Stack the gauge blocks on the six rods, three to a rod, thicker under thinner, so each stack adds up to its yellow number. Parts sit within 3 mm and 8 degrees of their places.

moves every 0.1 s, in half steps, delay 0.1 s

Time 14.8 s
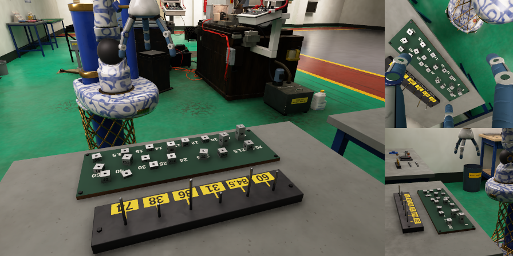C528 R470533427500600499576501564142t500418647i571541647m429541647e422464493

hold
B502502497
B508508489
B517515479
B526522469
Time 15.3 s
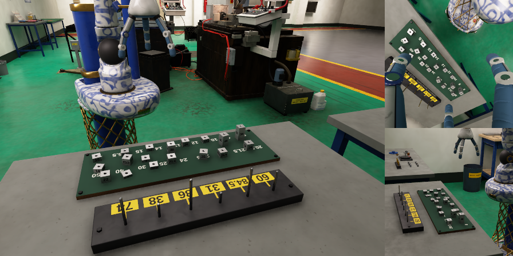C528 R470533425500600499578501563142t500418647i571541647m429541647e423464492

B532527460
B537532453
B542536448
B545538445
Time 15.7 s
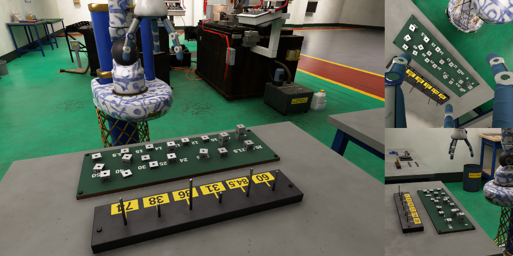C528 R477533415500600499585501553142t500418647i571541647m429541647e437464487

B546538444
B545537446
B541534450
B536531455
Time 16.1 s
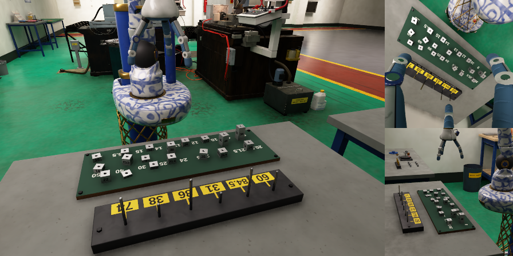C528 R484533399499600500592501538142t500418647i571541647m429541647e456464478

B529525464
B522519473
B514512483
hold
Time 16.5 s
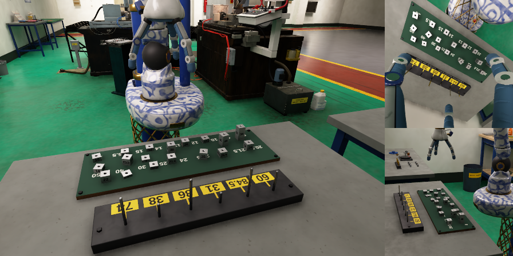C528 R487533389499600500596501529142t500418647i571541647m429541647e468464469

hold
hold
hold
R504496500t500501500i499500500m501500500
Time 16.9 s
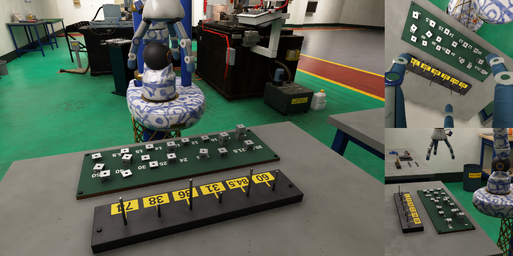C528 R487533389499600500596501529142t500418647i571541647m429541647e470464468

R506492502t500507500i494497500m506497500
R512498502t500512500i490494500m510494500
R520508503500502500500t500511500i491494500m509494500
R526518503500506500500t500509499i491495499m509495499
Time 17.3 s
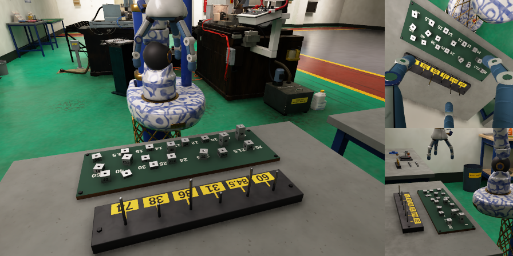C528 R489532389499600500596501529129t500428647i563536647m437536647e470464468

R528528503500506500500t500506500i491495500m509495500
R526532503500506500500t500505500i490495500m510495500
R524536505500508500500t500505500i490494500m510494500
R522536505500508498500t500507500i490494500m510494500
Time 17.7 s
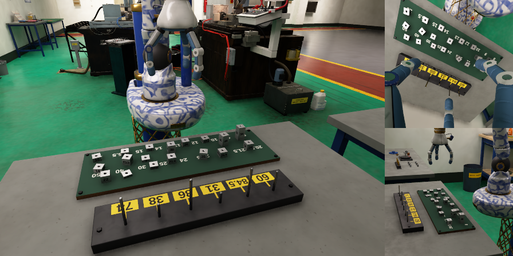C528 R495538390499600500597501524106t500436647i552530647m448530647e470464467

R520538503500508498500t500508500i490494500m510494500
R520538503500508500500t500508500i490494500m510494500
R520538503500506500500t500508500i490494500m510494500
R520538503500506500500t500508500i490494500m510494500
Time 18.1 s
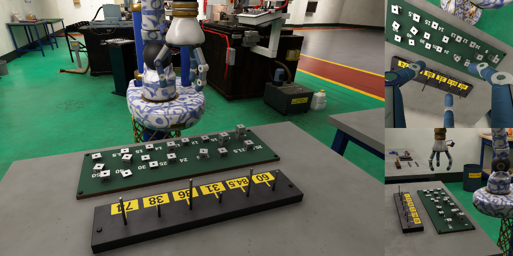C528 R499547391499600500598501518081t500446647i540523647m460523647e470465465

R518538503500508500500t500508500i489494500m511494500
R516538503500508500500t500511500i495497500m505497500
R516540503500508500500t500512500i495497500m505497500
R516540503498508498500t500512500
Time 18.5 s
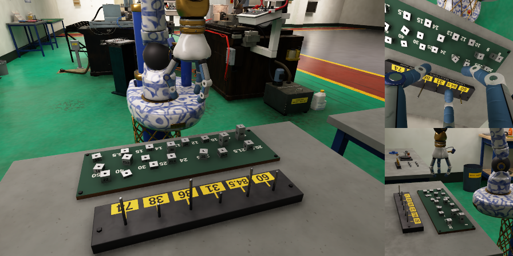C528 R503555391499600500599501513058t500457647i530517647m470517647e471466461

R516540503498508498500t500502500i495497499m505497499
R514540505500508500500t500510497i485491494m515491494
R512540502500508500500t500504500i501500500m499500500
R512540502500506500500t500508498i495497498m505497498
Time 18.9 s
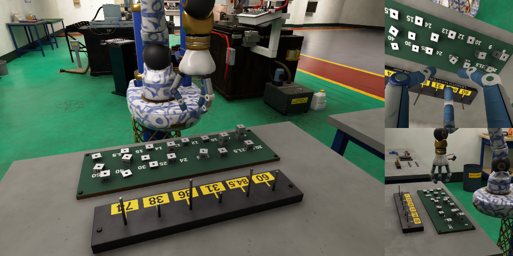C528 R507564392499600500600501507036t500468646i520512644m480512644e471467457

R512540502500506500500t500499501i507505502m493504502
R512542500500508500500
R510542500500508498500
R508540502500508498500i503501501m497502501
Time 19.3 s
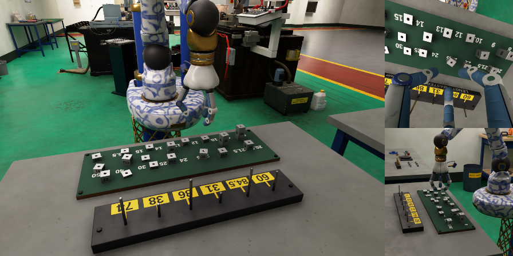C528 R509573392500600500600500502044t500469646i525515646m475514646e472469452

R508540502498508500500
R508542502498508500500
R506542500500506500500
R502540500500506500500
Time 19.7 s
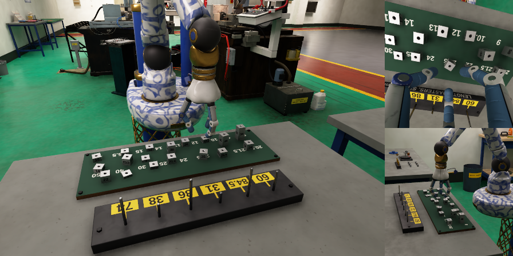C528 R511582393500600500600500496047t500469646i527516646m473516646e473471447

R502538500500506500500
R502532502500506500500
R502526502
R500518500
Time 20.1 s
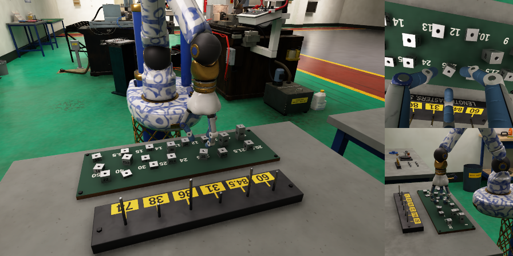C528 R511590393500600501600500492047t500469646i527516646m473516646e474473442

R500510500
R500504500
hold
hold
R500518496t500502500i498499500m502499500
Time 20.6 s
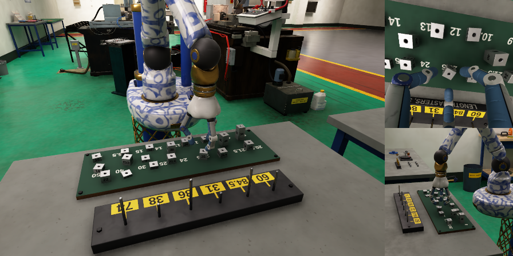C528 R511592393500600500600500492047t500469646i527516646m473516646e475474440

R502536492t500508500i493496500m507496500
R502538494t500511500i490494500m510494500
R500526498t500511500i490494500m510494500
R498514502t500501499i498499499m502499499
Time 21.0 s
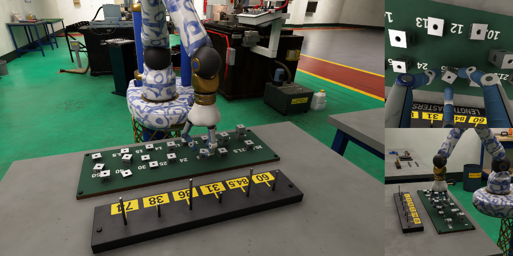C528 R512598392500600501600500492034t500476646i522513647m478513647e476477436

Rt500504498i494497497m506497497
R500502500t500506497i490495495m511495495
Rt500509497i487493494m513493494
hold
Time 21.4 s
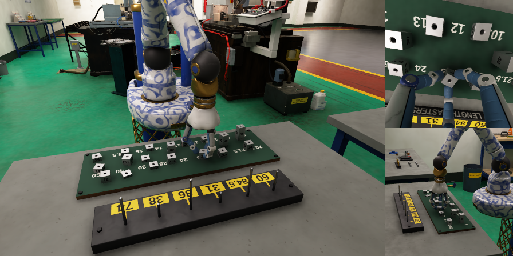C528 R512600392500600500600500492023t500482645i518509646m482509646e476478435

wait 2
R500490500
R500482498500502500500
R504472496500508500500
R510464492500514500500
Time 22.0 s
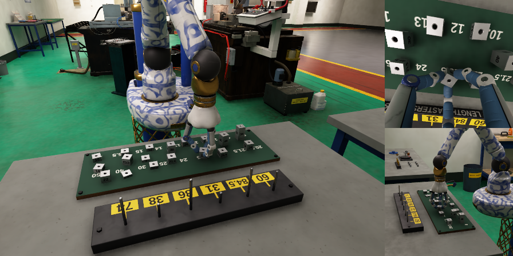C528 R512598392500600500600500491021t500483645i518508645m482508645e476477436

R517456487500522500500
R523454479500530500500
R531456471500534500500
R537458463500536500500
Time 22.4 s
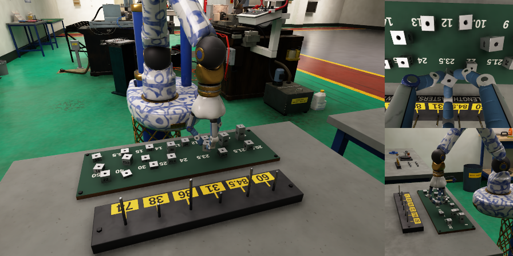C528 R515590389500600500597500476021t500483645i518508645m482508645e477475439

R542462462500538500500
R544468462500538500500i488496494m513496494
R546472460500536500500
R546474458500536500500
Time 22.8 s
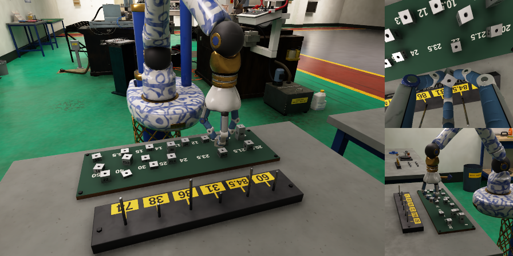C528 R523582381500600500587500450021t500483645i518508645m482508645e482477437

R546476456500536500500
R548478456500536498500
R548480456498536498500
R548482456498538500500
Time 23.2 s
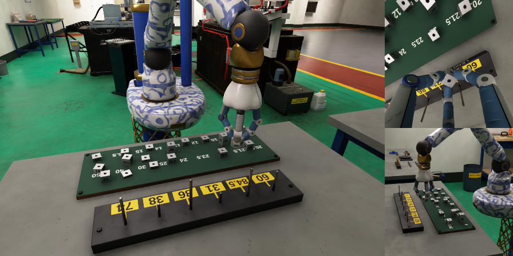C528 R533576372500600501571501429021t500483645i518508645m483509645e488483431

R548484456498538500500i487496495
R550488456500536500500
R546490458500534500500
R542494462498530500500
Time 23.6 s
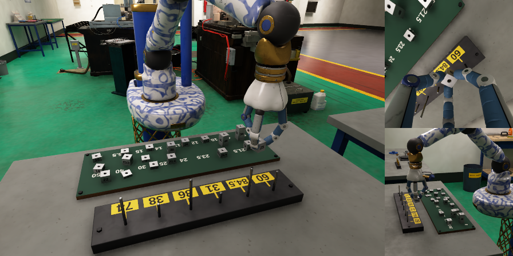C528 R544573362500600501548501412021t500483645i518509645m483509645e496491425

R535496467498524500500i487496494
R527498475498518498500
R519502483498510498500
R512502488
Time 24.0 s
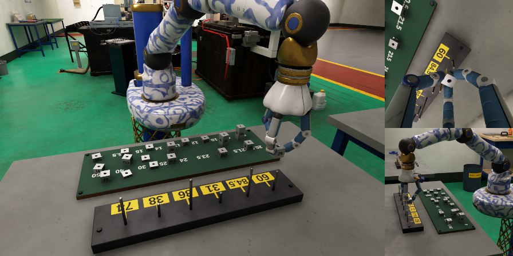C528 R552572356500600501531501405021t500483645i518509646m483509645e504501421

R506502494500500500500
hold
hold
hold
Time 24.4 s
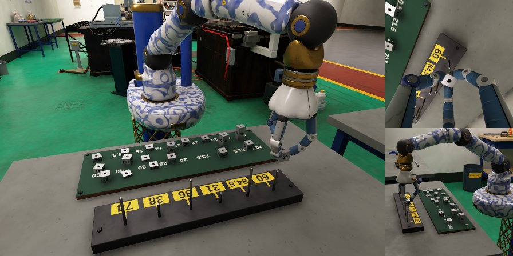C528 R553573354500600500530500404021t500483645i517509646m483509645e505504419

R498506498
R498514496500500498500
R496520494
R496520494502500498500m513496494
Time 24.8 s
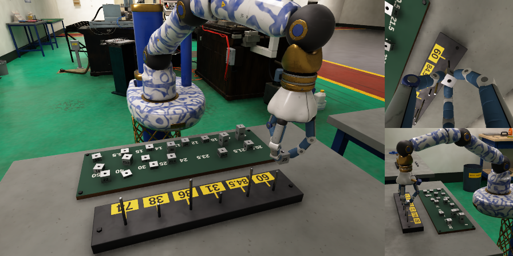C528 R553575353501600500530500405021t500483645i517509646m483509645e505504419

R498524496
R500526498i487497494
R500524502
R500518500
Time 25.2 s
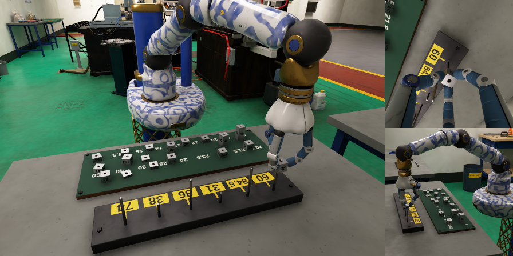C528 R553580353501600501530501405021t500483645i517509645m483509645e505506417

R500520500
R500526500
R500540500
R500548498m513497494
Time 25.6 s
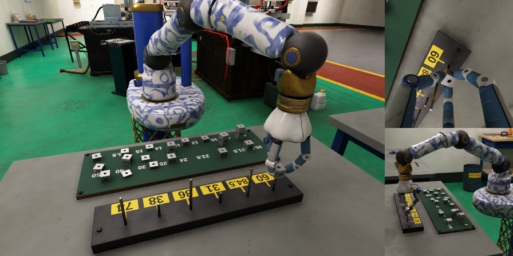C528 R553586353501600502530501405021t500483645i517509645m482508645e505507417

R500548498t500506497m513498495
R500542498
R500526498
R500514498
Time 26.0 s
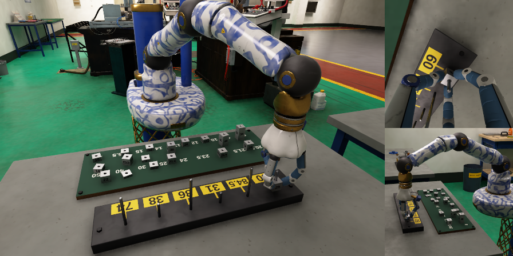C528 R553595353501600502530501405021t500483645i517508645m483508645e506510416

hold
R500502498
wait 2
R500502498t500503499i493499498m507499498
Rt500499500i499500500m501500500
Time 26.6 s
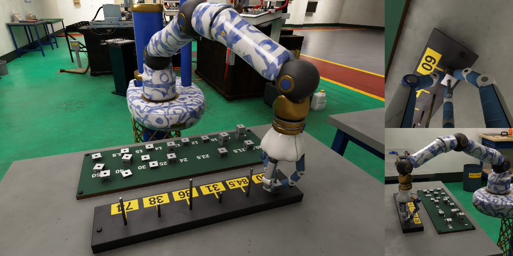C528 R553596353501600501530501405021t500483645i517508645m483508645e506511415

Ri501500500m499500500
R500498498t500499500i501501500m499501500
R500486502t500498500i501502500m498502500
R498472508t500498500i502502500m498502500
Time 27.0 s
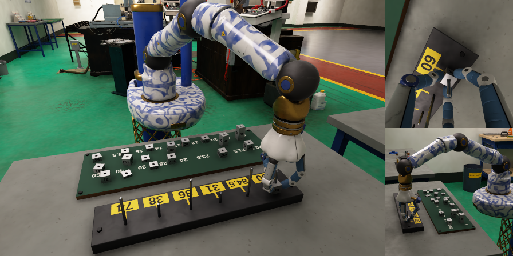C528 R553597353501600501530501405025t500481645i519508646m481508646e506511415

R497458526t500491500i507506500m493505500e483458517
R494452546t500491501m493505501
R491454572t500492501i505505501m495505501
R488462592500500502500m497503501
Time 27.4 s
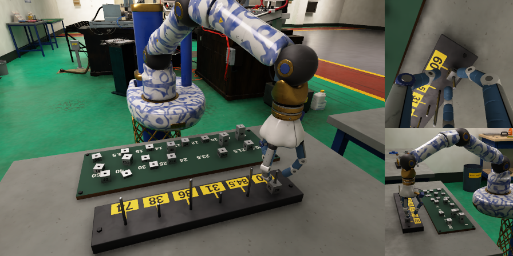C528 R552589358502600501530500405039t500473646i524513646m476513646e503502419

R488472604
R488482608t500499500i501501500
R488492608
R486498608
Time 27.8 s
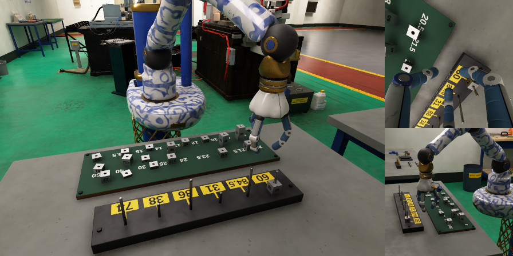C528 R550583379501600500530499405046t500469646i527515647m473515647e498485432

R486504608502500502500
R488508608
R488510602502500502500
R488510594
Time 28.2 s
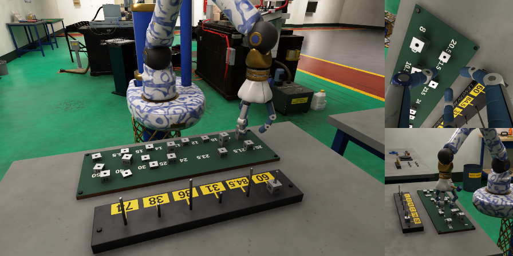C528 R547584401501600500530499405046t500469646i527516646m473515647e494476445

R491510578
R494512558
R494510538
R497508522500500502500
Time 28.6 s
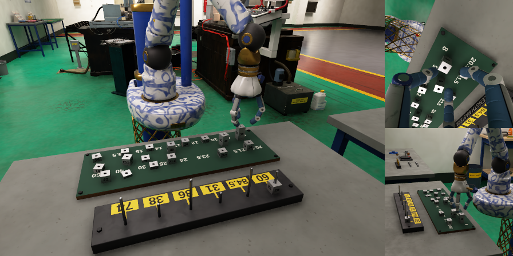C528 R545586418501600500530500405047t500469646i527516646m473515647e493471454

R500504510
hold
hold
hold
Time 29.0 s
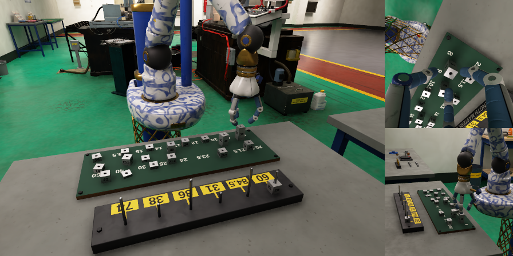C528 R544587421500600500530500405047t500469646i527516646m473515647e493471455

hold
R502520498t500502500i498499500m503499500
R504536498t500507500i493496500m508496500
R504536498t500511500i490494500m511494500
R502526500t500511500i490494500m511494500
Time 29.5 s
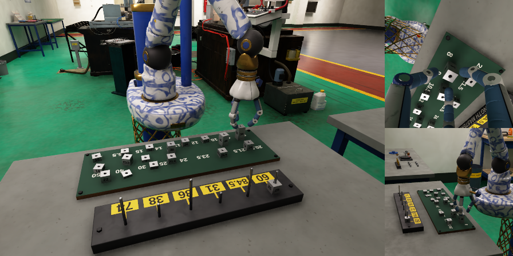C528 R545591421500600500530500405041t500471646i525515646m475514647e495473453

R500514502t500501500i498499499m503498499
R500506500t500502498i495497497m506497496
Rt500505497i490495495m511494494
Rt500508496i488493494m513493493
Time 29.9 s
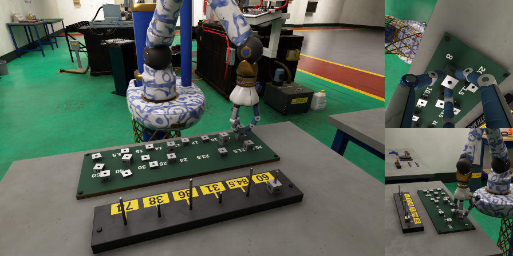C528 R545595421500600500530500405026t500479646i519510646m482510647e497474451

hold
Rt500505498
Ri488496495
hold
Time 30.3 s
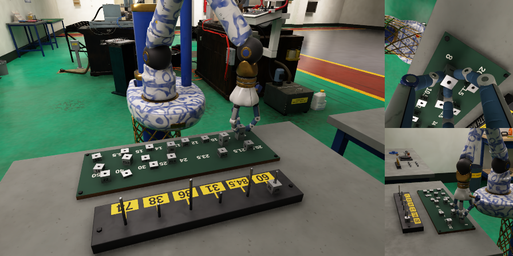C528 R545595421500600500530500405021t500482644i518508645m483508645e497474451

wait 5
R500490500m513496494
R500480498
R498466492
R497452484
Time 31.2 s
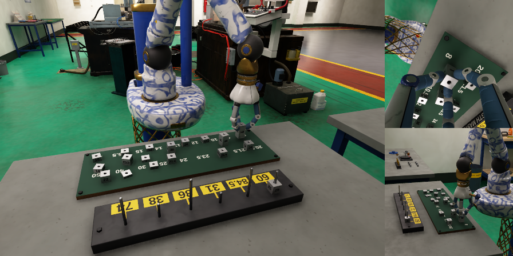C528 R545592420500600500530500405021t500482644i518508645m483508645e496473452

R495440468
R494436450
R491438432
R489442420
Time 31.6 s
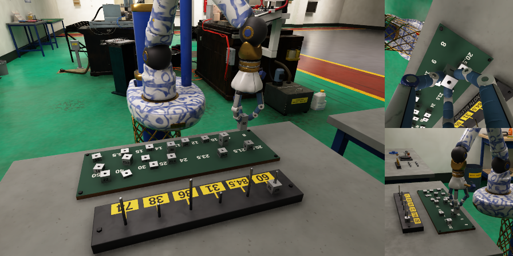C528 R544580412500600500530500405021t500483644i518508645m483508645e491471454

R489450414500500500500i487497494
R490456412
R488462409
R488464407
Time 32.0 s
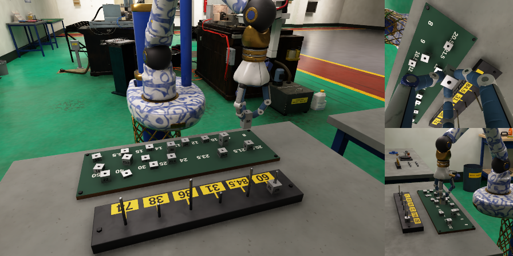C528 R542569394500600500530500405021t500483644i518509645m483508645e490473448

R488468405
R488470403
R488474401
R488478403
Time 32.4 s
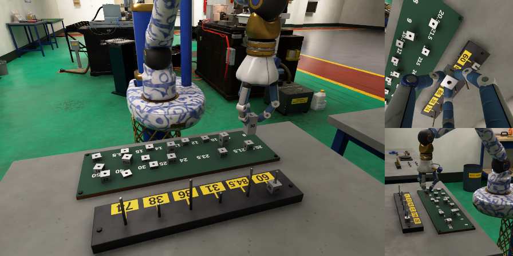C528 R539563373500600501530501405021t500483644i518509645m483508645e492479438

R488484407m513496494
R489488416498500498500
R491492430
R492496446
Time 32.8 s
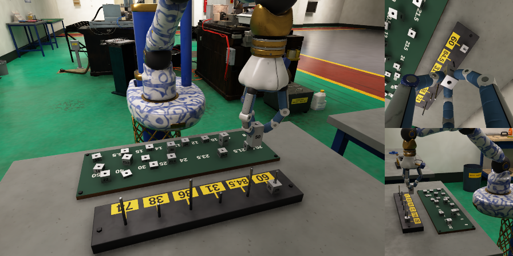C528 R537560354500600501530501404021t500483644i518509645m483508645e495490425

R495500466
R497502482
R498500492m513497494
hold
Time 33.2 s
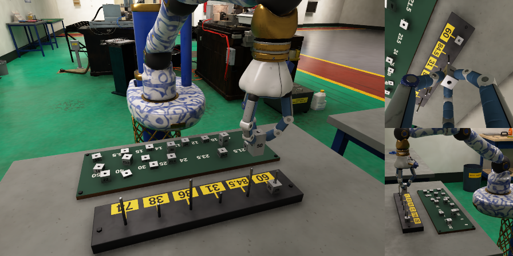C528 R536560348500600500530500404021t500483644i518509645m483508645e496498419

hold
hold
R500508502
R500520500502500500500
R500524500504500500500
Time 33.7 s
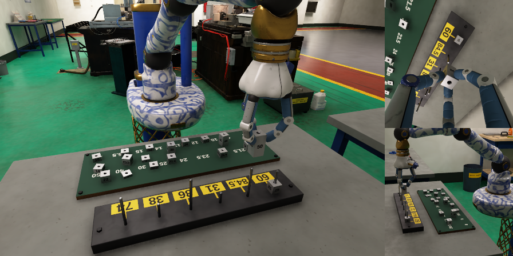C528 R536561348500600500530500404021t500483644i518509645m483508645e496498419

R500524500
R500526502
R500530502
R500526500
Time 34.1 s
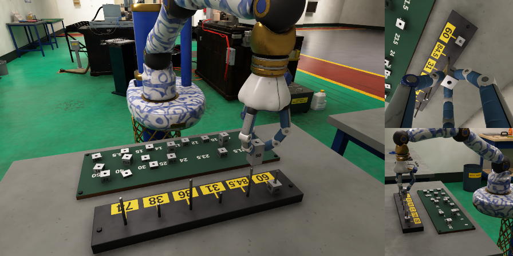C528 R536567348500600502530502405021t500483644i518509645m483508645e497500418

R498520500
R498518500
R500522500
R500534500
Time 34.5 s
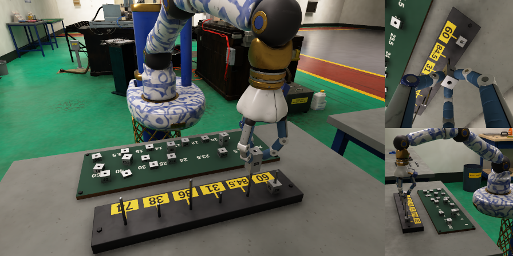C528 R536572348500600502530502405021t500483644i518509645m483508645e496500417

R500546500i487497494
R500556500e494514488
R500560498
R500554498i487498495
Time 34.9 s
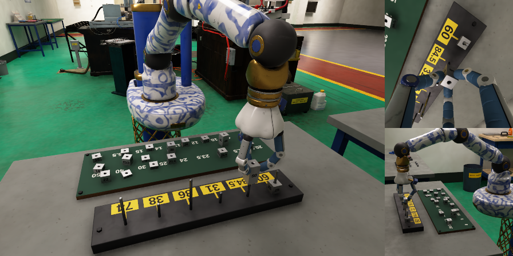C528 R536581348500600502530502405021t500482644i518508645m483508645e496502416

R500540498
R500524498m513498495
R500514498
hold
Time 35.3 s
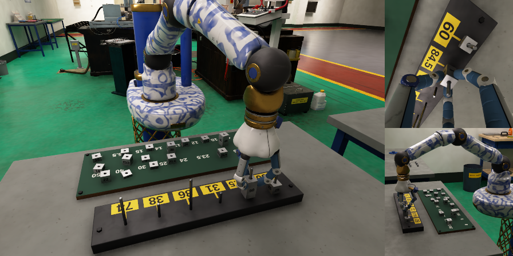C528 R536591348500600502530502405021t500482644i518508645m483508645e496505414

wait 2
R500500498t500502499i493499498m507499498
R500502498t500499500i499500500m501500500
Ri501501500m499501500
R500500498t500499500i501501500m499501500
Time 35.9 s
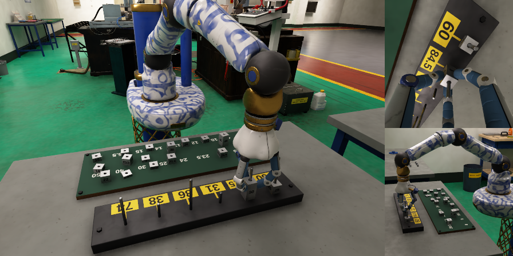C528 R536592348500600502530502405023t500481645i519508645m482508646e496505414

R500486498t500498500i501502500m498502500
R500468500t500497500i502502500m498502500
R500446504t500491500i507506500m493505500
R500434512t500491501m493506500
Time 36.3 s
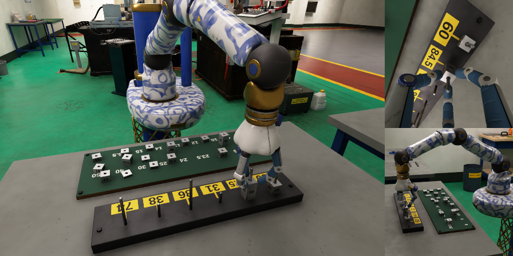C528 R536587348500600502530501405029t500478645i521510646m480510646e496504415

R496440546500498500500i505504501m494505501
R491460584500494500500t500497501
R488480608500492500500i501501501
R489496614502492500500t500499501
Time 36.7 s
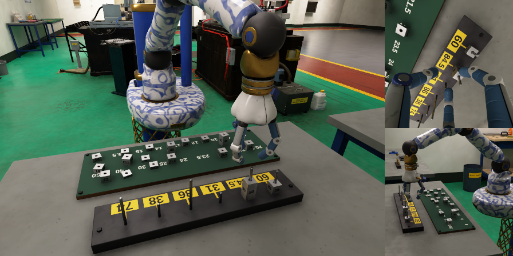C528 R535577360501600501532500405045t500470646i527515646m473515646e493492423

R490510612502492502500
R489516614500492502500
R490522612500492500500
R488526610502492500500
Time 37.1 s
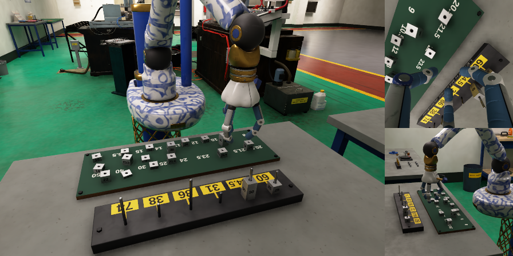C528 R533579384500600500538500407046t500469647i527515647m473515647e489478438

R490528604502492502500
R492528596502492502500
R493526576502494500500
R494526556502496500500
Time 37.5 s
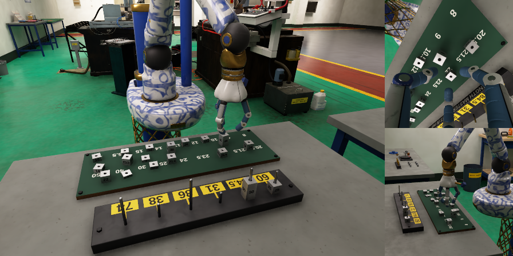C528 R530585405500600500543500410046t500469647i527515647m473515647e486471449

R495522534
R499516518
R500508506
hold
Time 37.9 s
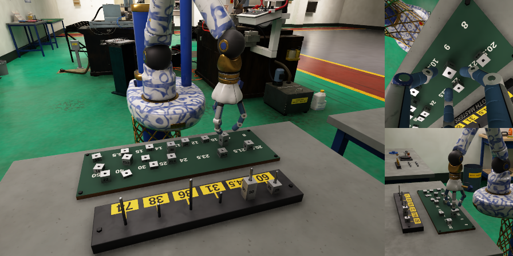C528 R530589411500600500544500410046t500469647i527515647m473515647e486471452

hold
hold
R500518500500498500500t500506500i495497500m505498500
R500534500t500512500i490494500m510495500
R500536500t500513500i489494500m511494500
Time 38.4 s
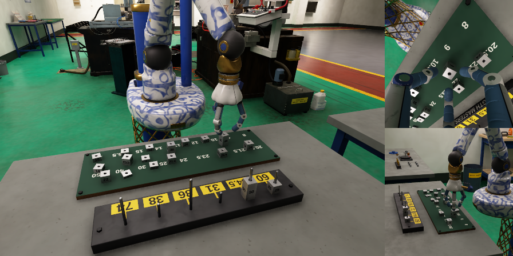C528 R530591411500600500545500411044t500470647i527515647m474515647e487471451

R500524500t500506500i495497500m505497500
R500514502t500503498i495497497m505497497
R500506500t500505497i491495495m509495495
Rt500509495i487493493m513493493
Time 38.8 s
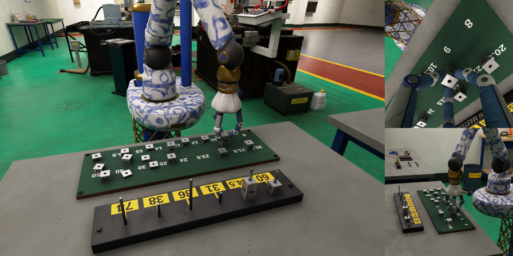C528 R530597411500600500545500411025t500481646i518510647m481510647e489473447

Rt500506497i489495495m511495495
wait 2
Ri489496495
Ri488496495m511495495
Rm512495495
Rt500506498
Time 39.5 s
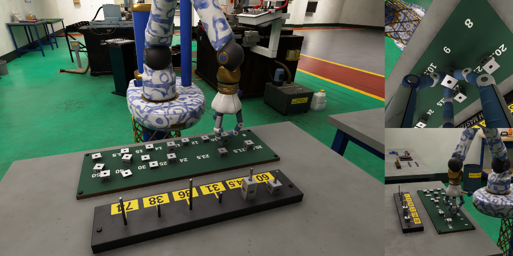C528 R530597411500600500545500411021t500483645i517508645m482509645e489473447

Rt500506497i487495494m513495494
R500492500
R498482498
R496466492
R493452484500502500500
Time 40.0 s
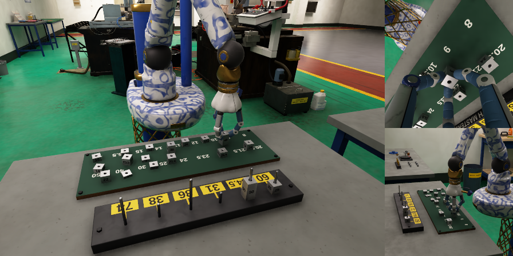C528 R530595411500600500545500411021t500484645i517508645m482509645e489473448

R487440465500504500500
R482434447500504500500
R475436429500506500500
R469442419500506500500
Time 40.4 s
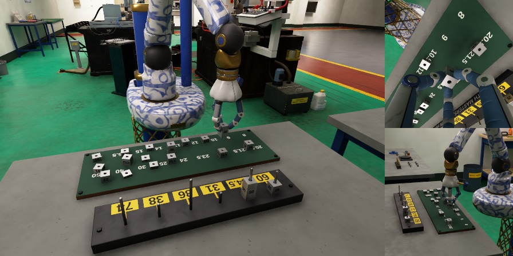C528 R527583404500600500543500410021t500484645i517508645m482509645e484470452

R467450413500506500500
R468456411500506500500
R466462409500506500500
R464466406498506500500
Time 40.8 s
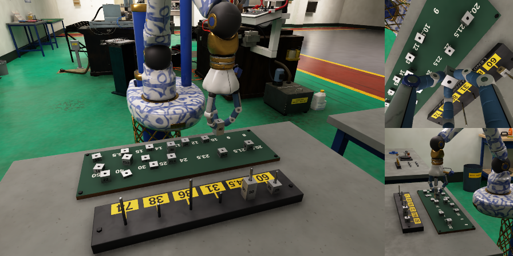C528 R521572386500600501539501408021t500484645i517508645m482509645e482472447

R466470405498506500500
R466472405498506500500
R464476404498506500500
R464478404498506500500
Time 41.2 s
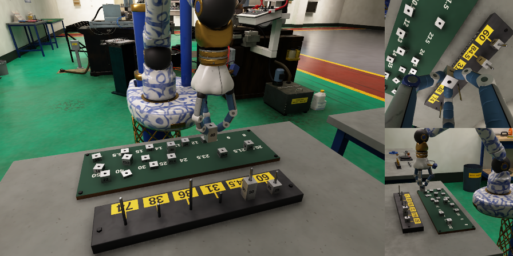C528 R513566366500600501535501406021t500484645i517508645m482509645e481478436

R466484411498506500500
R469488415498504500500
R475494431498504500500
R480498447
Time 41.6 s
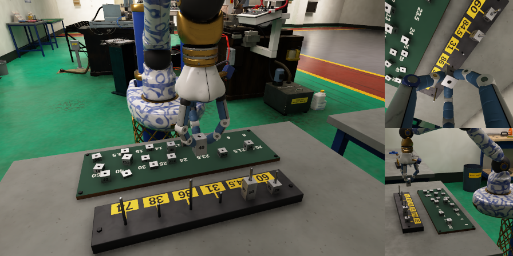C528 R506562346501600501531501405021t500484645i517508645m482509645e481488423

R487500465498502500500
R493500480
R496500492t500505498i486496494m513496494
hold
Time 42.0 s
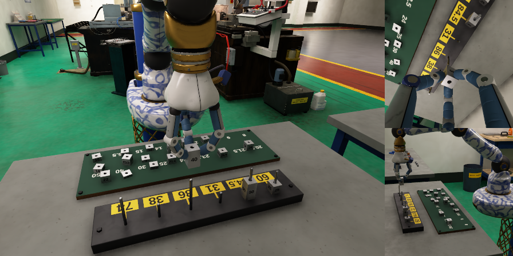C528 R503562338501600500529500404021t500484645i517508645m482509645e481495416

hold
hold
R500508502
R500518502500502500500
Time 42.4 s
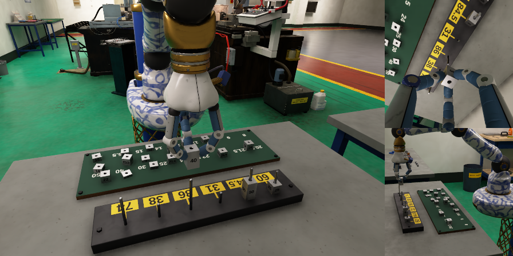C528 R503562338500600500529500404021t500483645i517509645m482509646e481495416

R500522502m514496494
R500522502500502500500
R498524502
R500526500
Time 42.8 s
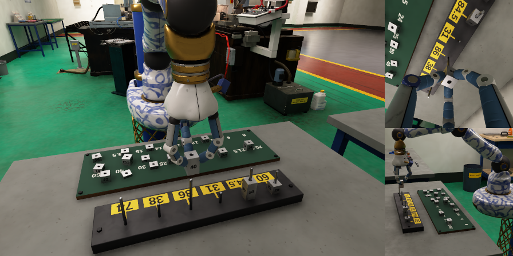C528 R503567338500600500528500404021t500484645i517509645m483509646e481496416

R500524500
R500522500
R500520500
R500522500i486496494
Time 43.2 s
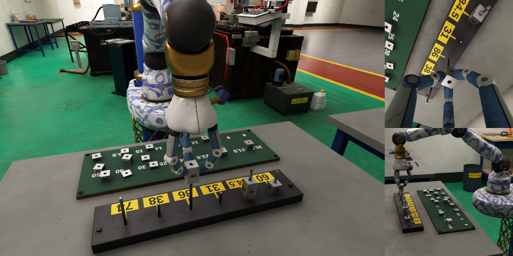C528 R503572338500600500528500404021t500484645i517509646m483509646e481496416

R500534500
R500548500
R500558500
R500562498
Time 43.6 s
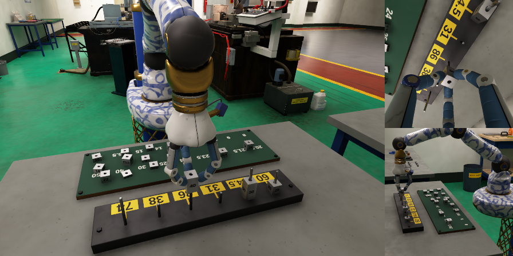C528 R502580338500600500528500404021t500483645i517508646m483509645e481498414

R500554498
R500540498e494514490
R500524498
R500512500
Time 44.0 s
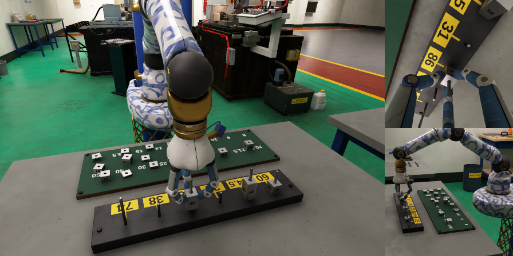C528 R503591338500600500528500404021t500483645i517508645m482508645e481502412

hold
R500500498
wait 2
R500502498t500503499i493499497m507498497
Rt500501500i499500500m501500500
R500502500t500499500i501501500m499501500
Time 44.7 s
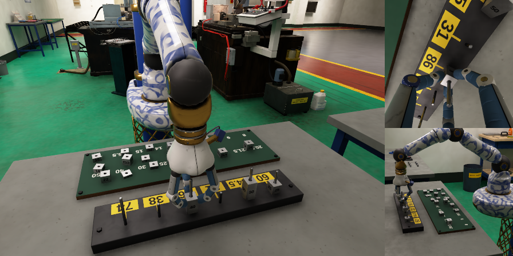C528 R502593338500600500528500404022t500482645i518508646m482508646e481502411

Rt500498500i501501500m499501500
R498494510t500498500i502501500m498502500
R493484524t500497500i502502500m498502500
R488480548t500490500i507505500m493505500
R483484567t500490501i507506501m493505501
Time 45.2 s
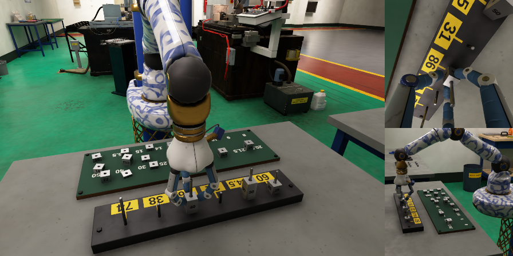C528 R502592340500600500528500404027t500480646i520509646m480510646e480499413

R478488587t500492501
R476490599
R474492607502500502500m499502500
R474496609t500499500i501501500
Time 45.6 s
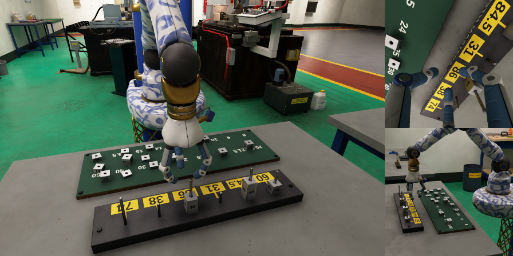C528 R498590358501600499528499404045t500470646i527515647m473514647e477485425

R472500607
R472502607502498500500
R474504601
R476504595
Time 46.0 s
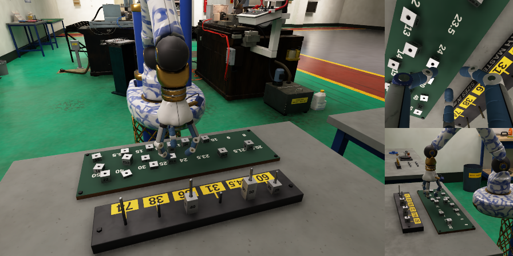C528 R492590380500600499529499404047t500469647i527515647m473516647e474474440

R481506577
R484508561
R488510540
R495508522
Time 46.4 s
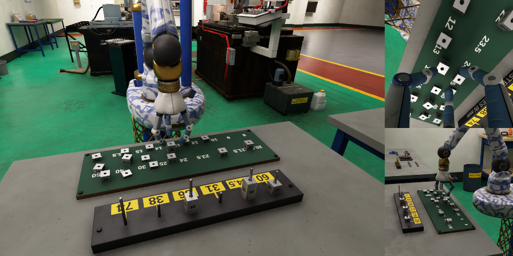C528 R487591397500600499529499404047t500469647i528515647m473516647e472469451

R498506508
hold
hold
hold
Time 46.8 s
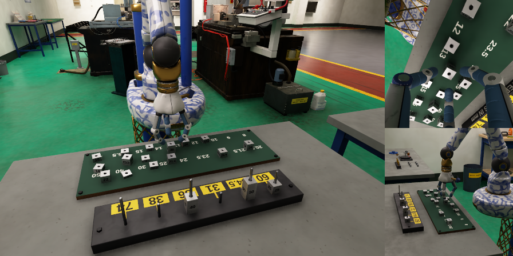C528 R487592400500600500529500404047t500469647i528515647m473516647e472468452

R500516502t500505500i495497500m505497500
R500530502500498500500t500511500i490495500m509494500
R500532502t500512500i489494500m510494500
R500522502
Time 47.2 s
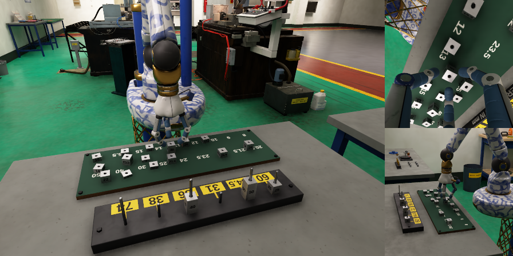C528 R487596400500600500530500405038t500474647i524513647m477514647e472469450

R500512502t500504499i494497498m505497498
R500506500t500505497i491495495m509495495
Rt500508496i487493493m514493493
hold
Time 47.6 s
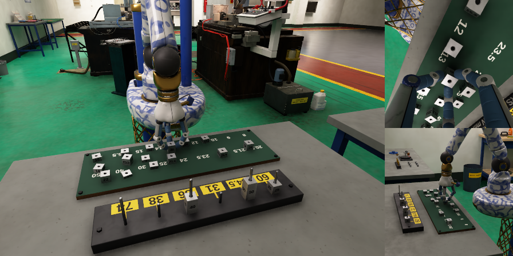C528 R487599400500600500530500405022t500483646i517509646m481509646e473471447

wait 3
Ri487495494
hold
hold
R500502500
hold
hold
R500492500
R500482498
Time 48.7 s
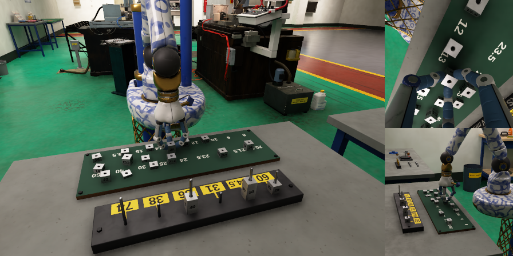C528 R487599400500600500530500405021t500484645i517508646m482508646e473471447

R498464490
R495450478
R488440455
R483436435
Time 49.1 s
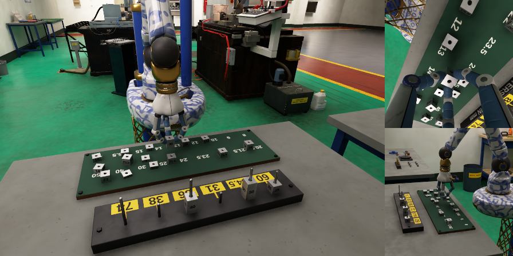C528 R486591397500600500530500405021t500484645i517508646m482508646e472469451

R479440417
R478446407i487496494m513496494
R476452401
R474458397
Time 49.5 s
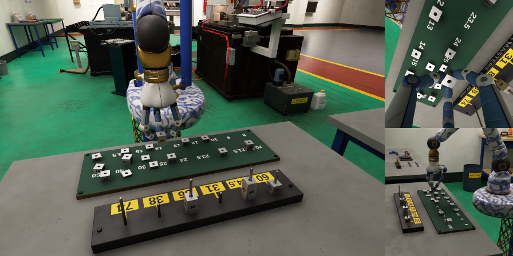C528 R482578379500600500530500405021t500484645i517508646m482508646e470470448

R474466395
R474470393
R474474393
R474476395
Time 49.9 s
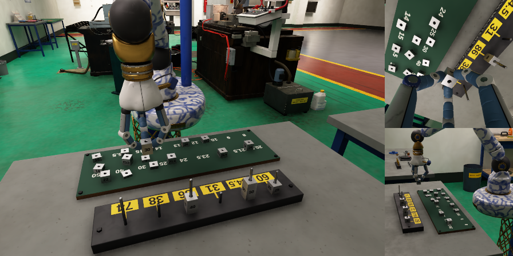C528 R476571357500600501530501405021t500484645i517508646m482509646e468478434

R474482399
R476488405
R479494421
R484498439
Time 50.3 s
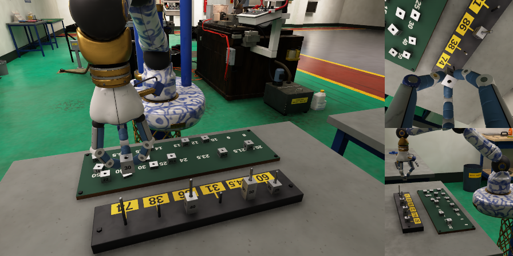C528 R471567336500600501530501405021t500484645i517508646m482509646e467492418

R492500462
R495502478
hold
hold
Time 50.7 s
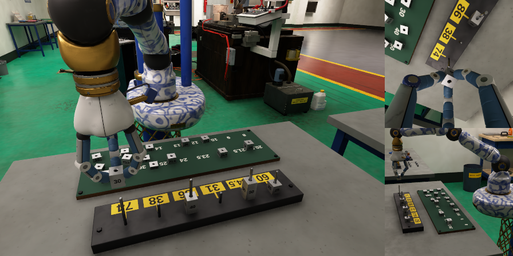C528 R469568329500600501530501405021t500484645i517508646m482509646e467503410

R500498500
Rt500505497i486497494m514496494
R500500500
R500508502498502500500
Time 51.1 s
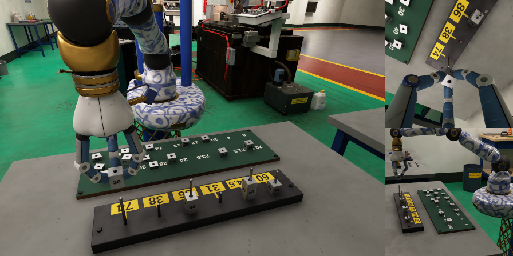C528 R469568329500600500530500405021t500484645i517509646m482509646e467503410

R500516502t500505498
R498520502498502500500
R498522502498502502500
R500524502
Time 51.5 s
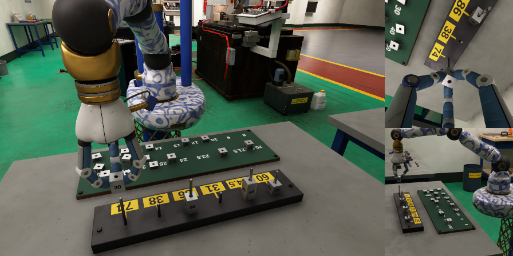C528 R469572329500600499528499404021t500484645i517509646m482509646e467502411

R502528502
R500526500
R500522500
R500522500
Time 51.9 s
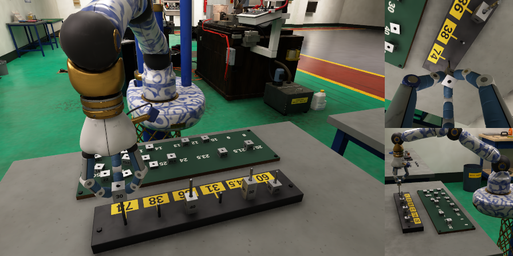C528 R469577329499600499528499404021t500484645i517509646m482509646e467502410

R500530500m515497494
R500546502
R500560500t500504498
R500560500
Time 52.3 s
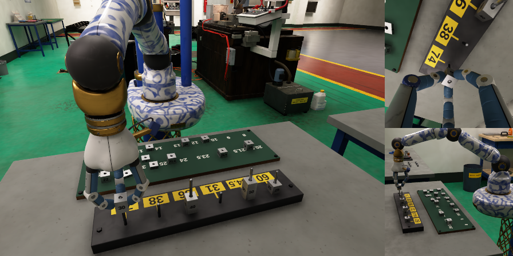C528 R469586329499600499528499404021t500484644i517509646m482509646e467504409

R500550500m515496493
R500532502
R500518502
hold
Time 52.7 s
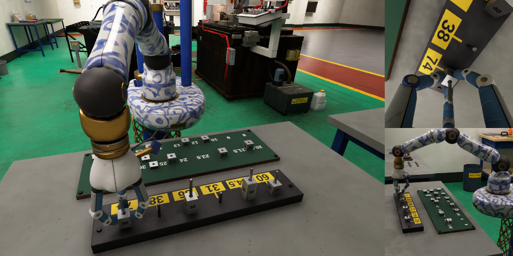C528 R469595329499600499528499404021t500484644i517509646m482509646e467507407

R500500500
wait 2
R500502500t500502499i493498497m508498497
R500504500t500501500i499500500m501500500
Rt500499500i501501500m499501500
R500502500t500498500i501501500m499501500
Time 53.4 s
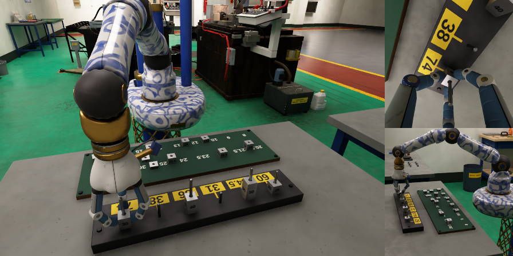C528 R469596329499600498528499404022t500483645i518509646m481509646e467508407

R500488500t500497500i501501500m499501500
R500470500t500497500i502502500m498502500
R500450500t500490501i508505500m492505500
R502436504t500490501i508505500m493505500
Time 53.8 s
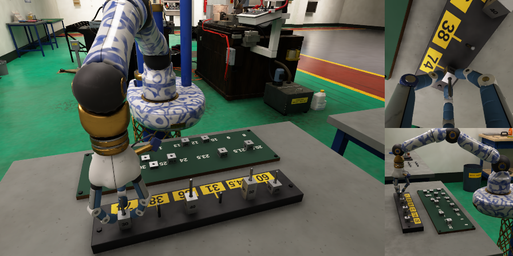C528 R469592329499600498528499404028t500480645i520510646m479511646e467507408

R507422518t500491501
R512418541i503503501e496440540
R521438567
R529468585502500498500
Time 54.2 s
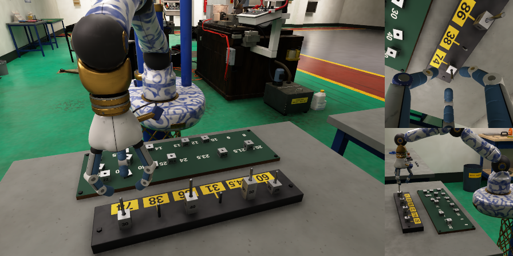C528 R471576335499600498528498404046t500470646i527515647m473515646e467497414

R534496595t500499501
R534516597
R532528597504500500500
R530534595
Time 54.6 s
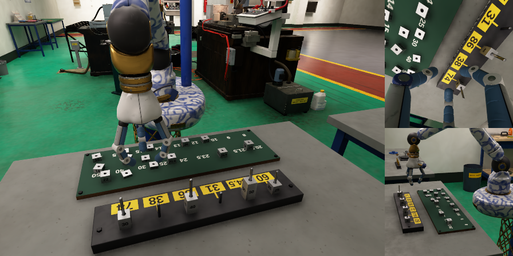C528 R478576355500600498528498404047t500468647i528516647m473515646e468482429

R530540591
R530544589
R529544583
R525542577502498498500
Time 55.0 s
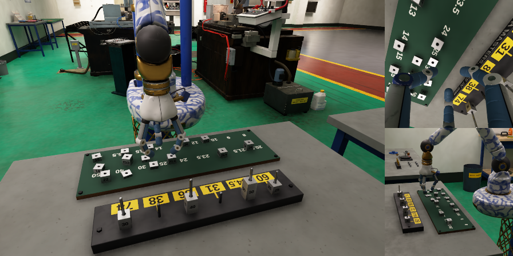C528 R484585374500600499528499404047t500468647i528516647m473515646e470475439

R520538561
R514534547
R509524528502500500500
R505516514
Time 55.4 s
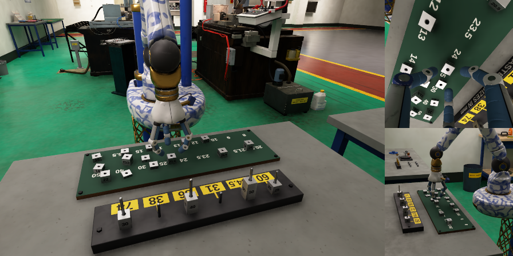C528 R488593386500600499529499404047t500468647i528516647m473515646e472473442

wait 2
R500500500
hold
R500502500t500504500i497498500m502500501
R498516500t500509500i492495500m506497501
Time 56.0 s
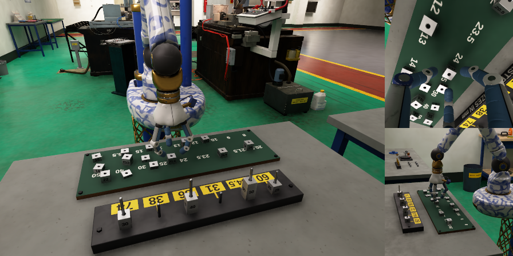C528 R488594387500600500529500404047t500468647i528516647m473515646e473473442

R498528500t500513500i489493500m510495501
R500528500t500512500i489494500m511494500
R500520502t500506499i494497499m506497499
R500512502i498499499
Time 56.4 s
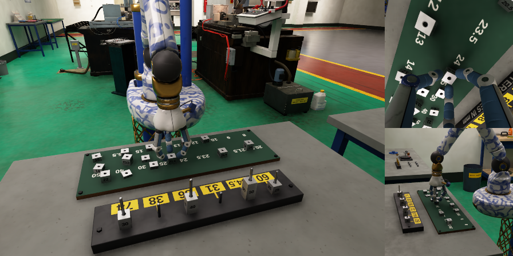C528 R488599387500600500529500404026t500481647i518510647m481511647e473475439

R500506500500498500500t500503498i493497497m507496497
Rt500507496i488494494m512494494
R500502500t500510495i485492492m516492492
Rt500509496
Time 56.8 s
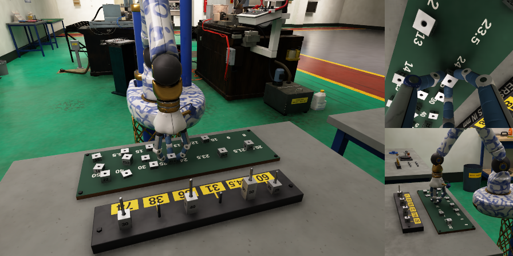C528 R488601387500600500530500405021t500484646i517509647m481509647e473476438

hold
Ri486494493
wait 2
R500492500
R500482498
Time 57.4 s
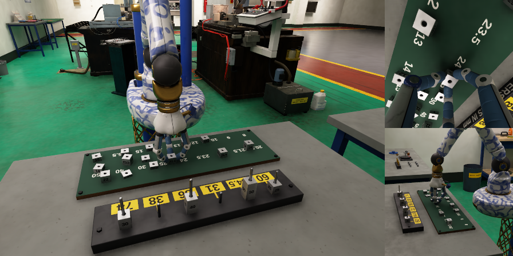C528 R488601387500600500530500405020t500485645i517508646m482509646e473476438

R504466496t500506497i487496494m513495494
R512454490t500504499i489497496m511496496
R525440481t500505498i489497495m512496495
R537434469t500506497i487496494m514495494
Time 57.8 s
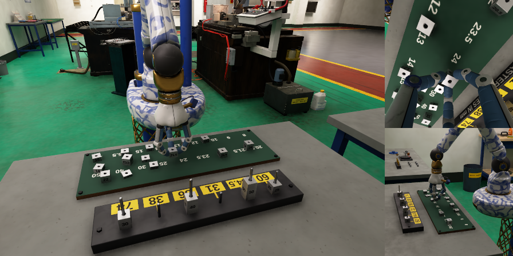C528 R490593386500600500530500405020t500485645i517508646m482509647e473474441

R552436458t500507496i486495493m515494493
R560440450i485494493m516494493
R566448447t500507497
R568454445
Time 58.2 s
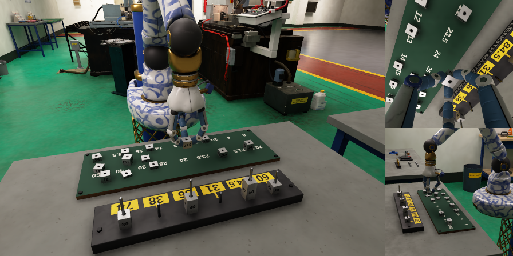C528 R501579377500600500530500405020t500486645i517508646m482509646e476473442

R570460441
R572464441
R574468441
R574472441
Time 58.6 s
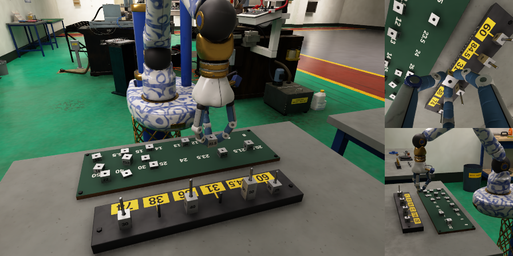C528 R516571364500600500530501405020t500486645i517508646m482509646e482479434

R570480443
R564486447
R554490454
R541496466
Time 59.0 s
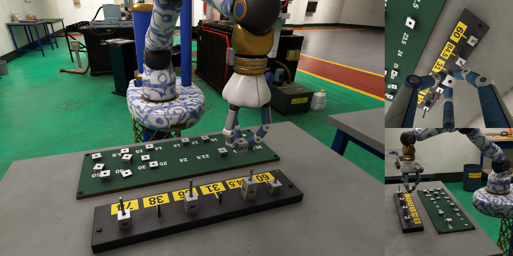C528 R531567353500600501530501405020t500486645i517508646m482509646e491490424

R527500479i484495493
R515502487
hold
R500500498m517495492
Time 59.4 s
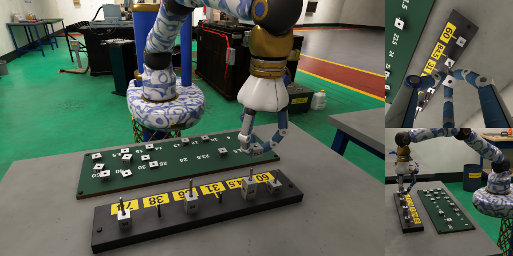C528 R536567349500600500530500404020t500486645i517509646m482509647e496498419

hold
hold
R500508502
R500516504498502498500
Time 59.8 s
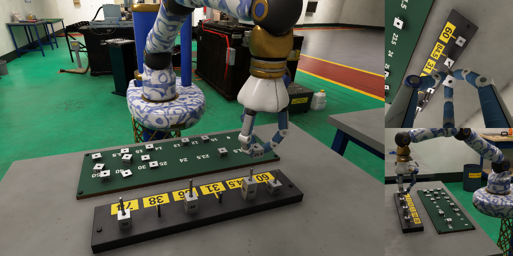C528 R536567348500600500530500405019t500486645i517509646m482510647e496498419

R500520504496502498500
R500518504
R500522504496500500500
R500528502
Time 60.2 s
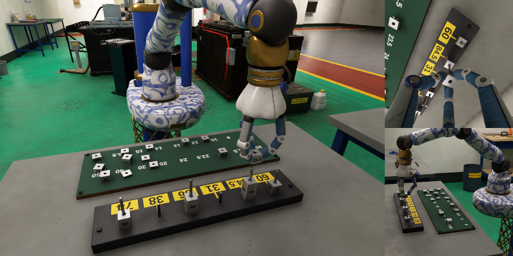C528 R536572349501600498529498404019t500486645i517509646m482510647e495496420

R500526500
R500522500
R500520500
R500522500t500505498i483495492
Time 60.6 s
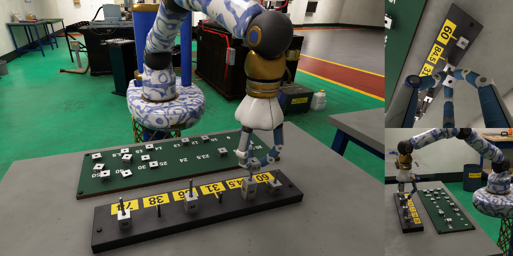C528 R536577349501600497529497404019t500486645i517509647m482510646e495497420

R500530500
R500534500
R500524500
R500512500i483496492
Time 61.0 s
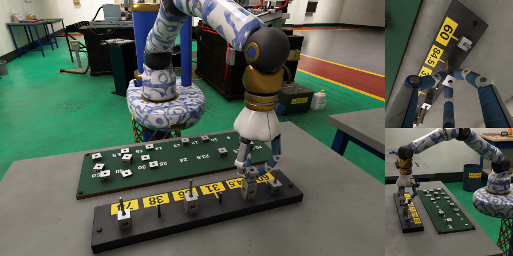C528 R536584349501600497529497404020t500486645i517509646m482510646e496498419

R500504500
hold
hold
R500502500t500504498i488496494m513496494
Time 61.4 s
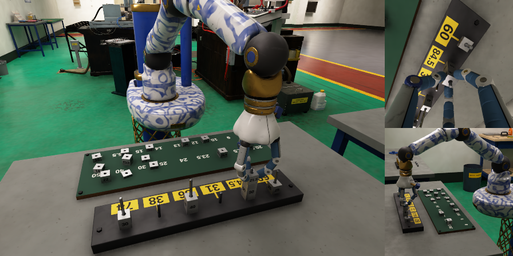C528 R536585349501600497529497404020t500486645i517509646m482510646e496499418

R500504500t500501499i496499498m504499498
Rt500499500i501500500m499500500
R500500502t500499500i501501500m499501500
R498488502t500498500i501501500m499501500
R496474506t500497500i502502500m499501500
R487460520t500493501i504503500m496503500
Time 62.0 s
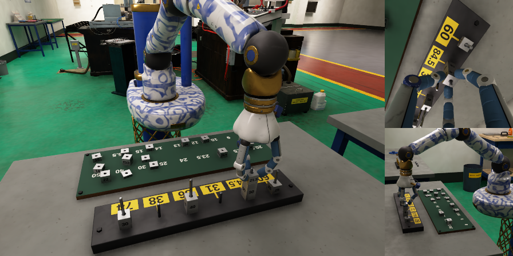C528 R536583349501600497529497404024t500484645i519510647m480511647e496498419

R478454537502500500500t500487501i509506500m491506500
R464462559t500488501i507505500m493505500
R453476574m496503500
R447492586
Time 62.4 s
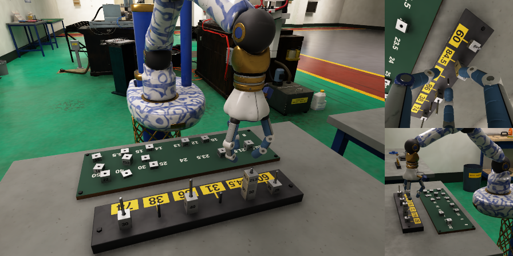C528 R530576359501600497529497404044t500471646i526515646m473516647e491489426

R444506588504500502500
R447516586t500499500
R447524586
R447528584
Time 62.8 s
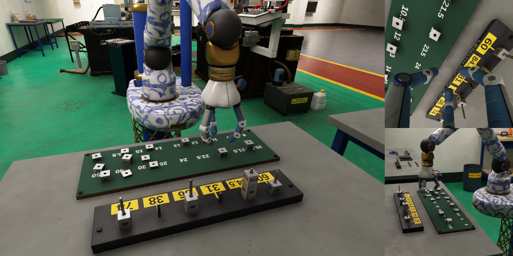C528 R519577377501600498529497404047t500469646i527516647m472516647e484476439

R447532584
R449534582504502502500
R449536580
R453536574
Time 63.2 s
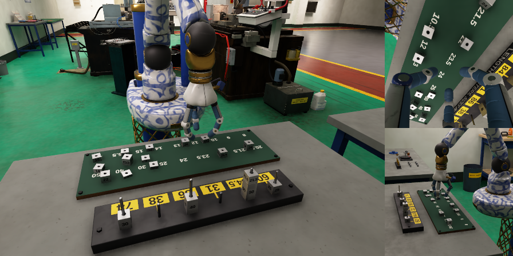C528 R507584394501600499529498404047t500469646i527516647m472516647e479470450

R457536568
R466532557
R474528541
R485522523
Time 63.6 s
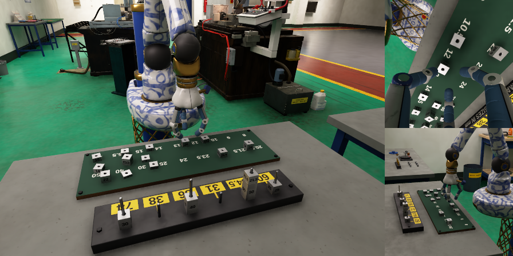C528 R499592408501600499529499404047t500469646i527516647m472516647e476467456

R492516512
R496508506502500500500
hold
R500500500
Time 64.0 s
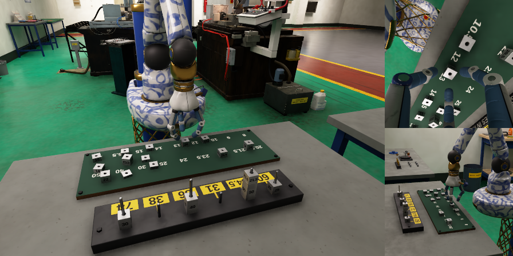C528 R497595410500600500529500404047t500469646i527516647m472516647e476468456

hold
R502502498t500502500i498499500m503498500
R502516498t500508500i493496500m507496500
R502528498500498500500t500512500i490494500m510494500
R500528500t500512500i490494500m511494500
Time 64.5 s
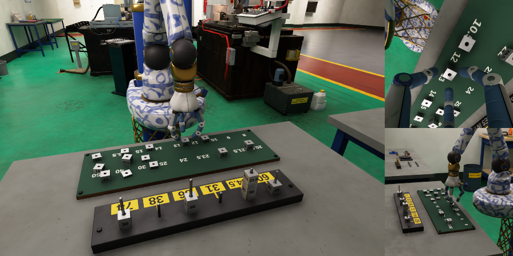C528 R498596410500600500529500404042t500471646i525514647m475514647e477468454

R500520500t500502499i497498499m503498499
R500512502t500504498i493496497m507496497
Rt500506497i489494494m512494494
Rt500509496i487493493m514493493
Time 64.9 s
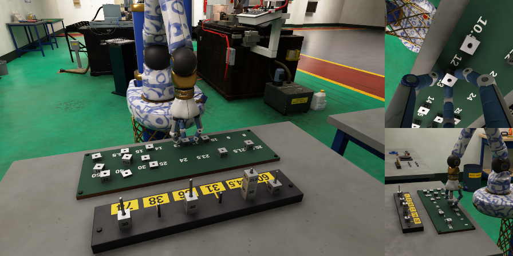C528 R498601410500600500530500404025t500480646i518510646m481510646e478470450

Rt500507497
Ri487495494
R500500500
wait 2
R500492500
R502482498
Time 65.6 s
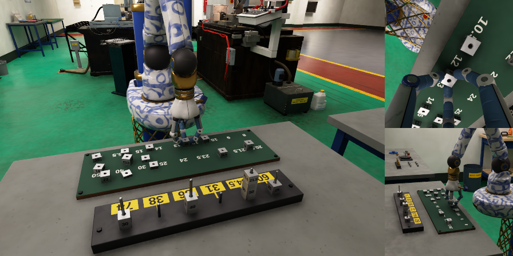C528 R498601410500600500530500404021t500483645i518508645m483508646e478470450

R508468492
R517456483
R529450467
R544446454
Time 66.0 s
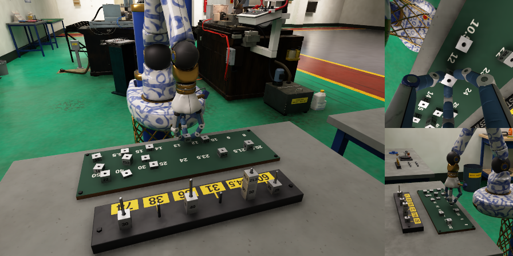C528 R499595409500600500530500404021t500483645i518508645m483508646e477468454

R556450442
R563456434i487496494m513495494
R565462431e516520457
R567466431
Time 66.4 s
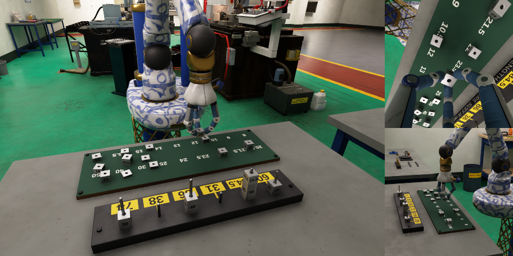C528 R511584397500600500529500404021t500483645i517508645m483508646e480469452

R569470429
R569476429
R567478429
R569480427
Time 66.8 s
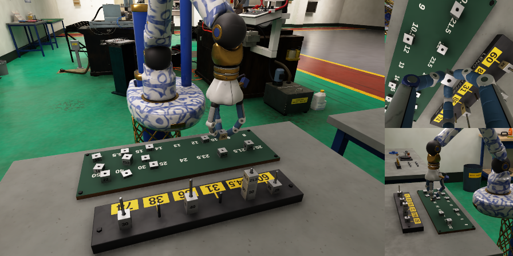C528 R525578382500600501529501404021t500483645i517508645m483508646e485476441

R571484429
R571486429
R567488431
R559492436
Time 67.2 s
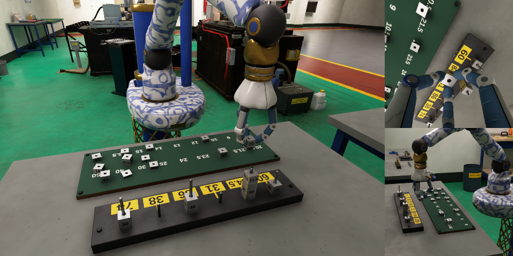C528 R540574367500600501529501404021t500483645i517508645m483508646e494487429

R550496448
R540500460i487497494
R525502473
R513502486
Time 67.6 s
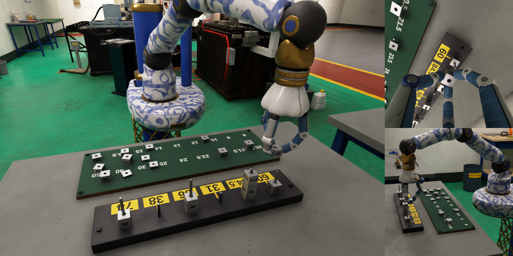C528 R551573356500600500529501404021t500483645i517508645m482508646e503501420

R504500494
hold
R500500500
hold
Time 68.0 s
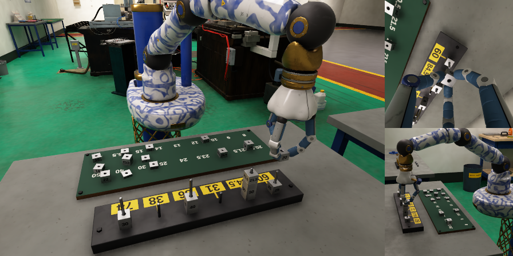C528 R553573354500600500529500404021t500483645i517509645m482508646e505504419

R500500500m514496494
R500506500
R500516500498500500500
R500520500
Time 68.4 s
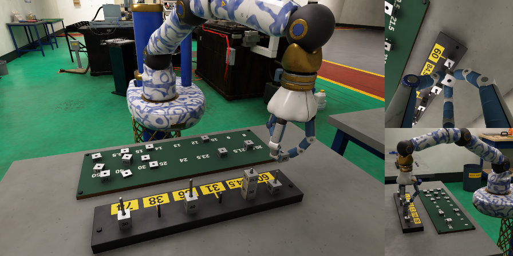C528 R553575354500600500529500404021t500483645i517509645m483509646e505504419

R498520500498500500500
R498524498
R498526500
R500524500
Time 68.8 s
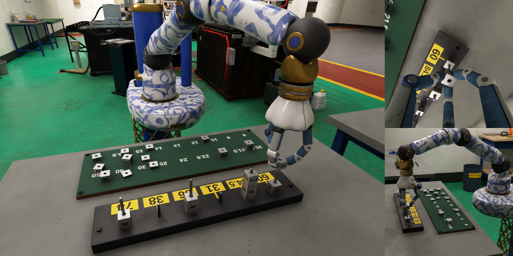C528 R553580353500600498529499404021t500483645i517509645m483509646e505504419

R500522502
R500522500
R500522500
R500528500
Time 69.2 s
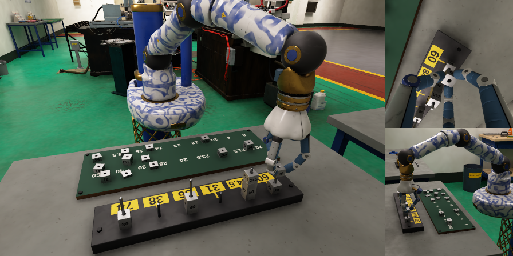C528 R553585353500600499529499404021t500483645i517509645m483509646e505505418

R500534500
R500526500
R500514500
hold
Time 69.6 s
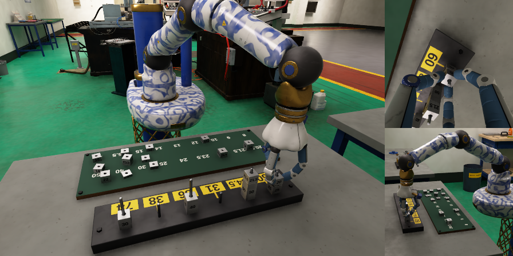C528 R553591353500600499529499404021t500483645i517509645m483509646e505507417

hold
R500500500
hold
Rt500504498i489498496m511497495
R500502500t500501500i496499499m504499499
Rt500499500i501500500m499500500
R500504500t500499500i501501500m499501500
R500502500t500498500i501501500m499501500
R500488504t500497500i502502500m498501500
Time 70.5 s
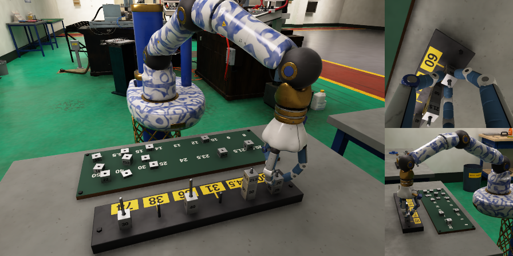C528 R553592353500600498529498404024t500482645i519509646m481509646e506507417

R500472510t500493500i505504500m495504500
R497464528t500490501i508505500m493505500
R496462548t500491501
R495468572t500494501i504503501m496503500
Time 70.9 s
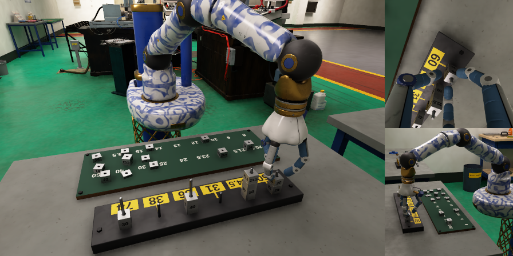C528 R553587356500600498529498404036t500475645i523513646m477513646e505503419

R494478592
R494492602502500500500t500498501
R494502602
R494512600
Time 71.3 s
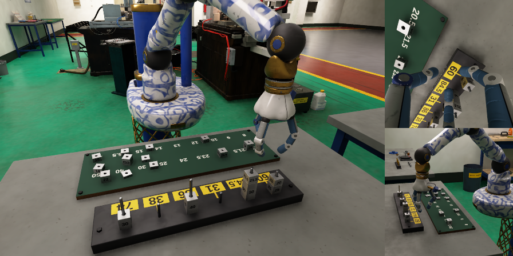C528 R552583374501600498529498404046t500469646i527515647m473515646e501488431

R492518600504500502500
R492524594
R495528582
R495530564
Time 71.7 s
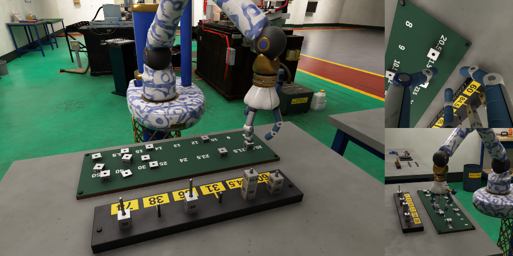C528 R550586395500600499529499404047t500468647i527516647m473516646e498480441

R496528546
R499524526502500500500
R500518512
hold
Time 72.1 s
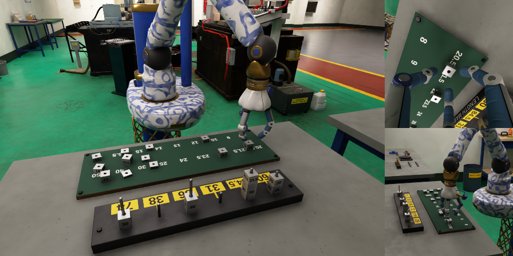C528 R549592405500600499529499404047t500468647i527516647m473516646e499478444

R500502500
hold
hold
R500516498t500506500i495497500m504498500
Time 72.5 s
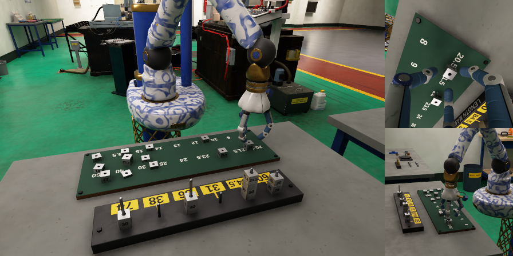C528 R549594406500600500530500404047t500468647i527516647m473516646e500479444

R500532498t500512500i490495500m509495500
R500532500t500513500i489494500m510495501
R500520500t500506500i490495500m510494500
R498512500t500505500i495497500m505497500
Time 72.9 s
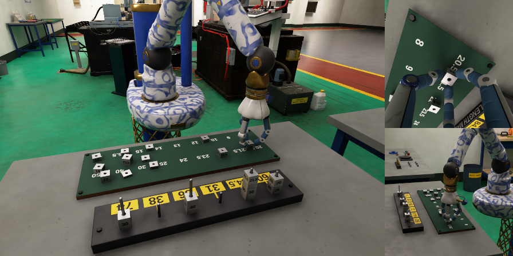C528 R550599405500600500530500404027t500480647i519511647m480511647e501481442

Rt500502499i497499498m503499498
R500502500t500506498i492497496m507497496
Rt500508496i487494493m512494494
Rt500509495i485493492m514493493
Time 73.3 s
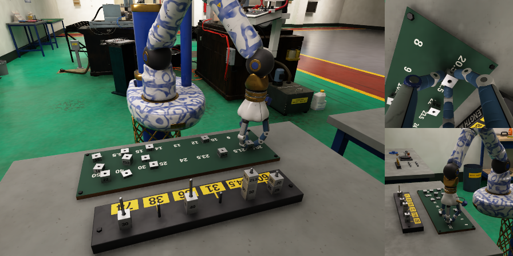C528 R549600405500600500530500404022t500484646i518509647m482509646e502481441

Ri486493493
Rm514494493
Rt500507497
hold
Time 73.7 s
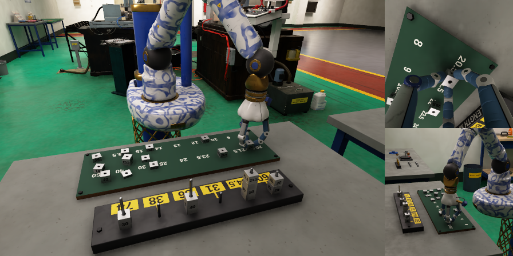C528 R549600405500600500530500404020t500485645i517508646m482509646e502482441

Ri486494493
hold
R498490500
R498480498
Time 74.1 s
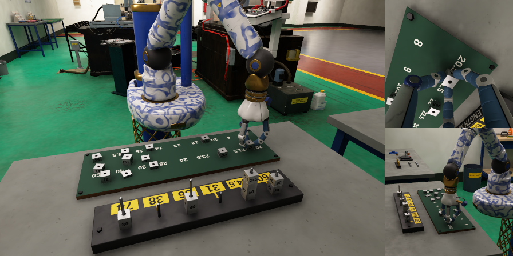C528 R549600405500600500530500404020t500485645i517508646m482509646e502481441

R494466492
R489452484
R477440467
R464436451i486495493m514495493
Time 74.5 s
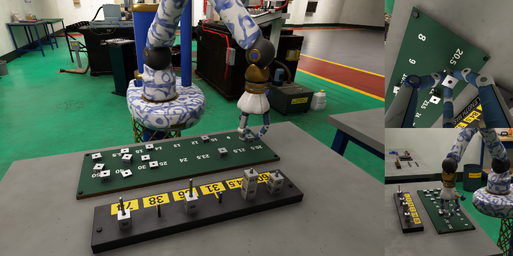C528 R548592403500600500530500404020t500485645i517508646m482509646e499479443

R455440436
R449444426e463496484
R443450420
R441456418
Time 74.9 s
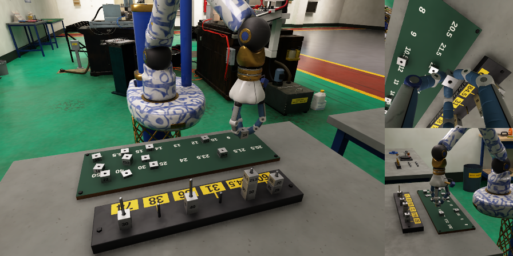C528 R538579389500600500529500404020t500485645i517508646m482509646e491476442

R441462418500500500500
R439466415i485496493
R439472413
R439474413
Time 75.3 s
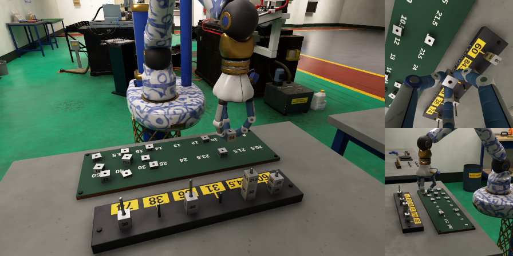C528 R525571371500600500529500404020t500485645i517508646m482509646e486478436

R439478413
R437480413
R441484418
R447488426t500506497m515495493
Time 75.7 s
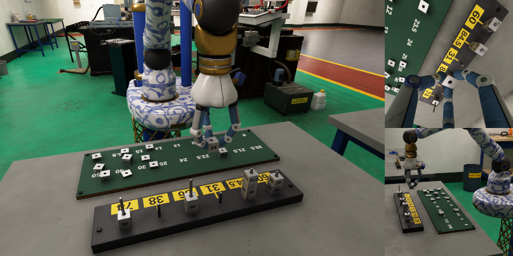C528 R512567352500600501529501404020t500486645i517509646m482509646e483485427

R456494438
R466498453498500500500
R477500469
R487502483
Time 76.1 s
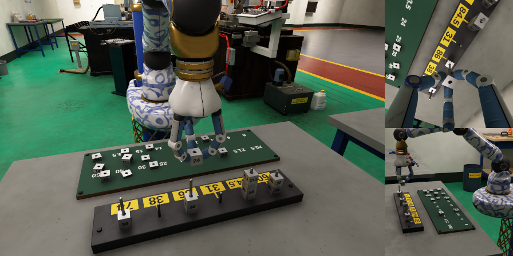C528 R504566340500600501529500404020t500486645i517509646m482509646e480493418

R494502492
hold
hold
Rm516496493
R500500502
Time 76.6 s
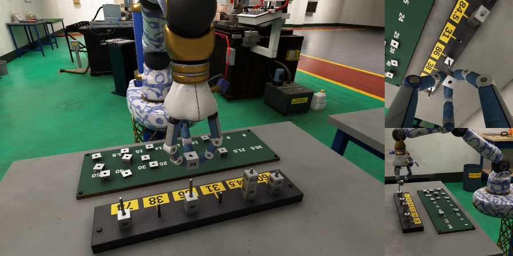C528 R502566339500600500529500404020t500486645i517509646m482509646e480495416

R500508502498500500500
R500516504496500500500
R500520504494500498500
R500520504494500498500
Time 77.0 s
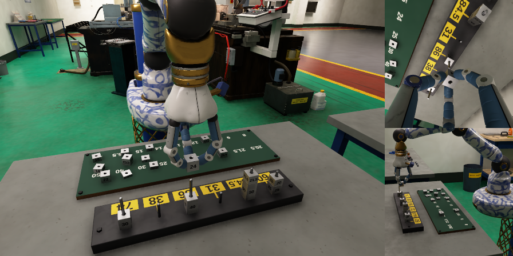C528 R502568339500600499529499404020t500486645i517509646m482510646e480494417

R500524502
R500528500
R500526500
R500522500
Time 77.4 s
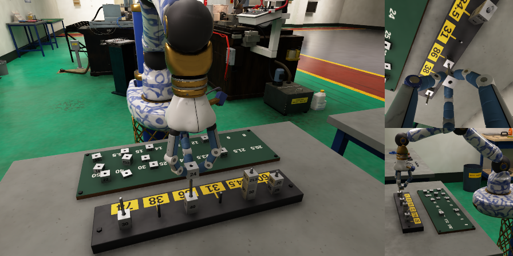C528 R502574339501600496530496405020t500486645i517509646m482510646e479493418

R500518502
R500520500t500505498i484496493
R500528500
R500536500
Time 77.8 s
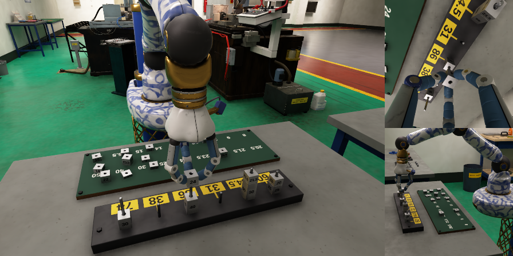C528 R502578339501600496530496405020t500486645i517509646m482510646e479494417

R500534500
R502530500
R502520500
R500510500t500505498
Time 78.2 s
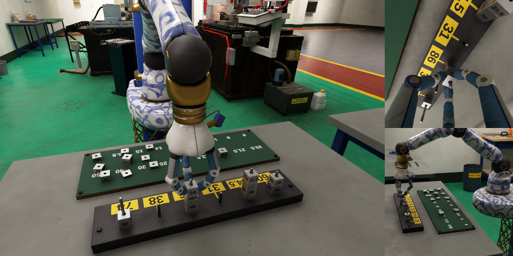C528 R502586339501600496530496405020t500486645i517509646m482509646e480497415

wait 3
Rt500502499i492498497m508498497
R500500500t500500499i499500500m501500500
Rt500499500i501500500m499500500
Rt500498500i501501500m499501500
Rt500498500i501501499m499501499
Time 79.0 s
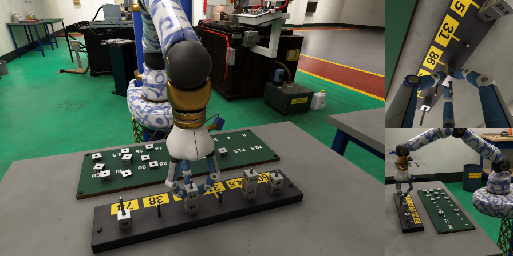C528 R502587339501600496530496405024t500484645i519509646m480510646e480497415

Rt500497500i502502500m498502500
Rt500490501i508506500m492506500
Rt500487501i509506500m491506500
Ri506504500m494504500
Rm498501500
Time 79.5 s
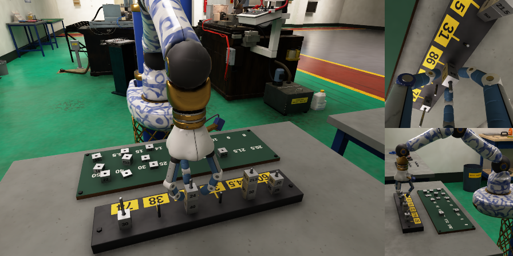C528 R502587339501600496530496405043t500472646i526515646m473515646e480497415

Rt500498500
hold
R500492500
R500478500
R500460500
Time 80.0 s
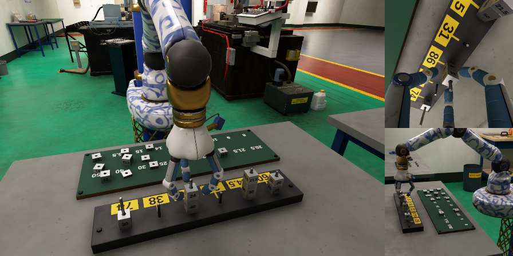C528 R502586339501600496530496405046t500469646i527515646m472516646e480497415

R498442502
R483440517
R460450544
R441472568502500500500
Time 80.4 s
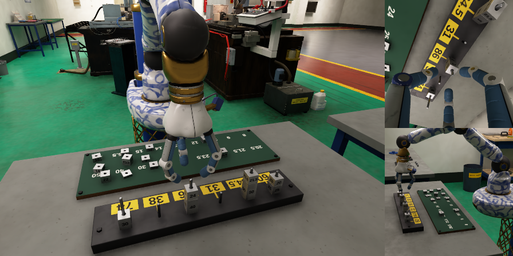C528 R500575341501600496530496405046t500469646i527515646m472516646e479492419

R431490575
R431508577504502502500
R431516579
R431522579
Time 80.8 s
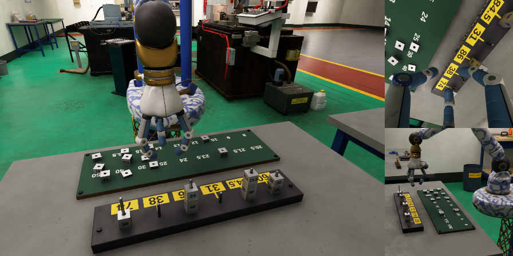C528 R486574357501600497529497404046t500469646i527515646m472516646e472480431

R431524577
R433528573504500500500
R433532573
R433536573
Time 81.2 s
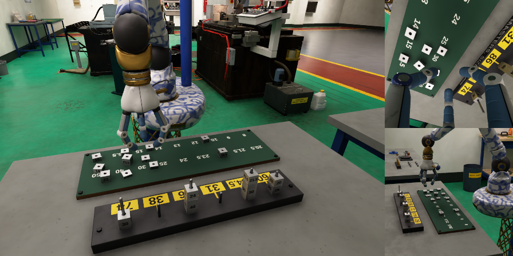C528 R472579373501600498529497404046t500469646i527515646m472516646e467473442

R435536573504500502500
R439538570
R443542564
R452542554
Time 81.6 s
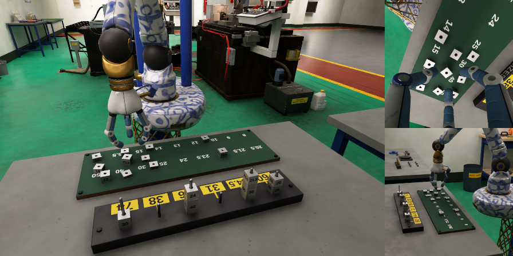C528 R458588388500600499529499404046t500469646i527515646m472515646e463470449

R464538541
R477532525
R490524512
R496514504
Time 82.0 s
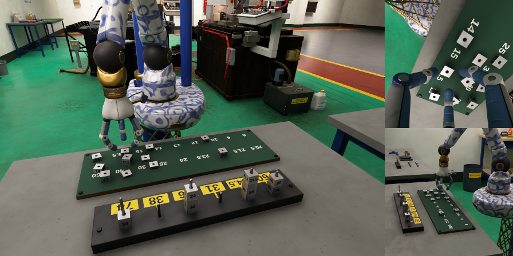C528 R451595396500600499529499404046t500469646i527515646m472515646e460470449

hold
R500502500
hold
R500500500502500500500
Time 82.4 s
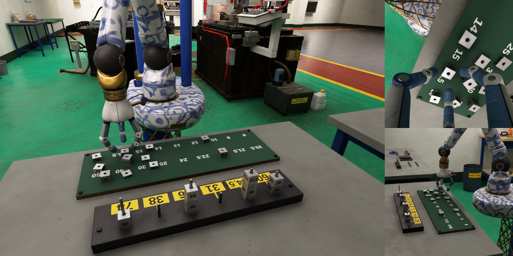C528 R451597396500600499529499404046t500469646i527515646m472515646e459471447

hold
hold
R500514502t500505500i496498500m504498500
R500526506t500510500i491495500m509495500
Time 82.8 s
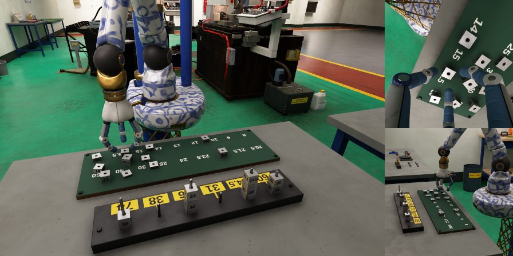C528 R451597396500600500529500404046t500469646i527515646m472515646e459471447

R498526504t500511500i490495500m510495500
R498518502t500510500i490494500m510495500
R500510500t500504500i496498500m504498500
R500506500i499500500m501500500
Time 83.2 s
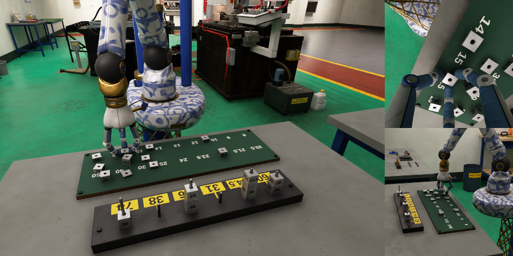C528 R451602397500600500529500404024t500482646i518510647m481510647e458473444

Rt500501499i495498498m504498498
Rt500505497i490495495m509495495
Rt500509496i485492492m514493493
hold
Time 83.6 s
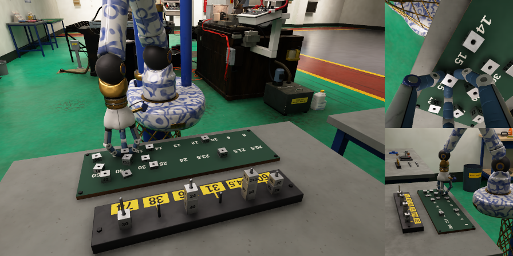C528 R451603397500600500529500404021t500484645i517509646m482509646e458473443

Ri487494494
hold
Rt500506497
Ri486495494
R500498500
R502490500
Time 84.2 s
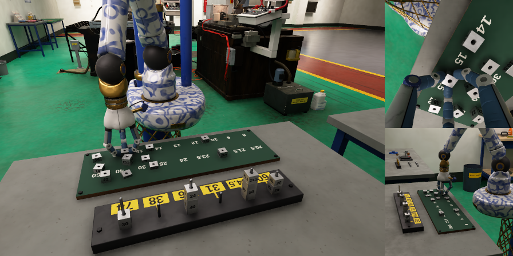C528 R451603397500600500529500404020t500485645i517508646m482508646e458473443

R504480498
R510466492
R521452487
R541442476
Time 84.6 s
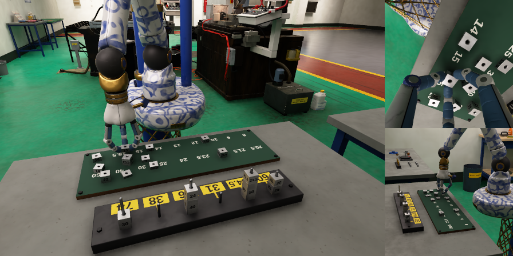C528 R452597396500600500529500404020t500485645i517508646m482508646e460472446

R561442466
R576446457
R584450451
R588456449m514496494
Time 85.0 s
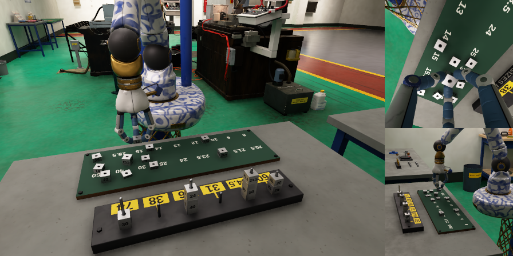C528 R466585388500600500529500404020t500485645i517508646m482508646e465469450

R592462448
R594468448500498498500
R592470448
R594472446e522522459
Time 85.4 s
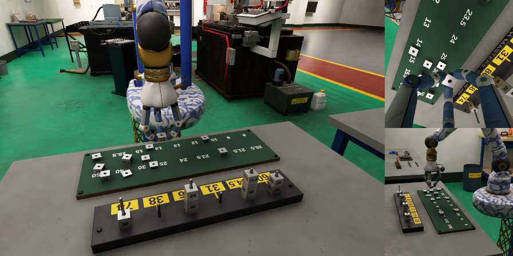C528 R485577377500600501530501404020t500485645i517508646m482509646e470471446

R594476446
R594478446
R596480446
R596482444
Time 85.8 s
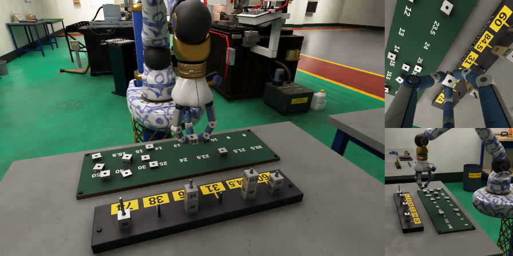C528 R506572366500600501530501404020t500485645i517508646m482509646e476477437

R596486444
R592488450
R582492453
R566496461
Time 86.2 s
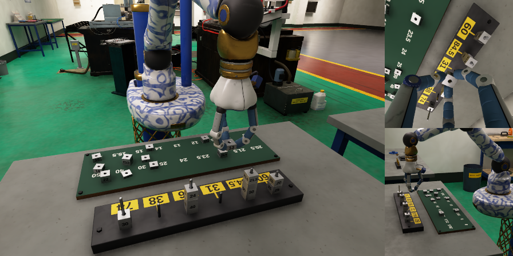C528 R526569355500600501530501404020t500485645i517508646m482509646e487487426

R551500470i485495493
R535500481
R520502489
hold
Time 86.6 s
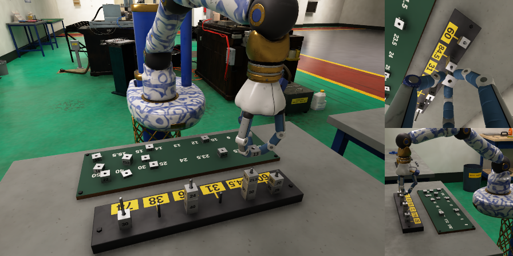C528 R536569349500600500530500404020t500485645i517508646m482509646e494497419

hold
hold
hold
hold
R500508500498500500500
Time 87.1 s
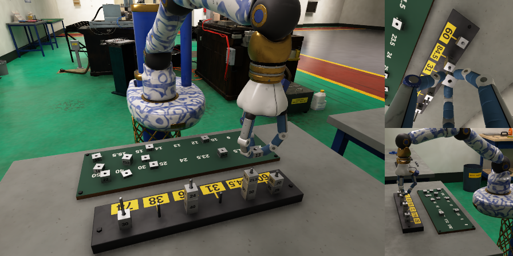C528 R536569349500600500530500404020t500485645i517508646m482509646e495498419

R498516500496500498500
R498520500496502498500
R498520502496502498500
R500524502i485496493m514496494
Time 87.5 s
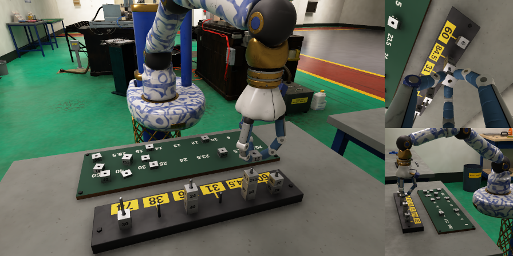C528 R536572349501600498529498404020t500485645i517508646m482509646e494497419

R500526500
R500526500
R500520500
R498516500t500505498m515496494
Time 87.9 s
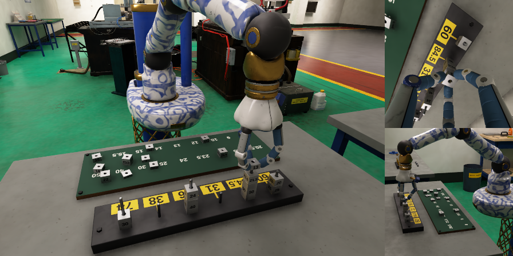C528 R536578349502600497529497404020t500485645i517509646m482509646e494497419

R498514500
R500512500
R500508500i484496493
hold
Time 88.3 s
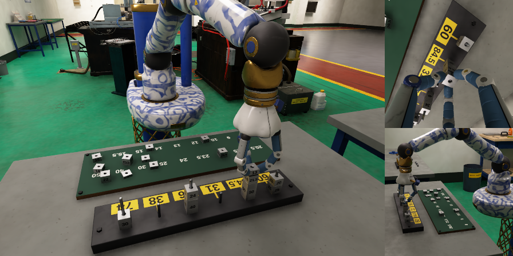C528 R536581349502600497529497404020t500485645i517509646m482509646e494498419

hold
Rt500504498i488497495m511497495
Rt500501500i496499499m504499499
Rt500499500i501500500m499500500
Rt500499500i501501500m499501500
Rt500498500i501501500m499501500
Rt500497500i501501500m498501500
Rt500493501i505503500m495503500
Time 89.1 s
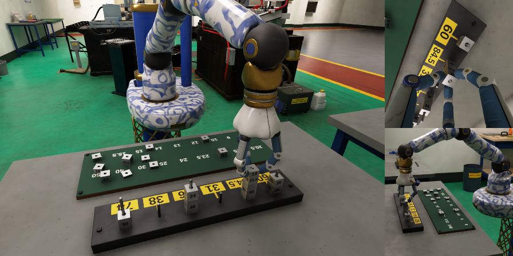C528 R536581349502600497529497404024t500483645i519510647m480510646e494498419

Rt500488501i508506500m492506500
Rt500489501m494505500
hold
Rt500497500
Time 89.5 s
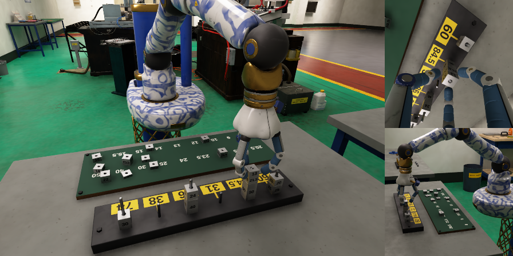C528 R536581349502600497529497404042t500472646i525514647m474515646e494498418

hold
R500498502t500499500
R496494512
R491488526
R486488547500498500500
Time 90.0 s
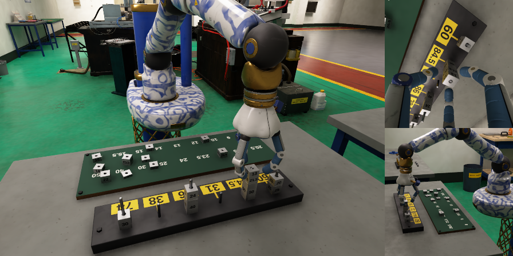C528 R536581350502600497529496404047t500469646i527516647m473516646e494497419

R479494565
R473500581502496500500
R470504595
R468508601504496502500
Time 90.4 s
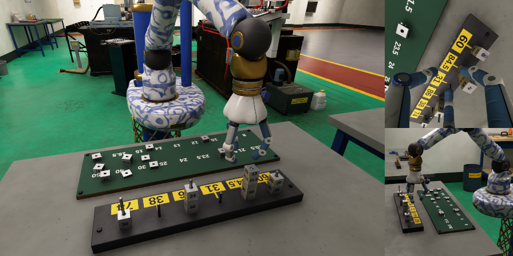C528 R531580363502600497531496405047t500469646i527516647m473516646e490486428

R468512603504496502500
R468518601504496502500
R468520603504496502500
R468522601504494502500
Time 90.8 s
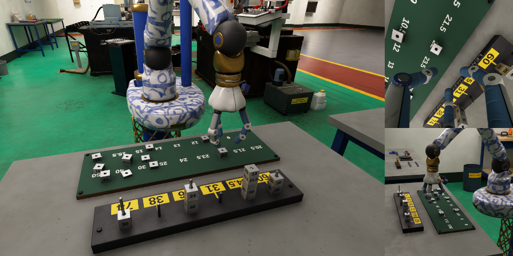C528 R524583384502600498533497406047t500469646i527516647m473516646e485475441

R468526599
R470528591502496502500
R475530583502496502500
R479532567504496502500
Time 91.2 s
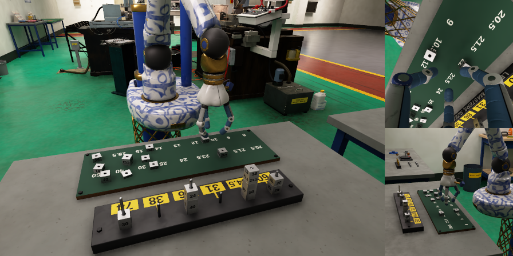C528 R518588405501600498536498407047t500469646i527516647m473516646e482469453

R484530547
R491524526
R496518512
hold
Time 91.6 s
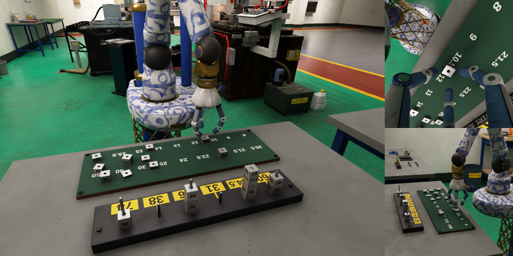C528 R514594416500600500538500407047t500469646i527516647m473516646e481468455

hold
R500500500
hold
R500502500t500502500i497498499m502499500
R502516500t500508500i492495499m507496500
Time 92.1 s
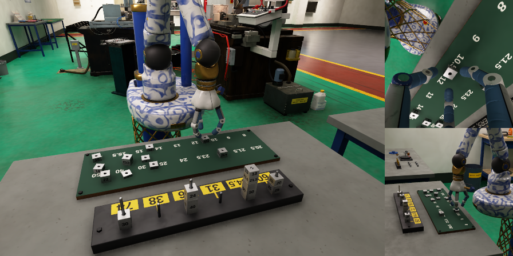C528 R514596416500600500538500407047t500469646i527516647m473516646e482469454

R502528500500498500500t500511500i489494500m510494500
R502528500t500511500i490494500m510494500
R500520500t500501500i499499500m502499500
R498512500t500504498i495497497m506497497
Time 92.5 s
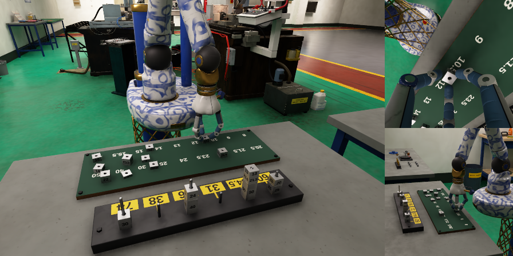C528 R515600416500600500539500408026t500479646i518510647m481511647e484471451

R500506500t500504498i492496496m508496496
R500502500t500506498i491496496m509495496
Rt500505498i490496496m510496496
Rt500505498i489496495m511496495
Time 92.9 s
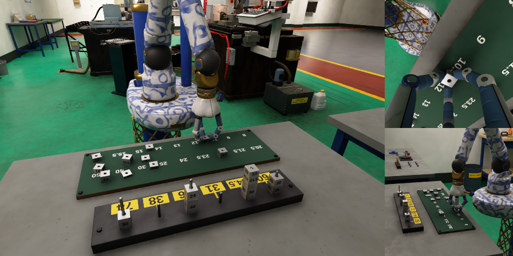C528 R514602416500600500539500408021t500483645i517508645m482509645e485471449

Rt500505498i488495495m512495495
Rt500506497i487495494m513495494
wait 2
R500492500
R498482496
R495468484
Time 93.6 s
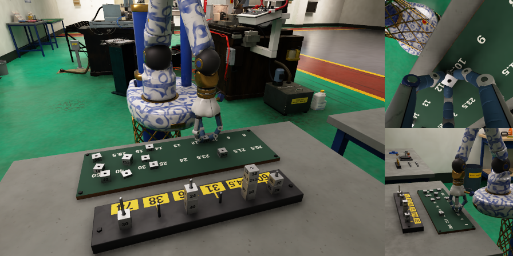C528 R514602416500600500539500408021t500484644i517508645m482509645e484471450

R489458468500502500500
R480454445
R475454427500502500500
R469456413500504500500
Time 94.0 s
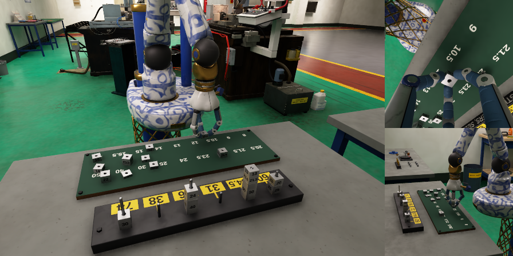C528 R512594410500600500538500407021t500484644i517508645m482509645e481469453

R468462407
R466466401500504500500e482516459
R466472401
R464474398498504500500
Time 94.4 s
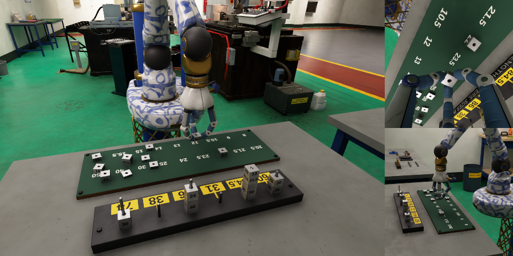C528 R505585390500600501536501407021t500484644i517508645m482509645e477471447

R464476398
R462480398498504500500
R464484398
R464486394498504500500
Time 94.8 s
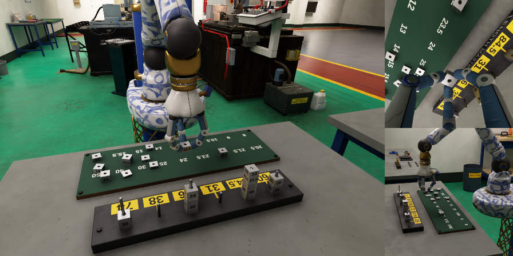C528 R498580368500600501533501406021t500484644i517508645m482509645e475477435

R464490396
R466496405498504500500
R468500411
R475508427
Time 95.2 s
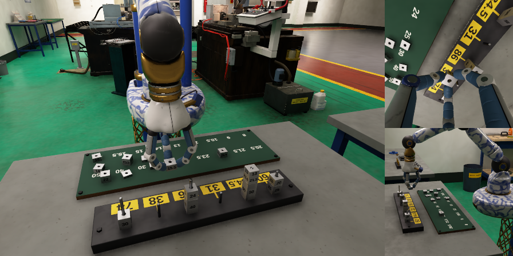C528 R490578347500600501531501405021t500484644i517508645m482509645e473489421

R482512445498502500500t500505498i486496494m514496494
R489512468
R495510484
R498506494
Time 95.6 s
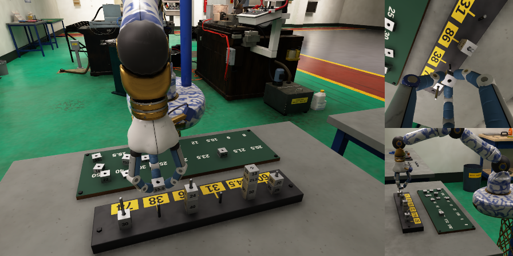C528 R486580335501600501530501404021t500484644i517508645m483509645e472500412

hold
hold
hold
R500514502496502502500
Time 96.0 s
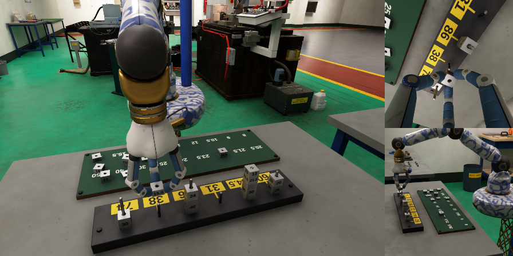C528 R486581334500600500530500404021t500484644i517508645m483509645e472500412

R500530502492502502500
R500534502
R500528500
R500524500
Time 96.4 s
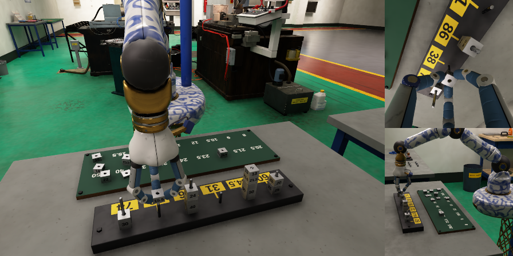C528 R486587334500600497529497404021t500484644i517508645m483509645e473499413

R500520500
R500522500
R500526500i486497494
R500532500
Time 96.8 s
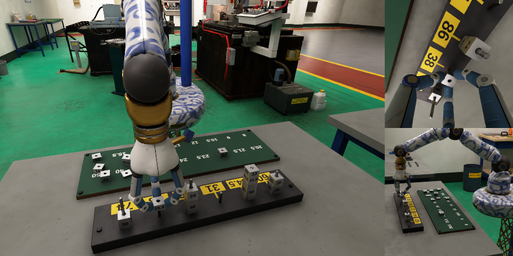C528 R486592334500600497529497404021t500484644i517508645m482509645e473501411

R500536500
R500528502i486496494
R500516500
hold
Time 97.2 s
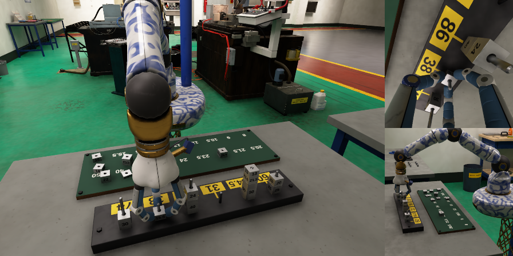C528 R486598334500600497529497404021t500484644i517509645m482509645e473504410

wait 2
Rt500502499i493498497m507498497
Rt500499500i499500500m501500500
Ri501500500m499500500
Rt500498500i501501500m499501500
Rt500498500i502501500m499501500
Rt500497500i502502500m498502500
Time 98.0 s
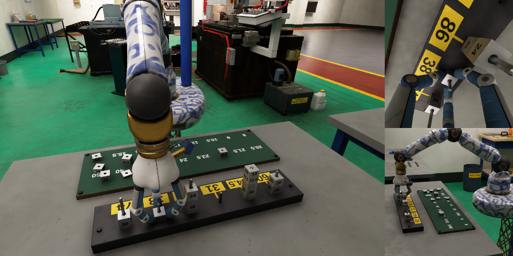C528 R486599334500600497529497404025t500482645i519509646m480510646e473504410

Rt500494501i504503500m496504500
Rt500494501i503503500
Rt500495502i503503501
Rt500496501
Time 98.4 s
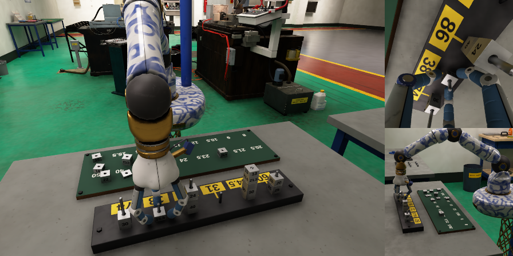C528 R486599334500600497529497404035t500476645i522512646m477513646e473504410

R500492500m500500501
R500480500
R498462502
R496446504
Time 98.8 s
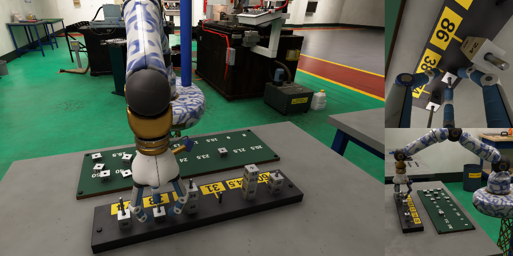C528 R486596334500600497529497404038t500473646i524513647m476514647e473503410

R485434513
R467428527502500500500
R448440544
R434466555502498500500
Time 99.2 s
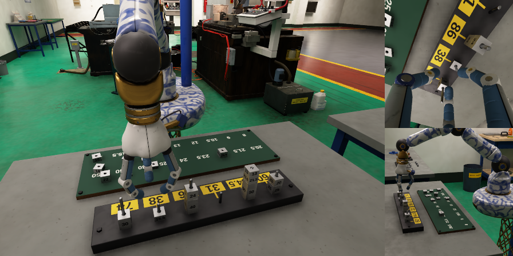C528 R481582338500600497529497404038t500473646i524513647m477513647e471496415

R425490561
R423508563504498500500
R425520563
R427528561
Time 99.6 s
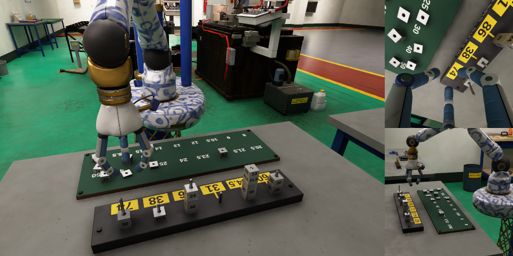C528 R465581351500600498530498405038t500473646i524513647m477513647e464485425

R432534557
R438538552504498500500
R446538544
R459534534
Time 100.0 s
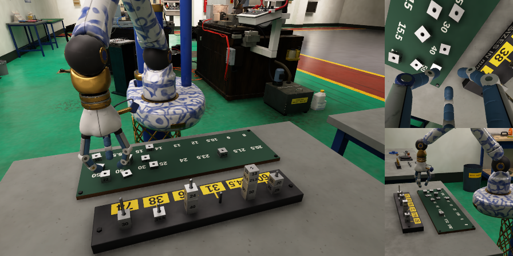C528 R451588362500600500531499405038t500473646i524513647m477513647e457481431

R473530523
R488522512
R496514504
hold
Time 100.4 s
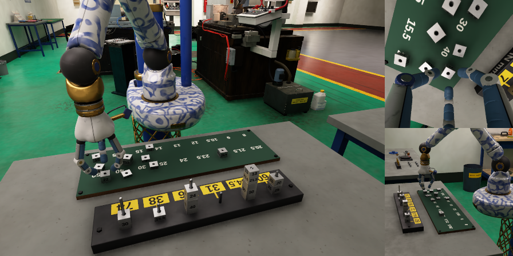C528 R446594366500600500531500405038t500473646i524513647m477513647e455482431

hold
hold
R500506500
R498514502
R498520502
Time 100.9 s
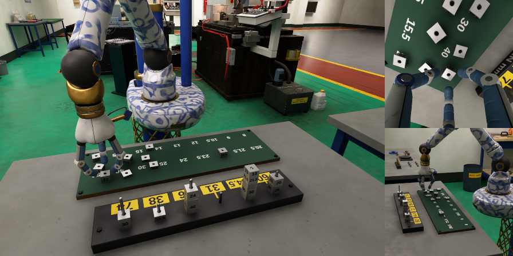C528 R446595367500600500531500405038t500473646i524513647m477513647e454482430

R498524502
R500520500
R500512500
hold
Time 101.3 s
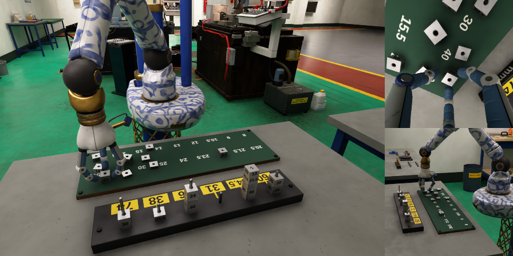C528 R446600367500600500531500405038t500473646i524513647m477513647e454484428

hold
R500500500
hold
Rt500502500i497499500m503498500
R500502500t500508500i492496500m508496500
R500504500t500507500i495497499m505497499
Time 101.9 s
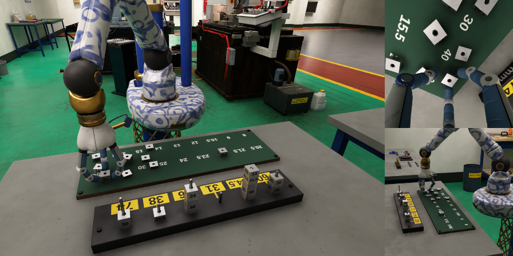C528 R446600367500600500531500405036t500474646i522513647m478513647e454484428

Rt500504499i494497498m506497498
Rt500505497i491495495m510495495
Rt500508496i487493493m514493493
hold
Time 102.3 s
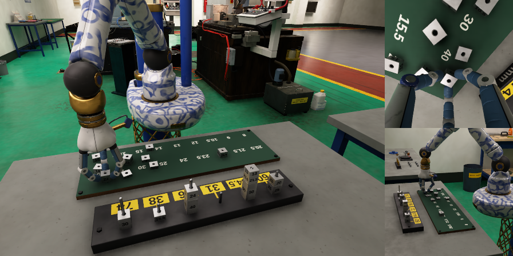C528 R446601367500600500531500405023t500481645i518509646m482509646e454485428

Rt500505498
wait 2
R500490500
R502480500
R506466498e497488514
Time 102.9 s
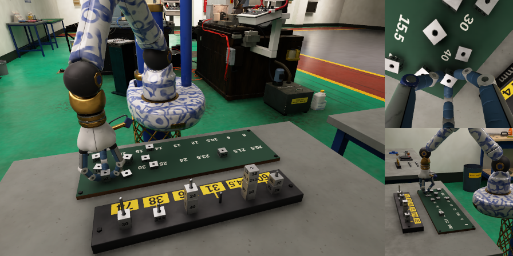C528 R446600367500600500531500405022t500482644i518509645m483509646e454484428

R514452493i487496495
R529440485
R545434478
R559434470
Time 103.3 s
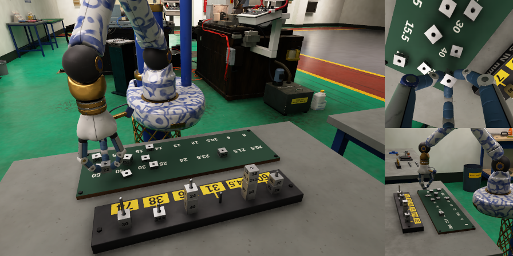C528 R449591365500600500531500405022t500482644i518509645m483508646e455481432

R569440465
R578446461
R582454459
R584460459
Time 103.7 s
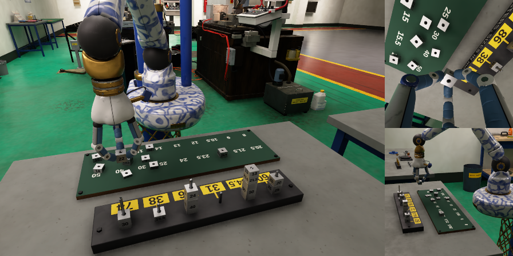C528 R463578358500600500531500405022t500482644i518509645m483508646e462480432

R586464457500502498500
R588468455m513496494
R586474457
R584478459500500500500
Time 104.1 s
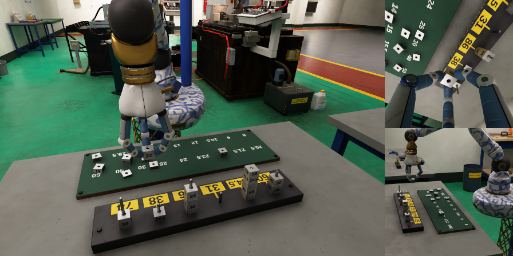C528 R482570349500600500530500405022t500482644i518509645m483508646e469484426

R576484463
R563490469
R549496474
R531500483
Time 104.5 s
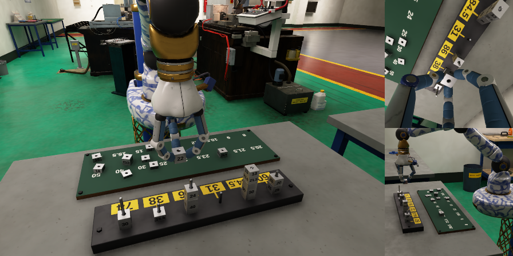C528 R498566341500600501530501405022t500482644i518509645m483509646e477492419

R516502491
R506500496
R502500500
hold
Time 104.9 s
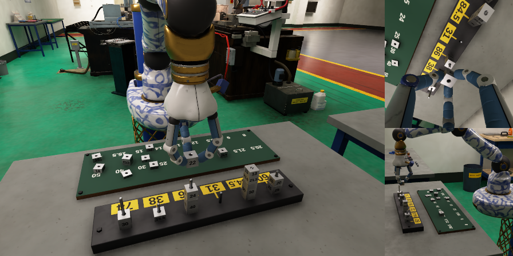C528 R502567339500600500530500405022t500482644i518509645m483509646e479495416

hold
R500508500
R500516498500502500500i487496494
R498520498
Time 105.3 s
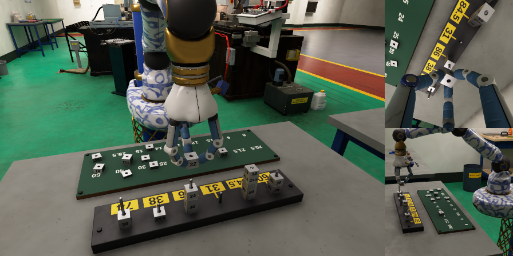C528 R503568339500600500530500405022t500482644i518509645m483509646e479495416

R498520498
R500524498498500500500
R500528500m514496494
R500526500
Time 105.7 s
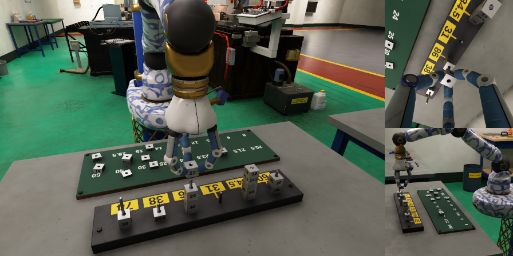C528 R502573338500600500529500404022t500482644i518509645m483509646e479496416

R500522500
R500524500
R500526502
R500520500
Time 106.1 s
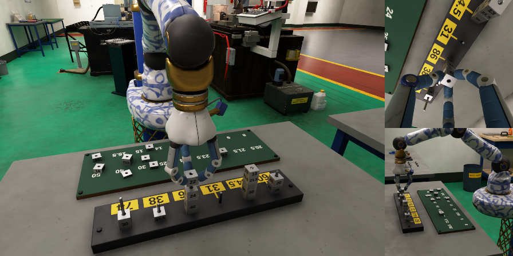C528 R502579338500600500529500404022t500482644i518509645m483509646e480497415

R500514500
hold
hold
hold
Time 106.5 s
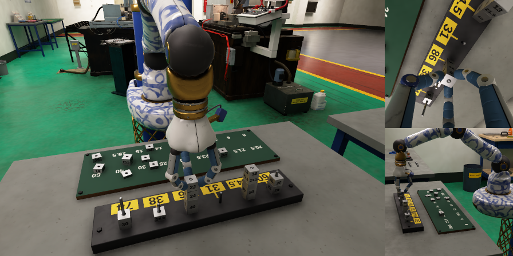C528 R502581338500600500529500404022t500482644i518509645m483509646e480498414

R500502500t500503499i490497496m510497496
R500504500t500501500i496499499m504499499
Rt500499500i501500500m499500500
R500500502t500499500i501501500m499501500
R500488500t500498500i501501500m499501500
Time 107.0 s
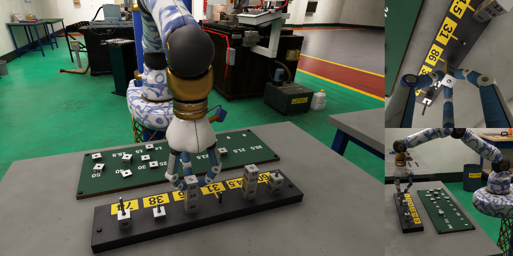C528 R502582338500600499529499404024t500481645i519509646m481509646e480498414

R498474502t500497500i502502500m498501500
R490460510500502500500t500494500i505504500m494504500
R477454523500504500500t500491501i507505500m493505500
R458464542500510500500t500492501m494505500
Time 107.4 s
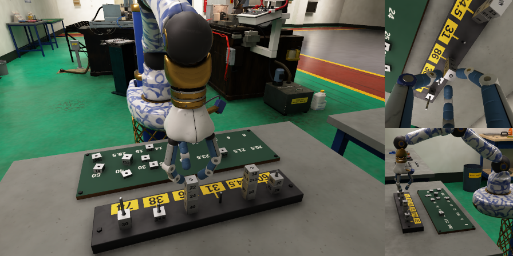C528 R501576340500600499528499404033t500476645i522512646m478511646e479496416

R442482560502514500500t500494501
R433500569502516500500t500497501i502502501
R429510571502516500500
R431518569502516500500
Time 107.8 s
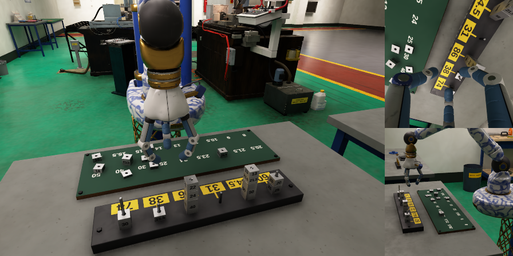C528 R489573352500600499519499402046t500469646i527515646m473515646e473484426

R433524567502516500500
R435528567502516500500
R435530567502516500500
R435532565502516500500
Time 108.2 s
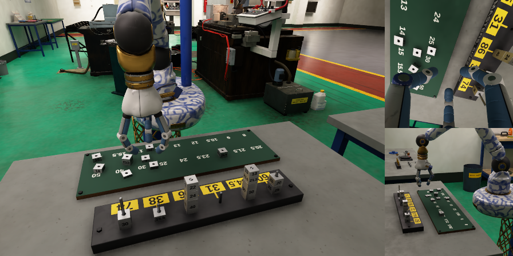C528 R474578367501600499507499400047t500469646i527516647m473515646e468476437

R435536563502516502500
R442538560502514502500
R448540554502514500500
R460538540500512500500
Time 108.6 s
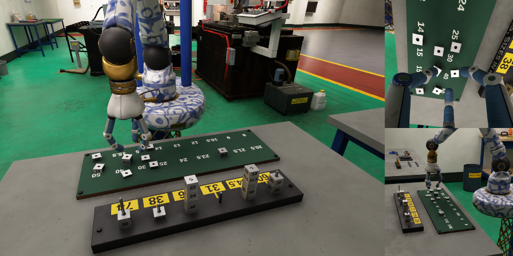C528 R461586380500600500496500400047t500469646i527516647m473515646e464473443

R473534529500508500500
R485526517
R492518508
R498510502
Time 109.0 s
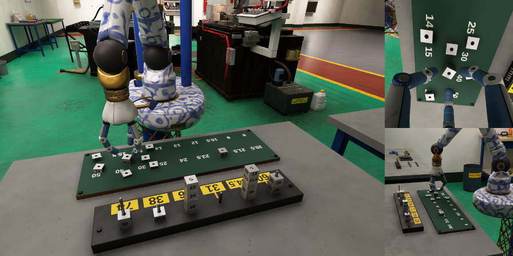C528 R456593385501600500491500400047t500469646i527516647m473515646e462473443

hold
hold
hold
R500514498t500505500i495497499m504498500
R500530498t500511500i490494499m509495500
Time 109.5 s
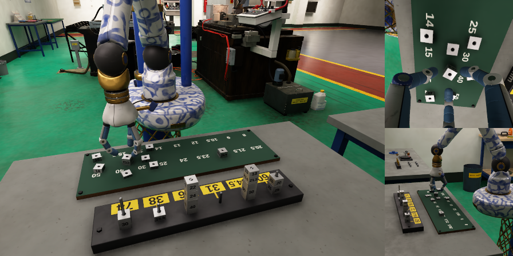C528 R456594386501600500491500400047t500469646i527516647m473515646e462473442

R500530500t500512500i489494500m509495500
R500520500t500510500i490494500m510494500
R500512502t500502499i497498499m503498499
R500506500t500503498i494497497m507497497
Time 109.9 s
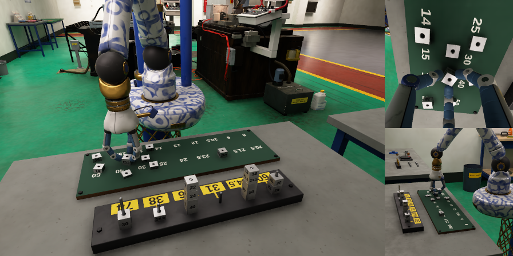C528 R456599385501600500491500400025t500481647i518510647m481511647e461475439

Rt500506496i490495494m511495494
Rt500507496i488494493m512494493
Rt500506497i488495494
Rm512495495
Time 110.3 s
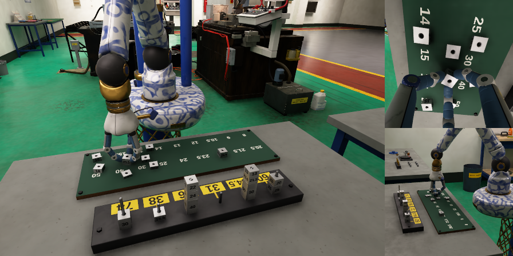C528 R456600385501600500491500400021t500484644i517508645m482509645e461476438

Ri489496495
hold
hold
R500490500
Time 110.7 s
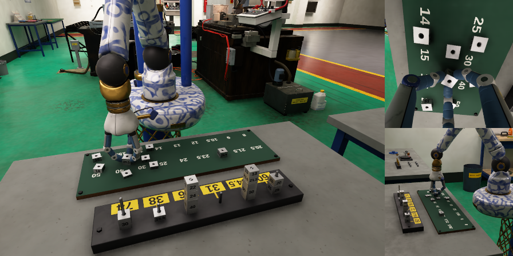C528 R456600385501600500491500400021t500484644i517508645m482508645e461476438

R500480498
R500464492500496500500
R503450482500492500500
R508438462500488500500
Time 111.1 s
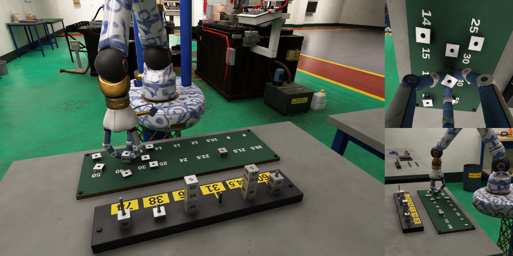C528 R456596385501600500492500400021t500484644i517508645m482508646e462474440

R514434443500484500500
R517436425500482500500
R519442415500482500500e495520466
R520450407500482500500
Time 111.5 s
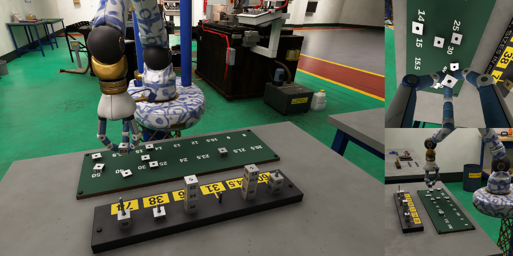C528 R459583374500600500503500400021t500484644i517508645m482508646e463474441

R520458403500482500500
R524464401498482500500t500505498i489497495m513496494
R522468399498482500500
R522476405498482500500
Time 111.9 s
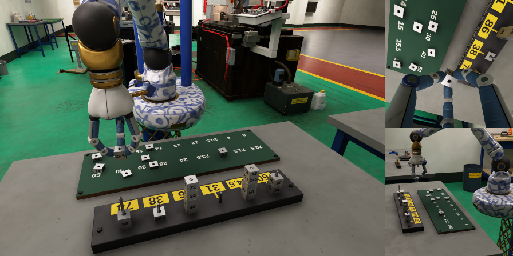C528 R463573353500600501516501401021t500484644i517508645m482508646e462482429

R520482411498484500500i488497495
R517490425498488500500
R512496440498490500500
R508502462
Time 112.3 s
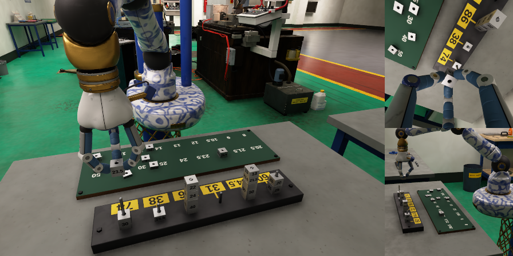C528 R468569334500600501527501404021t500484644i517509645m482509645e464496415

R505504478
hold
hold
hold
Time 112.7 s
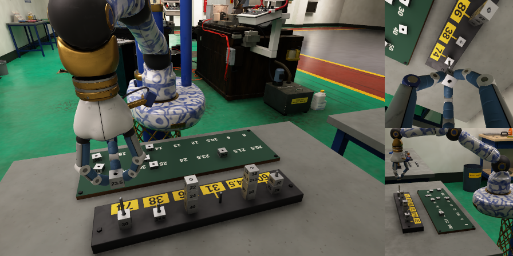C528 R469569329500600501530501404021t500484644i517509645m482509645e466503410

R500506500498500500500
R500516500498502502500
R498520502498502502500m513496494
R500522502496502502500
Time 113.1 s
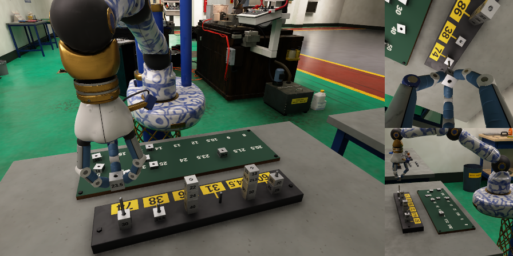C528 R469571329500600500529500404021t500484644i517509645m482509645e466503410

R500524500
R500528500
R500526500
R498520500
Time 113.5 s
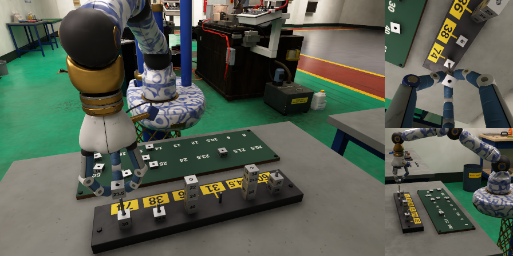C528 R469577329499600498528498404021t500484644i517509645m482509645e466502411

R500522502
R500530500
R500540500
R500544500
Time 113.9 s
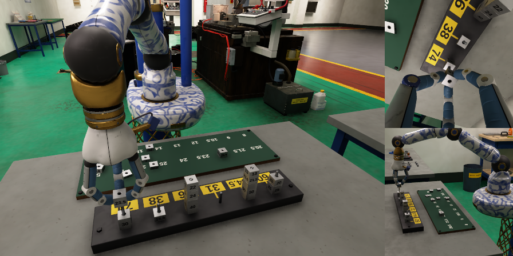C528 R469582329499600498528498404021t500484644i517509645m482509645e465503410

R500532500
R500518500
hold
hold
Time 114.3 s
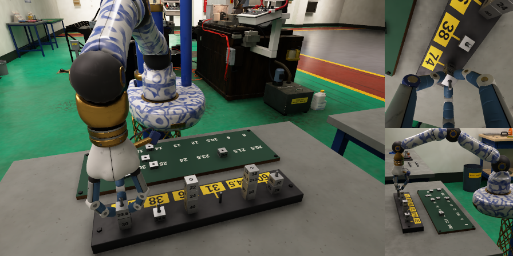C528 R469589329499600498528498404021t500484644i517509645m482509645e465505409

hold
R498502500t500503499i491498496m510497496
R498504500t500501500i497499499m503499499
Rt500499500i501500500m499500500
R500500500t500499500i501501500m499501500
R500488500t500498500i501501500m498501500
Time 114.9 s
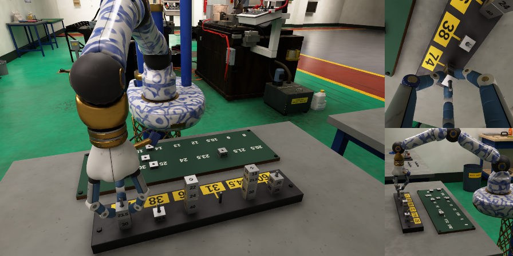C528 R469590329499600498528498404023t500483645i519509646m481509646e465505409

R500470500t500497500i501502500m498502500
R498448502t500493500i504504500m495503500
R496436510t500489501i507505500m493505500
R476442539502498500500t500490502i506505501m494504501
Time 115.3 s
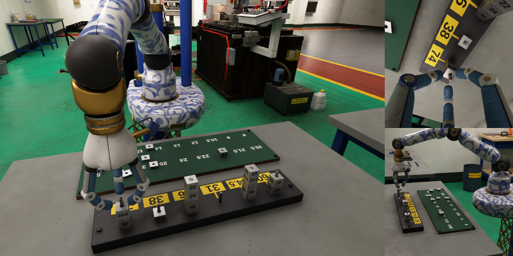C528 R468582329499600498528498404032t500478645i522512646m478511646e465503410

R457462570502494500500i504503501m496503501
R446484588502492500500t500497501
R444502592502492500500m499501500
R444514592502494500500t500499500
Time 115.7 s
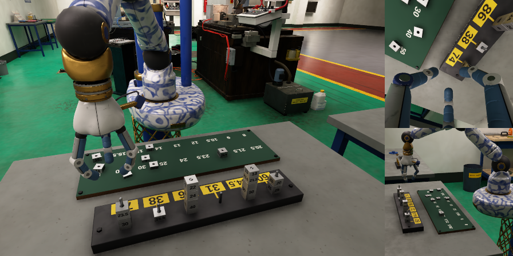C528 R459575344499600498532498405045t500470647i526515647m473515647e461490421

R442520594502494500500
R442526592504492498500
R444530590504492498500
R446534588502492500500
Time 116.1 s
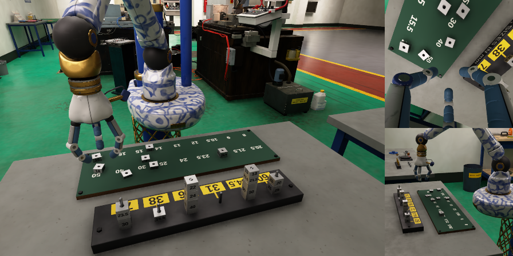C528 R447580363500600499537499407046t500469647i527515647m473515646e456479434

R446536588502492500500
R451538582502494500500
R455538572502494500500
R466538557502494500500
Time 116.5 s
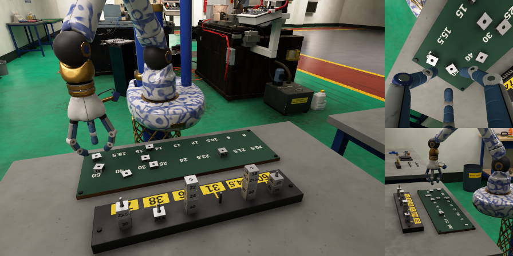C528 R436588381500600499542499409046t500469647i527515647m473515646e452475442

R474534541
R485528523
R494520512
R498510504
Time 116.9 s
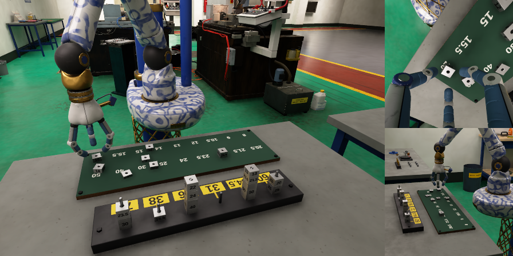C528 R431595389500600500544499410046t500469647i527515647m473515646e449475444

hold
hold
hold
R500516502500498500500t500505500i495497500m505498500e488506494
R500530502t500511500i490495500m510495500
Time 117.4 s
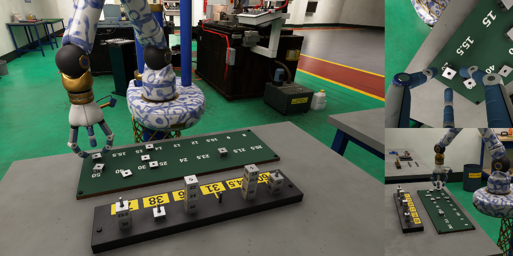C528 R431596389500600500544500410046t500469647i526515647m473515646e449475443

R498528502t500512500i490494500m510495500
R500520500t500510500m510494500
R500510500t500503499i496497498m504498498
R500506500t500504497i491496495m508496495
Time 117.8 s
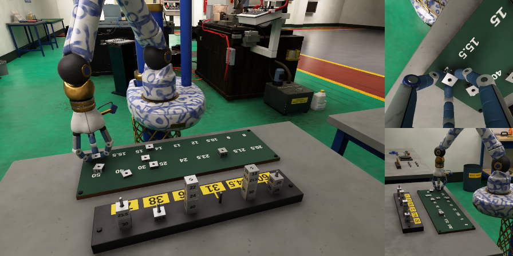C528 R431602389500600500545500411024t500482647i518510647m482510647e447477440

Rt500506496i487494493m512494493
Ri487494494
hold
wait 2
R502492500
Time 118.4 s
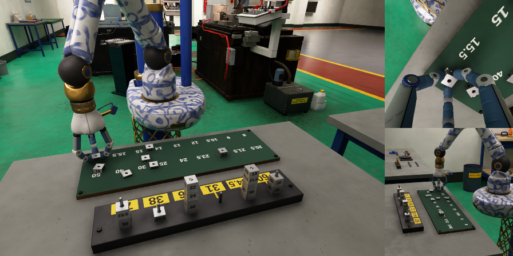C528 R431602389500600500545500411021t500483645i517508645m482508645e446478440

R506482498m512496495
R516470497
R528460491
R549456486502502500500
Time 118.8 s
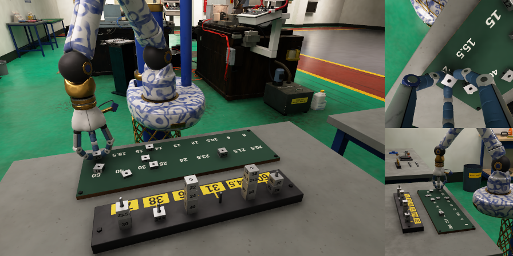C528 R433599389500600500545500411021t500483645i517508646m482508645e448476442

R569454479500504500500
R583458473500504500500
R589462474500504500500i488496494
R593466472
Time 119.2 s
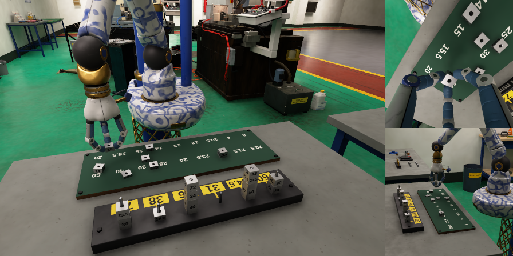C528 R446590385500600500543500410021t500483645i517508646m482508645e456473445

R597470472500504498500
R597472470500504498500m513497495
R595474470500504498500
R597478472502504500500
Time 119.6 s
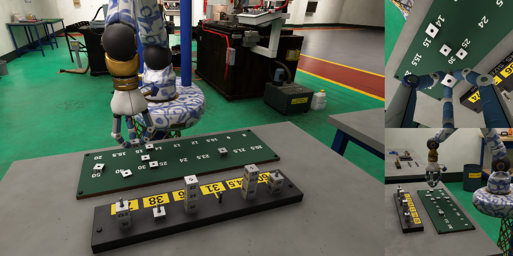C528 R467583379500600500540500409021t500483645i517508645m482508645e463472445

R597480472502504500500
R599480470500504498500m512496494
R599480470
R597482472498502500500i487496494
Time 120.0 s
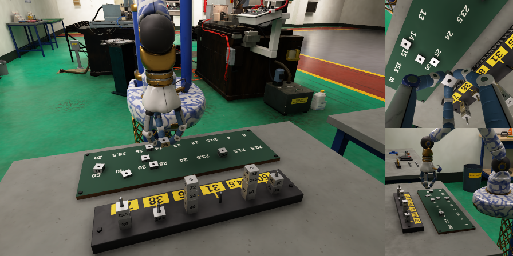C528 R488578373500600501538501407021t500483645i517508645m482509645e470474440

R597484472500504500500
R599486470500504498500
R599488470498504498500
R599488470498504500500
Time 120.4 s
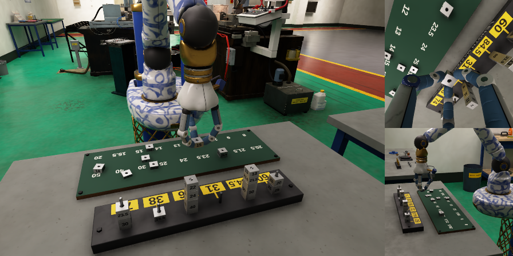C528 R509575366500600501535501406021t500483645i517508645m482509645e478479434

R599490470500504500500
R599494470500504498500
R597496470
R593498472498504498500
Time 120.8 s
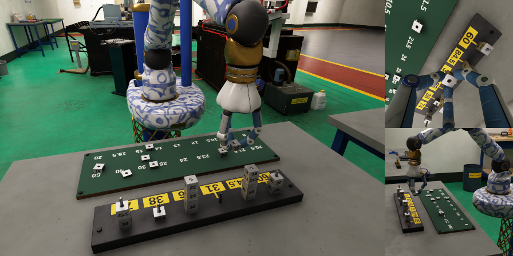C528 R530573360500600501532501405021t500483645i517508645m482509645e489487426

R583502475
R569508479498502500500
R553510484
R532510489
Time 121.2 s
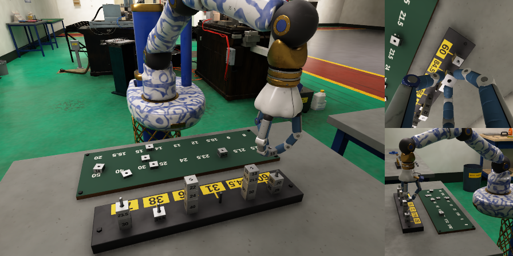C528 R548573355500600501530501405021t500483645i517508645m482509645e501499420

R514510495
R506506498
hold
hold
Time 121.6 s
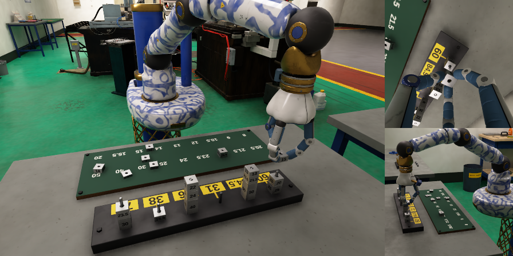C528 R553575354500600500530500405021t500483645i517508645m482509645e504504418

R498498500
hold
hold
R500514502498502498500
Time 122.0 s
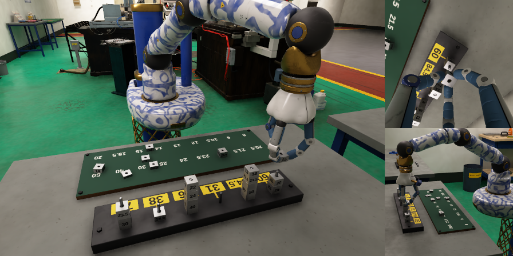C528 R553575353500600500530500405021t500483645i517508645m482509645e504504419

R498530502496504496500
R498534500
R500528500i486497494
R500524500498500500500
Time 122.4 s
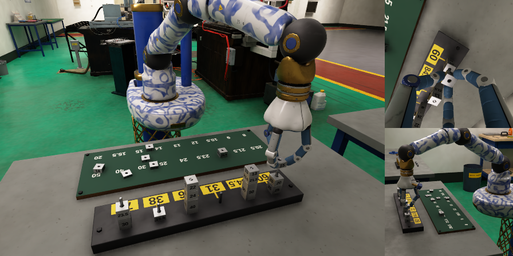C528 R553580354502600498528498404021t500483645i517508645m482509645e503503419

R500520500m513497495
R500518500i487496494
R500518500
R498514500
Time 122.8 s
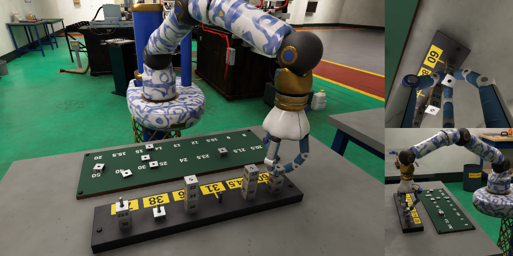C528 R553585353502600498528497404021t500484645i517509645m482509645e504504418

R498508500
hold
hold
R500500500t500504498
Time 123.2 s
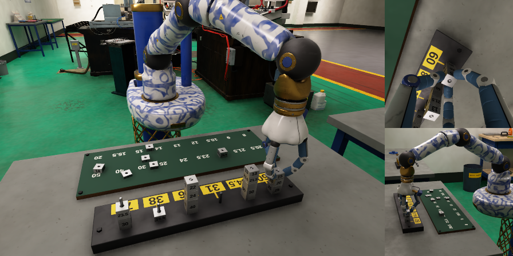C528 R553587354502600498528497404021t500484644i517508645m482509645e504504418

hold
Rt500503499i490497496m510497496
Rt500501500i496499499m503499499
Rt500499500i501500500m499500500
Rt500499500i501501500m499501500
Rt500498500i501501500m499501500
Rt500498500i501502500m498502500
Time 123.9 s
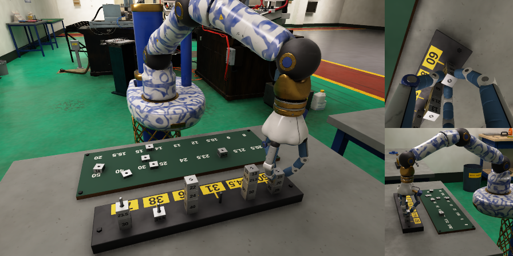C528 R553587353502600497528497404025t500482645i519509646m481510646e504505418

Rt500493500i505504500m495504500
Rt500490501i508506500m493505500
Rt500490501i506505500
Rm496503501
Ri502501501
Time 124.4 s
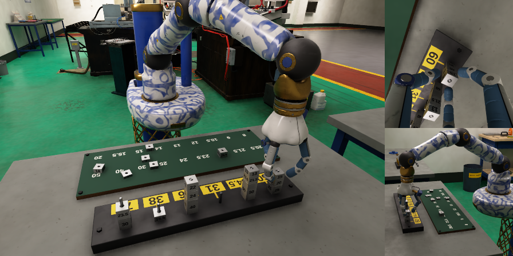C528 R553587353502600497528497404041t500472646i526514646m475514646e504505418

Rt500498501
R500498500
R500486502
R498470506
R489456518e482470511
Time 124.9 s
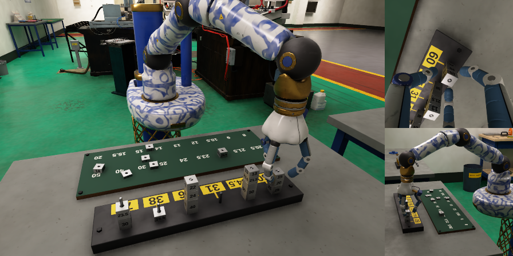C528 R553586353502600497528497404047t500468647i528515647m473515647e504504418

R481452531502500500500
R466462555
R455480574502498502500
R447502582
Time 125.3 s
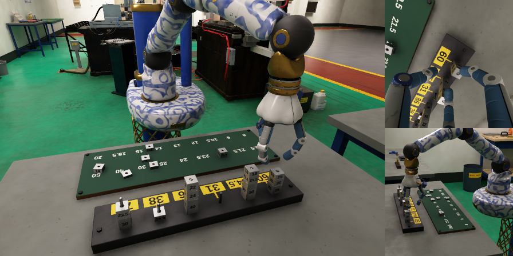C528 R549578360502600498528497404047t500468647i528515647m473516647e498494423

R447522584
R449536582504500502500
R451540580
R453542574
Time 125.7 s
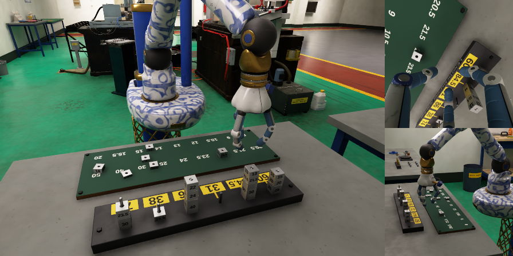C528 R538581378501600498529498404047t500468647i528515647m473516647e491481434

R457542566502498502500
R466538553
R474534541
R485524523
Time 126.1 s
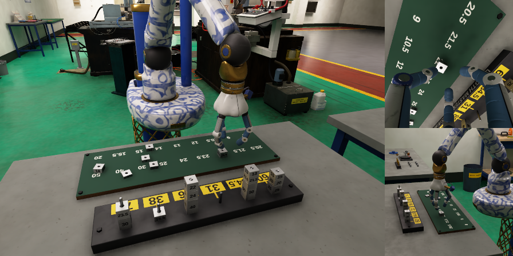C528 R529590392500600499530499405047t500468647i528515647m473516647e487476440

R494516512502500500500
R498510504
hold
hold
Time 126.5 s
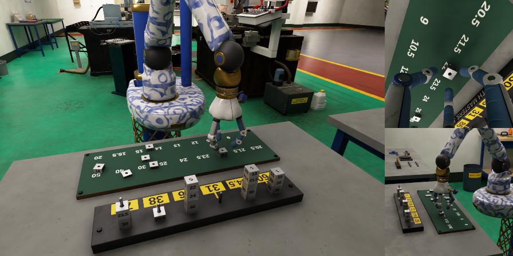C528 R527594395500600500530500405047t500468647i528515647m473516647e487476440

R500498500
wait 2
R500516500t500506500i494497500m505497500
R500530500500498500500t500512500i489494500m510494500
R500530498t500513500i488494500m511494500
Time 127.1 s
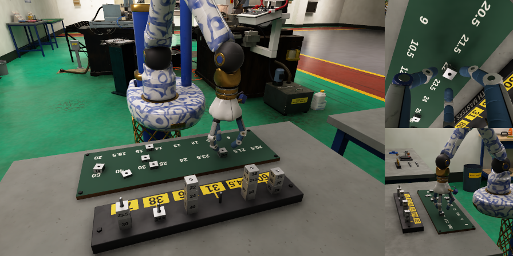C528 R527596395500600500530500405045t500470647i527515647m474515647e488477440

R500520500t500506499i495497499m505497499
R500510500t500505498i494497497m506497498
R500506500t500506497i490495495m510495495
Rt500509496i486492493m514493493
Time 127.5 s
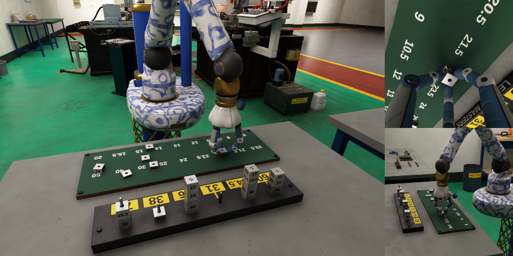C528 R527600395500600500531500405024t500481646i518510647m481510647e489479437

Ri486493493
hold
hold
Ri487495494
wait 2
R500492500
R498482500
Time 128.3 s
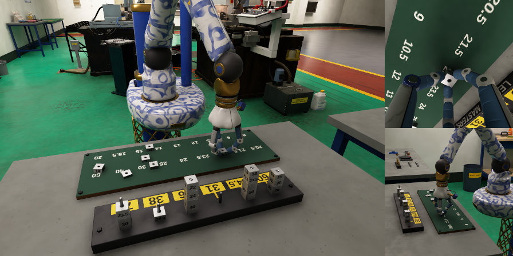C528 R527601395500600500531500405021t500484645i517508646m482509646e489479437

R492468494
R485456483
R473448469
R460444454
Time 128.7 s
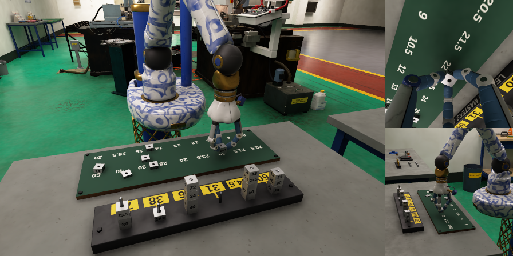C528 R525595393500600500531500405021t500484645i517508646m482509646e486477440

R448448442
R443454434
R439460429i486496494m514495494
R437464427500502500500
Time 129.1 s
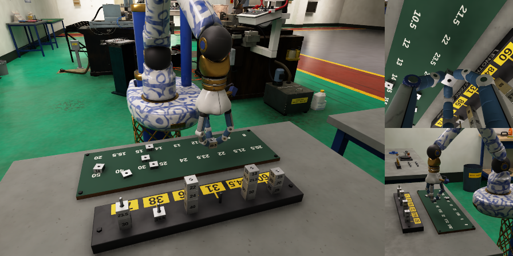C528 R515584382501600500531500405021t500484645i517508646m482509646e480475440

R437468429
R437472427
R437474425
R435478425
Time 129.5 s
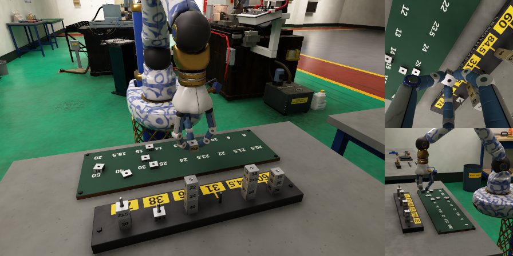C528 R502577366501600500530500405021t500484645i517508646m482509646e475478435

R435480427
R433482425
R435484425
R435486425
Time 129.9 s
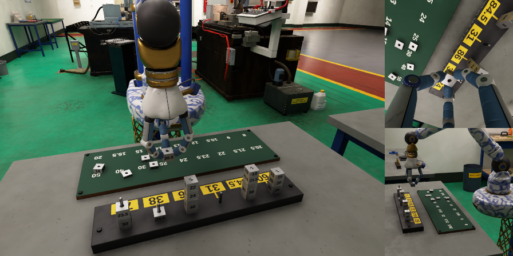C528 R488572350501600501530501405021t500484645i517508646m482509646e471484426

R437490429
R443494436498502500500
R452496448
R464500459
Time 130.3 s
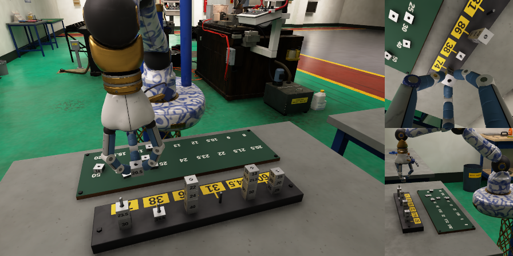C528 R475570336501600501530501405021t500484645i517508646m482509646e467495415

R477502473
R487502485
R494500494
hold
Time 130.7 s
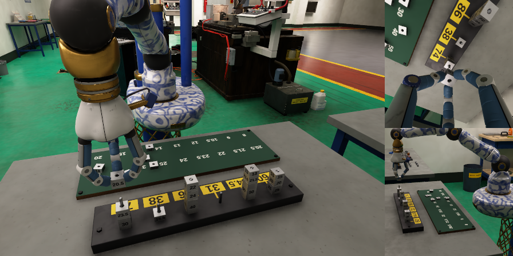C528 R469570329500600501529501404021t500484645i517508646m482509646e465503410

hold
Ri486496493m515496494
R500500500
R500508500498500502500
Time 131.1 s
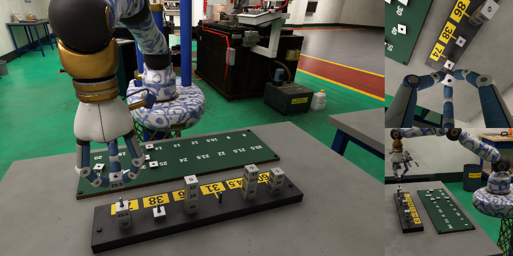C528 R469570329500600500529500404021t500484645i517509646m482509646e465503410

R500516502
R500518502496500502500
R500518502
R500522500498498502500
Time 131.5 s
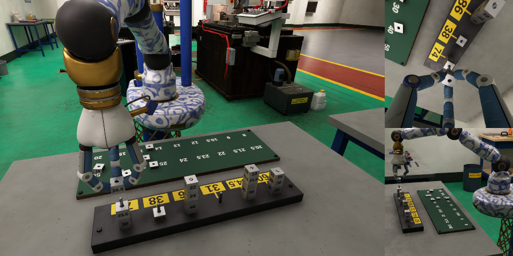C528 R469574329499600498530499404021t500484645i517509646m482509646e465502411

R500526500i485496493
R500526500500500500500
R500522500
R500522500
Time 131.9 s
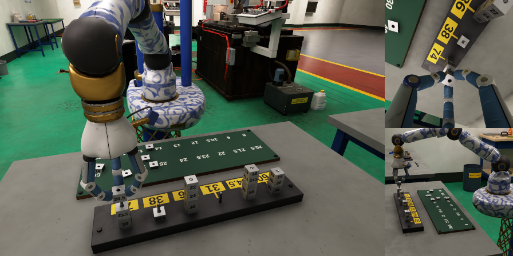C528 R469579329499600498530499405021t500484645i517509646m482509646e465502410

R500524500
R500518500
R500512500
R500506500
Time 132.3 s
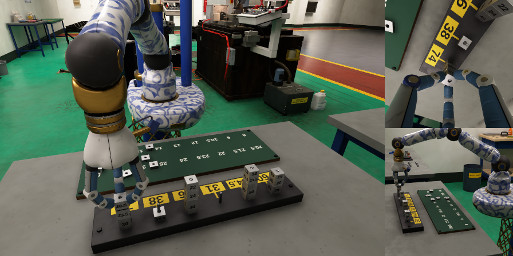C528 R469583329499600498530499405021t500484645i517509646m482509646e465504410

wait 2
R500502500t500503499i492498497m508498497
R500504500t500500501i499500500m501500500
Rt500499500i501500500m499500500
R500502500t500498500i501501500m499501500
R498488504t500498500i501501500m498502500
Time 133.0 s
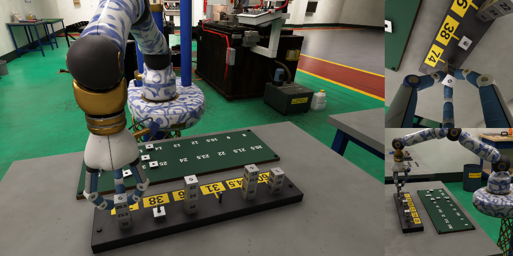C528 R469584329499600498530498405023t500483646i518509646m481509646e465504410

R494472512500502500500t500497500i502502500m498502500
R481466529500506500500t500490500i508506500m493505500
R468470549502510500500t500488501e476448539
R455482570502514498500
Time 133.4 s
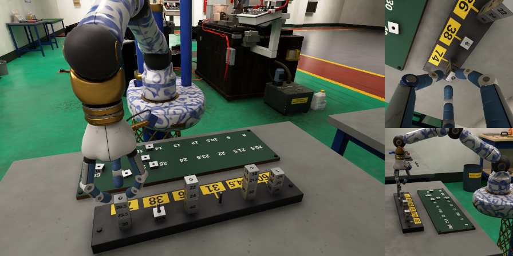C528 R467580332499600498528498404031t500479645i521511646m478512646e464499413

R447500586502516498500t500495501
R442516592502516500500m499501500
R442526592502516500500
R442534590502518498500
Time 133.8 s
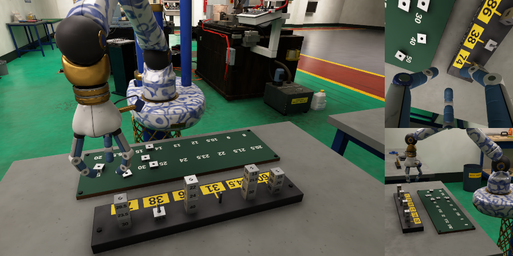C528 R456579348499600498518498402046t500469646i527515646m473515646e458486425

R444538588502518498500
R449542582504516500500
R453542574504514500500
R462540557502512500500
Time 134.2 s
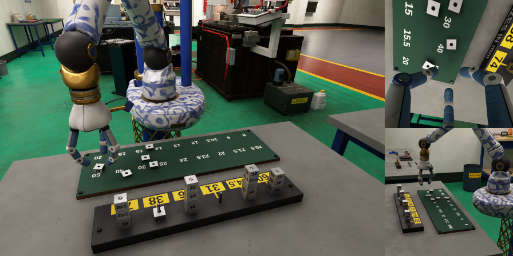C528 R444587367500600499505499400046t500469647i527516646m473516646e455479434

R472536543502510500500
R485528525
R494518510
R498508502500500500500
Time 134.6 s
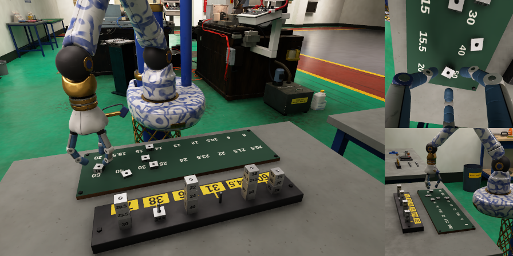C528 R438595377500600500498500400046t500469647i527516646m473516646e452478436

hold
R500500500
hold
R500502500t500503500i498499500m502499500
R500514500t500508500i494496500m507496500
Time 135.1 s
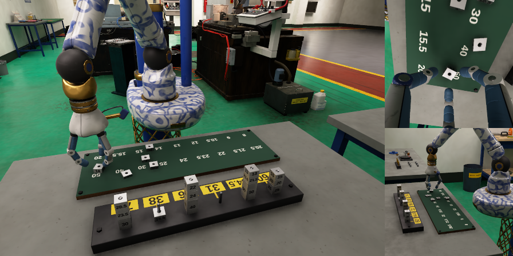C528 R438596377500600500498500400046t500469647i527516646m473516646e452479436

R500528500500498500500t500512500i491495500m510494500
R500528500t500512500i490495500m510494500
R500520500t500505500i491495500m505498500
R500510502t500504500i496498500m501500500
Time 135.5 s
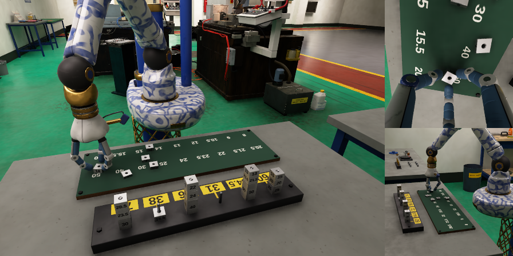C528 R438601377500600500499500400026t500480647i519511646m481511647e451481433

R500506500t500502499i497498498m505498498
Rt500506497i492496495m511495495
Rt500510495i487493493m515492493
Rt500507496i489495494m512494494
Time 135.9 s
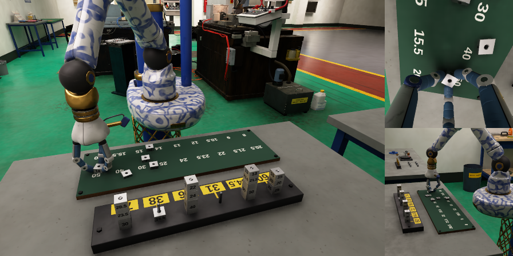C528 R438602377500600500499500400022t500484646i518509646m482510647e451481432

Ri489496495
Rt500506497
hold
hold
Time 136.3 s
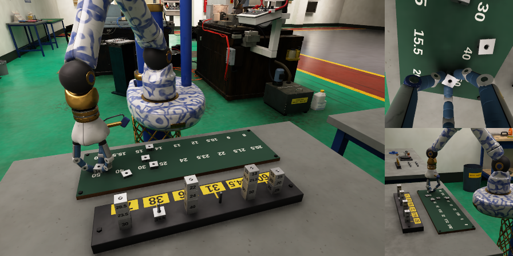C528 R438602377500600500499500400020t500485645i518509646m482509646e451481432

R502492500
R506482498
R516468495500498500500
R528460489500496500500
R547452480500494500500m512496495
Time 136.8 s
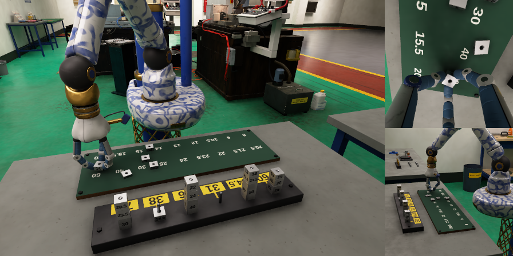C528 R439599376500600500500500400020t500485645i518509646m482509646e452480434

R563450473500492500500i488496495m514495494
R577450467500492500500t500507497i487495494m514495493
R585452465502490498500
R588456463502490498500
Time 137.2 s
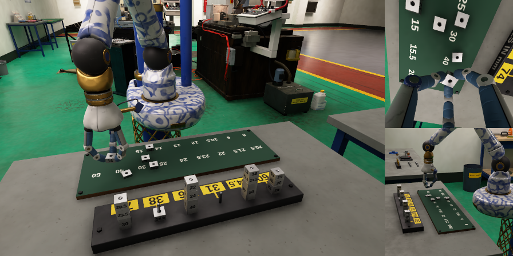C528 R452589371500600500505500400020t500485645i518509646m483509646e458477436

R588458463500490500500
R592460464500490500500
R594464462500490500500
R592470462500490498500
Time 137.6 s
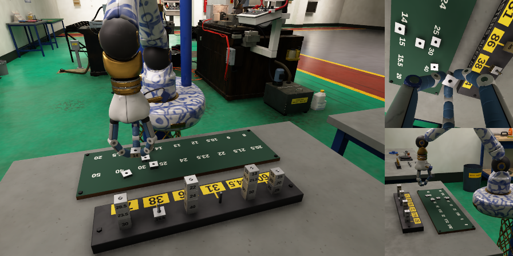C528 R471579363500600500512500401020t500485645i518509646m483509646e465478434

R594472462500490498500
R594476462498490500500
R596482460498490500500
R598490460500490498500
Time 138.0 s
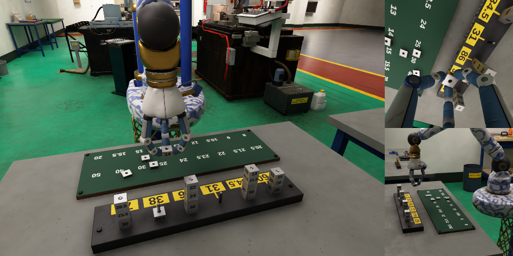C528 R491573355500600500519500402020t500485645i518509646m483509646e473482429

R594500460500492498500
R586516463498492500500
R575530469498492500500i486496494m515495493
R553538478498492500500
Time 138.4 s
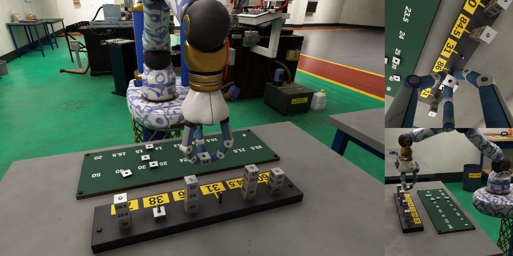C528 R511573347500600501526501403020t500485645i518509646m483509646e482491420

R531542487
R512532494498498498500
R504520498
R500508500
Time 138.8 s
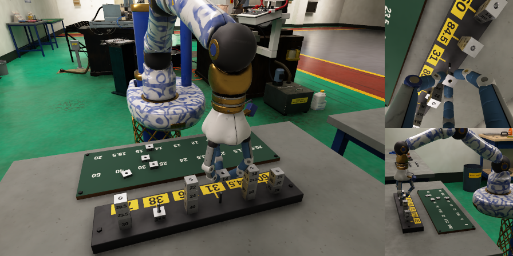C528 R519581344500600500529500404020t500485645i518509646m483509646e487498416

hold
hold
hold
hold
R500508502498502500500
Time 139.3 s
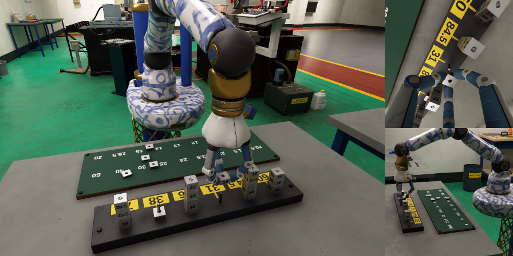C528 R519583344500600500529500404020t500485645i518509646m483509646e487498415

R498516502496502500500
R498518502496502500500
R498520502496504498500
R500524502
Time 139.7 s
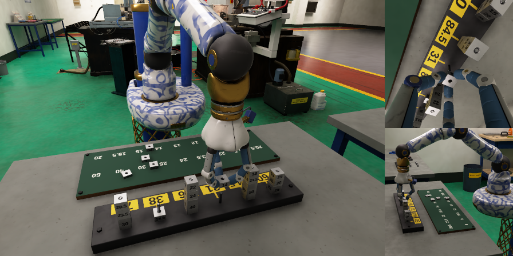C528 R519585344500600498528498404020t500485645i518509646m483509646e487498416

R500526502498500500500
R500526500e496508494
R500520500e494508492
R498518500
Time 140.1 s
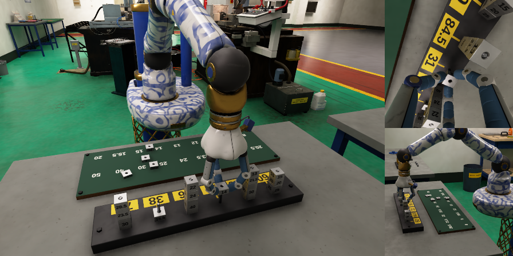C528 R519591344501600496527496404020t500485645i518509646m483509646e486499415

R500520502t501506498i485496494m515495493
R500528500
R500530500t501504498i487497494m513496494
R500522500t501502499i489498496m511497495
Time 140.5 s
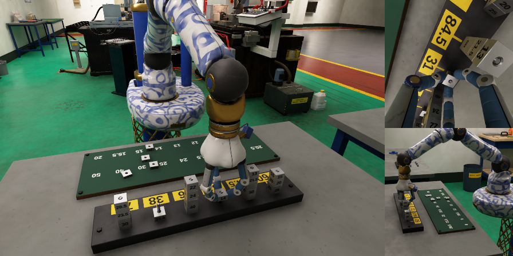C528 R519596344501600497527496404020t500486645i518509646m483509646e486500414

R500510500t501502499i489497495
R500504500t501502499i488497495
Rt501502499
Rt501502499
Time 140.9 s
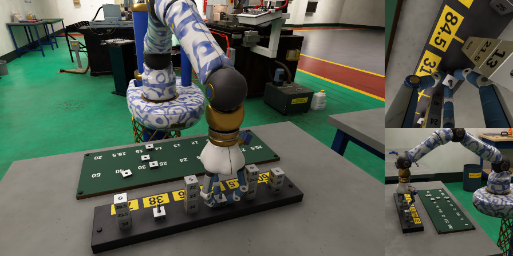C528 R519599344501600496527496404021t500485646i517509646m482509646e487502413

Rt501502499
Ri491498496m509498496
Rt500501500i497499499m503499499
Rt500499500i501500500m499500500
Rt500498500i501501500m499501500
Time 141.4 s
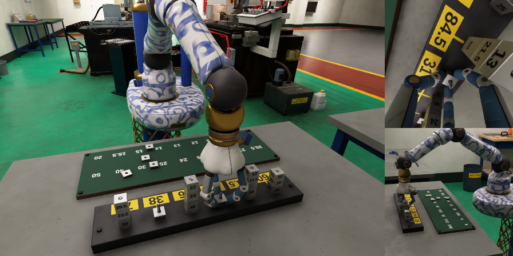C528 R519599344501600496527496404021t500485645i518509646m482510646e487502413

Rt500498500i501501500m499501500
Rt500497500i502501500m498501500
Rt500492500i505503500m495503500
Rt500487501i509506500m491506500
Ri506505500m494505500
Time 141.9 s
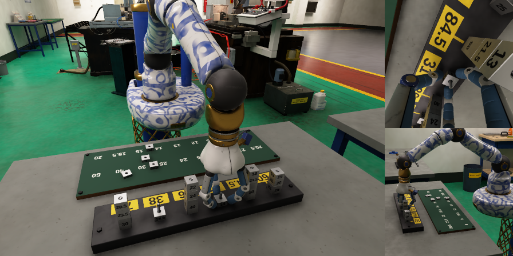C528 R519599344501600496527496404032t500478646i522512646m478512646e487502413

hold
Rt500496500
Rt500497500
R500498500t500497500
R500486500
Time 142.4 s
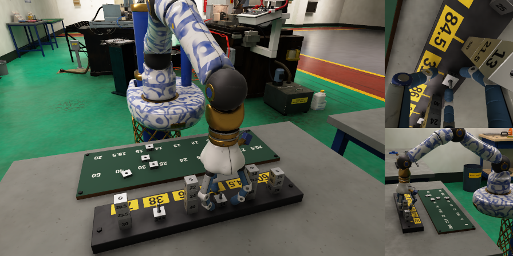C528 R519599344501600496527496404047t500468646i527516646m473516646e487502413

R500468500t500500501
R500446502t500501500
R498428502
R496410504502500500500
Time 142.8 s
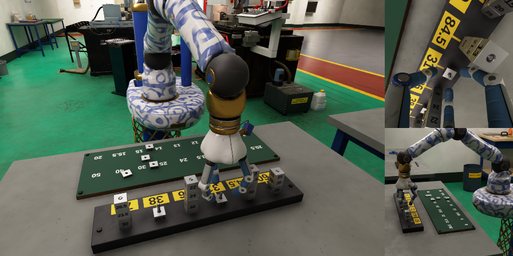C528 R519591344501600496527496404047t500468647i527516646m473516646e486499415

R492402508504500500500
R479418523504500502500
R466446539506500502500
R464478543
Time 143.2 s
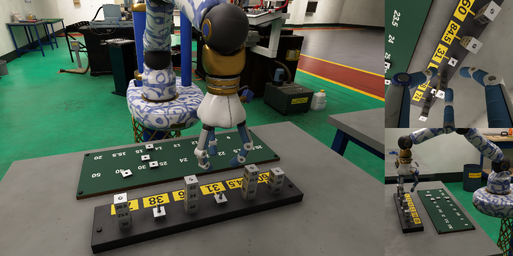C528 R516573348500600498527498404047t500468646i527516646m473516646e484492420

R471500535
R483506519
hold
R500502502
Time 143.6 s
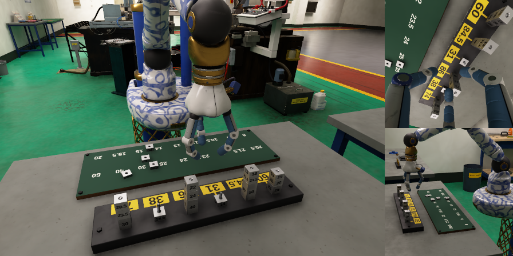C528 R511572354500600499528499404047t500468646i527516646m473516646e480485426

hold
hold
Ri501500500
Rt500493503i507504503m494503503
Rt500480505i521512505m479512505
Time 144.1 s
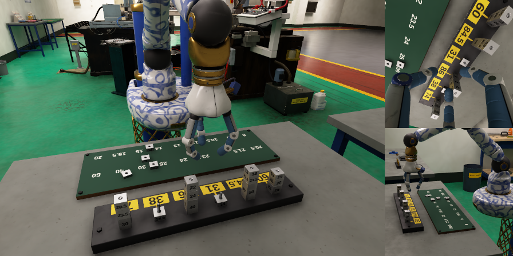C528 R511572354500600500527500404047t500468646i527516646m473516646e480485426

Rt500464503i533519503m469518503
Rt500462498i536520497m464521497
Rt500471495i525514495m474515495
Rt500486497
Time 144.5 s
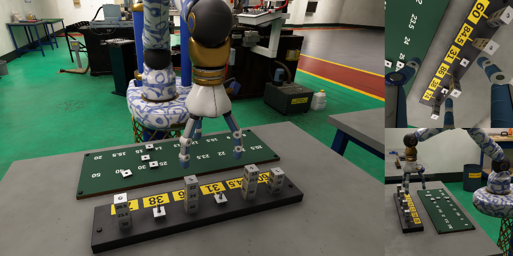C528 R511572354500600500527500404128t500429649i563536649m438536650e480485426

Rt500493498
hold
Rt500503500i498499500m501499500
R498496502t500515500i493496500m507496500
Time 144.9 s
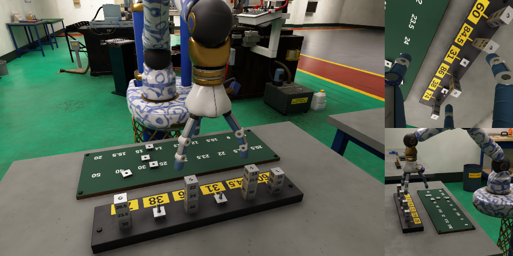C528 R511572354500600500527500404142t500418647i570540647m429541647e480485426

R494492506t500513500i490494500m510494500
R487490516t500509499i490495499m509495499
R481492523t500505499i490495499m509495499
R475496531t500504500i490494500m510494500
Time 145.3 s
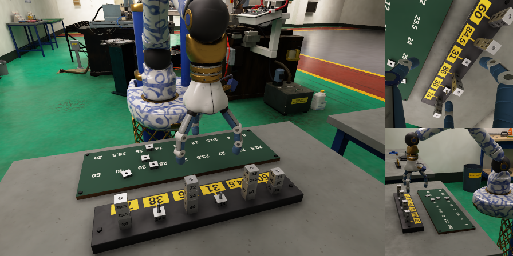C528 R509571356500600499527499404120t500433647i559534647m440535647e479484427

R468500537502500500500t500504500i489494500m511494500
R466504541t500505500i489493500m511494500
R466508541t500507500i489494500m510494500
R466510541t500508500i489494498m510494500
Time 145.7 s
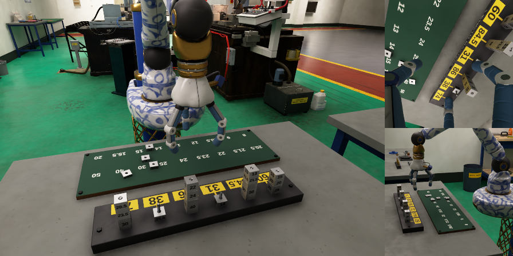C528 R503571364500600500527500404096t500439647i546526646m453527646e476478433

R466510541t500508500i489494494m510494496
R466510541t500509500i490494491m510494493
R466512541t500509500i490494489m510494489
R466514541t500510498i496497494m505497494
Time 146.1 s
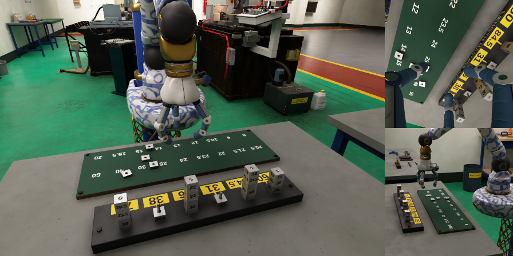C528 R495574372501600500528500404069t500450647i532519639m466520641e473474440

R468516539500498500500t500511492i497498495m504498494
R468516539t500512489m503498496
R468516539t500510491i499500500m501499500
R466518539t500506499i496498498m505497497
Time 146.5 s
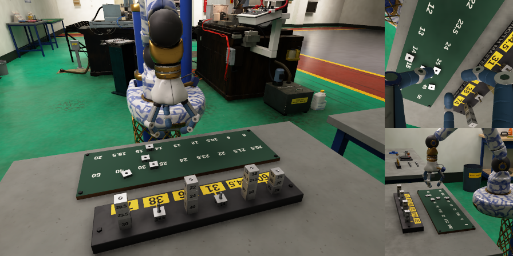C528 R489577381501600499528499404050t500464638i527516633m472516634e471471447

R468518537t500499500i500500499m501500499
R468520539t500501496i500500499
R468520539t500501497i498499499m502499498
R468522537t500500499i501500501m499500500
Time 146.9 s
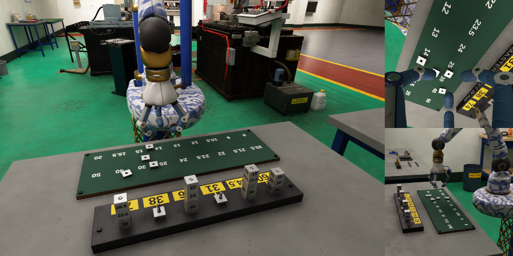C528 R482581389501600500528499404047t500468634i526515632m473516633e469469451

R470524537t500501499
R470526537502498502500i502501501
R471528535
R473530533
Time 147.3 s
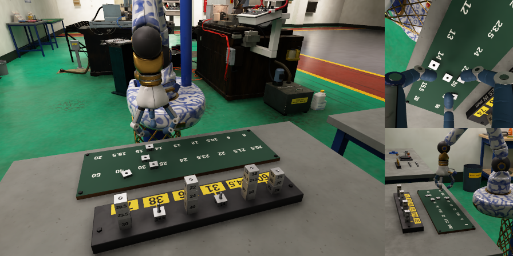C528 R475587397500600500529500404046t500469633i527515633m473515633e468467454

R475532531500500500500
R477534527
R479536525
R485532517
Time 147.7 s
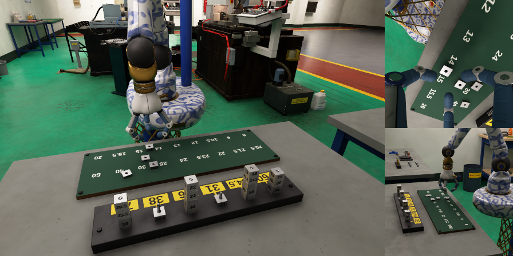C528 R470594403500600500530500404047t500469633i527516633m473515633e466468454

R492528510
R496522504
R498514502
R500506502
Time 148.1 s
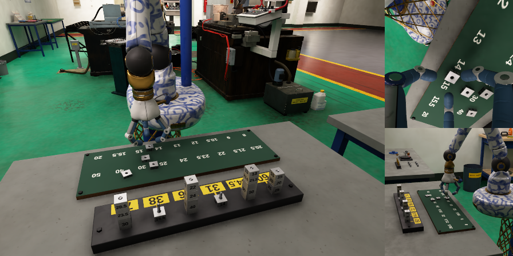C528 R468600405500600500529500404047t500469633i527516633m473515633e465469450

hold
hold
hold
R500514500t500504500i495498500m505498500
R502530500500498500500t500509500i491495500m509495500
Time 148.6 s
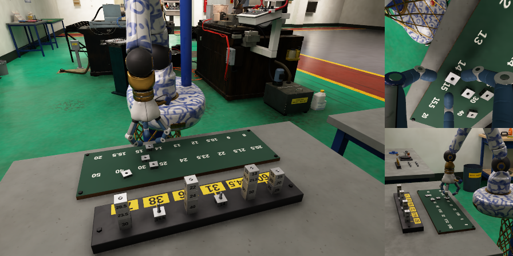C528 R468600405500600500529500404047t500469633i527516633m473515633e465469450

R502530500t500510500i489494500m511494500
R500520500t500509500
R498510500t500502499i498499498m502499498
R500506500t500502498i496498496m504498496
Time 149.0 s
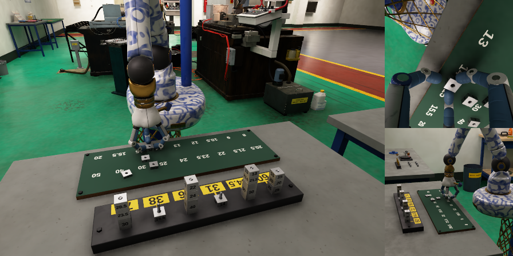C528 R468606405500600500530500405026t500479633i519511633m482510633e465472444

Rt500501498i495498496m505498496
Rm505498497
hold
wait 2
R500492498
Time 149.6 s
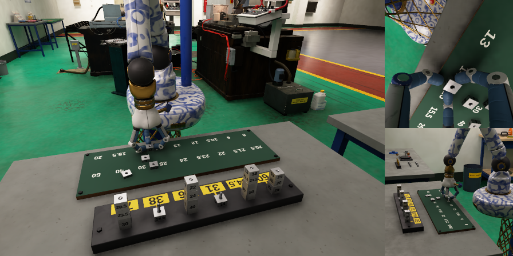C528 R469606405500600500530500405024t500481631i519509631m481509631e465472444

R500482496
R503468486
R507458472
R512452448
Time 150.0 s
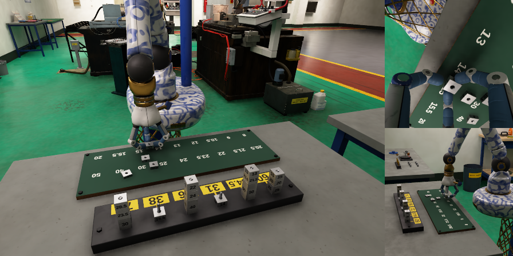C528 R469603404500600500530500405024t500481631i519509631m481509631e465471446

R517452429
R519454415
R522460409
R524466403e498524456
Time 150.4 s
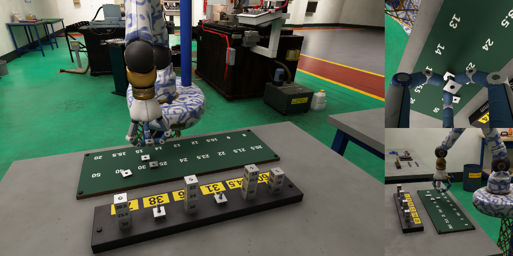C528 R472593390500600500530500405024t500481631i519509631m481509631e466471446

R524470401
R522474399
R522478399
R524482397
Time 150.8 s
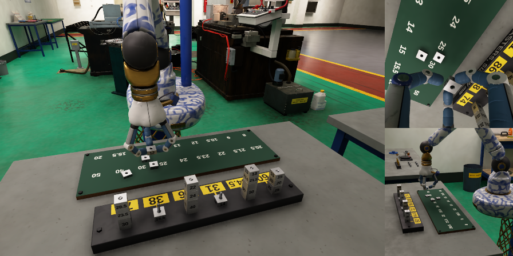C528 R477586369500600501530501405024t500481631i519509631m481509631e467477435

R524486399
R524492405
R522498413
R517506427
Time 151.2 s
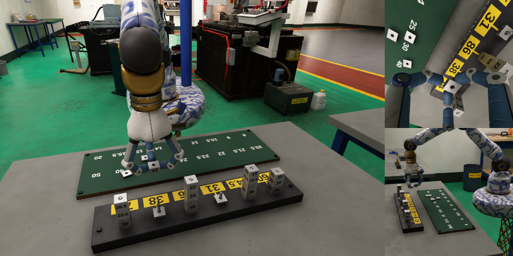C528 R482583348500600501530501405024t500481631i519509631m481509631e469489421

R512512446
R507514468
R503512484
R500506494
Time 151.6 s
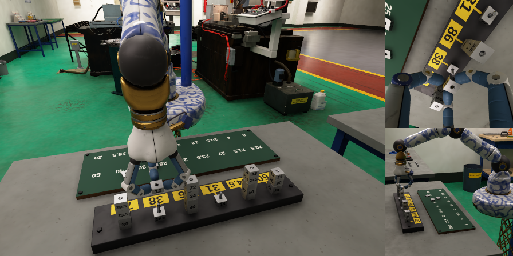C528 R485585336500600501530501405024t500481631i519509631m481509631e472500412

hold
hold
hold
hold
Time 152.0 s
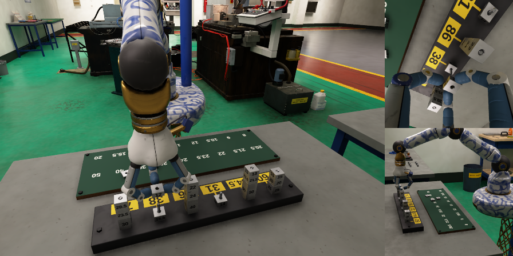C528 R485586335500600500530500405024t500481631i519509631m481509631e472500412

hold
R500500500
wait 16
R498514500498502500500
R498528500496502500500
R498532502
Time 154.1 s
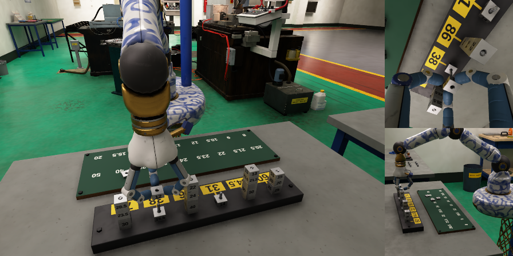C528 R485588335500600499529499404024t500481631i519509631m481509631e472500412

R500528502
R500522500
R500518500
R500516500
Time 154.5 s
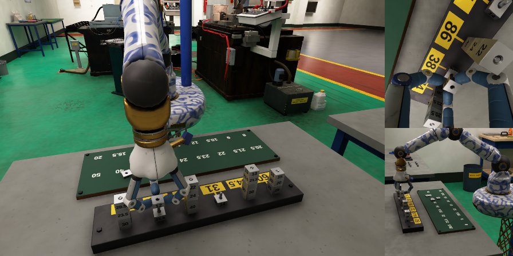C528 R485594335500600499529499404024t500481631i519509631m481509631e472502411

R500516500
R500520500
R500520500
R500514500
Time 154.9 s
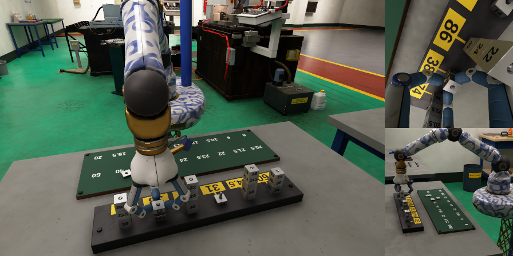C528 R485598335500600499529499404024t500481631i519509631m482509631e472503410

R500506500
R500502500
hold
hold
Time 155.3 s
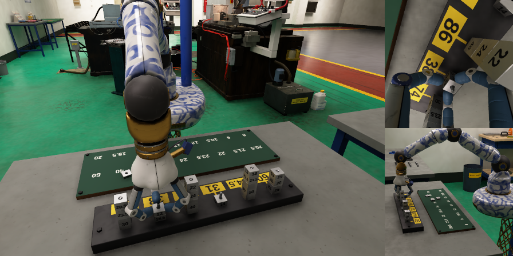C528 R485599335500600498529498404024t500481631i519509631m482509631e472504409

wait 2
R500502500
R500504500t500497501i498501499m502501499
Rt500492501i503504500m496504500
R500500500t500488502i508507501m492507501
R500486500i508506502m491507502
R500470500
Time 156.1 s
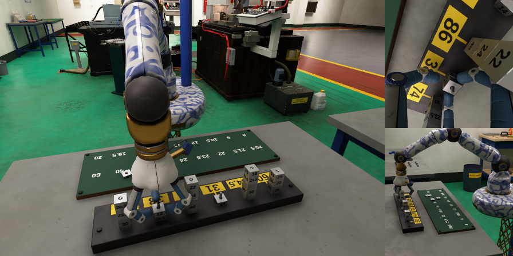C528 R485599335500600498529499404039t500472632i523513632m477513632e472504409

R500452500m497502501
R500434500
R498418502
R498408508
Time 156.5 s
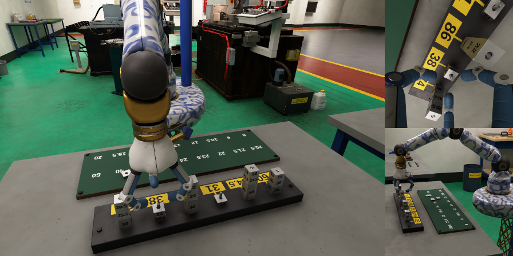C528 R485588335500600498529498404047t500468633i527516633m473516633e472500412

R491418532
R482438559
R475470581
R472502591
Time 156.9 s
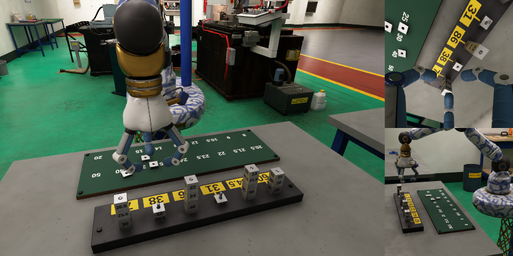C528 R482572343500600498529498404047t500469633i527516633m473516633e470490420

R470522595
R470534595504500500500
R472542591
R474546587
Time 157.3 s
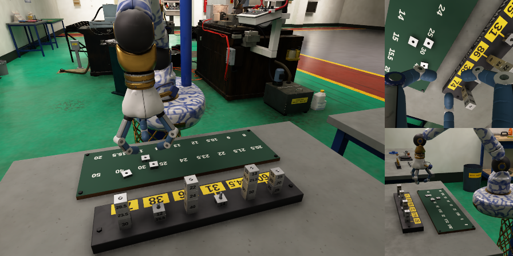C528 R476578363500600498529498404047t500469633i527516633m473516633e467478434

R475550583
R475552581
R475554575502498500500
R479554567
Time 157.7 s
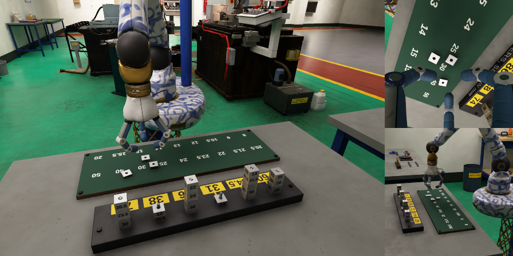C528 R471589381500600499530499404047t500469633i527516633m473516633e466473442

R484552551
R491544534502500500500
R495530518
R498520508
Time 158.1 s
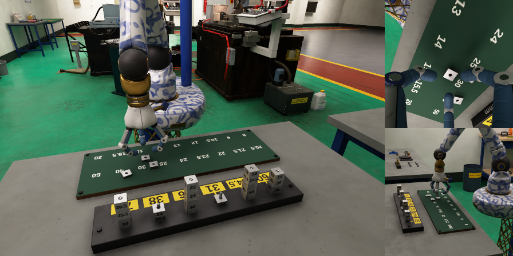C528 R468599390500600500530500405047t500469633i527516633m473516633e464473442

R500510502
hold
hold
hold
R500512500t500505500i495497500m505497500
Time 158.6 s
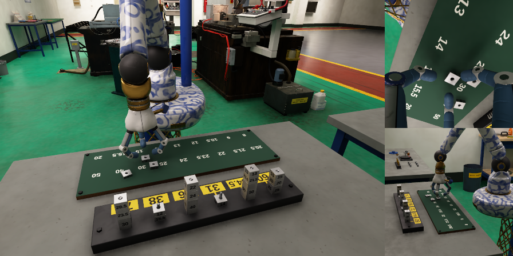C528 R468601391500600500530500405047t500469633i527516633m473516633e464474441

R500526500t500510500i490494500m510494500e491512480
R500526500t500510500i489494500m511494500
R500518500t500508500
Rt500502499i497499498m502498498
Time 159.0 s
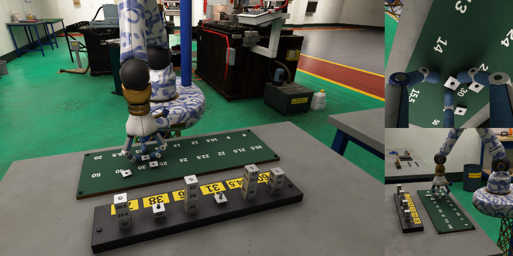C528 R468605391500600500530500405029t500477633i519511633m480512633e463476438

R500506502t500502498i495498496m504498496
R498504500t500502497i495497495m506498495
Rm506498497
R500500500t500501499i495499497
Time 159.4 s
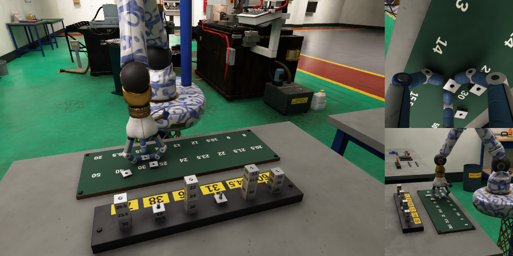C528 R468606391500600500530500405024t500481631i518509632m481509632e463476437

hold
hold
hold
R500492498
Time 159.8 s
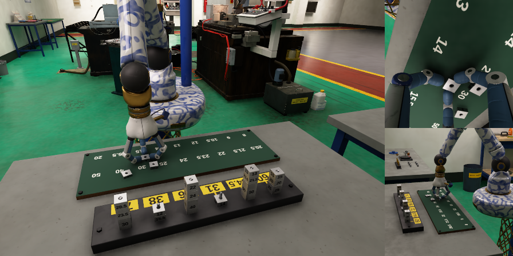C528 R468606391500600500530500405023t500482630i518508631m481509631e463476437

R504480496
R512466488
R523456479
R537448465
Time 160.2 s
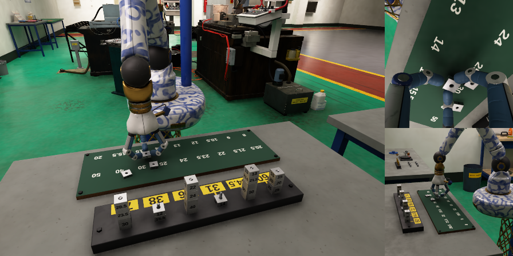C528 R469601389500600500530500405023t500482630i518508631m481509632e464475439

R552444454
R564442443
R571444437
R575448433
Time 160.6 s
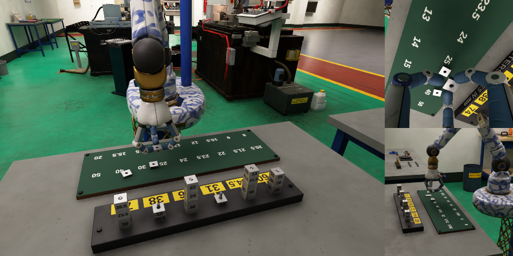C528 R481589379500600500530500405023t500482630i518508631m481509632e468474440

R575454431
R577460429
R577466429
R581474427
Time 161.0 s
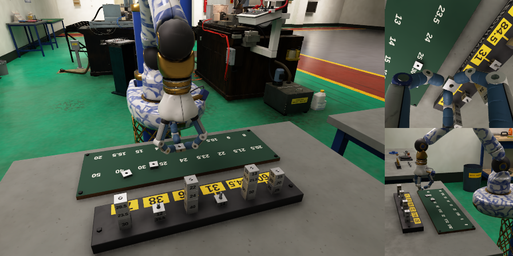C528 R497580364500600500530500405023t500482630i518508631m481509632e474478434

R581486427
R575508431
R564528441
R544542460
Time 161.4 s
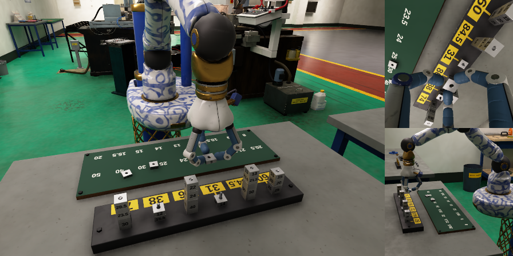C528 R514579349500600501530501405023t500482630i518508631m481509632e482489422

R523546477
R508536490
R504522496
hold
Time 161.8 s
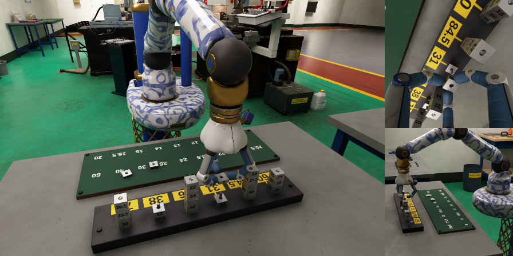C528 R519587345500600500530500405023t500482630i518508631m481509632e487498416

R500502500
R498500500
hold
hold
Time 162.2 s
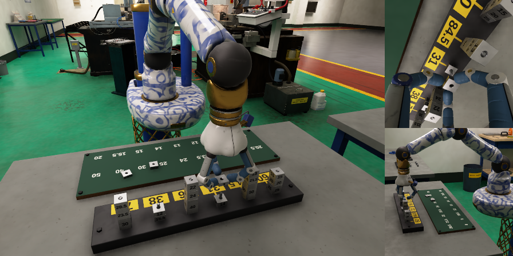C528 R519588345500600500530500405023t500482630i518508631m481509632e487499415

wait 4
R502514500500506502500
R502528498500510504500
R502532498
R500526500
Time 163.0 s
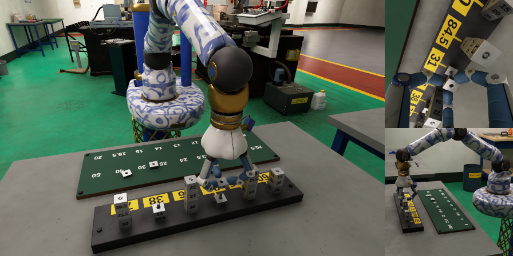C528 R519591345499600500527500404023t500482630i518508631m481509632e488500415

R500520502498500500500
R500520500
R500520500
R500520500
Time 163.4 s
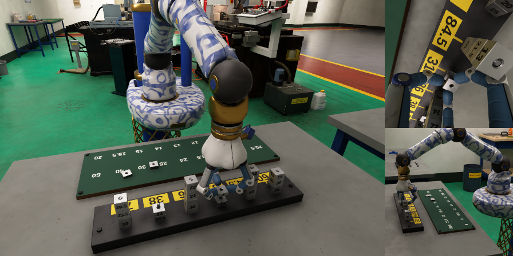C528 R519596345498600499526499403023t500482630i518508631m481509632e489502414

R500516500
R500510500
R500504500
hold
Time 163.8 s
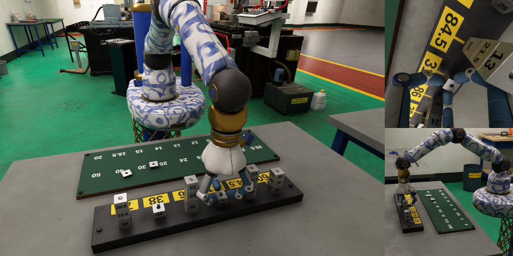C528 R519599345498600499526499403023t500482630i518508631m481509632e489503413

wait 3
R500502500t500499501i495500498m505499498
Rt500495501i499502499m501502499
Rt500490502i505506501m495505500
Rt500488502i509508501m492507501
R500488500t500491502i509507502m492506502
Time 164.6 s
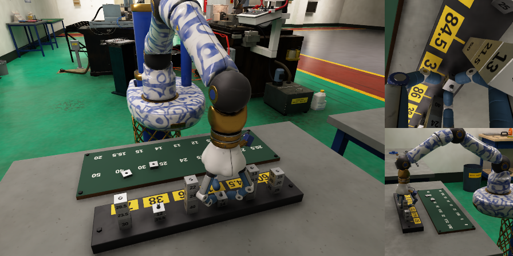C528 R519600344498600499526499403032t500475632i520511631m479511631e489503413

R500470500m495503501
R498450502t500499500i502501500
R498436500
R500418500
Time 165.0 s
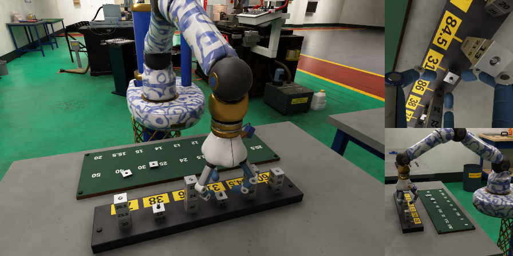C528 R519592345498600499526499403047t500468633i527516633m473515633e489501414

R496410504
R477418521
R454436540
R436468555502498500500
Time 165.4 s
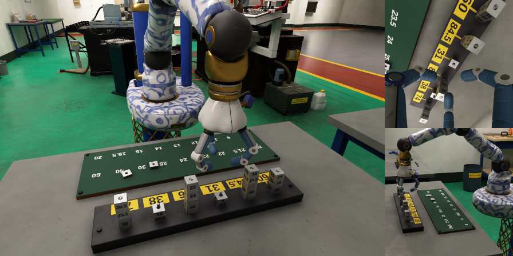C528 R516575347499600498526499403047t500469633i527516632m473516633e486493420

R427500563
R425522563
R425534563502500500500
R427542561502498498500
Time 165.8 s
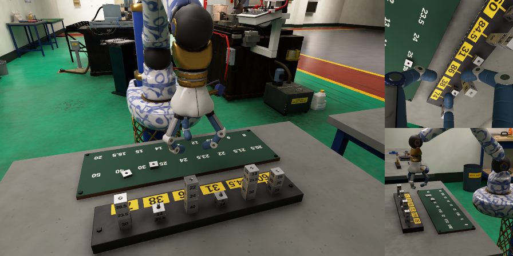C528 R501575360499600499527499404047t500469633i527516632m473516633e478481430

R432546559
R434548557
R436552557
R440554552502498500500e472496509
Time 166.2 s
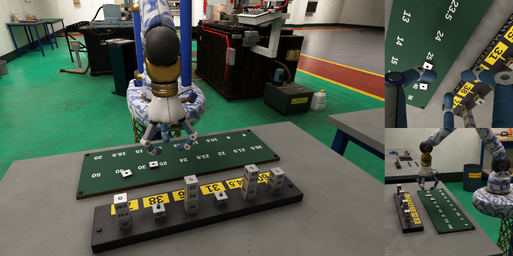C528 R486586373500600499528499404047t500469633i527516632m473516633e472476437

R448552544
R461550534
R475542525
R488530512
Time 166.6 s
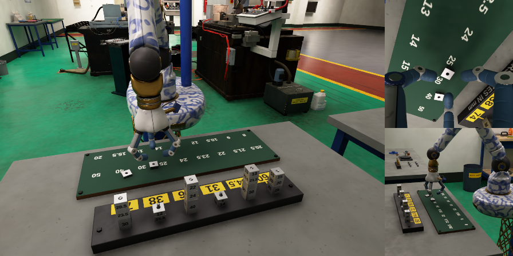C528 R476597381500600500529500404047t500469633i527516632m473516633e467476438

R494520504
R498510502
hold
hold
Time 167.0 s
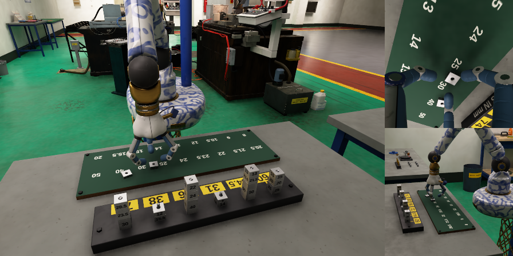C528 R475601382500600500529500404047t500469633i527516632m473516633e466477436

hold
R500514498500498500500t500502500i498499500m503499500
R500526498t500507500i493496500m508496500
R500528500500498500500t500510500i490494500m511494500
R500518502t500511500i490494500m511494500
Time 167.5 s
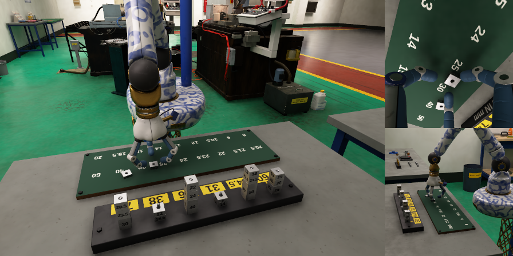C528 R475603382500600500530500404042t500471633i525514632m475514633e466478434

R500510500t500500499i499500500m501499499
R500506500t500501499i498499498m502499498
Rt500501498i495498496m505498496
hold
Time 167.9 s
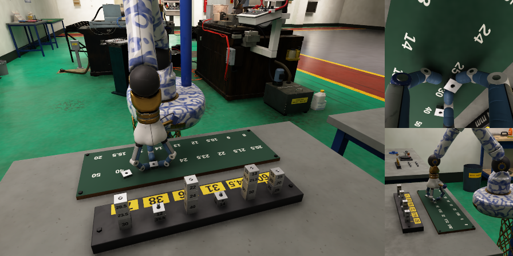C528 R475606382500600500530500405028t500478632i520511632m481510632e466480432

Rt500503499i494497497m506497497
hold
hold
Rt500501500
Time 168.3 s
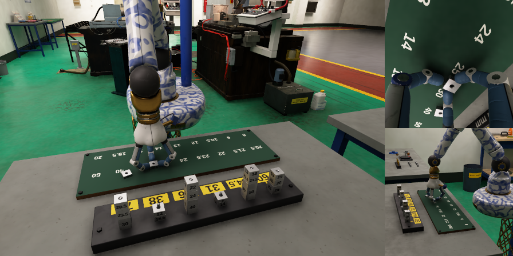C528 R475606382500600500530500405024t500481630i519508631m482508632e466480432

hold
hold
R500492500
R500482500
R500468496
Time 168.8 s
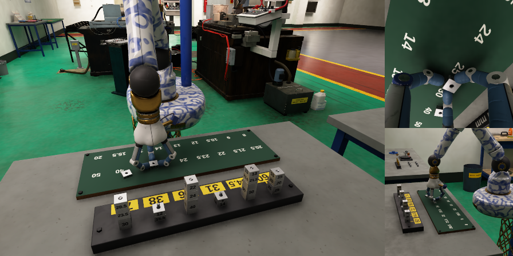C528 R475606382500600500530500405023t500482630i519508631m482508632e466479432

R502456488
R505442474
R510434458
R512438440
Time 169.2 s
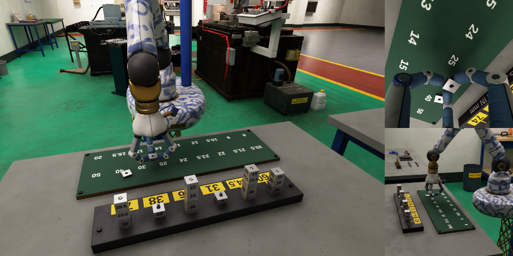C528 R476597379500600500530500405023t500482630i519508631m482508632e467476437

R515446427
R517458417
R520468413
R520478409
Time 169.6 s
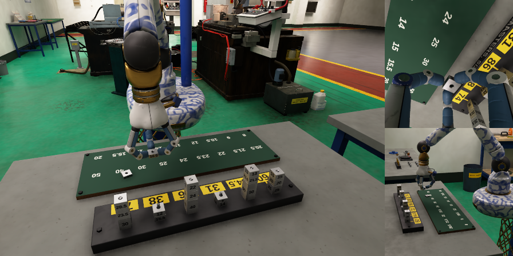C528 R479585365500600500530500405023t500482630i519508631m482508632e468479433

R518488409
R518498413
R517506421
R513512436
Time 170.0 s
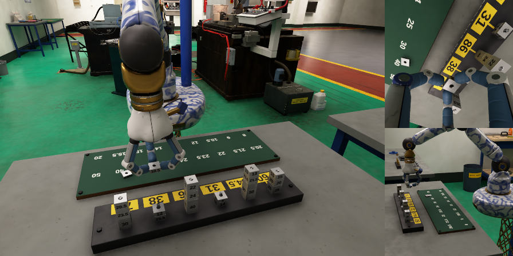C528 R483582346500600501530501405023t500482630i519508631m482508632e470490420

R510516452
R505516472
R502514488
hold
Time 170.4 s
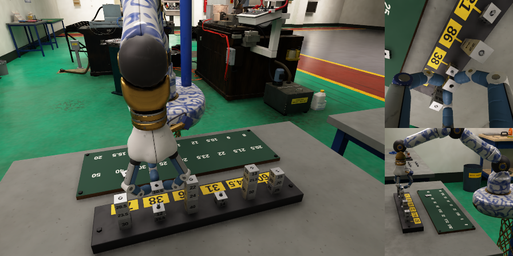C528 R485585335500600501530501405023t500482630i519508631m482508632e472500412

R500502500
R500500500
hold
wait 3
R500514500498500500500
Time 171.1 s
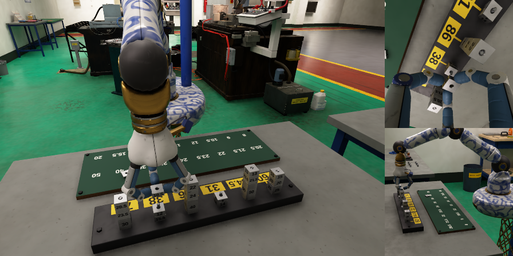C528 R485586335500600500530500405023t500482630i519508631m482508632e472500412

R500528498494502500500
R500530498
R500526500
R500526502
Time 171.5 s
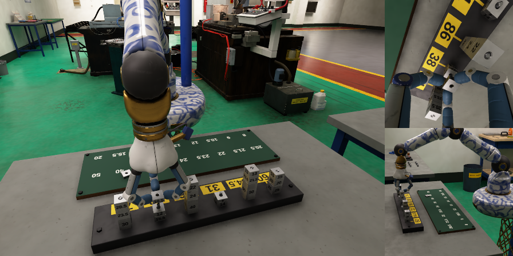C528 R485591334500600497529497404023t500482630i519508631m482508632e472500412

R500524500
R500518500
R500512500
hold
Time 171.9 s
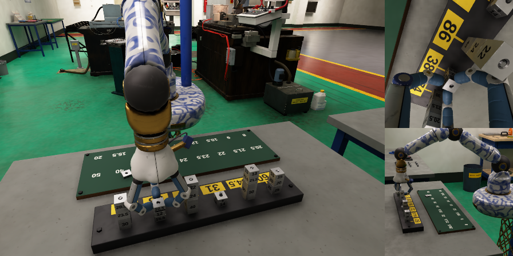C528 R485596335500600497529498404023t500482630i519508631m482508632e472502411

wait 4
R500502500t500498500i496500498m504500498
Rt500493501i501504500m499504500
R500504500t500488502i507507501m493507501
R500500500t500488503i508507502m491508502
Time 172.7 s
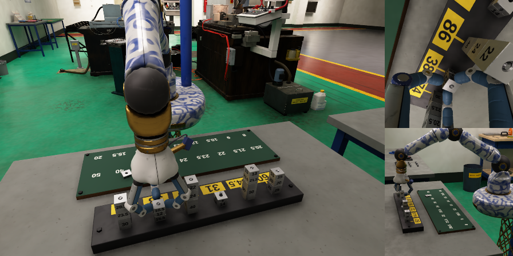C528 R485596335500600497529497404025t500480631i519509631m482508631e472503410

R500484500i507505501m492506501
R500466500t500497500m496503500
R500448500
R498430502
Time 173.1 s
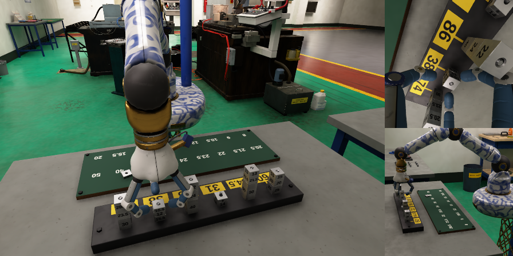C528 R485593334500600497529497404047t500468633i527516632m473516633e472501411

R489416514500496500500
R479414529500492500500
R462446555502488500500
R447488576504486500500
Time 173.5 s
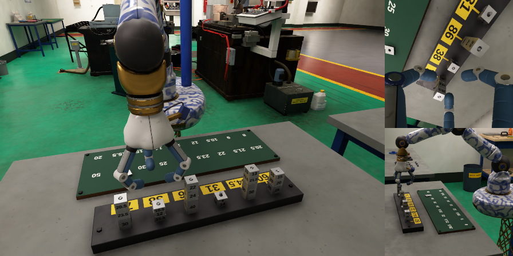C528 R483577337500600497532497405047t500468633i528516632m473516632e471493417

R439522584504486500500
R441542582502486500500
R443554580502484500500
R445560576504484502500e467482527
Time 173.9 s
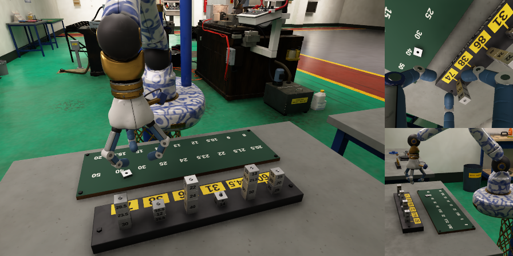C528 R471580354500600498541498409047t500468633i528516632m473516632e464482429

R451562568504486502500e469492515
R458562558502488500500e476498507
R468556545502490500500
R479548531502492500500
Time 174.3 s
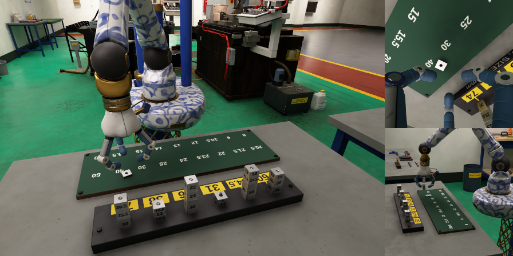C528 R460593368500600499551499414047t500468633i528516632m473516632e458480433

R489536516
R496522508
R498510502
hold
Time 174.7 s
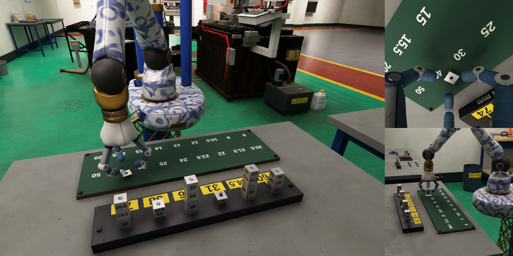C528 R457601373500600500554500416047t500468633i528516632m473516632e456481431

hold
hold
R500512500500498500500t500505500i495497500m504497500
R500524500t500510500i491494500m509494500
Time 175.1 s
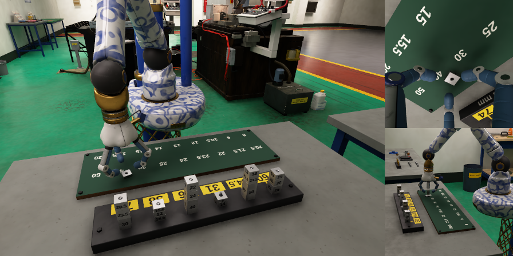C528 R457601373500600500554500416047t500468633i527516632m473516632e456481431

R500524500t500510500i490494500m510494500
R500516500t500511500i490494500m510494500
R500508500t500501499i498499499m501499499
R500506500t500501498i496498497m503499497
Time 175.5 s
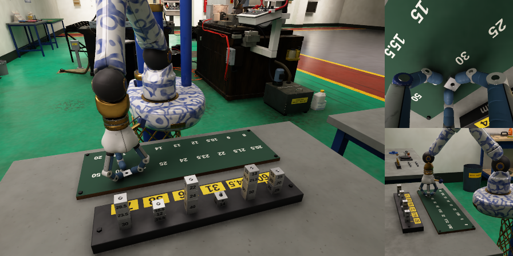C528 R457606373500600500555500416024t500481633i519510633m482510633e456483428

Rt500501498i495498496m505498496
hold
hold
hold
hold
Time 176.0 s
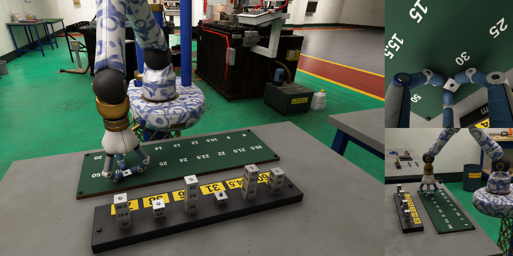C528 R457606373500600500555500416024t500482631i519509632m481509631e456484428

R500492500
R502482500
R506466496500502500500
R514454493500504500500
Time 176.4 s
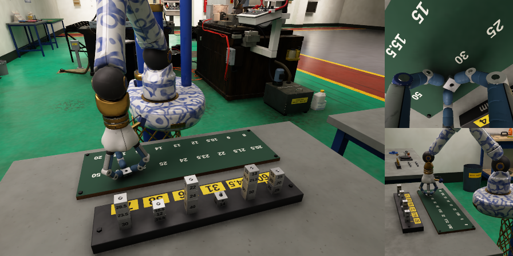C528 R458604373500600500555500416023t500482630i519508632m481509631e456483429

R531444485500506500500
R547438478500508500500
R563440471500510500500
R575444465500510500500
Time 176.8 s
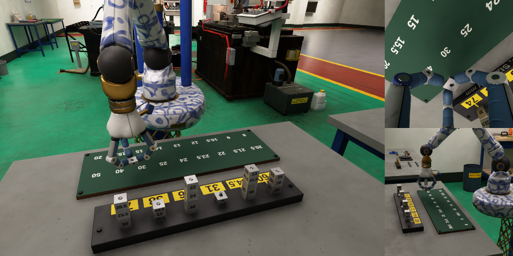C528 R465592369500600500550500413023t500482630i519508632m481509631e460479433

R582454463502510500500
R584462461502510500500
R586468459500510498500
R590472460500510498500
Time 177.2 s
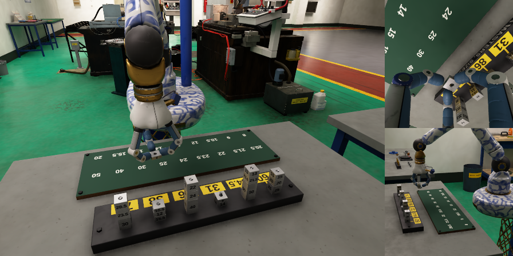C528 R483582361500600501543501410023t500482630i519508632m481509631e467480431

R590478460500512500500
R590484458498512500500
R590490458498510500500
R590498460500510498500
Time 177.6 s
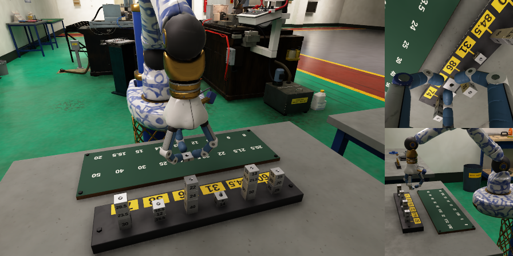C528 R502578352500600500535500406023t500482630i519508632m481509631e476485425

R584512461500508498500
R567524469498506500500
R539536482498504500500
R514544493
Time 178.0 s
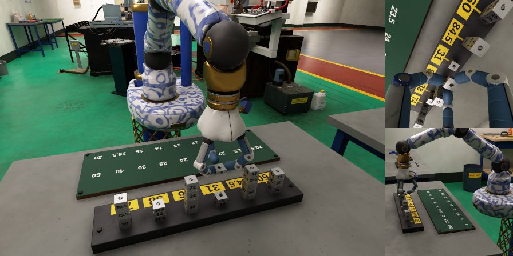C528 R518581345500600501530501405023t500482630i519508632m481509631e486496417

R502536498
R500520500
hold
R498502500
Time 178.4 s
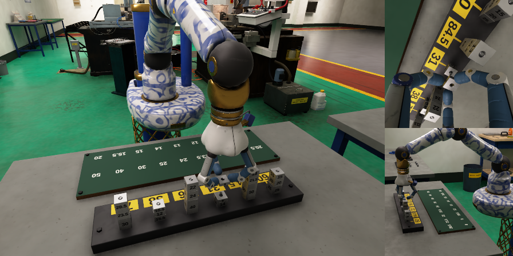C528 R519588345500600500530500405023t500482630i519508632m481509631e487499415

hold
hold
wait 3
R500512500
R500526502498502502500
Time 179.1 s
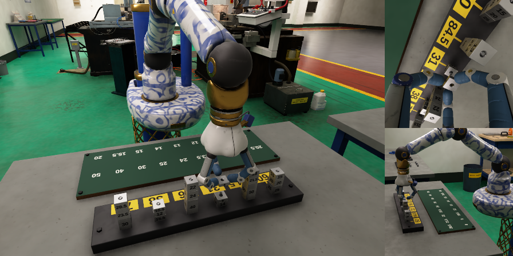C528 R519588345500600500530500405023t500482630i519508632m481509631e487499415

R500530502
R500526500
R500522500
R500520500
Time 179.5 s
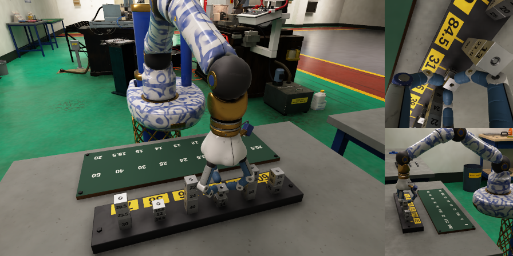C528 R519594345499600500529500404023t500482630i519508632m481509631e488501414

R500514500
R500510500
hold
hold
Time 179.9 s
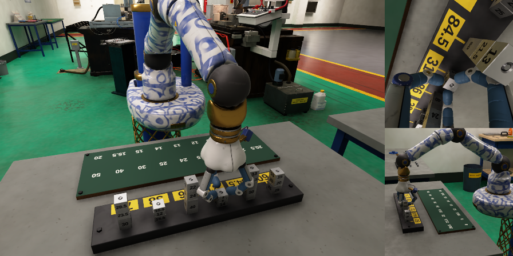C528 R519597345499600499529500404023t500482630i519508631m481508631e488502413

hold
R500500500t500499500
R500502500t500496501i499502499m501502499
Rt500490502i505505501m495505501
R500500500t500488502i508507501m492507501
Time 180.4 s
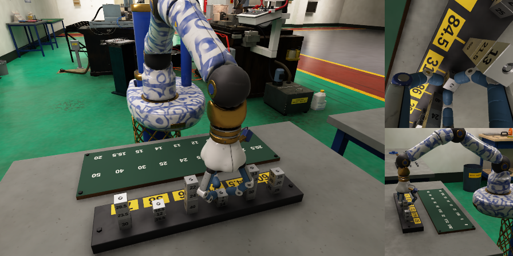C528 R519597345499600499529500404024t500481631i519508631m481509631e488502413

R500488500i509506501m491506501
R500470500t500495501i505504501m495504501
R498450502t500498500
R498436502
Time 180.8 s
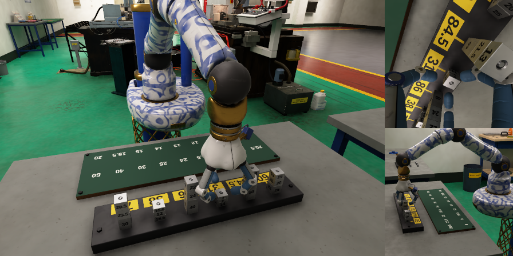C528 R519594345499600499529499404046t500469633i527515632m473515632e488501414

R498418504
R498406508
R491406524
R482414541
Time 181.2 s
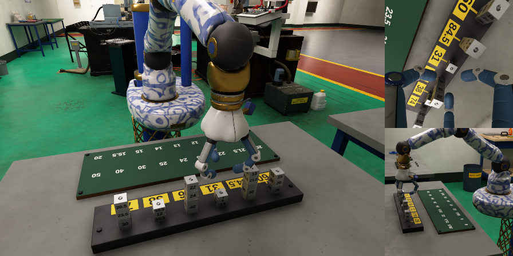C528 R519578346500600499529499404047t500468633i527516633m473516633e487495418

R476430561502498500500
R471444575
R466462587
R464476589
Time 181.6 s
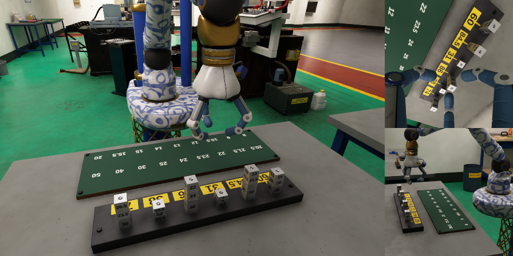C528 R514562357500600499530499405047t500468633i527516633m473516633e482481431

R467488581
R475496567
R482500549504500500500
R487502531
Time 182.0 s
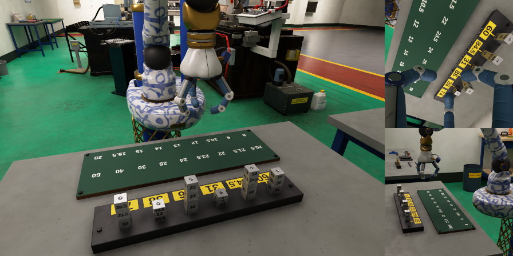C528 R507559374500600499530499405047t500468633i527516633m473516633e477471446

R491502516
hold
hold
hold
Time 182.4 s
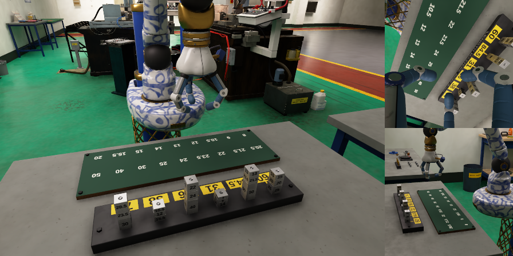C528 R505559378500600500530500405047t500468633i527516633m473516633e476470450

hold
hold
hold
hold
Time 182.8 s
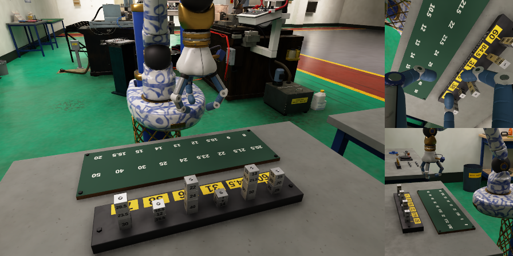C528 R505559378500600500530500405047t500468633i527516633m473516633e476470449

hold
hold
hold
hold
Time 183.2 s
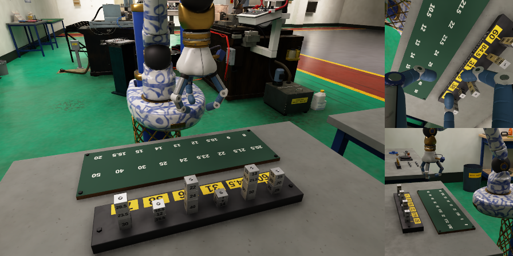C528 R505559378500600500530500405047t500468633i527516633m473516633e476470449

done
